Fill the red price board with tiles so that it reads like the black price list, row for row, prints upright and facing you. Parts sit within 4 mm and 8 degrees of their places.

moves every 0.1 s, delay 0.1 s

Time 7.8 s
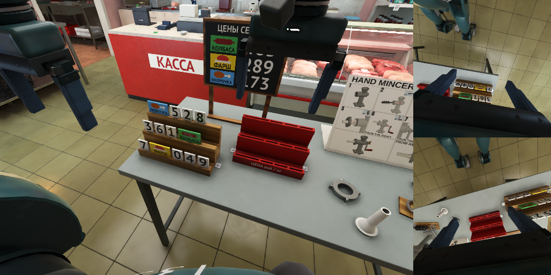C541 R530541321499600500408499540110e584498270 L443543311500600500408500539110e383502269 E523541

hold
B501501501
B502505504
B505510508
B507515512
B510519515
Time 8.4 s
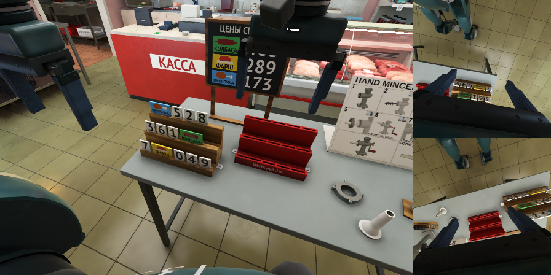C541 R530541321499600500408499540110e583498271 L443543311500600500408500539110e383502269 E523541

B512524519
B513528522
B514531525
B516534527
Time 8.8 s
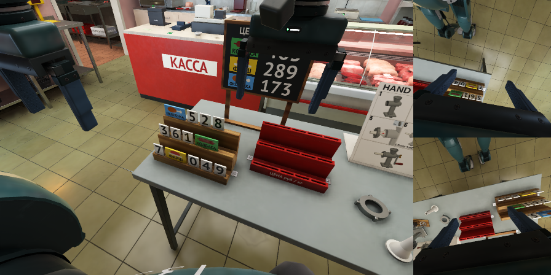C541 R530541321499600500408499540110e583498270 L443543311500600500408500539110e383502269 E523541

B518536529
B518538530
B518539530
B518539531
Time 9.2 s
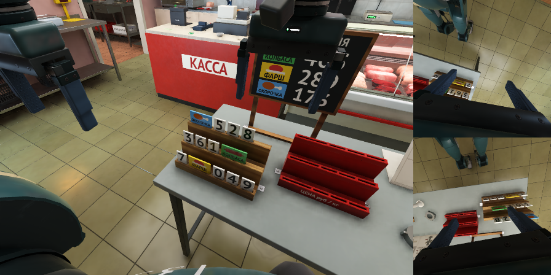C541 R530541321499600500408499540110e583498270 L443543311500600500408500539110e383502268 E523541

B518539531
B518538530
B517536528
B516533527
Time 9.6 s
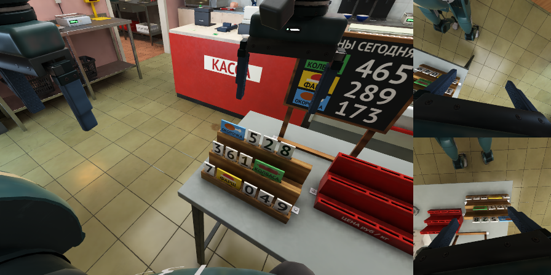C541 R530541321499600500408499540110e584498270 L443543311500600500408500539110e383502268 E523541

B514531525
B513527522
B511523518
B510519515
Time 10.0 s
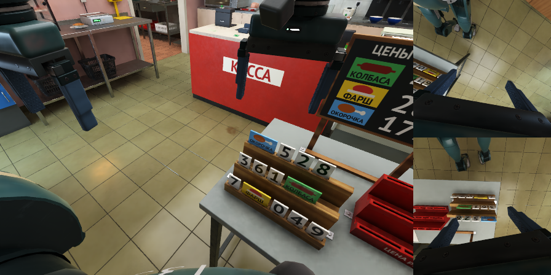C541 R530541321499600500408499540110e584498270 L443543311500600500408500539110e383502268 E523541

B507515512
B505510508
hold
hold
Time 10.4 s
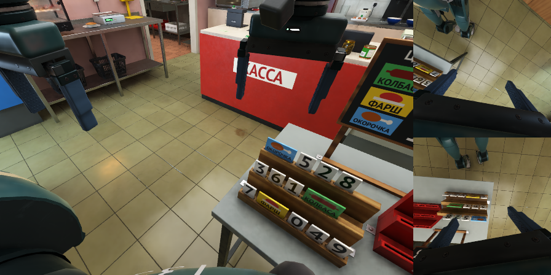C541 R530541321500600500408500540110e584498270 L443543311500600500408500539110e383502268 E523541

hold
hold
hold
hold
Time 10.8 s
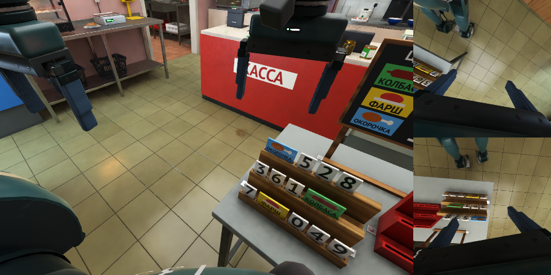C541 R530541321499600500408499540110e584498270 L443543311500600500408500539110e383502269 E523541

hold
hold
E489500
E464500
E431501
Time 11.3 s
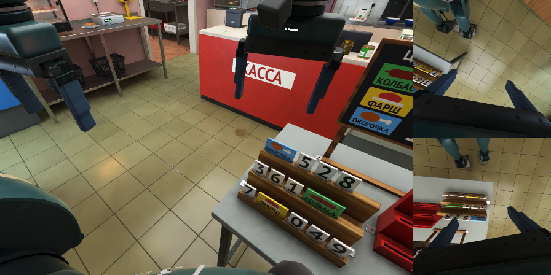C541 R528541322499600500407499538110e583498272 L441543310500600500407500537110e382502266 E522541

E398501
E374501
E363501
E368501
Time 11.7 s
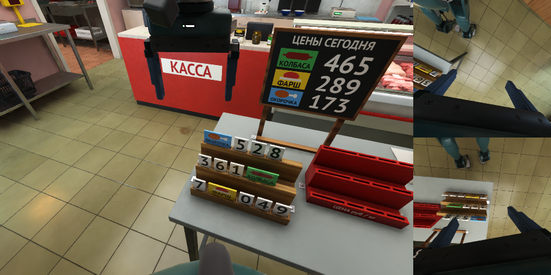C542 R488541325499600500400499497110e558498302 L413543279500600500400500496110e377502215 E498541

E387501
E419501
hold
hold
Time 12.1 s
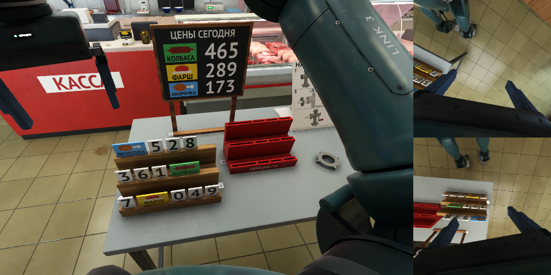C542 R446541310499600500412499453110e520498320 L400543236500600500412500452110e396502162 E472541

hold
hold
hold
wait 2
R499506506500492500460
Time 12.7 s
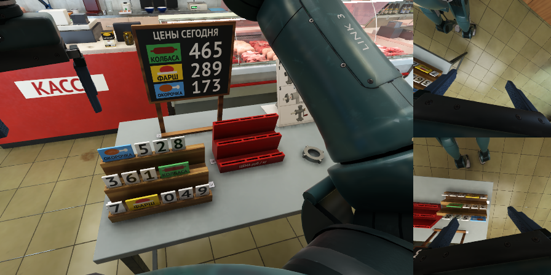C542 R443541307499600500414499449110e516498321 L400543231500600500414500448110e399502158 E469541

R498513512500484500460
R497519518500481500460
R497521521500481500500
R497522521500481500500
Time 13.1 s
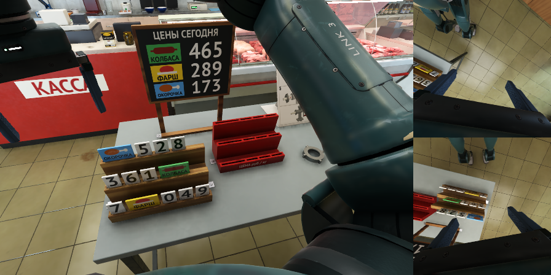C542 R442545312499600500424499435110e516502323 L400543231500600500414500448110e399502158 E469541

R497522521500481500460
R496522522500481500460
R496522522500481500460e498513505
R496522521501481500460
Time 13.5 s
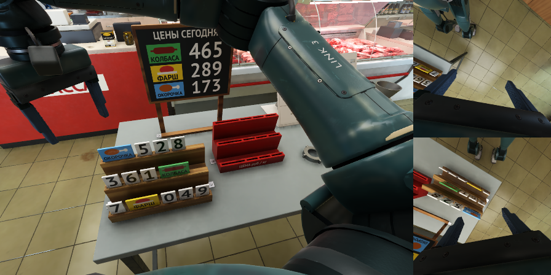C542 R441555321500600499445499416081e515510327 L400543231500600500414500448110e399502158 E469541

R497522521501481500460
R497523521500481500460
R497523521500481500468
R496523521500481500500
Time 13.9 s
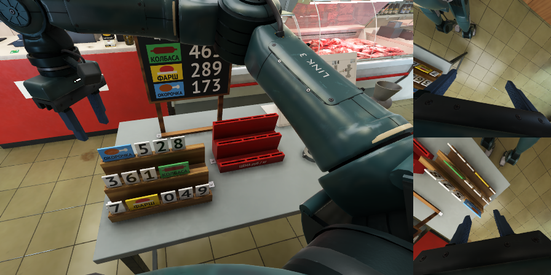C542 R439564330500600500471500404045e514516329 L400543231500600500414500448110e399502158 E469541

R497523520500480500500
R497524518500480500500
R497524515501481500500
R498519509501481500500e498508501
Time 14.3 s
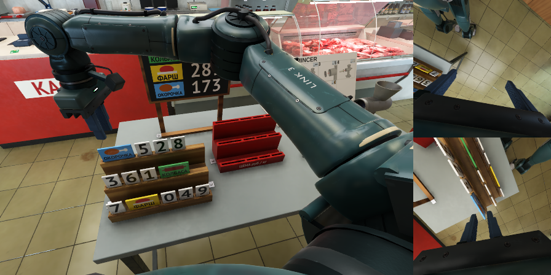C542 R438574338500600499499499400022e513523331 L400543231500600500414500448110e399502158 E469541

R500512503500482500500
R500506500500489500500
R500504499500496500500
hold
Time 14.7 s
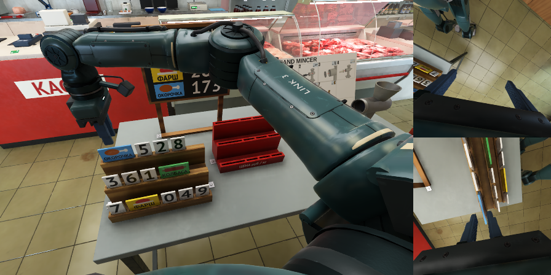C542 R438580341500600500522500402022e512526331 L400543231500600500414500448110e399502158 E469541

hold
hold
R501503500
R501507499
R501511499
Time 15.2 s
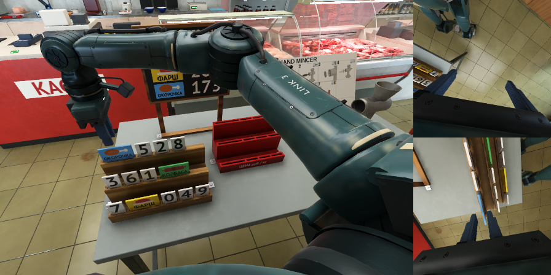C542 R438581340500600500522500403022e512526331 L400543231500600500414500448110e399502158 E469541

R501514500500499500500
R500519500
R500522500
R500518500
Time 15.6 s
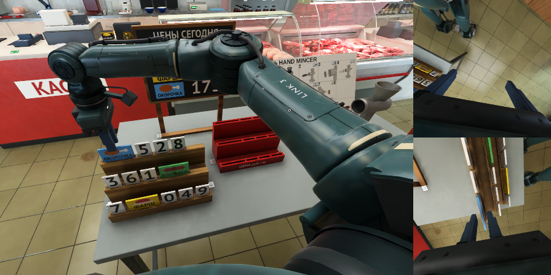C542 R438587340500600500523500403022e512530332 L400543231500600500414500448110e399502158 E469541

R500511500
R500505500
hold
R500501500
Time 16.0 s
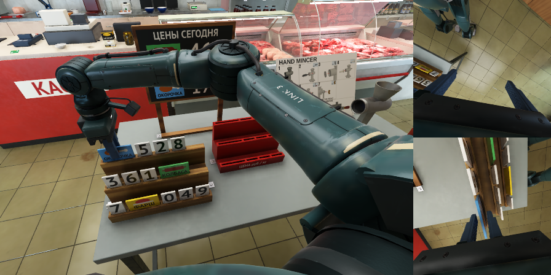C542 R438592340500600500523500403022e512533332 L400543231500600500414500448110e399502158 E469541

hold
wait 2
R500500500500500500478
hold
hold
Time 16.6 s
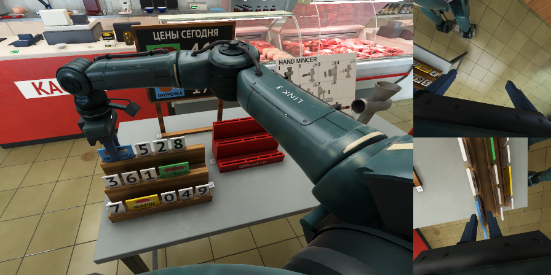C542 R438593340500600500523500403020e512533332 L400543231500600500414500448110e399502158 E469541

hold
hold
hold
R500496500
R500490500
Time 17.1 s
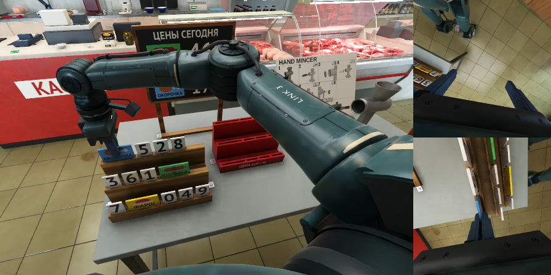C542 R438593340500600500523500403004e512533332 L400543231500600500414500448110e399502158 E469541

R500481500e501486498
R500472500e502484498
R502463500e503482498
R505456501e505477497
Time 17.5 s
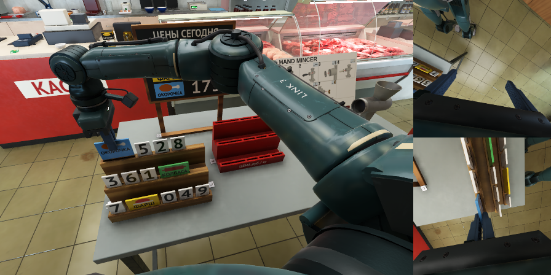C542 R438585340500600500523500403005e513528332 L400543231500600500414500448110e399502158 E469541

R514453504
R525454506
R538466509500500501500
R548485512
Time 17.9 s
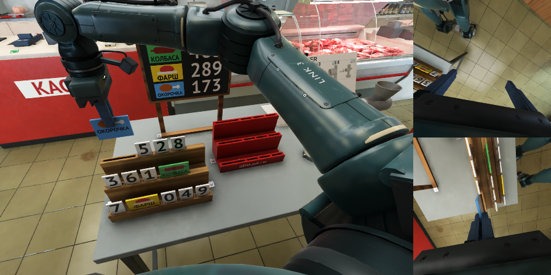C542 R444566342500600500523500403004e518519332 L400543231500600500414500448110e400502158 E469541

R554500513499500501500e556501514
R556508513499500501500e558505511
R556511513499500501500e557509507
R556512513499500501500e556510502
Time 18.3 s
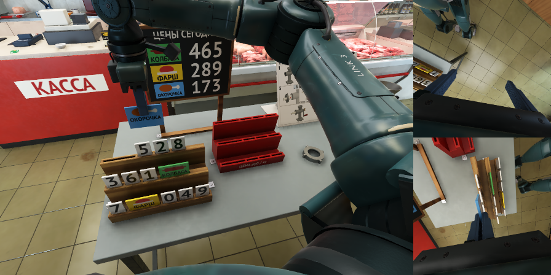C542 R465564347497600500523501403004e541518337 L400543231500600500414500448110e399502157 E469541

R555511513
R555510513499500501500
R555511513
R556511513500500501500
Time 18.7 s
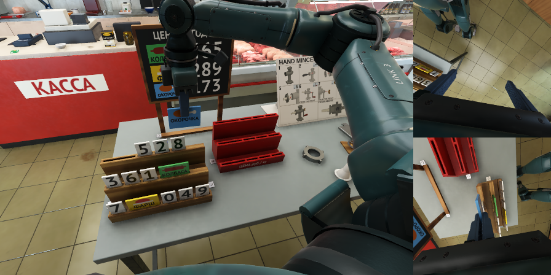C542 R489568352496600499523500403004e564523337 L400543231500600500414500448110e399502158 E469541

R554514513e548512483
R552519512500500501500e543511481
R545529511
R536540508499500500500
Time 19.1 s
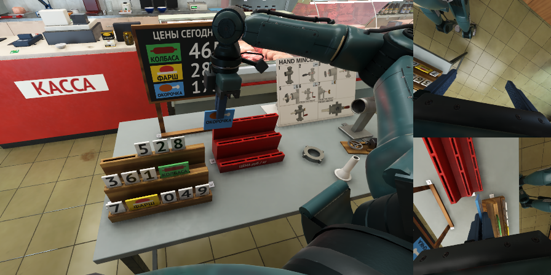C542 R512575357494600499523501403004e584529330 L400543231500600500414500448110e399502158 E469541

R525549506
R516554504500500500500
R510552502
R505545500
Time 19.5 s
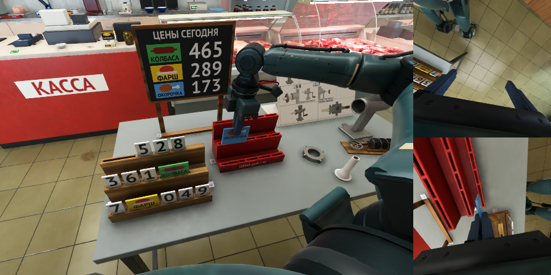C542 R524594360494600498523500403004e593536325 L400543231500600500414500448110e399502158 E469541

R502534500
R500522500
R499512500
R499506500
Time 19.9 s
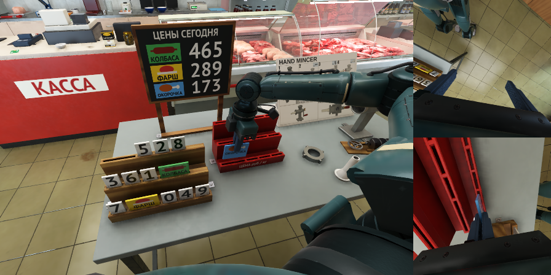C542 R525609360494600499523500403004e593540325 L400543231500600500414500448110e399502158 E469541

R500503500
R500501500
hold
hold
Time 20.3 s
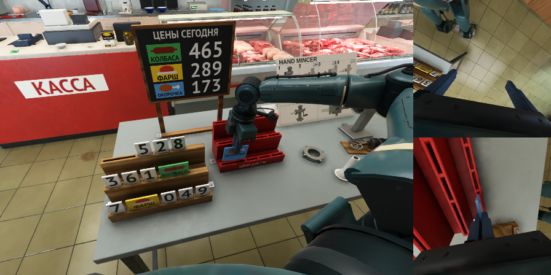C542 R525611361494600499523500403004e593541326 L400543231500600500414500448110e399502158 E469541

R500505501
R500509501
R500510501500501500500e498499502
R500507501
R500505500
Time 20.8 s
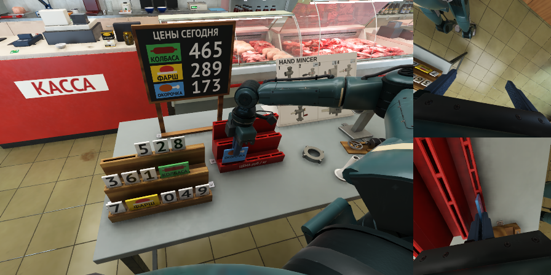C542 R525614361494600499523500403004e592541326 L400543231500600500414500448110e399502158 E469541

R500506500
R501506500
R502505500
R501506500501500498500
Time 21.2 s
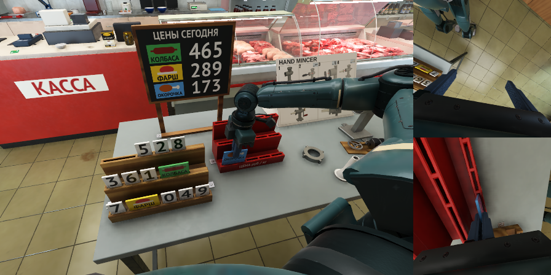C542 R525617361494600499522500403004e591541327 L400543231500600500414500448110e399502158 E469541

R499507500501500495500
R498507500501500495500
R498506499501500496500
R499504499
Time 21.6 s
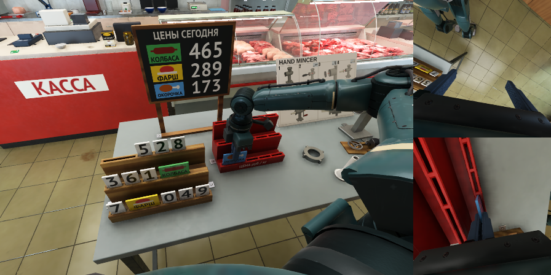C542 R525619361499600500522500403004e589542328 L400543231500600500414500448110e399502158 E469541

hold
hold
R500503500499500500518
hold
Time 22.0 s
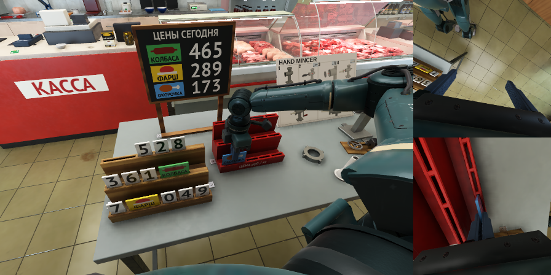C542 R524620361500600501522501402004e588542329 L400543231500600500414500448110e399502158 E469541

hold
hold
R500495500
R500488500
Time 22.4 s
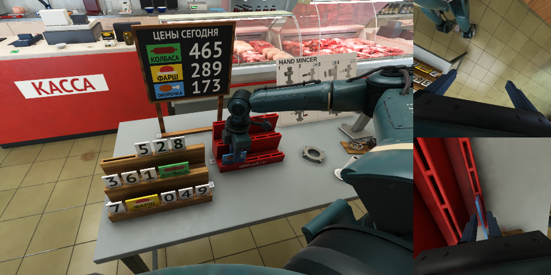C542 R524620361501600500522500402022e588542329 L400543231500600500414500448110e399502158 E469541

R499478500
R498467499
R494457498
R487450495e498485501
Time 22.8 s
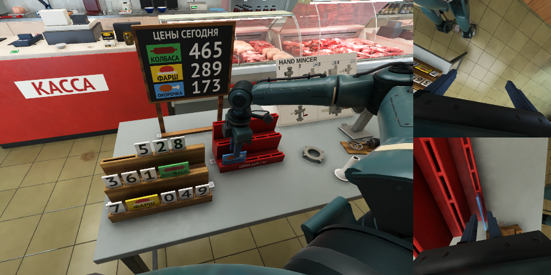C542 R524612361500600500522500403022e589540328 L400543231500600500414500448110e399502158 E469541

R477450490e489481506
R468456486
R459466483
R453475480
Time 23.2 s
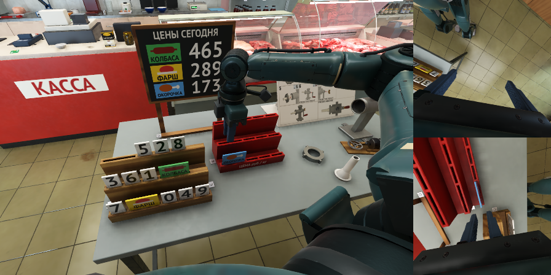C542 R515591357500600500522500403022e585533330 L400543231500600500414500448110e399502158 E469541

R449484478500500500500
R447491477
R447497477e452491512
R447500477e450493509
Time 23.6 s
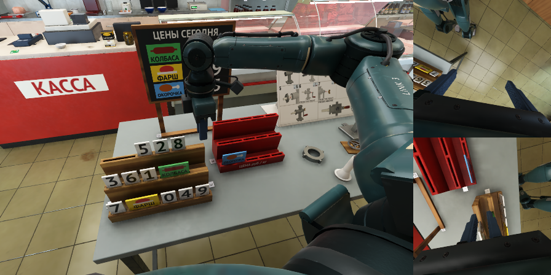C542 R494583348501600500522500403022e568529337 L400543231500600500414500448110e399502158 E469541

R447505477e449497506
R447511477e449502503
R452520479e451506500
R459531482
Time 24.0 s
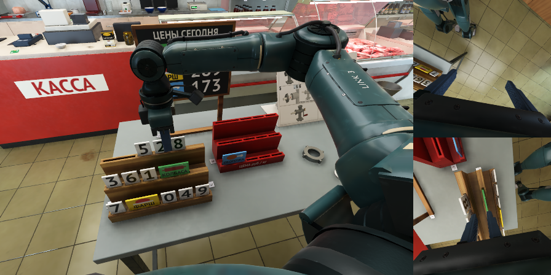C542 R472585338501600500522500403022e546527340 L400543231500600500414500448110e399502158 E469541

R472538488
R486539494
R497531498
R500521500
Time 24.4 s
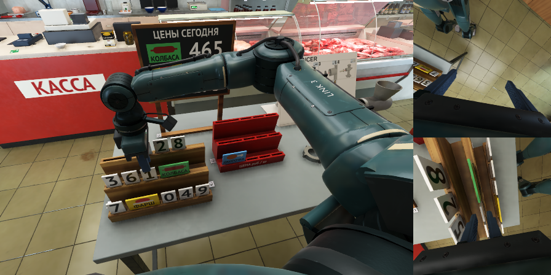C542 R459599333501600500522500403022e533534339 L400542231500600500414500448110e400502158 E469541

R500511500
R500505500
hold
R501501501
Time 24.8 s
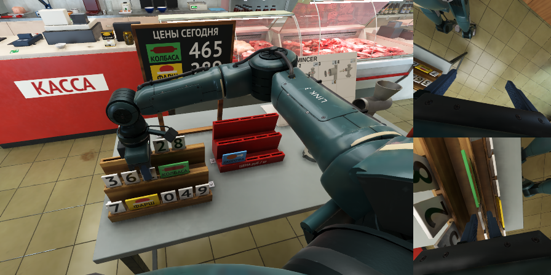C542 R459605333501600500522500403022e532537339 L400542231500600500414500448110e400502158 E469541

hold
R500500500
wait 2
R500500500500499500478
hold
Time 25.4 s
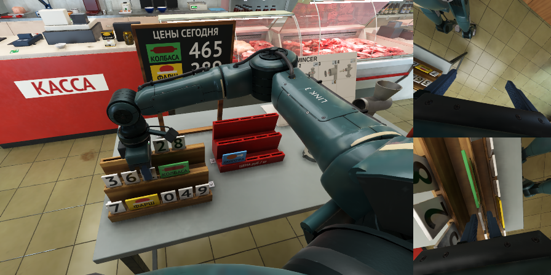C542 R459606333501600500522500403022e533537339 L400542231500600500414500448110e400502158 E469541

R500500500500500500500
hold
hold
hold
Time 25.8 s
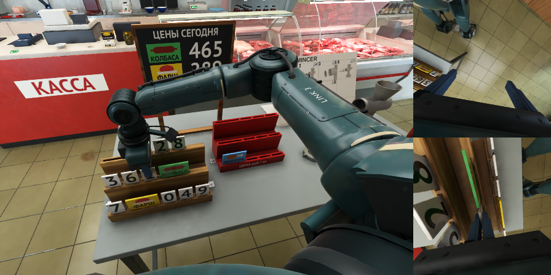C542 R459606333501600500523500403004e532537339 L400542231500600500414500448110e400502158 E469541

R500499500
R500493500
R500485500
R500477501e503487500
R501470501e502481499
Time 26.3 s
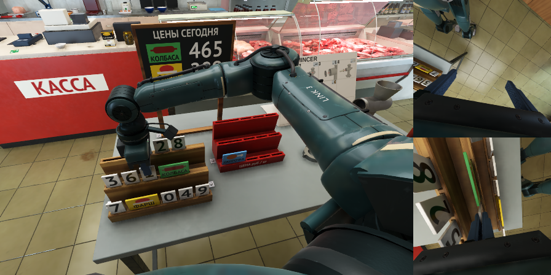C542 R459603333500600500523500403004e533536339 L400542231500600500414500448110e400502158 E469541

R504460502
R510455504
R523461509499500501500
R538474514499500502500
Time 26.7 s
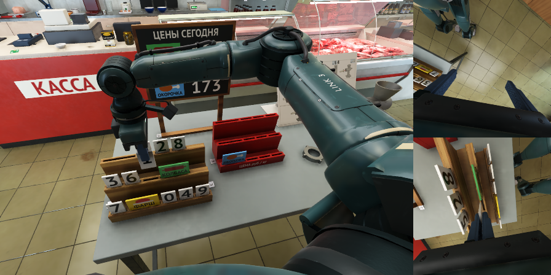C542 R461587334500600500523500403004e536528339 L400543231500600500414500448110e400502158 E469541

R549490519499500503500
R553501521500500503500e557503497
R553507521499500502500e557506493
R553506521499500502500e555508489
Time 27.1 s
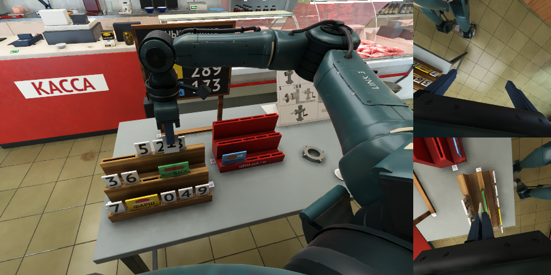C542 R480581341496600499523500403004e557527339 L400543231500600500414500448110e399502158 E469541

R554507521499500502500e553510485
R554506521500500502500
R554506520500500502500
R553506520499501502500
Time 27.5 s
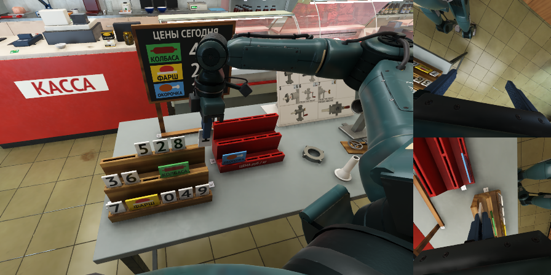C542 R502584349492600498523500403004e580531333 L400543231500600500414500448110e399502158 E469541

R553507521499501503500
R554507522499500503500
R554511521500500502500
R550517519500500502500
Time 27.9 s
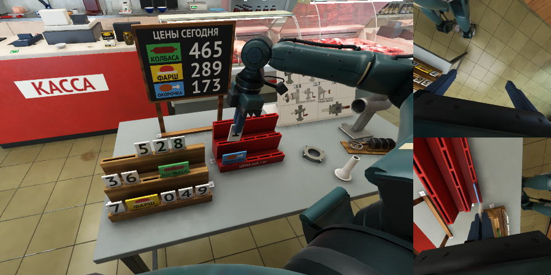C542 R525587358488599497522500403004e597536322 L400543231500600500414500448110e399502158 E469541

R538532515
R524545510500500501500
R512548504
R505541501500500500500
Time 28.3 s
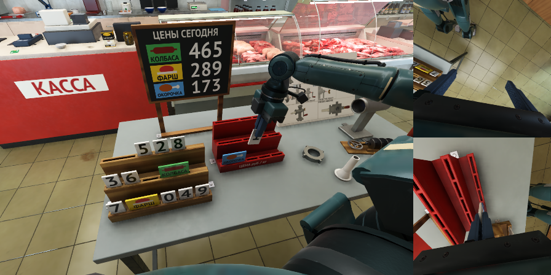C542 R542599365485599497522500403004e604540315 L400543231500600500414500448110e399502158 E469541

R501528500e498501504
R499518500e497500503
R499509500e499499503
R500505500
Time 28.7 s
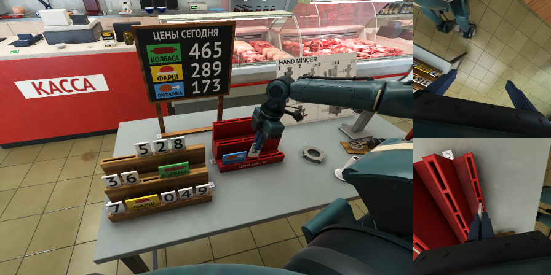C542 R543613365485599497522500403004e604541316 L400543231500600500414500448110e399502158 E469541

hold
hold
hold
R500502500
R500504500
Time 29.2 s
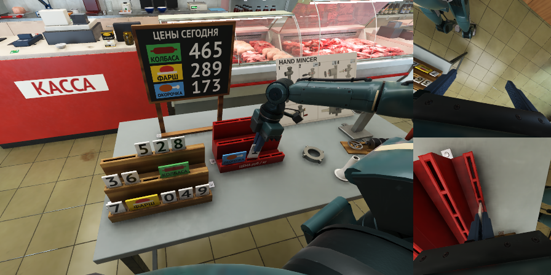C542 R543614365485599497522500403004e603541316 L400543231500600500414500448110e399502158 E469541

R500506500
R500506500
R501505500
R502504501500500499500
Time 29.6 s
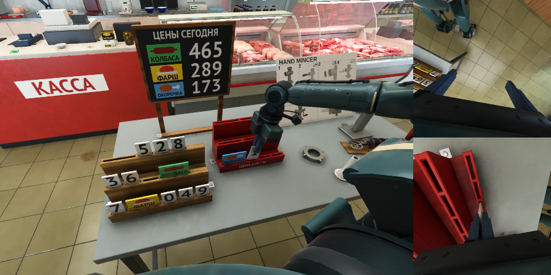C542 R543616365485599497522500403004e603541317 L400543231500600500414500448110e399502158 E469541

R499506500502500494500
R496507499503500490500
R496507499502500490500
R497506499501500493500
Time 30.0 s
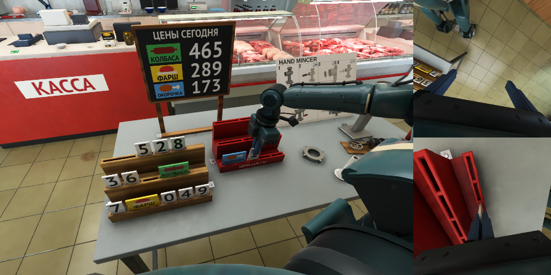C542 R543618365493600499522501403004e601542319 L400543231500600500414500448110e399502158 E469541

R498504500501500496500
hold
R500500500
hold
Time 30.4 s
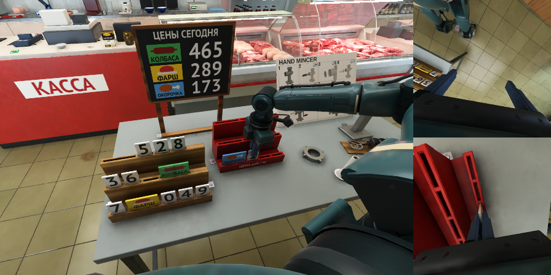C542 R542620365500600500522500402004e598542321 L400543231500600500414500448110e399502158 E469541

R500500500500500500518
hold
hold
hold
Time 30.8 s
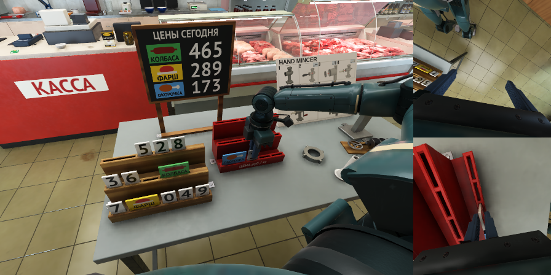C542 R542620365500600500522500403017e598542321 L400543231500600500414500448110e399502158 E469541

R500499500
R500493500
R499484500
R495473498
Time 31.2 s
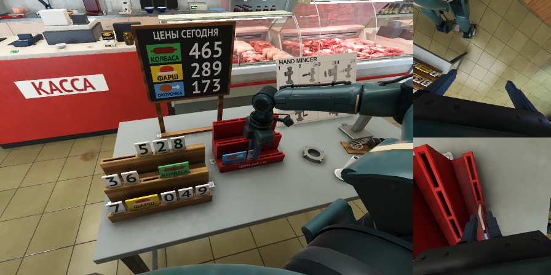C542 R542619365500600500522500403022e598542321 L400543231500600500414500448110e399502158 E469541

R489465494
R475465488
R463469482
R454475478e478490517
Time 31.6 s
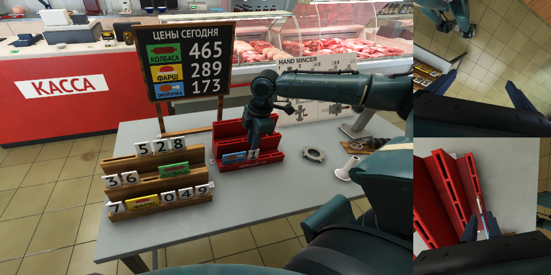C542 R537606362500600500522500403022e598540321 L400543231500600500414500448110e399502158 E469541

R452481476e472488520
R450486476
R449489475
R449491475
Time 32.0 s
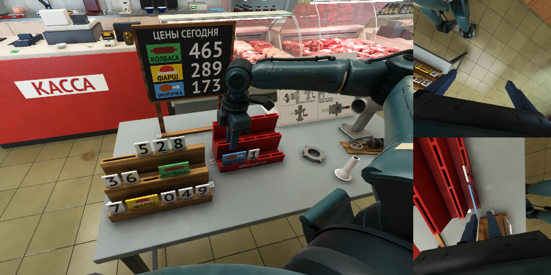C542 R517597353500600500522500403022e587535329 L400543231500600500414500448110e399502158 E469541

R449493475
R449494475
R448495475e452492513
R448496475
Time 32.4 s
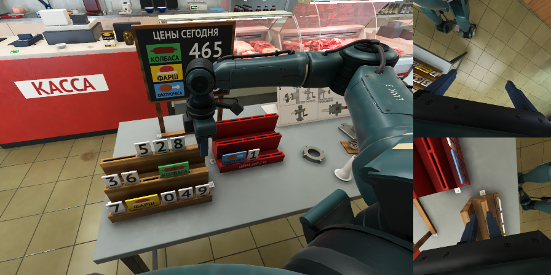C542 R495594342501600500522500403022e569534337 L400543231500600500414500448110e399502158 E469541

R448497475
R448499475
R449502475
R449504476e447501496
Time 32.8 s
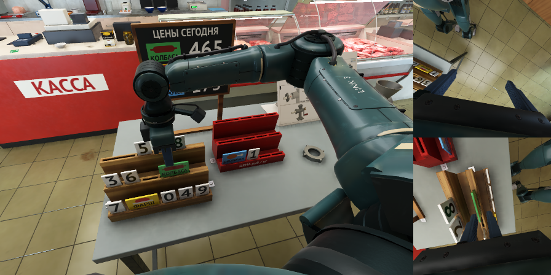C542 R473592331501600500522500403022e547531340 L400542231500600500414500448110e400501158 E469541

R449508475e447502492
R450515476e448505488
R453522477
R461532481
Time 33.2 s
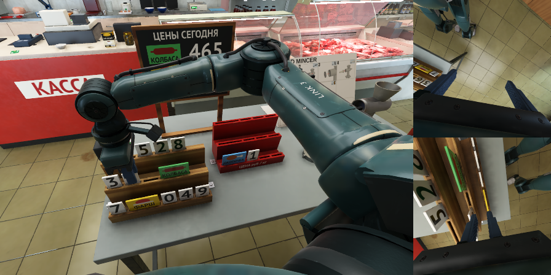C542 R451596321501600500522500403022e524533337 L400543231500600500414500448110e399502158 E469541

R471541486
R484543493
R494537498
R499526500
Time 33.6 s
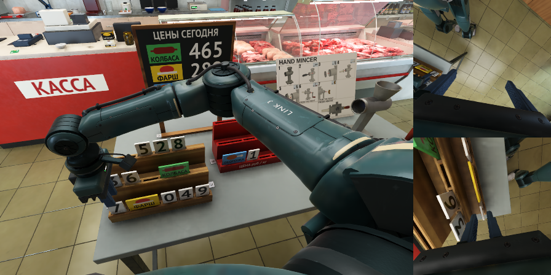C542 R439611315501600500522500402022e510542331 L400543231500600500414500448110e399502158 E469541

R500516500
R500508500
hold
hold
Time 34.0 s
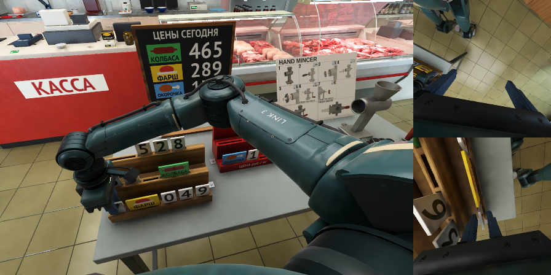C542 R438620315500600500522500403022e509547330 L400543231500600500414500448110e399502158 E469541

hold
hold
R500500500500500500478
Re499496500
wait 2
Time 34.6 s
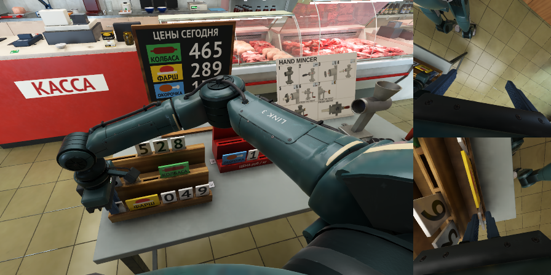C542 R438620315500600500522500402012e509547330 L400543231500600500414500448110e399502158 E469541

hold
hold
R500499500
R500493500
R500486500
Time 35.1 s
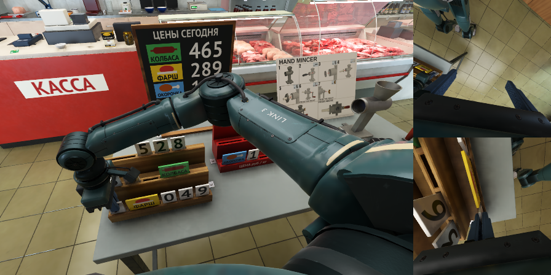C542 R438619315500600500522500403004e509546330 L400543231500600500414500448110e399502158 E469541

R500477500
R501469501
R504459502
R508453504e511473505
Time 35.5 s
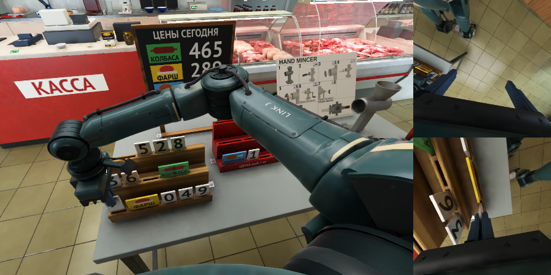C542 R438610315500600500522500403004e510541331 L400543231500600500414500448110e399502158 E469541

R515450507e518471507
R522451511500500501500e526474509
R532458515e535479511
R540465519499500501500e544484512
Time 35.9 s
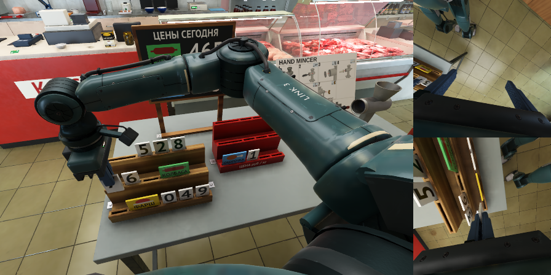C542 R444590318499600500522500403004e518531334 L400543231500600500414500448110e399502158 E469541

R546476522499500501500e550489511
R550486523499500501500
R552494523499500501500
R553497524499500502500
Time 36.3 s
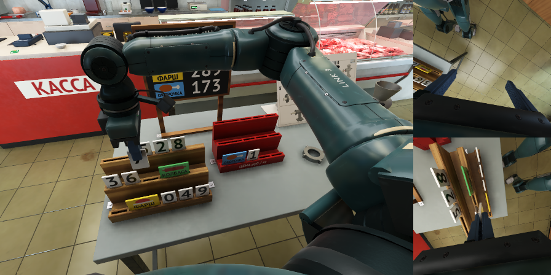C542 R463579326497600499522500403004e539526339 L400543231500600500414500448110e399502158 E469541

R553499524
R553500525500500501500e558504492
R552500524500500501500
R553500524500500502500
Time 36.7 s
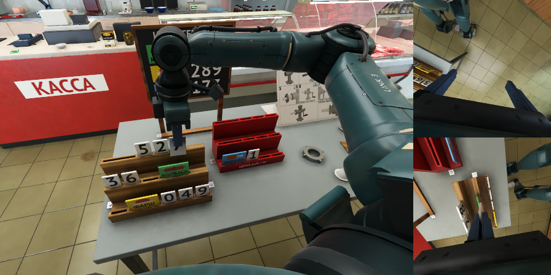C542 R485578336494600499523500403004e563528338 L400543231500600500414500448110e399502158 E469541

R553500524
R553500525499500501500
R552500525499500501500
R552500524500500502500
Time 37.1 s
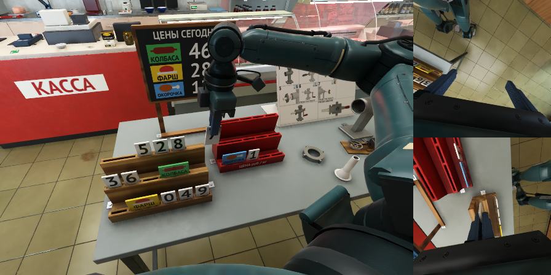C542 R508578346491600498523500403004e585532330 L400543231500600500414500448110e399502158 E469541

R552501524500500502500
R553503524
R552508524500501501500
R549515523500500502500
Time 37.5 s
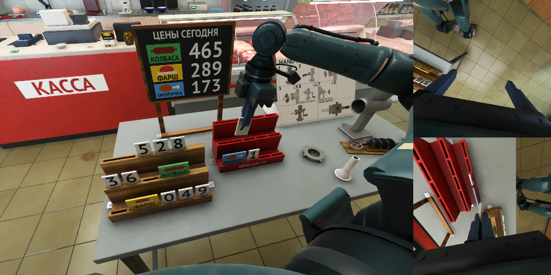C542 R530579357488599497523500403004e600536320 L400543231500600500414500448110e399502158 E469541

R545526521
R539536518500500501500
R529545513
R520550509500500501500
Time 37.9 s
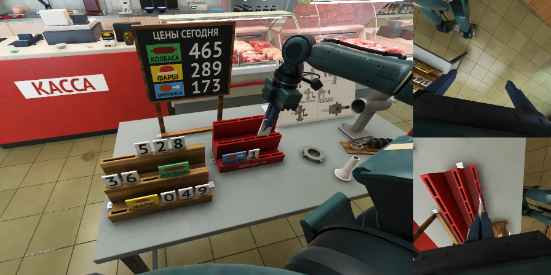C542 R549589365486599497523500403004e607539312 L400543231500600500414500448110e399502158 E469541

R510547505
R505539502
R501528500
R500518500
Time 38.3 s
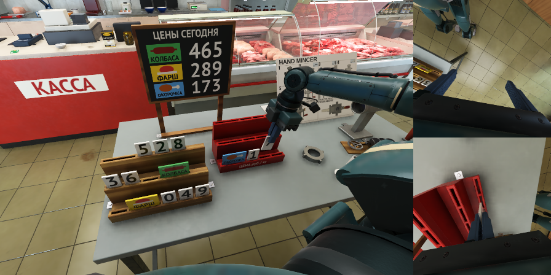C542 R555608368485599497523500403004e608541311 L400543231500600500414500448110e399502158 E469541

R499509500
R500504500
R500501500
hold
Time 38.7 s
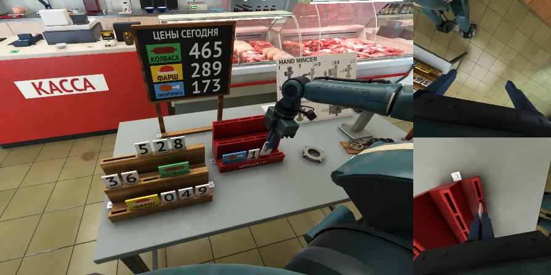C542 R555613368485599497523501403004e607542312 L400543231500600500414500448110e399502158 E469541

hold
R500502499
R501504499
R501506499
R501506500
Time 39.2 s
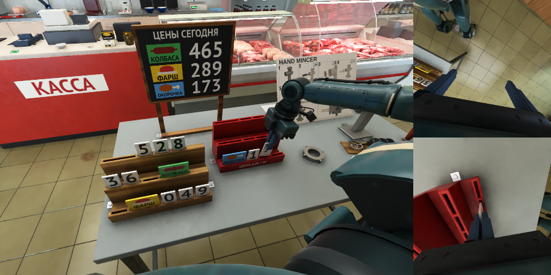C542 R555614368485599497523501403004e607542312 L400543231500600500414500448110e399502158 E469541

R501505500
R502505500500500498500
R499506500501500494500
R496507499502500490500
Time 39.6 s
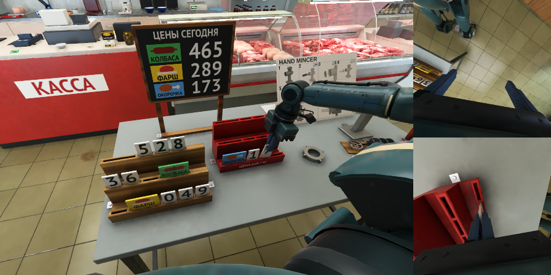C542 R556617368486599497522500403004e607542312 L400543231500600500414500448110e399502158 E469541

R496507499503500490500
R497505499502500493500
R498503500501500496500
hold
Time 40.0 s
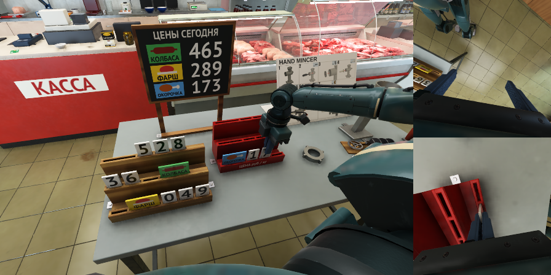C542 R554619367498600500522501403004e604543315 L400543231500600500414500448110e399502158 E469541

hold
hold
R500500500500500501518
hold
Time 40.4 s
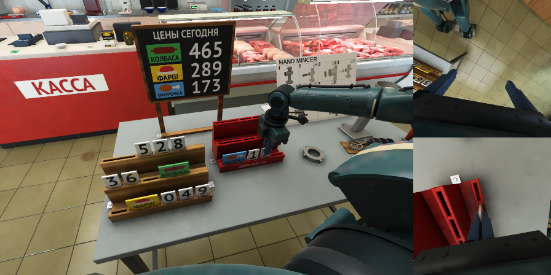C542 R554620368500600501522501403004e604543316 L400543231500600500414500448110e399502158 E469541

R500500500500500500500
hold
R500496500
R500489500
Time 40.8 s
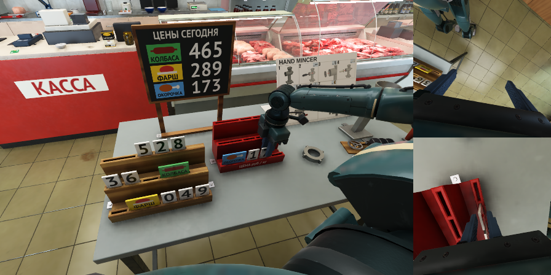C542 R554620368500600501522501403022e604543316 L400543231500600500414500448110e399502158 E469541

R498478499
R495467498
R485461495
R472460491
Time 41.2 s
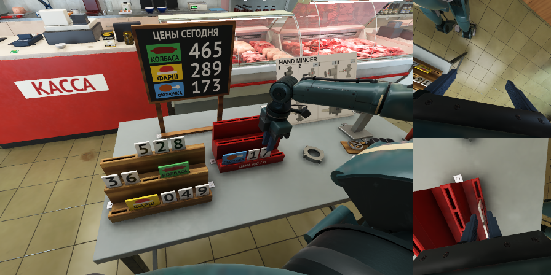C542 R553611367500600501522501403022e605542314 L400543231500600500414500448110e399502158 E469541

R460464487
R454470484
R450476483e475494523
R448480483e471493524 Le500498500
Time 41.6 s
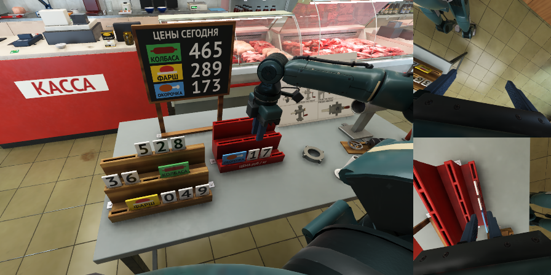C542 R538596362500600501522501403022e600540319 L400543231500600500414500448110e399502158 E469541

R447484482e467493524
R447487481
R446488482
R446489482
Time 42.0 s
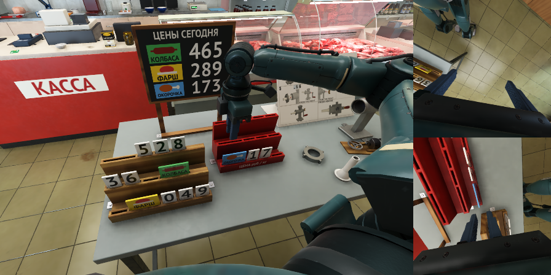C542 R516589355500600500522500403022e587538330 L400543231500600500414500448110e400502158 E469541

R446490482
R446491481e450492516
R445492481500500500500e448492513
R446493481e447492509
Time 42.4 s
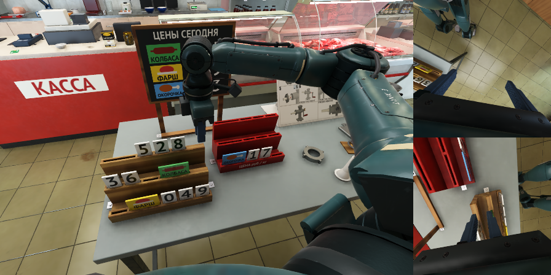C542 R493584347500600500522500403022e567536338 L400543231500600500414500448110e400502158 E469541

R446494482e447494505
R446495482e446494501
R445498481
R445501481
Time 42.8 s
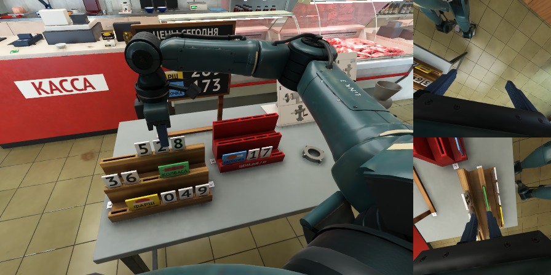C542 R470581339501600500522500403022e545532340 L400543231500600500414500448110e400502158 E469541

R446507482
R447513482
R453524484
R461536487e462514485
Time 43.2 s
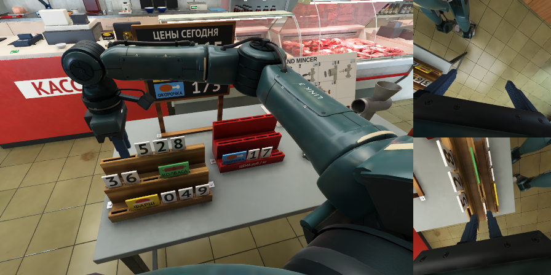C542 R447584331501600500522500403022e522534336 L400543231500600500414500448110e400502158 E469541

R474542492
R488540496
R498532499
R501521501
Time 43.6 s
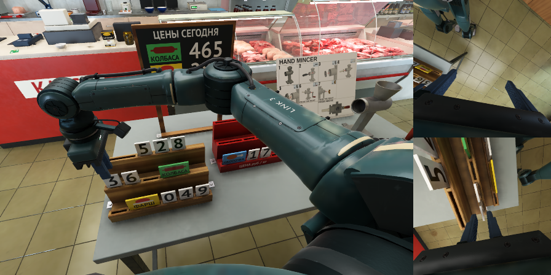C542 R435599327501600500522500403022e510541331 L400543231500600500414500448110e400502158 E469541

R500512501
hold
R500502500
hold
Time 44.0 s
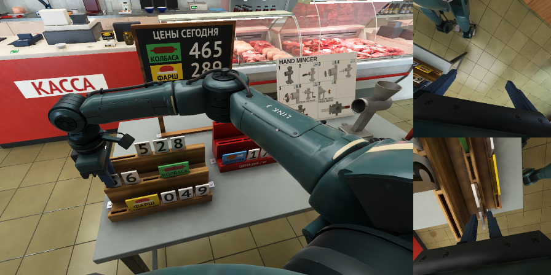C542 R435606327500600500522500403022e510544331 L400543231500600500414500448110e400502158 E469541

hold
hold
hold
hold
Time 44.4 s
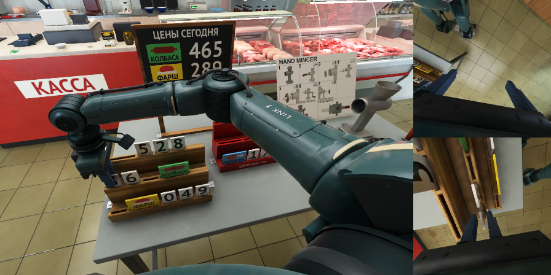C542 R435606327500600500522500403022e510544331 L400543231500600500414500448110e400502158 E469541

R500500500500500500478
hold
hold
hold
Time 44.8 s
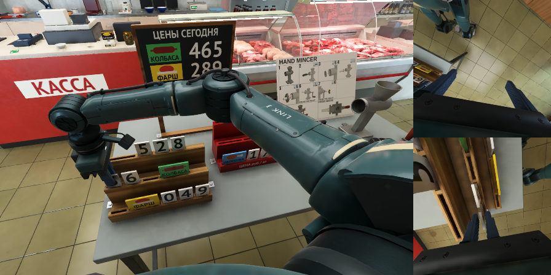C542 R435606327500600500522500403011e510544331 L400543231500600500414500448110e400502158 E469541

hold
hold
R500498500
R500492500
R500485500
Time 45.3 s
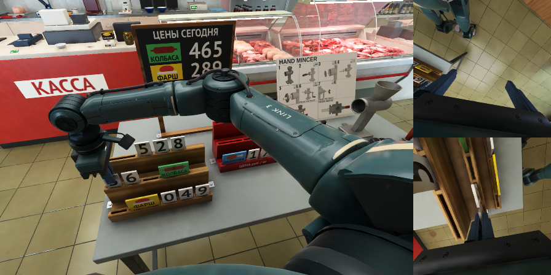C542 R435605327500600500522500403004e510544331 L400543231500600500414500448110e400502158 E469541

R500476500
R501468501
R504459502
R511455504e510474504
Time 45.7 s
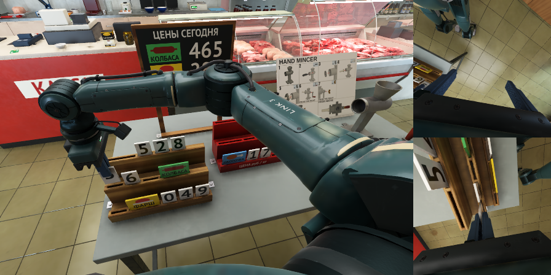C542 R436596327500600500522500403004e510540331 L400543231500600500414500448110e400502158 E469541

R525462509
R539474513499500501500
R549489517499500502500
R554499518499500502500
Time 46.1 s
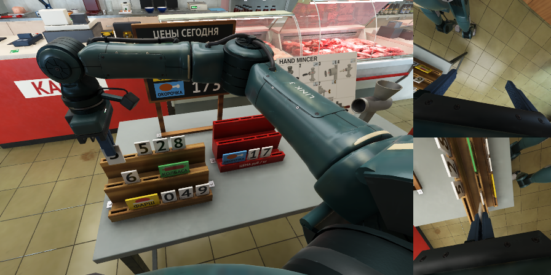C542 R445580331499600500522500403004e520531336 L400542231500600500414500448110e400501158 E469541

R555504518e559504511
R555505518499500501500e558503506
R556505518499500501500e560503501
R556505518499500501500
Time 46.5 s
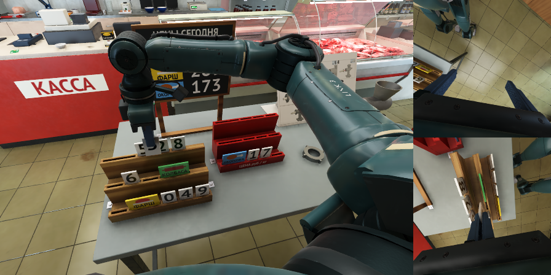C542 R468581338496600499522500403004e545533340 L400543231500600500414500448110e400502158 E469541

R555504518500500501500
R555504519500500501500
R555504519499500502500
R555504518
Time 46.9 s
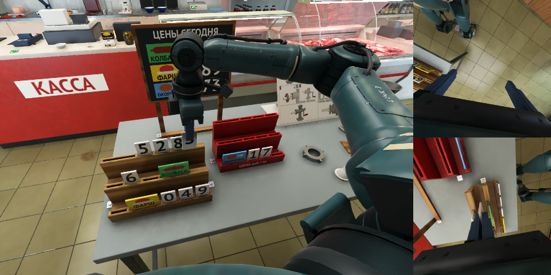C542 R492583346494600499522500403004e569536337 L400542231500600500414500448110e400502158 E469541

R555504518500500501500
R555504519500500501500e543500475
R555505519499500502500
R555504518
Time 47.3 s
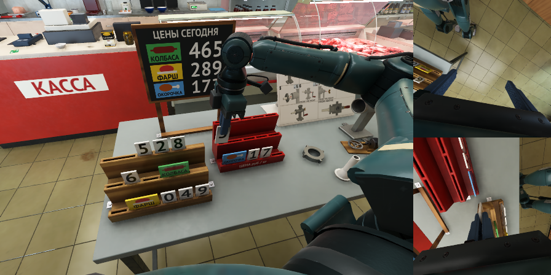C542 R515585354491600498522500403004e589538328 L400543231500600500414500448110e400502158 E469541

R555504518500500501500
R555504519500500501500
R555504519500500502500
R555505519
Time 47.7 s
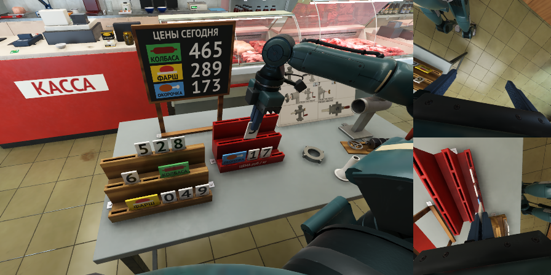C542 R538587361488599497523500403004e603539316 L400543231500600500414500448110e400502158 E469541

R554509518499500501500
R550516516499500501500
R536533512500500501500
R522546507
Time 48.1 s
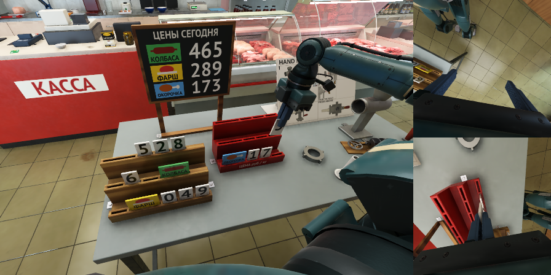C542 R561591369486599496522500403004e610540308 L400543231500600500414500448110e400502158 E469541

R510547503
R504539501
R500527500
R500517500
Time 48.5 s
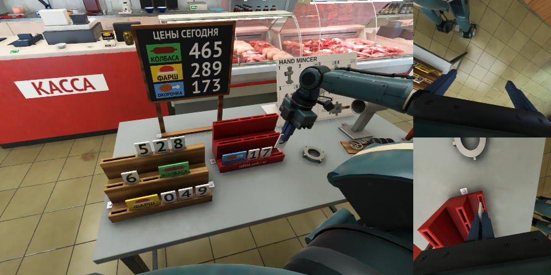C542 R567609371485599497523500403004e610541308 L400543231500600500414500448110e400502158 E469541

R500509500
R499504500
R499501500
hold
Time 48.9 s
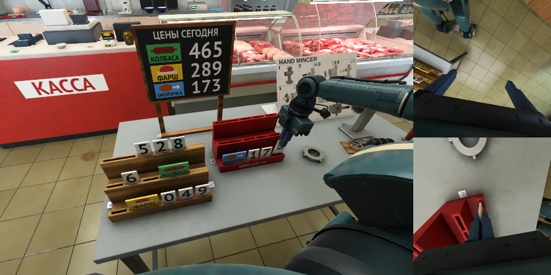C542 R567614371486599497522500403004e610541308 L400543231500600500414500448110e400502158 E469541

hold
R500501499
R500503499
R500505499
R500506500
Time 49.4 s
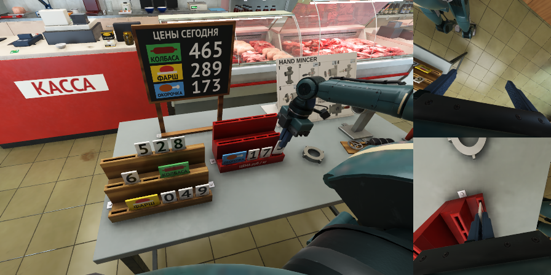C542 R567614370486599497522500403004e610541308 L400543231500600500414500448110e400502158 E469541

R501505501
R502505500500500499500
R499506500501500495500
R496508499503500490500
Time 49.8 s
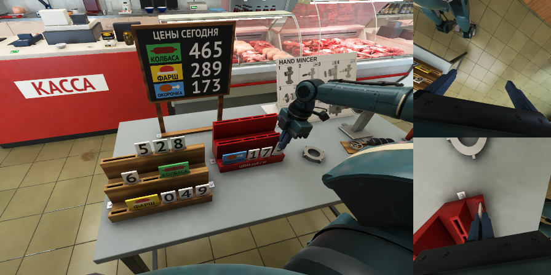C542 R567617371486599497522500403004e610542309 L400543231500600500414500448110e400502158 E469541

R495507499503500490500
R497505499502500493500
R498503500
hold
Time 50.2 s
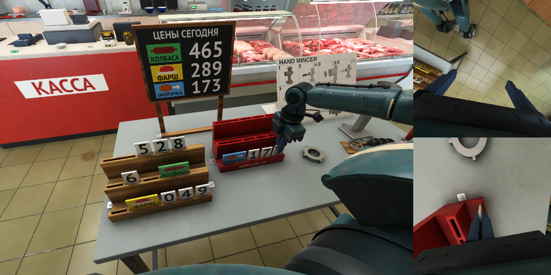C542 R566619370499600501522501403004e608543311 L400543231500600500414500448110e400502158 E469541

hold
R499500500500500500518
hold
hold
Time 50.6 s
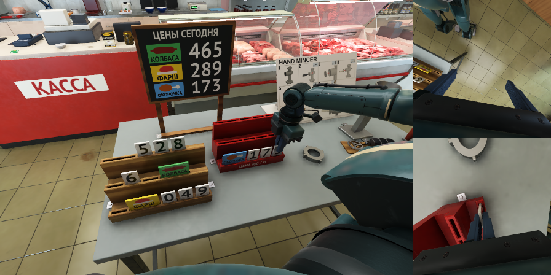C542 R566620370500600501522501403010e607543312 L400543231500600500414500448110e400502158 E469541

hold
R501499500
R501492500
R499484499
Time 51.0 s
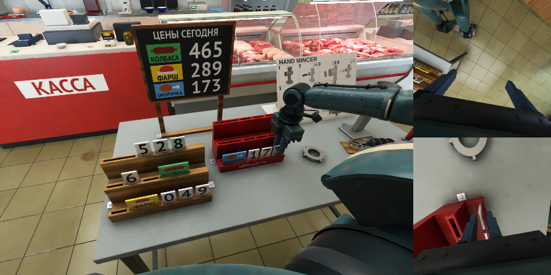C542 R566619370500600500522501403022e607543312 L400543231500600500414500448110e400502158 E469541

R492476496
R482471492
R469473486
R460479481
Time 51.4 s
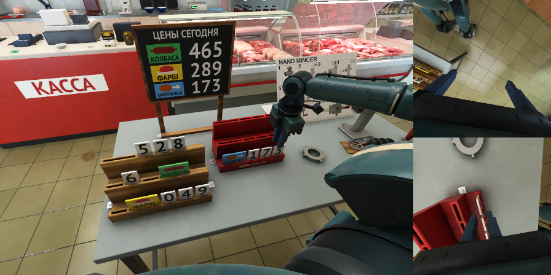C542 R561609368499600501522501403022e608542310 L400543231500600500414500448110e400502158 E469541

R454484479e489497514 Le500500500
R453486478
R453487478
R453490477
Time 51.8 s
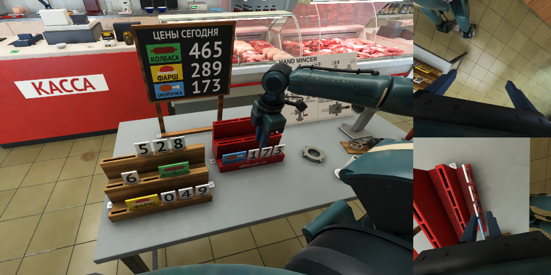C542 R542602359500600501522501403022e604541315 L400543231500600500414500448110e400502158 E469541

R452491478
R452492478
R452493478
R452493478
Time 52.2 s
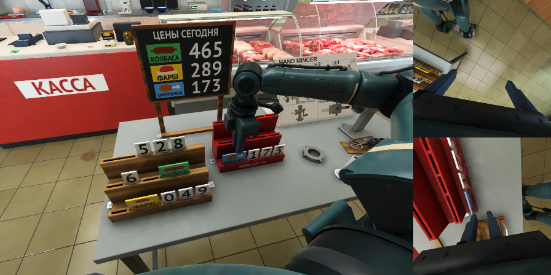C542 R521598350500600501522501403022e594541324 L400543231500600500414500448110e400502158 E469541

R452493478e461496523
R452493478
R452494477
R452496477
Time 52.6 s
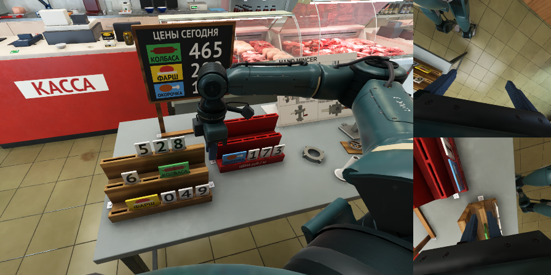C542 R501595340500600500522500403022e578540334 L400543231500600500414500448110e400502158 E469541

R452498478
R451499478e449498511
R452502478500500500500e448498507
R452505478e449500503
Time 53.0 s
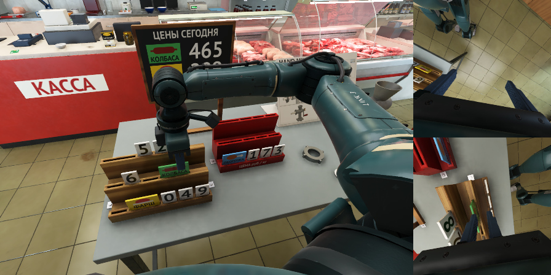C542 R480594331500600500522500403022e558540340 L400543231500600500414500448110e400502158 E469541

R454512478
R456519479
R464530483
R472539487
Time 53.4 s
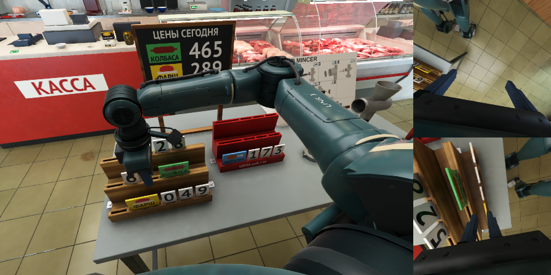C542 R461600322501600500522500403022e536542340 L400543231500600500414500448110e400501158 E469541

R485541493
R494536497
R499525500
R500515500
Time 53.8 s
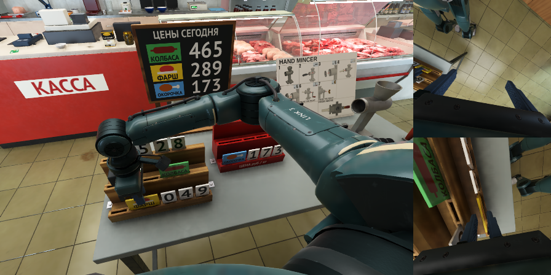C542 R456616319501600500522500403022e528551337 L400543231500600500414500448110e400501158 E469541

R500508500
hold
hold
hold
R500500500500500500478
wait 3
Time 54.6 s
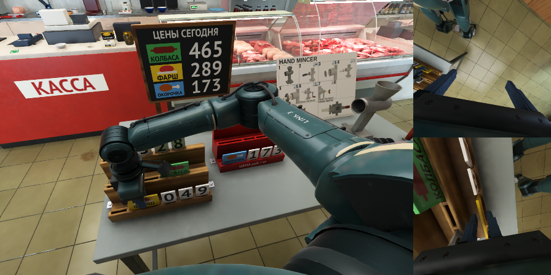C542 R456619319500600500522500403022e527553337 L400543231500600500414500448110e400502158 E469541

hold
hold
hold
hold
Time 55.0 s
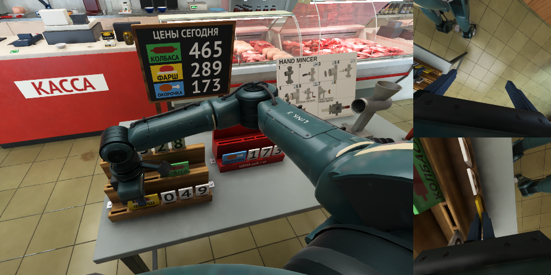C542 R456619319500600500522500403004e527553337 L400543231500600500414500448110e400502158 E469541

R500496500
R500490500e500492501
R501481501e501487502
R501473501e503484503
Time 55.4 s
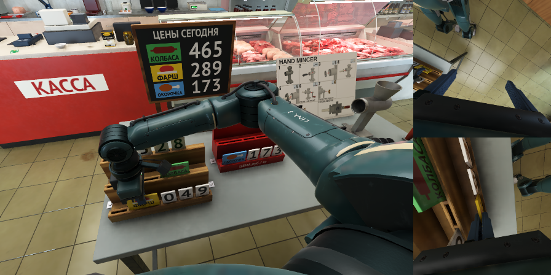C542 R456618319500600500522500403004e527552337 L400543231500600500414500448110e400502158 E469541

R502464502
R503455503
R507451506
R511451510
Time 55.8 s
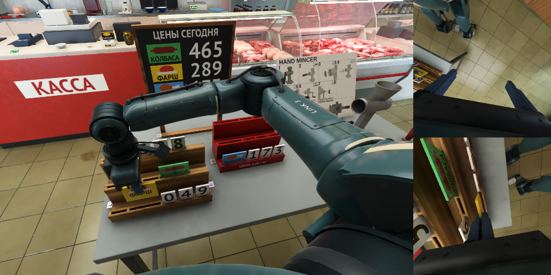C542 R457603320500600500522500403004e529544338 L400543231500600500414500448110e400502158 E469541

R517453514
R523457519499500501500e525478503
R528463523
R533470527500500501500
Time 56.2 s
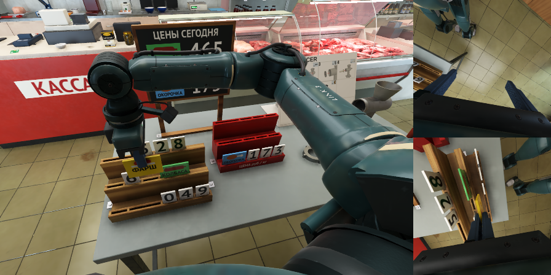C542 R463583325499600500522500403004e537535340 L400543231500600500414500448110e400502158 E469541

R536477530
R539484532500500501500
R540490533
R541495534500500501500e540500494
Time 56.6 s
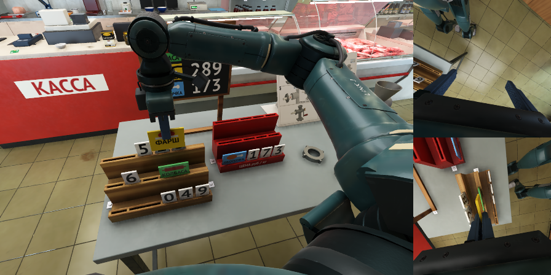C542 R478573338497600499523500403004e553532340 L400543231500600500414500448110e400502158 E469541

R541498534e539500492
R541501534500500501500
R541505534500500501500
R540508533
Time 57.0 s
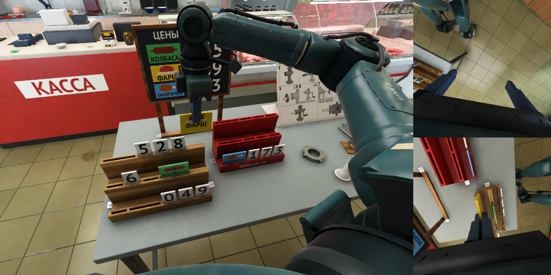C542 R496572352496600499523500403004e570533337 L400543231500600500414500448110e400502158 E469541

R539513532500500501500
R538519531
R534527528500500501500
R529535523500500501500
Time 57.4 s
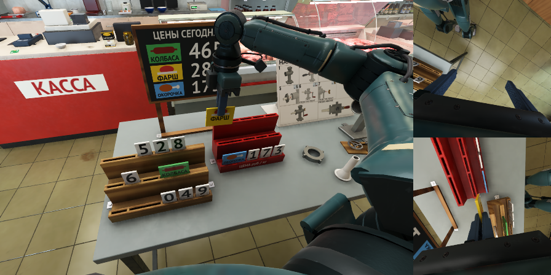C542 R512577365494600499523500403004e581537333 L400543231500600500414500448110e400502158 E469541

R521539516
R512539509e507509496
R504533504e503505498
R501523501
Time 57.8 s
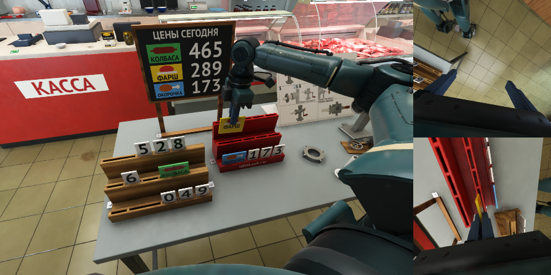C542 R522592373493600499523500403004e586541330 L400543231500600500414500448110e399502158 E469541

R500513500
R500506500
R500503500
hold
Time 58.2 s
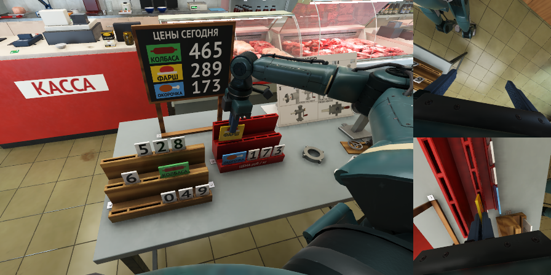C542 R522600373493600499523501403004e587543330 L400543231500600500414500448110e399502158 E469541

hold
hold
R500502499
R500504499
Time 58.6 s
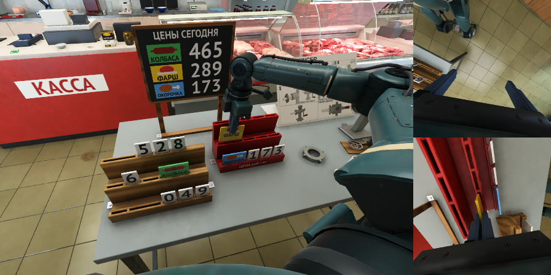C542 R522600373493600499523501403004e587543330 L400543231500600500414500448110e399502158 E469541

R500506499
R500505500
R501505500
R502505500
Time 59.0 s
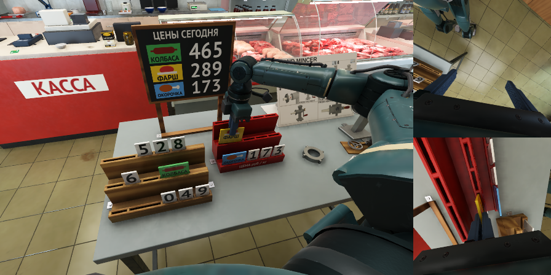C542 R522602373493600499523501403004e587544330 L400543231500600500414500448110e399502158 E469541

R501506500500500497500
R499507500501500495500
R497507500501500495500
R498506499501500497500
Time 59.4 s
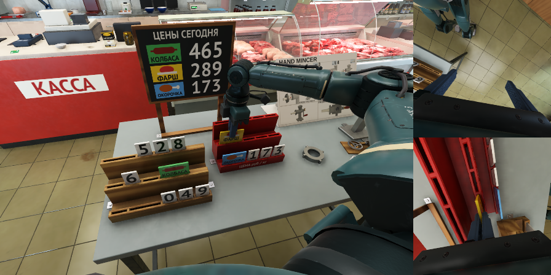C542 R522605373497600500523500403004e585544330 L400543231500600500414500448110e400502158 E469541

hold
hold
R499501500
hold
R500501500500500500518
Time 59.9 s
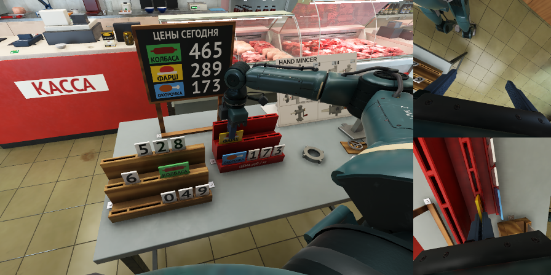C542 R522606373500600500523501403004e584545331 L400543231500600500414500448110e399502158 E469541

R500501500
hold
hold
R500499500
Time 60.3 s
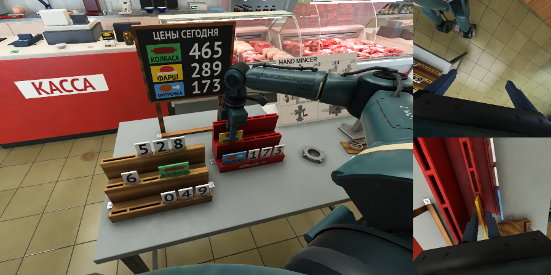C542 R522606373500600500523500403022e584545331 L400543231500600500414500448110e399502158 E469541

R500492500
R499484500
R493474497
R485468493
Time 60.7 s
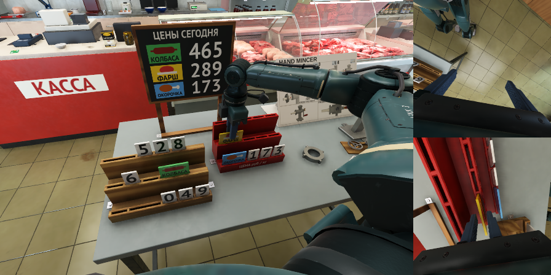C542 R522603373500600500523501403022e584544331 L400543231500600500414500448110e399502158 E469541

R473468488
R463473483e477490512
R456480479e469491513
R454484478e467491512
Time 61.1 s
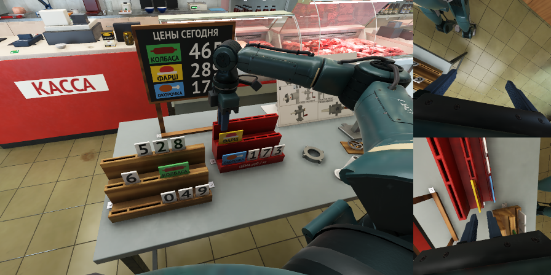C542 R511590368499600500523501403022e578540334 L400543231500600500414500448110e399502158 E469541

R453487478
R453488478
R452490478
R452492478
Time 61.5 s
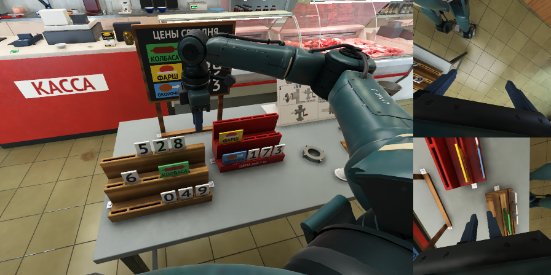C542 R492584359500600500523500403022e563537339 L400543231500600500414500448110e400502158 E469541

R452497477
R455503479
R469515485e472503500
R484525492500500500500
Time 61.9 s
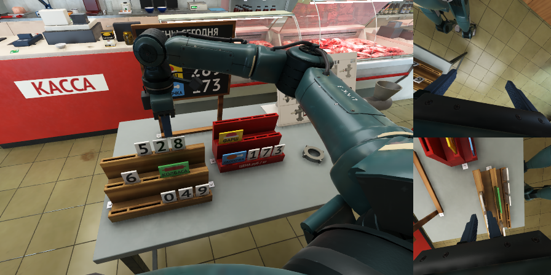C542 R472582349500600500523500403022e545537341 L400543231500600500414500448110e400502158 E469541

R495524498
R499516500
R500507500
R501503500
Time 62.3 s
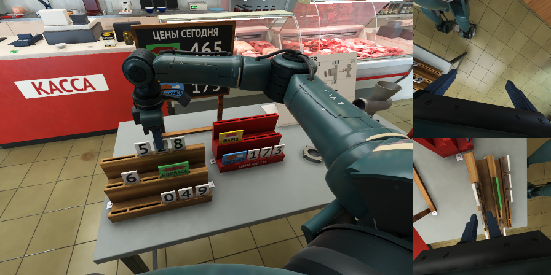C542 R467591347500600500522500403022e542540340 L400543231500600500414500448110e400502157 E469541

hold
R500500500
hold
hold
R500500500500500500478
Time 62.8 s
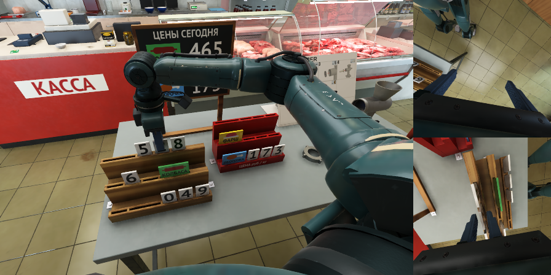C542 R467592347500600500523500403022e542540340 L400543231500600500414500448110e400502158 E469541

hold
hold
hold
hold
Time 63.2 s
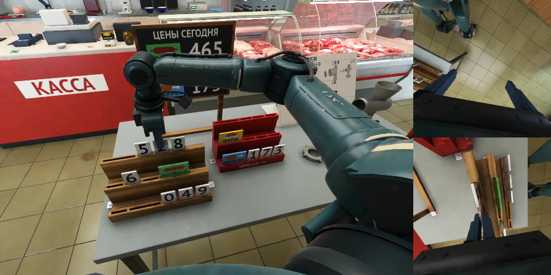C542 R467592347500600500523500403005e542540340 L400543231500600500414500448110e400502158 E469541

hold
R500496500
R500490500
R500481501
R500473501
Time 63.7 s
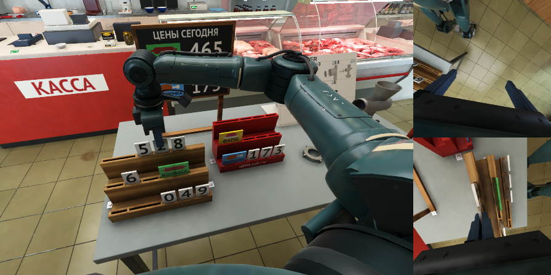C542 R467590347500600500523500403004e542540340 L400543231500600500414500448110e400502158 E469541

R502464501
R505456502
R515458506e510480499
R527468511499500501500e524485499
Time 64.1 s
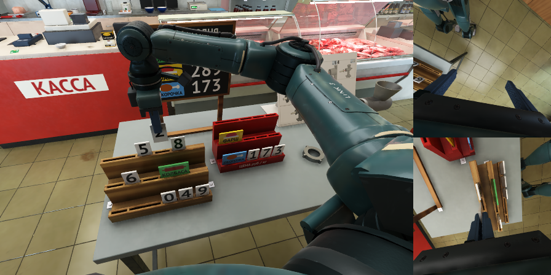C542 R468576348500600500523500403004e542534340 L400543231500600500414500448110e400502158 E469541

R538482516499500502500e536495499
R545496519499500503500e545502497
R548504520499500503500e547507495
R548507520499500503500e547510492
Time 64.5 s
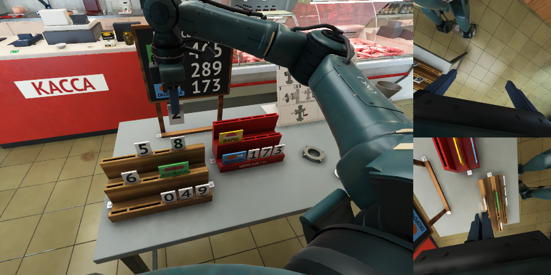C542 R483567354497600499523500403004e556530339 L400543231500600500414500448110e400502158 E469541

R548507520e542508490
R548507520499500502500
R548506520499500503500
R548506520500500503500
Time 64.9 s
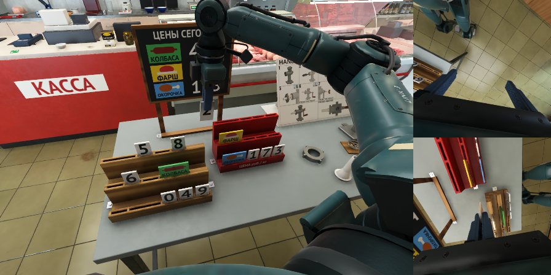C542 R503570362493600498523500403004e574534335 L400543231500600500414500448110e400502158 E469541

R548507520500500502500
R548507520499501502500
R547510519499501503500
R544516518500500503500
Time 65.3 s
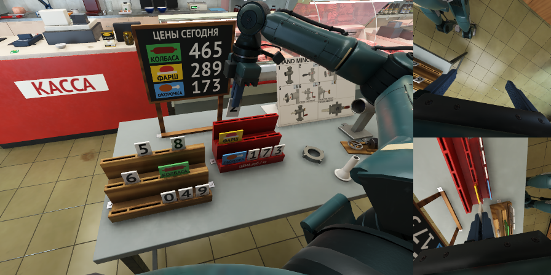C542 R523573371489599497523500403004e588537329 L400543231500600500414500448110e400502158 E469541

R535526515
R523538510500500501500
R512545505e509507493
R506543502e505505496
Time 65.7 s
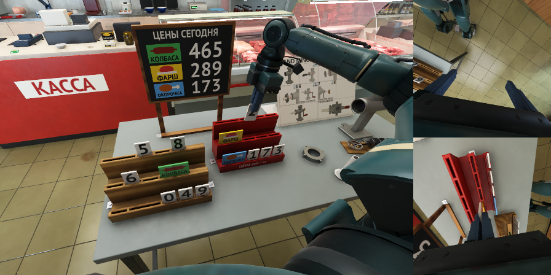C542 R538583377485599497523500403004e596540323 L400543231500600500414500448110e399502158 E469541

R502533500
R500523499
R500513500
R500507500
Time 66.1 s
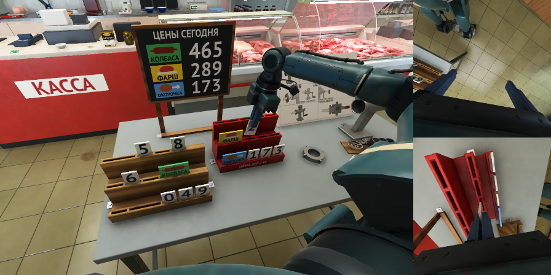C542 R540598377485599497522501403004e597542322 L400543231500600500414500448110e400502158 E469541

hold
hold
hold
hold
R500502500
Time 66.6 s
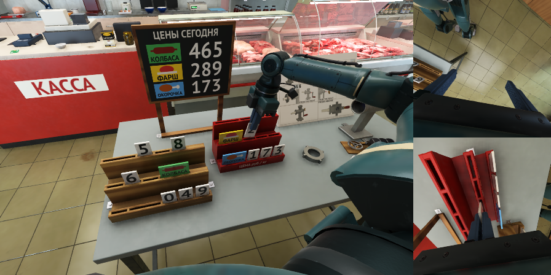C542 R540600377485599497522501403004e597543322 L400543231500600500414500448110e400502158 E469541

R500505499
R500506499
R501506500
R502505500
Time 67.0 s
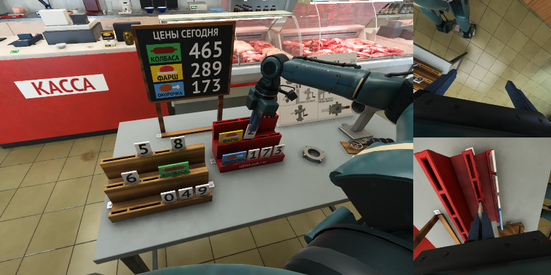C542 R540602377485599497522501403004e597543322 L400543231500600500414500448110e400502158 E469541

R502505500500500499500
R499506500501500494500
R496507500502500490500
R496507500503500490500
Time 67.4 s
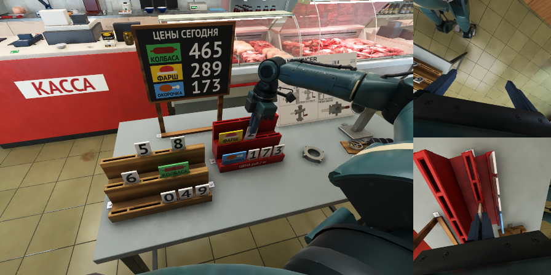C542 R540604377491600498522500403004e596544323 L400543231500600500414500448110e399502158 E469541

R497506500502500493500
R498503499501500496500
hold
hold
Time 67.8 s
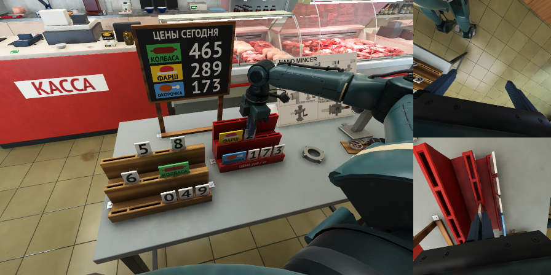C542 R539606377500600500522500403004e593544325 L400543231500600500414500448110e400502158 E469541

hold
R500501500500500500518
hold
hold
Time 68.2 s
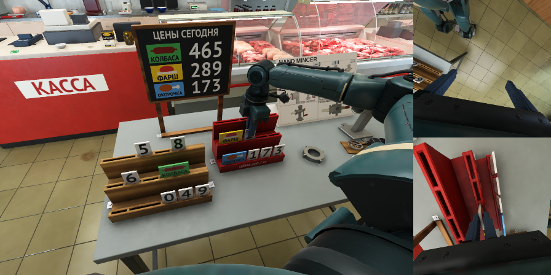C542 R539606377500600501522500403014e593544325 L400543231500600500414500448110e400502158 E469541

hold
R500495500
R500488500
R495480498
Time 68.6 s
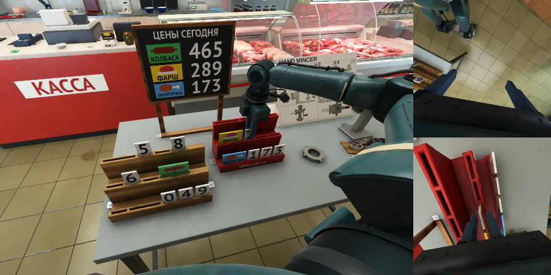C542 R539605377500600500522500403022e593544325 L400543231500600500414500448110e400502158 E469541

R487474494
R474472489
R462475483
R453479480e478492515
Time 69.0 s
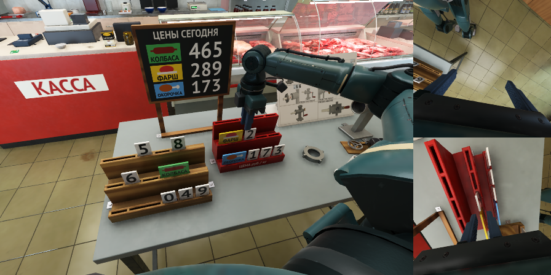C542 R531594373500600501522501403022e591542326 L400543231500600500414500448110e399502158 E469541

R450482478
R450484478
R450487477
R450488477
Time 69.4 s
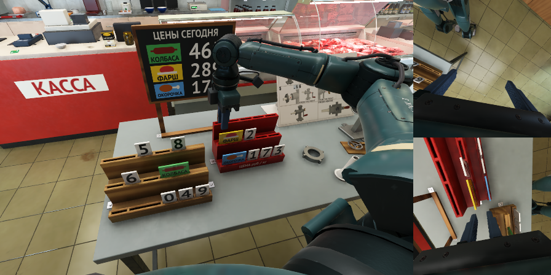C542 R511587364500600500522500403022e580540333 L400543231500600500414500448110e399502158 E469541

R450488477
R450491478e459492511
R449496478
R458506481
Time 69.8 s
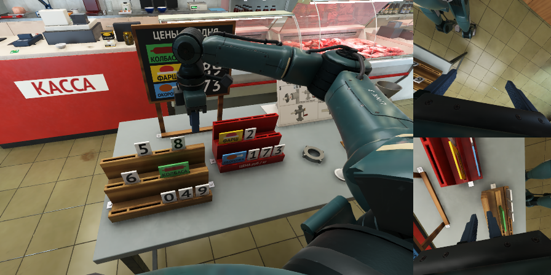C542 R489582355500600500522500403022e564537339 L400543231500600500414500448110e400501158 E469541

R475520488
R490525495
R498520499
R500511500
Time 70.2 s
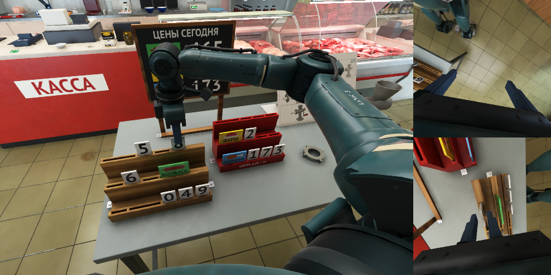C542 R480590350500600500522500403022e554540340 L400542231500600500414500448110e400501158 E469541

R500505500
hold
hold
hold
R500500500500500500478
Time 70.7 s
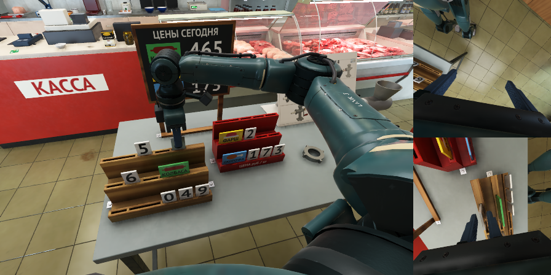C542 R480592350500600500522500403022e554541340 L400542231500600500414500448110e400501158 E469541

hold
hold
hold
hold
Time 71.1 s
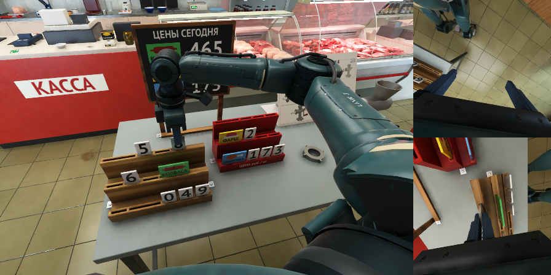C542 R480592350500600500522500403004e554541340 L400542231500600500414500448110e400501158 E469541

hold
R500497501
R500490501
R500481501
R500472501
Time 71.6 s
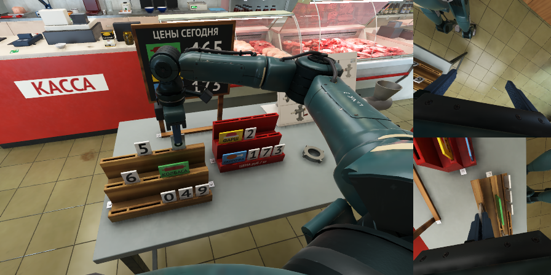C542 R480589350500600500522500403004e554541340 L400542231500600500414500448110e400502158 E469541

R508467504
R520464508500500501500
R533469513499500502500e530487495
R542480518499500502500e539492492
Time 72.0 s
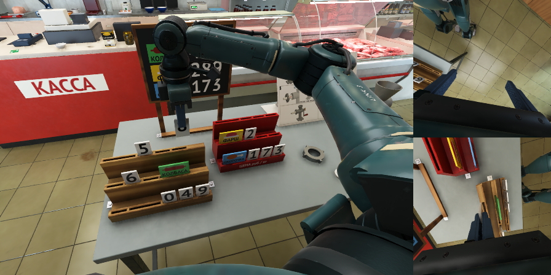C542 R485575353499600500522501403004e557536340 L400543231500600500414500448110e400502158 E469541

R548491520499500502500
R550497520499500503500
R551499520499500503500
R550499521499500503500
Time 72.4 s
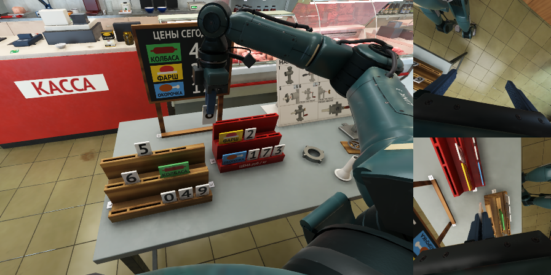C542 R505572361494600499522500403004e574535336 L400543231500600500414500448110e400502158 E469541

R550500521
R550500521500500502500
R550500521500500503500
R550500521499500503500
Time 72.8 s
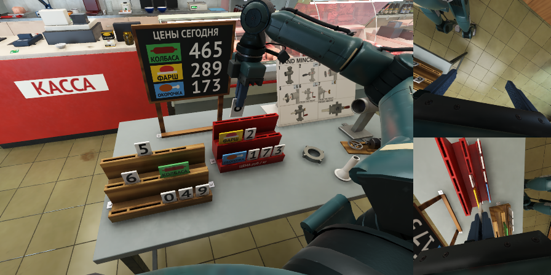C542 R527571370490600498523500403004e588537329 L400543231500600500414500448110e400502158 E469541

R548507520499500502500e521500483
R545518518500500502500
R537530515500500502500
R526542511
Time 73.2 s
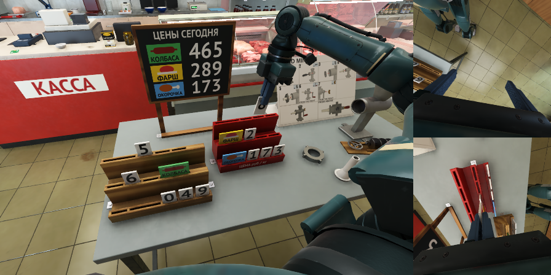C542 R546576378486599497523500403004e598538322 L400543231500600500414500448110e400502158 E469541

R515546507500500501500
R507542503
R503533500
R501523499
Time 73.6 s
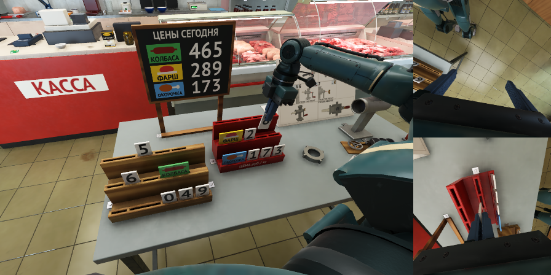C542 R552594380485599497523500403004e601541319 L400543231500600500414500448110e399502158 E469541

R500513500
R499507500
hold
hold
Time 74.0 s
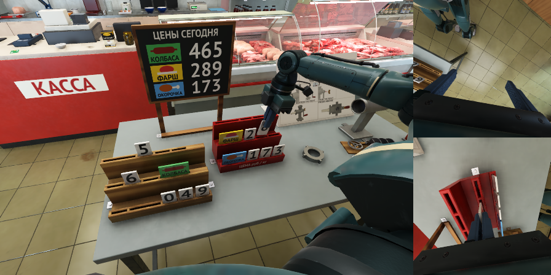C542 R552600380485599497523500403004e601542319 L400543231500600500414500448110e399502158 E469541

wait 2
R501502500
R501504500
R501506499
R501505500
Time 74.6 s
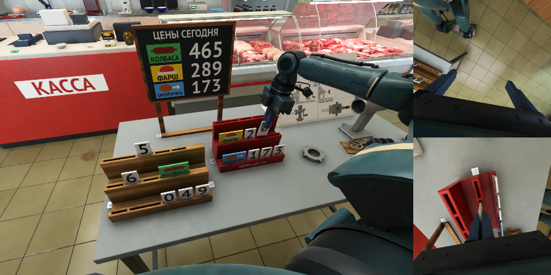C542 R552600380485599497523500403004e601543319 L400543231500600500414500448110e400502158 E469541

R501505500
R501505500500500498500
R499506500501500494500
R496507499503500490500
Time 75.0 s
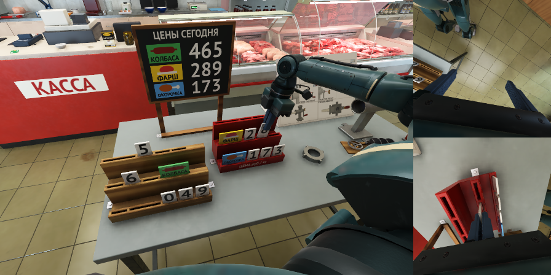C542 R553603380486599497523500403004e601543319 L400543231500600500414500448110e399502158 E469541

R496507499503500490500
R496506500502500493500
hold
R499501500500500499500
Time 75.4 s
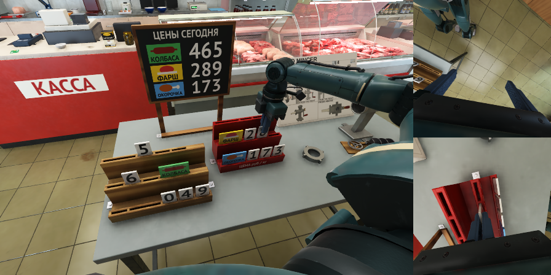C542 R551605380499600500522501403004e598544321 L400543231500600500414500448110e400502158 E469541

hold
hold
R500500500500500500518
hold
hold
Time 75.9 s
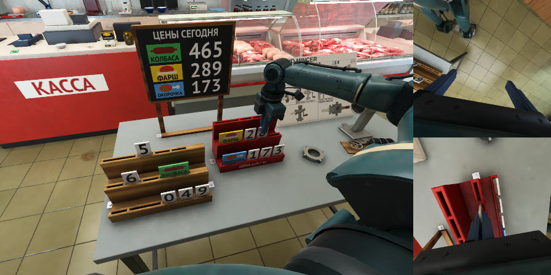C542 R551606380500600500522500403007e598544321 L400543231500600500414500448110e399502158 E469541

hold
hold
hold
R500496500
R500489500
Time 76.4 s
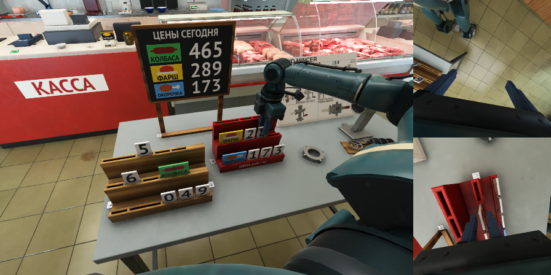C542 R551606380500600500522500403022e598544321 L400543231500600500414500448110e400502158 E469541

R497479497
R492470492
R482472483
R471482472e500494501
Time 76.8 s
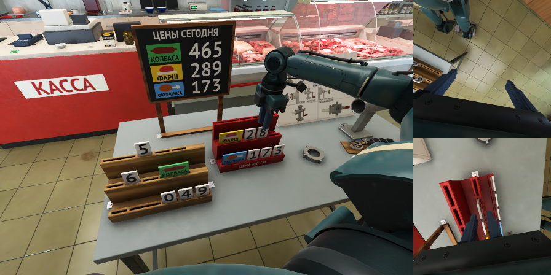C542 R549596377500600501522501403022e598542321 L400543231500600500414500448110e399502158 E469541

R462494464e496496504
R459502461e493499506
R459508461
R460511462
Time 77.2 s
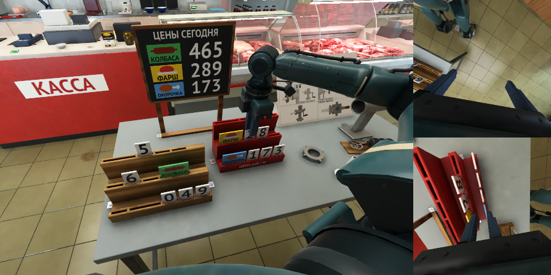C542 R533594363500600501522501403022e597541322 L400543231500600500414500448110e399502158 E469541

R460514462
R460515462
R460516463
R461517463e470506517
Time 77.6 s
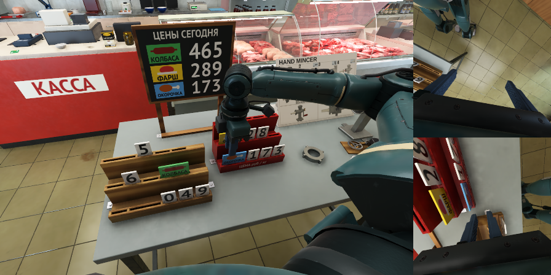C542 R516600347500600500522500403022e590544327 L400543231500600500414500448110e399502158 E469541

R462519463
R463522465
R471527472
R483531483
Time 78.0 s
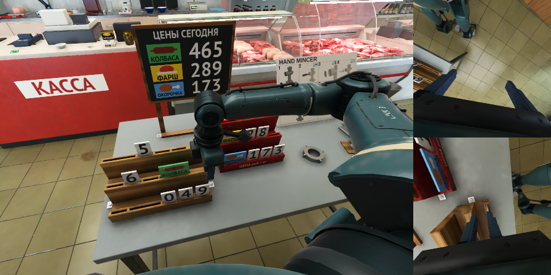C542 R500609332501600500522500403022e577547334 L400543231500600500414500448110e400502158 E469541

R493528493
R499520499
R500511501
R500505500
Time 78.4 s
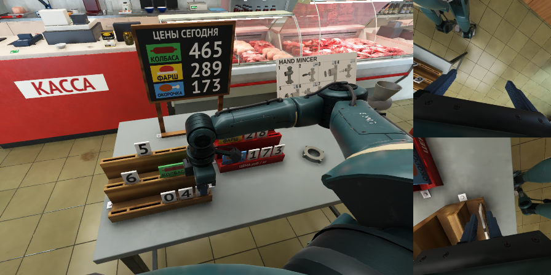C542 R497619329501600500522500403022e571553336 L400543231500600500414500448110e400502158 E469541

hold
R500500500
hold
hold
R500500500500500500478
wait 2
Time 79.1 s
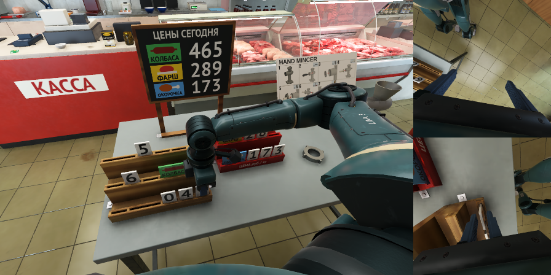C542 R497620329500600500522500403017e571554335 L400543231500600500414500448110e400502158 E469541

hold
hold
hold
R500496500
R500490500
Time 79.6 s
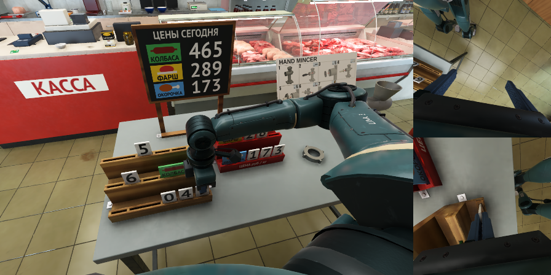C542 R497620329500600500522500403004e571554335 L400543231500600500414500448110e400502158 E469541

R501481501
R501473502
R507468507
R518465514499500501500e521479494
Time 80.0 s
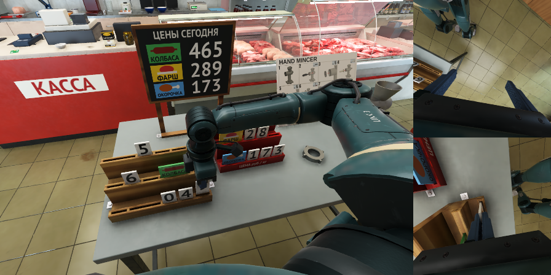C542 R498612329500600500522500403004e572551336 L400543231500600500414500448110e400502158 E469541

R528466522499500502500e532480488
R534471527499500502500
R536478530500500502500
R537481531500500502500
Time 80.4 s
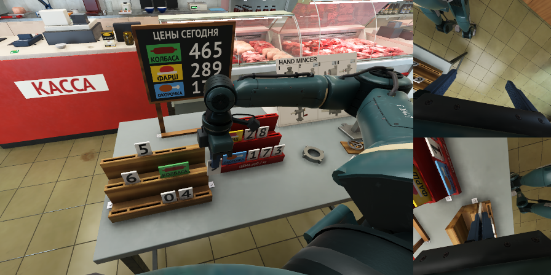C542 R508599337498600499522500403004e584544331 L400543231500600500414500448110e399502158 E469541

R538482531500500502500
R539482531499500502500
R539482532499500502500
R538482532500500502500
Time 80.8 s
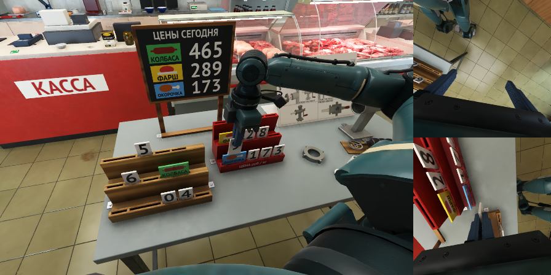C542 R524591350494600498523500403004e596541323 L400543231500600500414500448110e399502158 E469541

R538482531500500502500
R538482531500500502500
R538482531500500502500
R538482531500500502500
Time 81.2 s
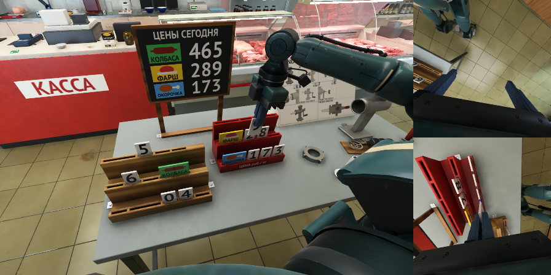C542 R540583363490599498523500403004e602540317 L400543231500600500414500448110e399502158 E469541

R538488532500500502500
R539497532500501502500
R534513528
R525531520500500501500
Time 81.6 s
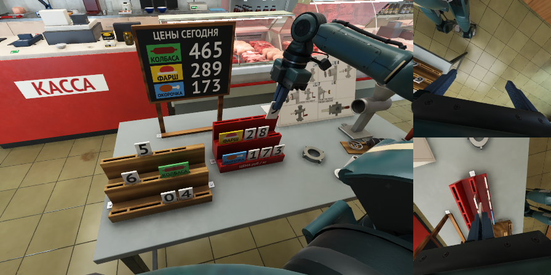C542 R556578377486599497522500403004e603539316 L400543231500600500414500448110e399502158 E469541

R515542512
R507543506
R502534502500500500500
R500523500
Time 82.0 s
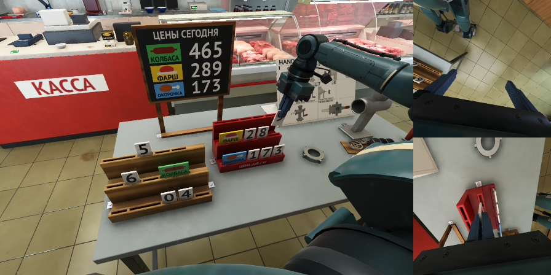C542 R564593383485599497522500403004e603542316 L400543231500600500414500448110e399502157 E469541

R500513500
R500507500
R500503500
hold
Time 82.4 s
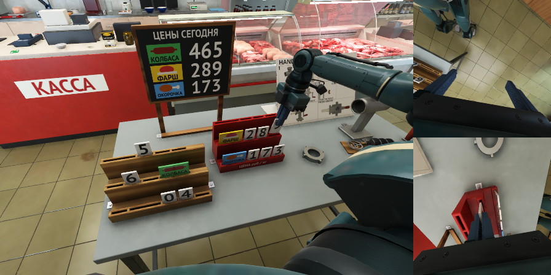C542 R564600383485599497522500403004e603543316 L400543231500600500414500448110e399502158 E469541

hold
hold
R499502499
R499504499
R500506499e501497500
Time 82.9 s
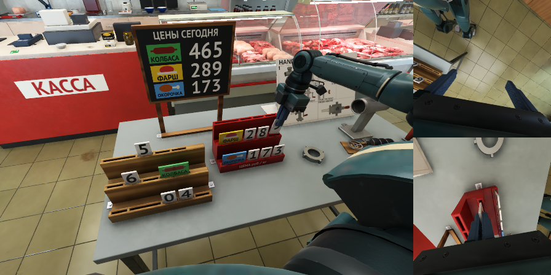C542 R564600383485599497522500403004e603543316 L400543231500600500414500448110e399502158 E469541

R500505500
R501504500
R501505500500500499500
R499506500502500494500
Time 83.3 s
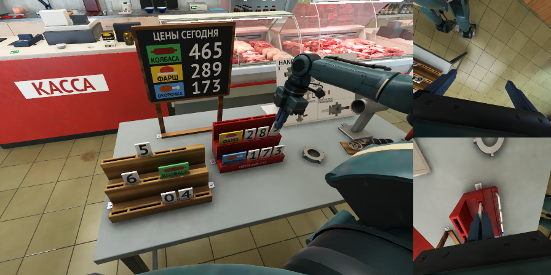C542 R564603383485599497522500403004e603543316 L400543231500600500414500448110e399502158 E469541

R496508500503500490500
R495508499502500490500
R496506499501500493500
R498503499501500497500
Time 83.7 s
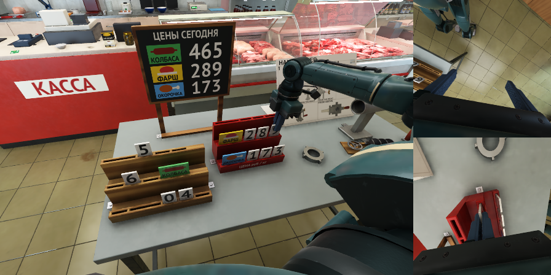C542 R563606383497600500522500402004e602543318 L400543231500600500414500448110e399502158 E469541

hold
hold
hold
R499501500499500501518
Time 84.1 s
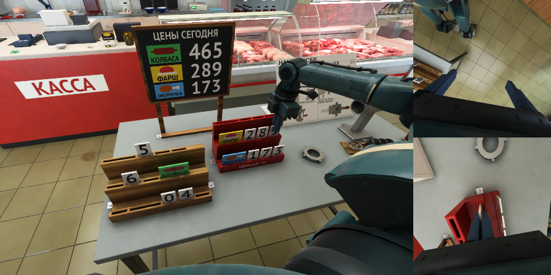C542 R563606382500600501522501402004e601543318 L400543231500600500414500448110e399502158 E469541

hold
hold
hold
R500496500
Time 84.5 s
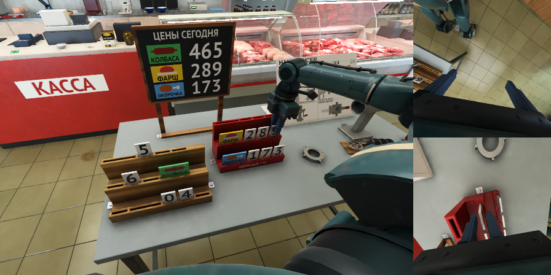C542 R563607382499600500522500402022e601544318 L400543231500600500414500448110e399502157 E469541

R500489500
R497479498
R490470495
R479469489
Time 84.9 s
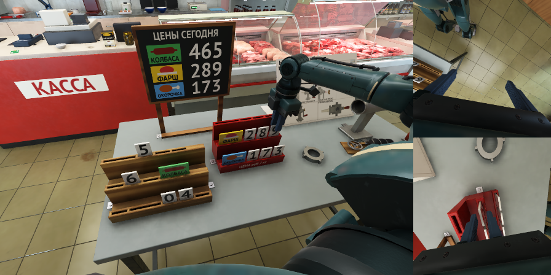C542 R562602382499600500522500402022e602543318 L400543231500600500414500448110e399502157 E469541

R465476482
R456484477
R453490475e489497510 Le501500500
R452495474e486497513
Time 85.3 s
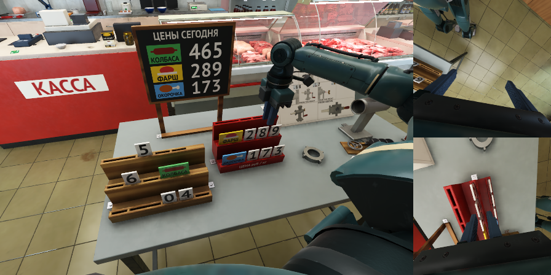C542 R549592375499600500522500402022e600542320 L400543231500600500414500448110e399502158 E469541

R452498474500500500500
R451500474
R451501474
R452502474
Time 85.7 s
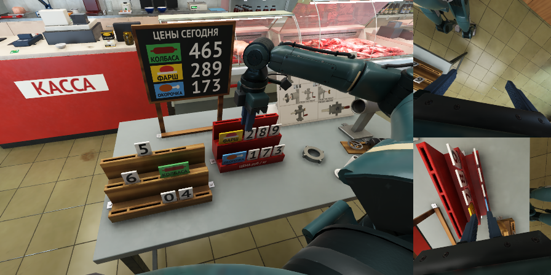C542 R529590364500600501522501402022e593541325 L400543231500600500414500448110e400502158 E469541

R452503474
R452504475e466500518
R452504475e463499517
R452505474e462501515
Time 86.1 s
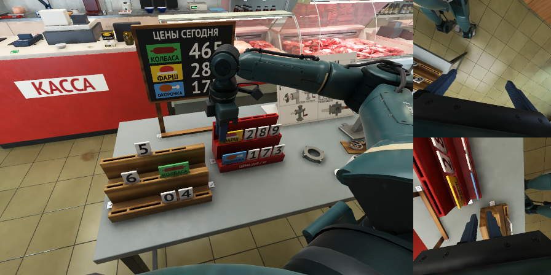C542 R508591354500600500522500402022e580542333 L400543231500600500414500448110e400502158 E469541

R452506474e457502514
R452509475
R453512475
R462517480
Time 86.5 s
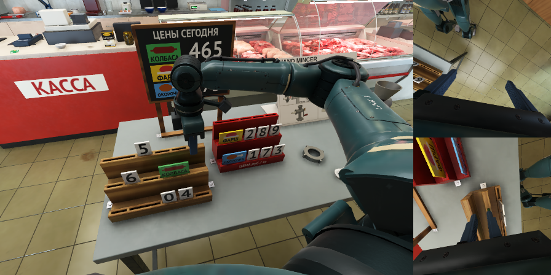C542 R488593343500600500522500402022e563542339 L400542231500600500414500448110e400501158 E469541

R477526487
R491526495
R498520499
R500511500
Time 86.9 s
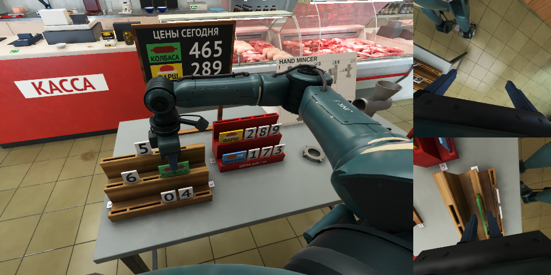C542 R477602337500600500522500402022e552547340 L400542231500600500414500448110e400501158 E469541

R500505500
hold
hold
R501503500
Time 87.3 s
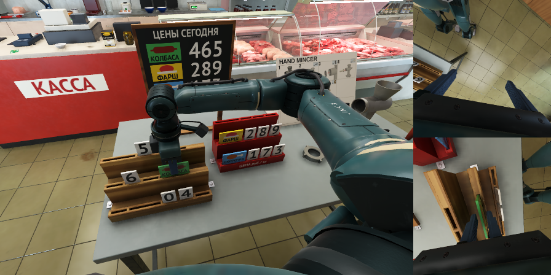C542 R477605337500600500522500402022e552548340 L400542231500600500414500448110e400501158 E469541

R501504500500499500478
R501503500
hold
hold
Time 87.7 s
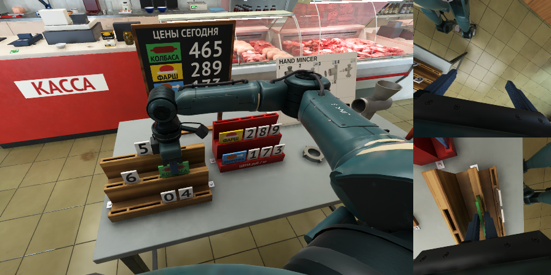C542 R477606337500600500523500403007e552549340 L400542231500600500414500448110e400501158 E469541

hold
hold
R500499500
R500494500
R500486500
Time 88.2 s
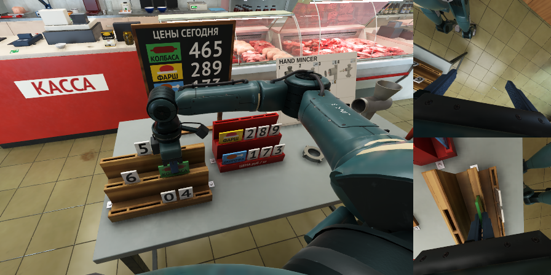C542 R477606337500600500523500403004e552549340 L400542231500600500414500448110e400501158 E469541

R501476500
R502469502
R506463508
R512460516e512479500
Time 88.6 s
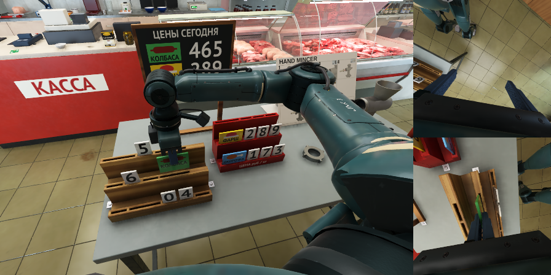C542 R478596337500600500523500403004e553545340 L400542231500600500414500448110e400501158 E469541

R520464524500501501500
R526472530
R530482535499500501500
R532489537499500501500
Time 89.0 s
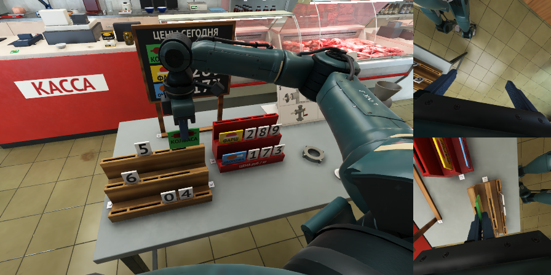C542 R487582348498600500522500403004e560539340 L400543231500600500414500448110e400501158 E469541

R533494539500500502500
R533497539
R533499539500500501500
R533500539500500501500e516497494
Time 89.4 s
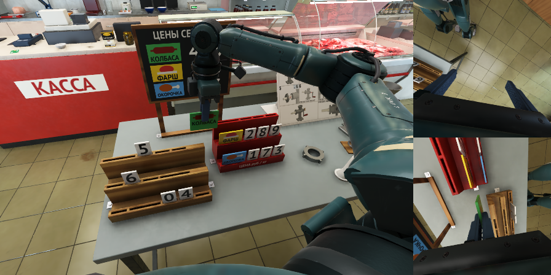C542 R501579364496600499523500403004e570539337 L400543231500600500414500448110e400501158 E469541

R533502539500500501500
R532503537500500502500
R528508532
R522512525
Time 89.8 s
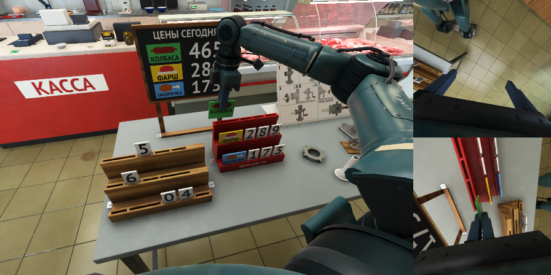C542 R515581380493600498523500403004e576538335 L400543231500600500414500448110e400502158 E469541

R512514514
R504513505
R500509501
R500505500
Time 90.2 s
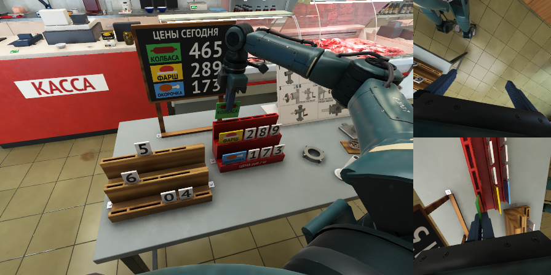C542 R519586385493600499523500403004e577540335 L400543231500600500414500448110e400502158 E469541

hold
hold
R499500499
hold
hold
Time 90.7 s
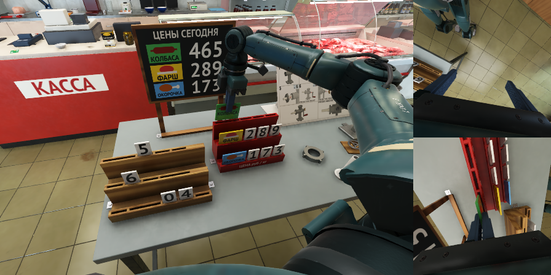C542 R519587385493600499522500403004e577541335 L400543231500600500414500448110e400501158 E469541

hold
R501501500500500502500
R503503500500501503500
R503504500
R501505500
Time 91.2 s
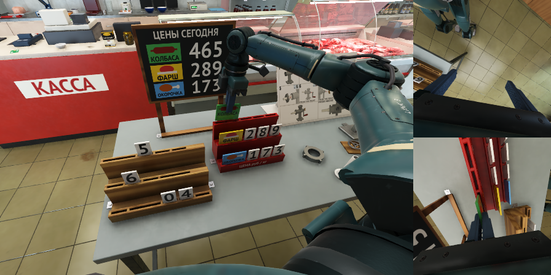C542 R519587385491600499522501402004e578541334 L400543231500600500414500448110e400501158 E469541

R501505500
R502505500500500499500
R501506500500500497500
R498508500501500495500
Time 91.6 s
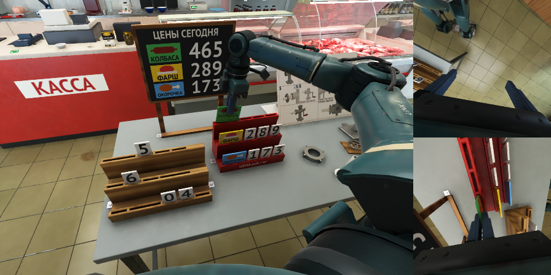C542 R520589385491600499522501402004e579542334 L400543231500600500414500448110e400501158 E469541

R498508500501500495500
R498506499501500497500
hold
hold
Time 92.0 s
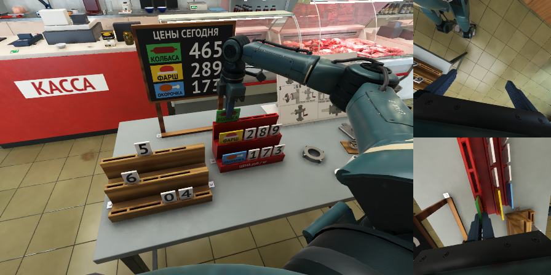C542 R519593385497600500522500402004e576543335 L400543231500600500414500448110e400501158 E469541

hold
R500500500500500500518
hold
hold
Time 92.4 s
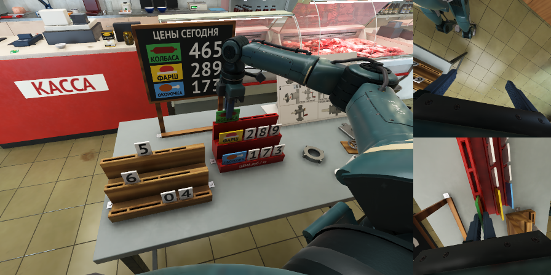C542 R519593385497600500522501402012e576543335 L400543231500600500414500448110e400501158 E469541

hold
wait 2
R500496500
R500488500
R499478498
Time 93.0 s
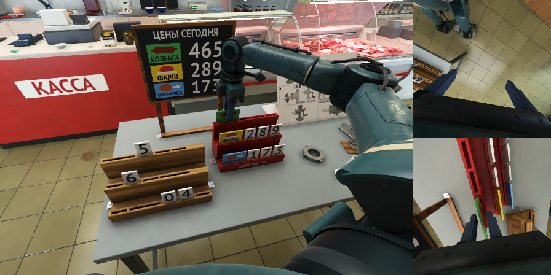C542 R519592385497600500522501402022e576543335 L400543231500600500414500448110e400501158 E469541

R496469494e499486501 Le500500499
R489471481
R480482465500500499500
R474497455
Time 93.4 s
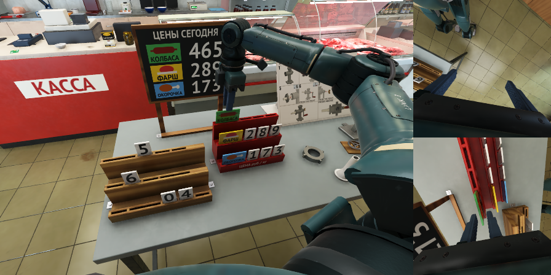C542 R517581381497600500522501402022e576538335 L400543231500600500414500448110e400502157 E469541

R472509452
R473518452
R474523452499499499500
R473524453e487506505
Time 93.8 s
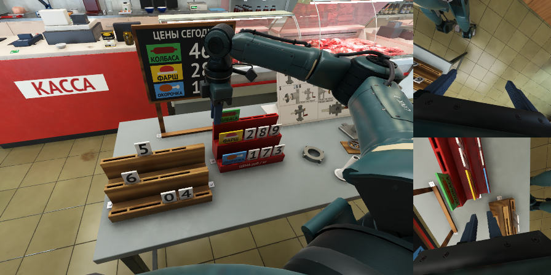C542 R506584362498600501522501402022e576540335 L400543231500600500414500448110e400501158 E469541

R473526454
R474527456
R475530457
R477533459
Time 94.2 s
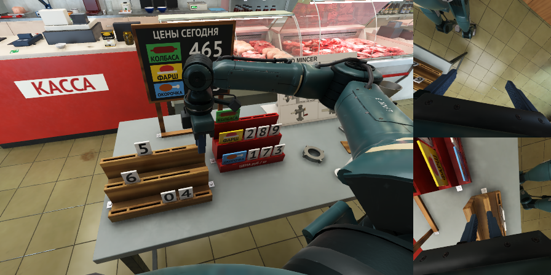C542 R495594343500600500522500403022e570543337 L400542231500600500414500448110e400501158 E469541

R479538462
R484539471500500500500
R491537484
R497530495e495510499
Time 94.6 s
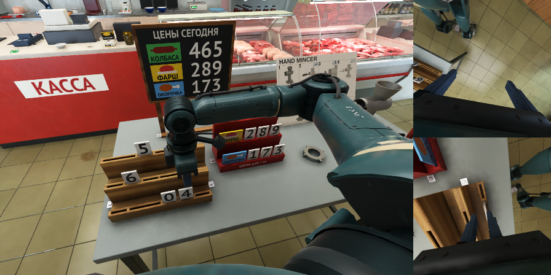C542 R486609327500600500522500403022e560551339 L400543231500600500414500448110e400501158 E469541

R500521499
R500511500
R500505500
hold
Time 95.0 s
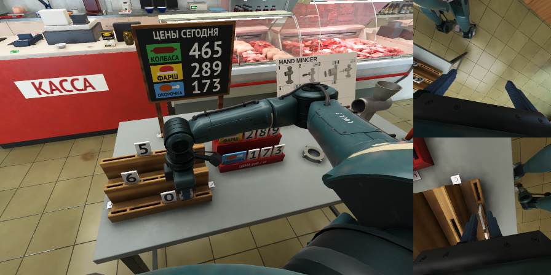C542 R485619326500600500522500403022e559555338 L400543231500600500414500448110e400501158 E469541

hold
hold
R500500500500500500478
hold
hold
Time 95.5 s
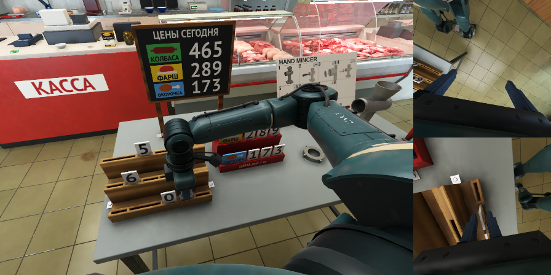C542 R485620326500600500522500403018e559555338 L400543231500600500414500448110e400501158 E469541

hold
hold
hold
R500497500
R500490500
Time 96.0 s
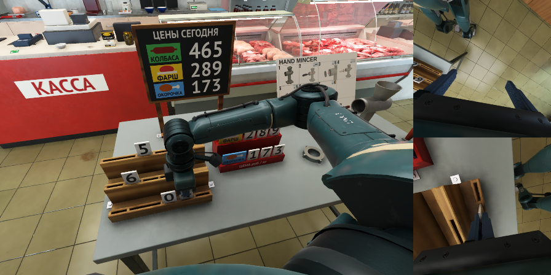C542 R485620326500600500522500403004e559555338 L400543231500600500414500448110e400501158 E469541

R500481501
R501473501
R503465504
R508458509
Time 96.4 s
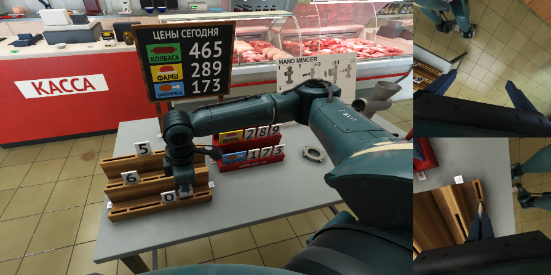C542 R485612326500600500522500402004e559552339 L400543231500600500414500448110e400501158 E469541

R514458518499500501500
R522464528499500502500
R528471535
R531475538500500502500
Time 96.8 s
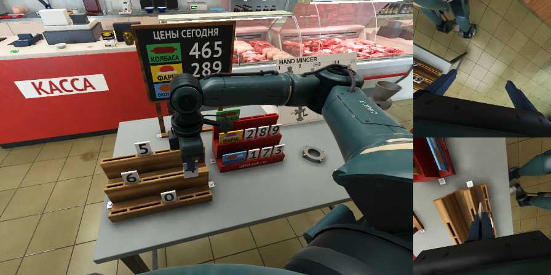C542 R491596333498600499522500403004e567545338 L400543231500600500414500448110e400501158 E469541

R531477538500500502500
R531477538500500502500e528490489
R531477539500500502500e522490491
R531477539499500502500e519492490
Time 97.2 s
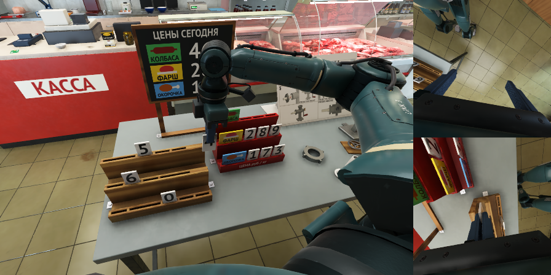C542 R504586349495600499523500403004e580541333 L400543231500600500414500448110e400502158 E469541

R531477538499500503500e514492492
R531477538e511495494
R532477538500500502500e505495497
R531477539500500502500e504494497
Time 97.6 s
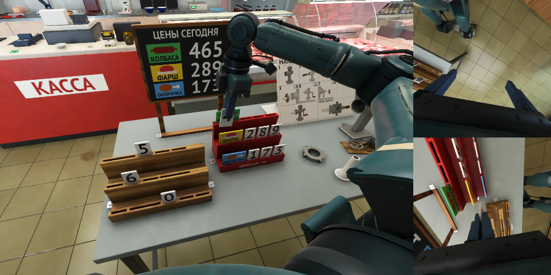C542 R517575365491600498523500403004e586538330 L400543231500600500414500448110e400502158 E469541

R531478539500501502500
R531480539500501502500
R528496534500500502500
R521522526
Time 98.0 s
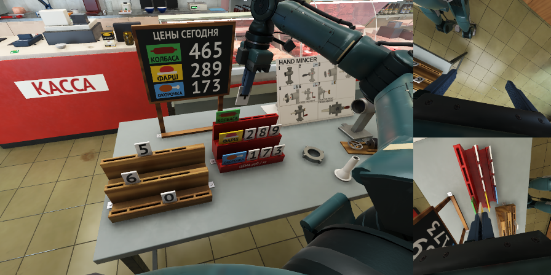C542 R531567381487599497522500402004e586536330 L400543231500600500414500448110e400502158 E469541

R513540516500500501500
R506542508
R501533502
R499523499
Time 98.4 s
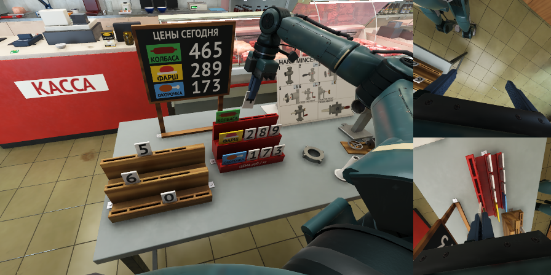C542 R537579389485599496522500402004e586539330 L400543231500600500414500448110e400502157 E469541

R500514499
R500507500
R500503500
hold
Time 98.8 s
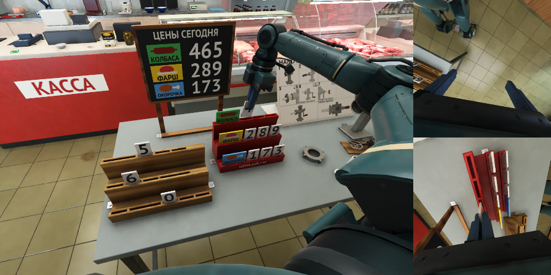C542 R537586389485599497522500402004e587542329 L400543231500600500414500448110e400502157 E469541

R500500500
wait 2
R500502500
R500504500
R500505500
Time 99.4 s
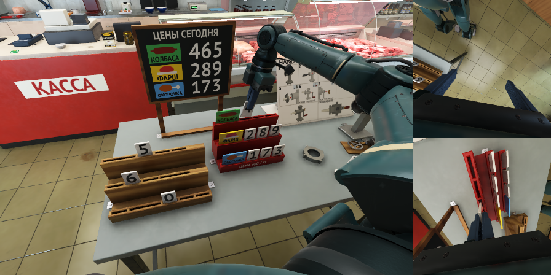C542 R537586389485599497522500402004e587542329 L400543231500600500414500448110e400502158 E469541

R501505500
R502505500500500499500
R502505500501500498500
R499506500502500494500
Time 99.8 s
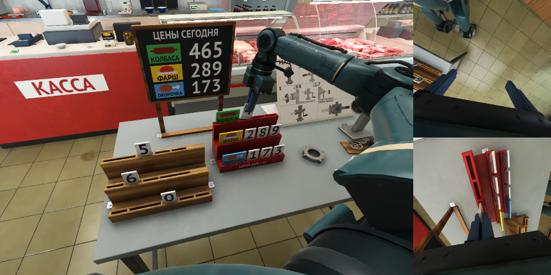C542 R538589389485599497522500402004e587543329 L400543231500600500414500448110e400502158 E469541

R496508499503500490500e492496506
R495507499502500490500
R496505500502500493500
hold
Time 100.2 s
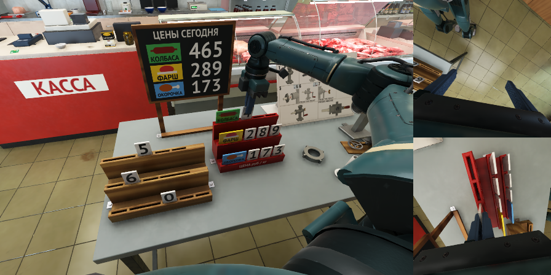C542 R537591389497600500522501402004e585541331 L400543231500600500414500448110e400501158 E469541

R499502500
hold
hold
R500500500500500500518
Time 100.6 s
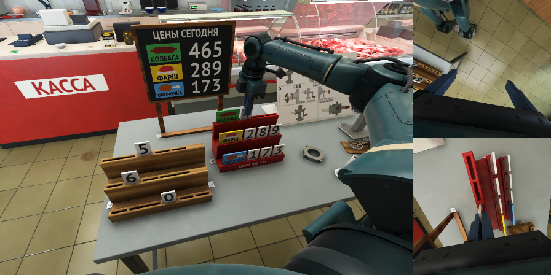C542 R536592389500600501522501402004e584541331 L400543231500600500414500448110e400501158 E469541

hold
hold
hold
R500499500
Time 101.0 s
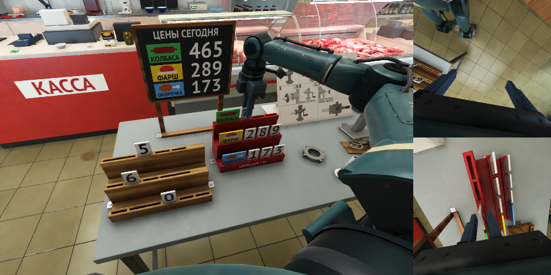C542 R536592389500600501522501403022e584541331 L400543231500600500414500448110e400501158 E469541

R500493500
R499484499
R493475495
R484470490
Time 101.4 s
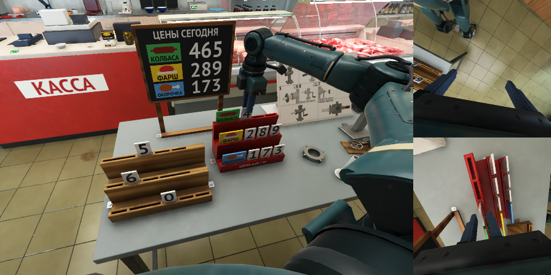C542 R536588389500600501522501402022e584541331 L400543231500600500414500448110e400501158 E469541

R470475481
R459483473
R453491469
R452495468e481496508
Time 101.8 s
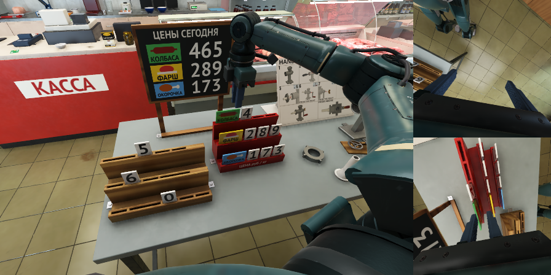C542 R522578380500600501522501403022e581538333 L400543231500600500414500448110e400501158 E469541

R452499467
R452499468
R452501468
R452501468
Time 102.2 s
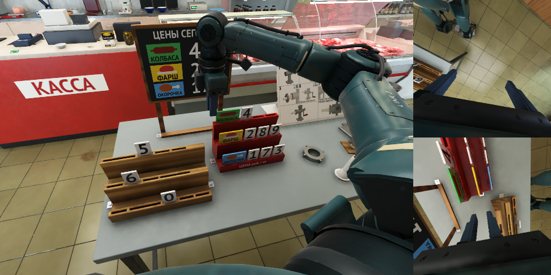C542 R502577366500600501522501403022e571537337 L400543231500600500414500448110e400501158 E469541

R451501467
R451500468e462495506
R452501468
R452501468
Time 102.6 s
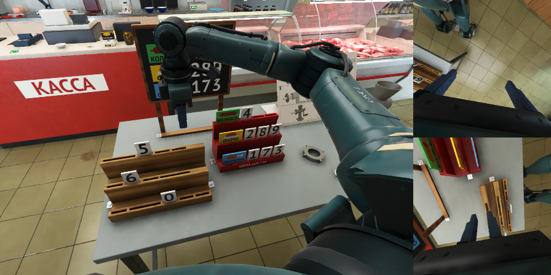C542 R481577353500600501522501403022e556537340 L400543231500600500414500448110e400501158 E469541

R452504468
R453508469
R455516469
R458523471
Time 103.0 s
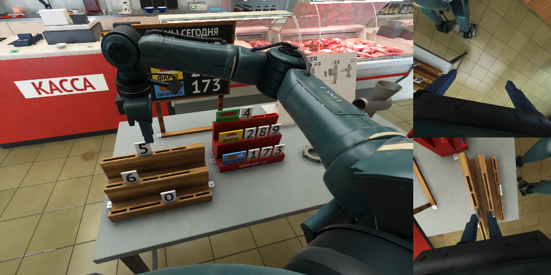C542 R461580339500600500522500402022e537537340 L400542231500600500414500448110e400501158 E469541

R465534477e467513492
R475543483e477518493
R487544491e487521495
R495538497e495520497
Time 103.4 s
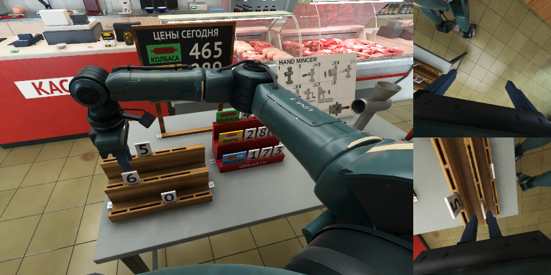C542 R448596330501600500522500402022e523543337 L400543231500600500414500448110e400501158 E469541

R499526500e500512499
R501516500
R500507500
R500503500
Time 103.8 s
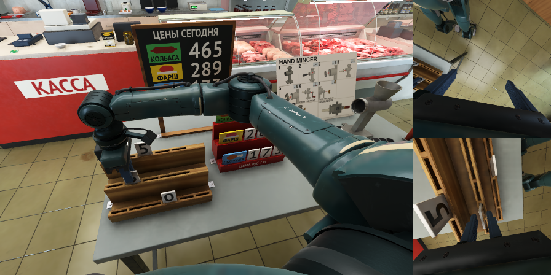C542 R447605330500600500522500402022e522549336 L400543231500600500414500448110e400501158 E469541

hold
hold
R501500500499500500478
hold
hold
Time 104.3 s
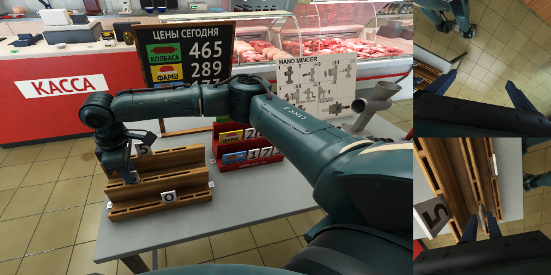C542 R447606330500600500522500402020e522549336 L400543231500600500414500448110e400501158 E469541

hold
hold
hold
R500499500
R500493500
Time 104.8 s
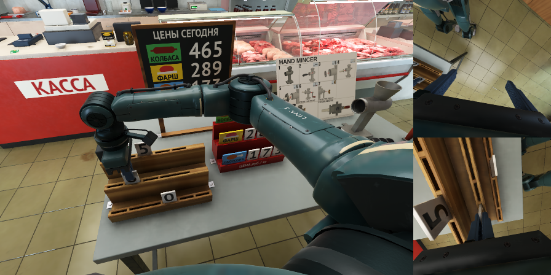C542 R448606330500600500522500402004e522549336 L400543231500600500414500448110e400501158 E469541

R500485500
R500477501
R501470502
R508462505
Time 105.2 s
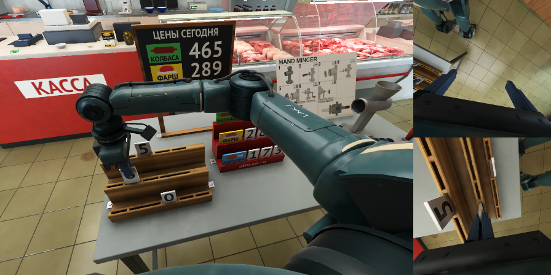C542 R448600330500600500522500402004e522547336 L400543231500600500414500448110e400501158 E469541

R517459510
R531466519500500501500e532484509
R542477526500500502500e544488509
R548485530499500502500e551495508
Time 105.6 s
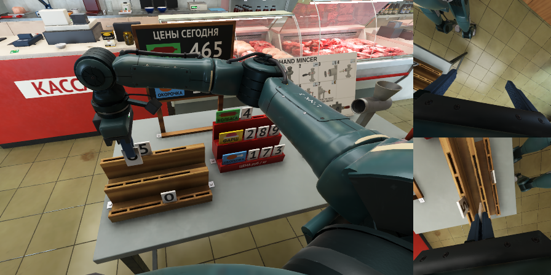C542 R455585334499600500522500403004e529540339 L400543231500600500414500448110e400502158 E469541

R549488530499500502500e550497504 Le500498500
R548489530
R548489529500500501500
R548488530499500502500
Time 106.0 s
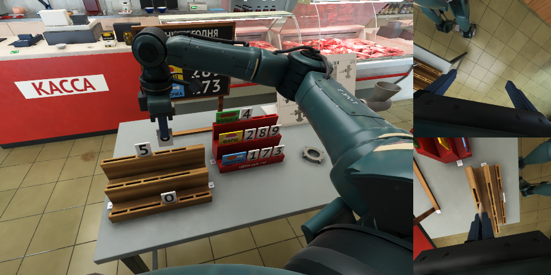C542 R475580347496600499522500402004e551539341 L400544231500600500414500448110e400502157 E469541

R549488530499500502500
R549488530
R549488530500500501500
R549488530500500502500e533495488
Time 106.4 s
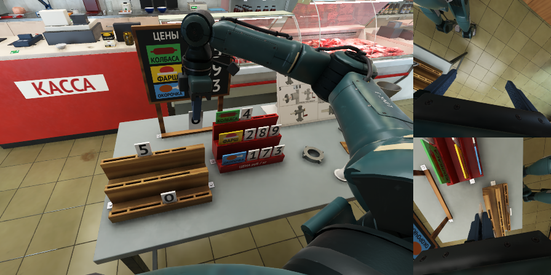C542 R496575359493600498522500403004e568538338 L400543231500600500414500448110e400502157 E469541

R548489530500500502500
R548488530500500502500
R548488530499500502500
R549488530
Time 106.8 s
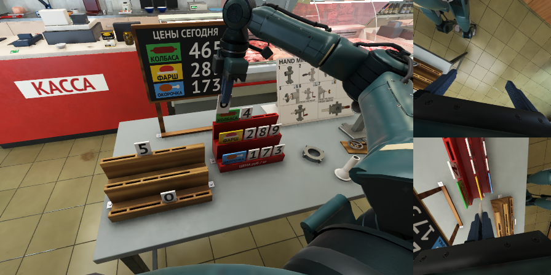C542 R516569372490599498523500403004e581536333 L400543231500600500414500448110e400501158 E469541

R549488530500500501500
R549490531500500502500
R547497530e506495496
R537518523500500501500
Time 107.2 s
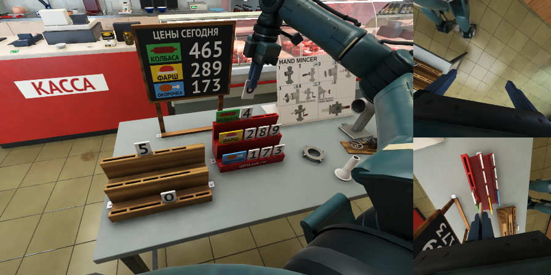C542 R537564385487599497522500403004e586536330 L400543231500600500414500448110e400501158 E469541

R525539516
R514547508
R505540503
R500528500
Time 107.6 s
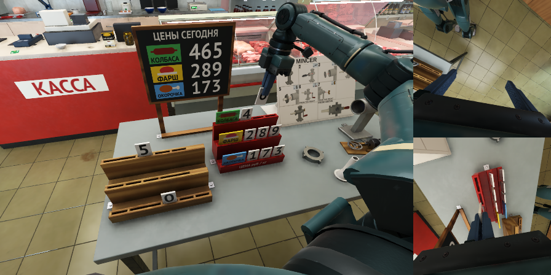C542 R549577392486599496522500403004e589539328 L400544231500600500414500448110e400502157 E469541

R499518500500500501500
R500510500
R500505500
hold
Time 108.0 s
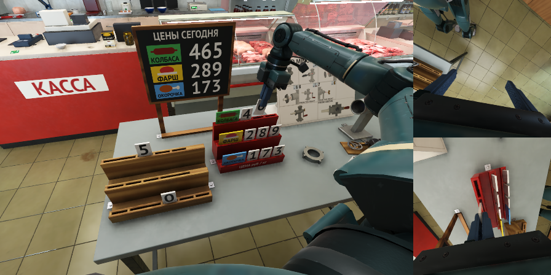C542 R549586392485599497522500403004e590542327 L400543231500600500414500448110e400502157 E469541

hold
hold
R500500500
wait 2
R501502500
R502504499
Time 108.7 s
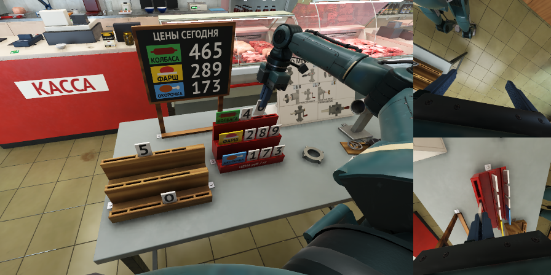C542 R549587392485599497522500403004e590542327 L400543231500600500414500448110e400502157 E469541

R502506499
R501506500
R501505501
R501505501501500498500
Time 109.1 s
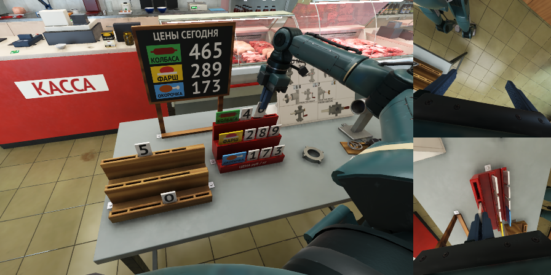C542 R550589392485599497522500403004e591543327 L400543231500600500414500448110e400502157 E469541

R499506500502500494500
R497507499503500490500
R496507499502500490500
R497506499501500493500
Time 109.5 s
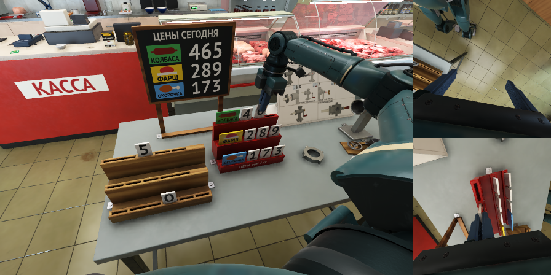C542 R549591392493600499522501403004e590543327 L400544231500600500414500448110e400502158 E469541

R498503500501500497500
hold
R500500500
hold
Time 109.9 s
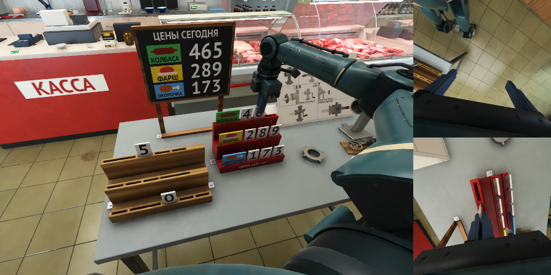C542 R548593392499600500522501403004e589543328 L400543231500600500414500448110e400502157 E469541

R500500500500500500518
hold
hold
hold
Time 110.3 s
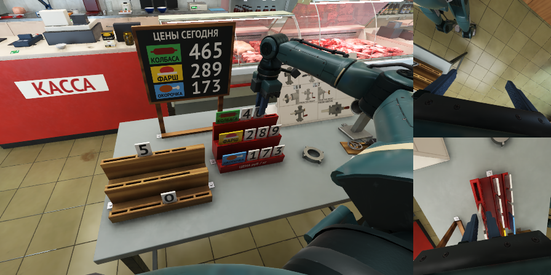C542 R548593392499600500522501403022e589543328 L400543231500600500414500448110e400502157 E469541

R500499500
R500492500
R499484499
R492475496
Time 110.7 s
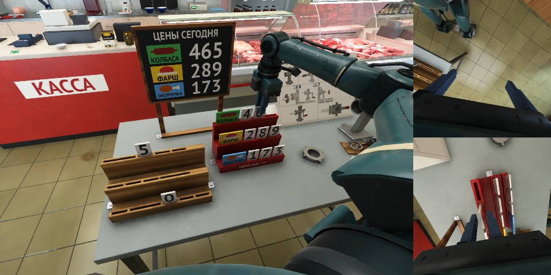C542 R548591392499600501522501403022e589543328 L400543231500600500414500448110e400502157 E469541

R483471492e494489504 Le501500500
R468474484500500499500
R456483477
R449491474
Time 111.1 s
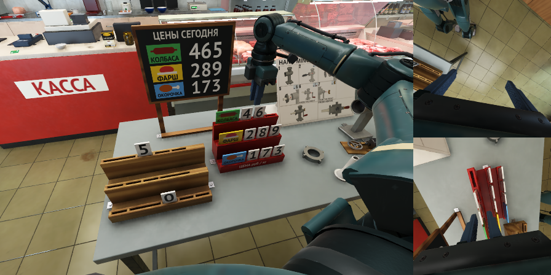C542 R539580387500600501522501403022e587539330 L400543231500600500414500448110e400501158 E469541

R448496474
R448499473
R448500473e475498510
R448501473e472498511
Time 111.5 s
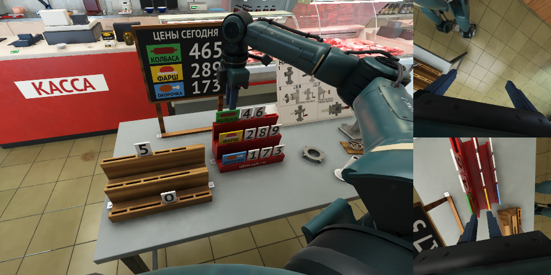C542 R517578376500600501522500403022e579539334 L400543231500600500414500448110e400501157 E469541

R448501474e470498510
R448501473e465499510
R448500474e462499509
R448501473e460499507
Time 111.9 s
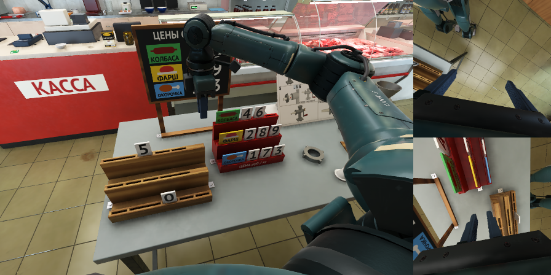C542 R495578364501600500522500403022e566538338 L400543231500600500414500448110e400501157 E469541

R448502474
R448503474
R448504474
R449509474
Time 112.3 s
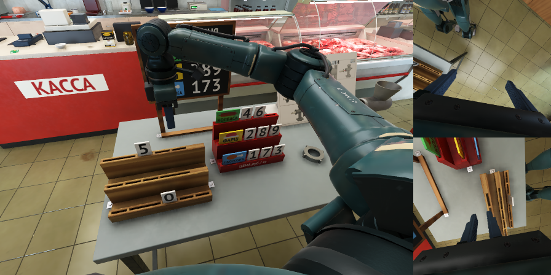C542 R473579353501600500522500403022e547538341 L400543231500600500414500448110e400501157 E469541

R453515475
R467523483e472508495
R484527492e488510497
R496523498e498509499 Le498503500
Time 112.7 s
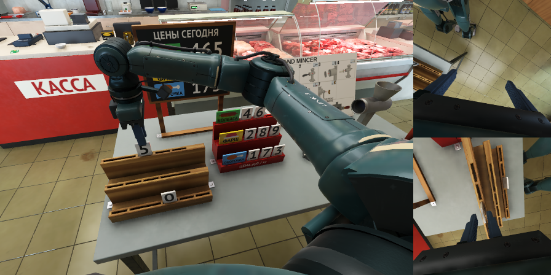C542 R456587345501600500522500403022e531541339 L400543231500600500414500448110e400502158 E469541

R500516499
R500508500
hold
hold
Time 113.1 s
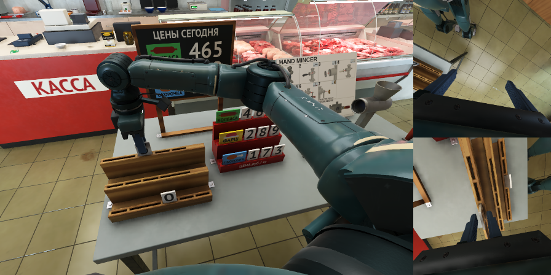C542 R456592345500600500522500402022e530543339 L400543231500600500414500448110e400502158 E469541

hold
R500501500500500500478
hold
hold
hold
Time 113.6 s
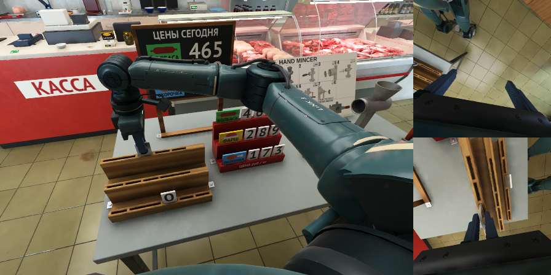C542 R456592345500600500522500402008e530544339 L400543231500600500414500448110e399502158 E469541

hold
hold
R500496500
R500489500
R501481501
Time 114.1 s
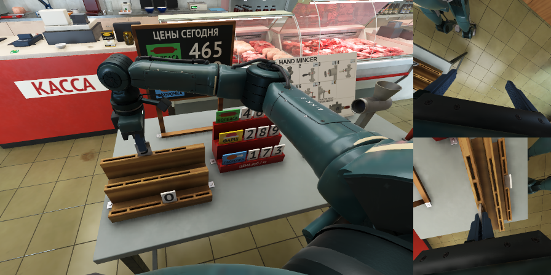C542 R456592345501600500522500403004e530543339 L400543231500600500414500448110e399502158 E469541

R501473501
R507466504
R517462508500500501500
R530466515
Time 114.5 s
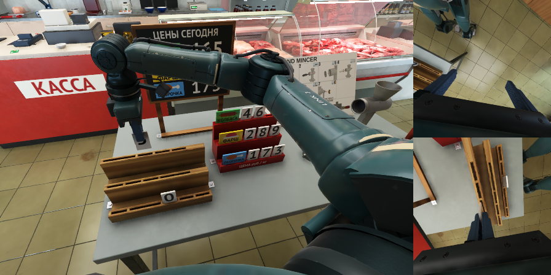C542 R457581345500600500522500403004e530539339 L400543231500600500414500448110e400502158 E469541

R541475520499500502500e540488504
R548484523e544494503
R550489524499500502500e548499500
R550492524
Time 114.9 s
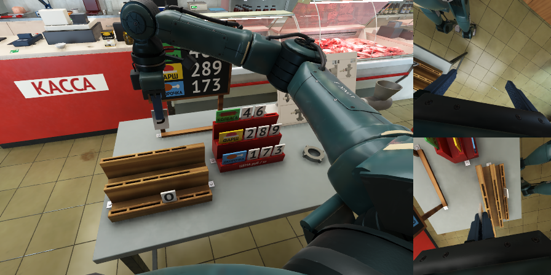C542 R472570353498600499522500403004e545534340 L400542231500600500414500448110e400502158 E469541

R551494524500500501500
R551493525500500502500
R551493525499500502500
R551493524499500502500
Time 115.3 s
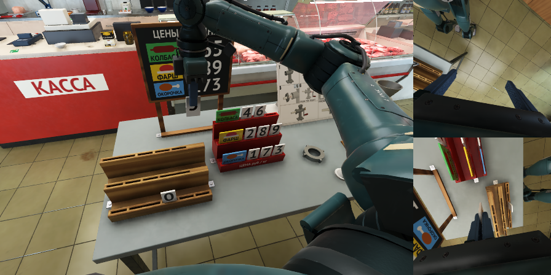C542 R494566363494600499522500403004e564534339 L400542231500600500414500448110e400501158 E469541

R550493524e534498488
R550493524500500501500
R550493525500500502500
R551493525
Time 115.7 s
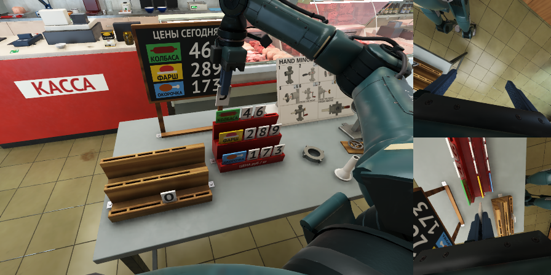C542 R515564373492600498523500403004e578535334 L400543231500600500414500448110e399502158 E469541

R551493525500500501500
R550492524499500502500
R550493524
R550499524500501502500e509496495
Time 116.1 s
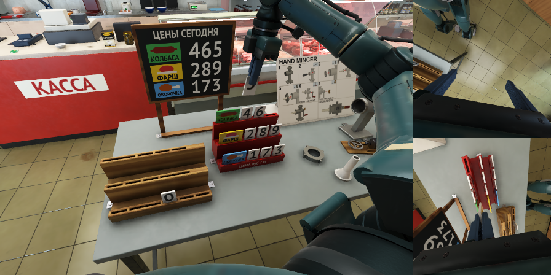C542 R537560383488599497523500403004e586535330 L400543231500600500414500448110e399502158 E469541

R548510523e509498495
R541524519500500501500
R529540514
R517546509
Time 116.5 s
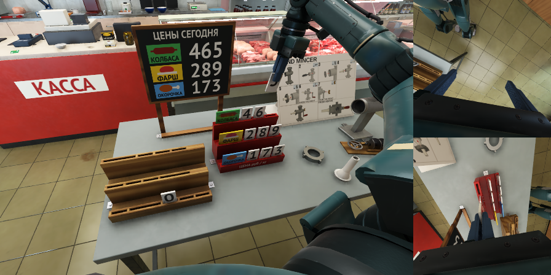C542 R556565393486599497522500403004e589535328 L400543231500600500414500448110e399502158 E469541

R508543504500500501500
R502534501
R500523500
R499513499
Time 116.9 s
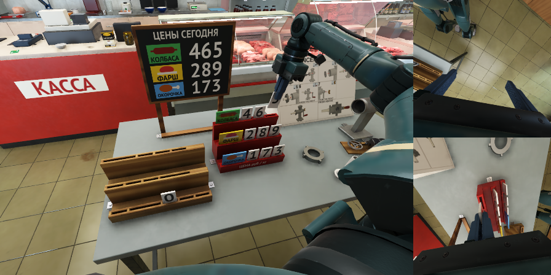C542 R561582395485599497522500403004e592541326 L400543231500600500414500448110e399502158 E469541

R499506499
R500503500
hold
hold
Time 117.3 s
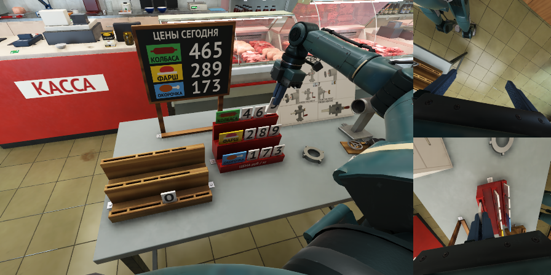C542 R561586395485599497522500403004e592542326 L400543231500600500414500448110e399502158 E469541

hold
R500502499
R500504499
R501505500
R501505500
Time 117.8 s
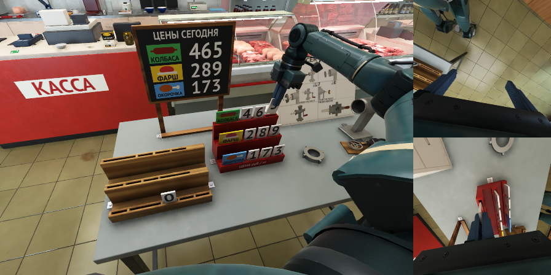C542 R561587395485599497522500403004e593542326 L400543231500600500414500448110e399502158 E469541

R501505500500500499500
R501505500501500498500
R499506500502500494500
R497507499502500490500
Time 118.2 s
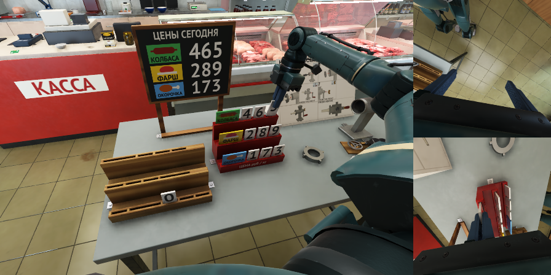C542 R562589395486599497522500403004e593543326 L400543231500600500414500448110e399502158 E469541

R496507499502500490500
R496506500502500493500
R498504500
hold
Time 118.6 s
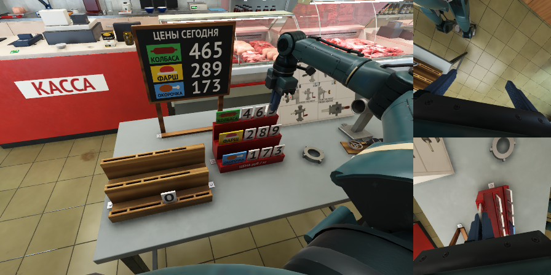C542 R560592394499600500522500402004e592543326 L400543231500600500414500448110e399502158 E469541

hold
hold
R500500500500500500518
hold
hold
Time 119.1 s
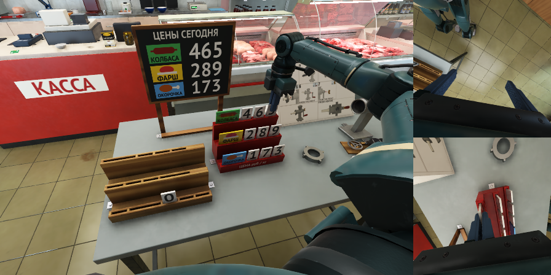C542 R560592394499600500522500403007e592543326 L400543231500600500414500448110e399502158 E469541

hold
hold
hold
R500495500
R500488500
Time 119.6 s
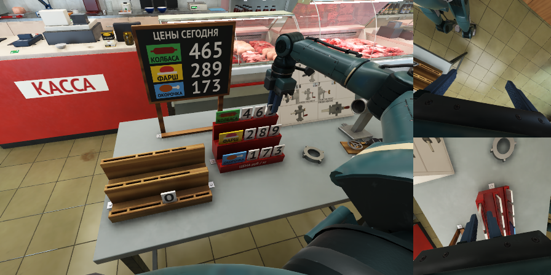C542 R560592394500600500522500403022e592543326 L400543231500600500414500448110e399502158 E469541

R500478500
R500470500
R501463495500500500518e501487500 Le500501500
R503458485
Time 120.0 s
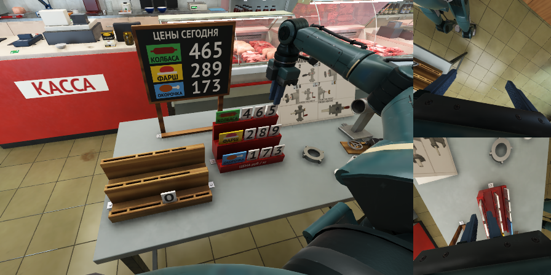C542 R560582394499600500522501403022e591541327 L400543231500600500414500448110e399502158 E469541

R506461474
R508471466
R509482466
R506490474
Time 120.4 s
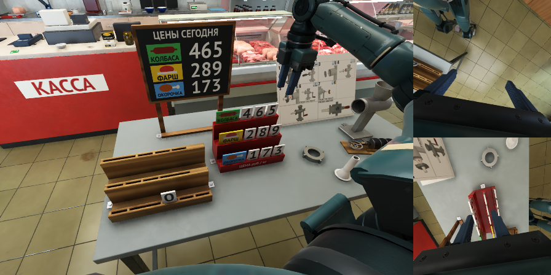C542 R563568383499600501522501403040e597537322 L400543231500600500414500448110e399502158 E469541

R503496485
R501500494
hold
hold
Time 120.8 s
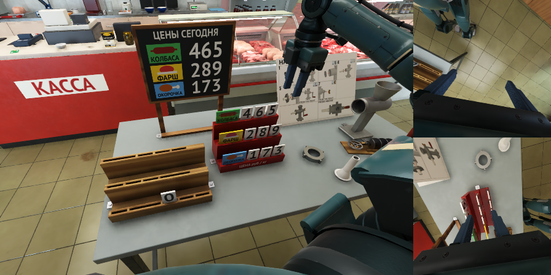C542 R564566377499600501522501403040e602537318 L400543231500600500414500448110e399502158 E469541

R500500500
hold
hold
hold
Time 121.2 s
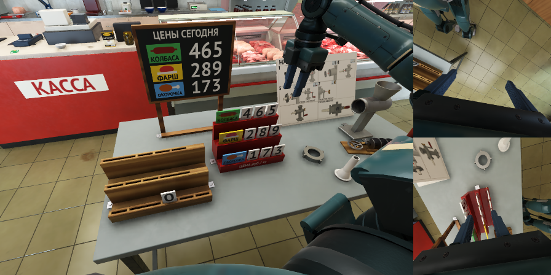C542 R564566377499600500522500403040e602537318 L400543231500600500414500448110e399502158 E469541

hold
hold
hold
hold
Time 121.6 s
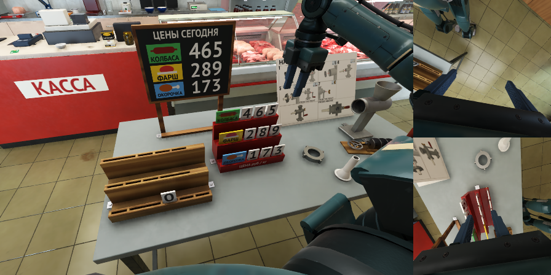C542 R564566377499600500522500403040e602537318 L400543231500600500414500448110e399502158 E469541

done
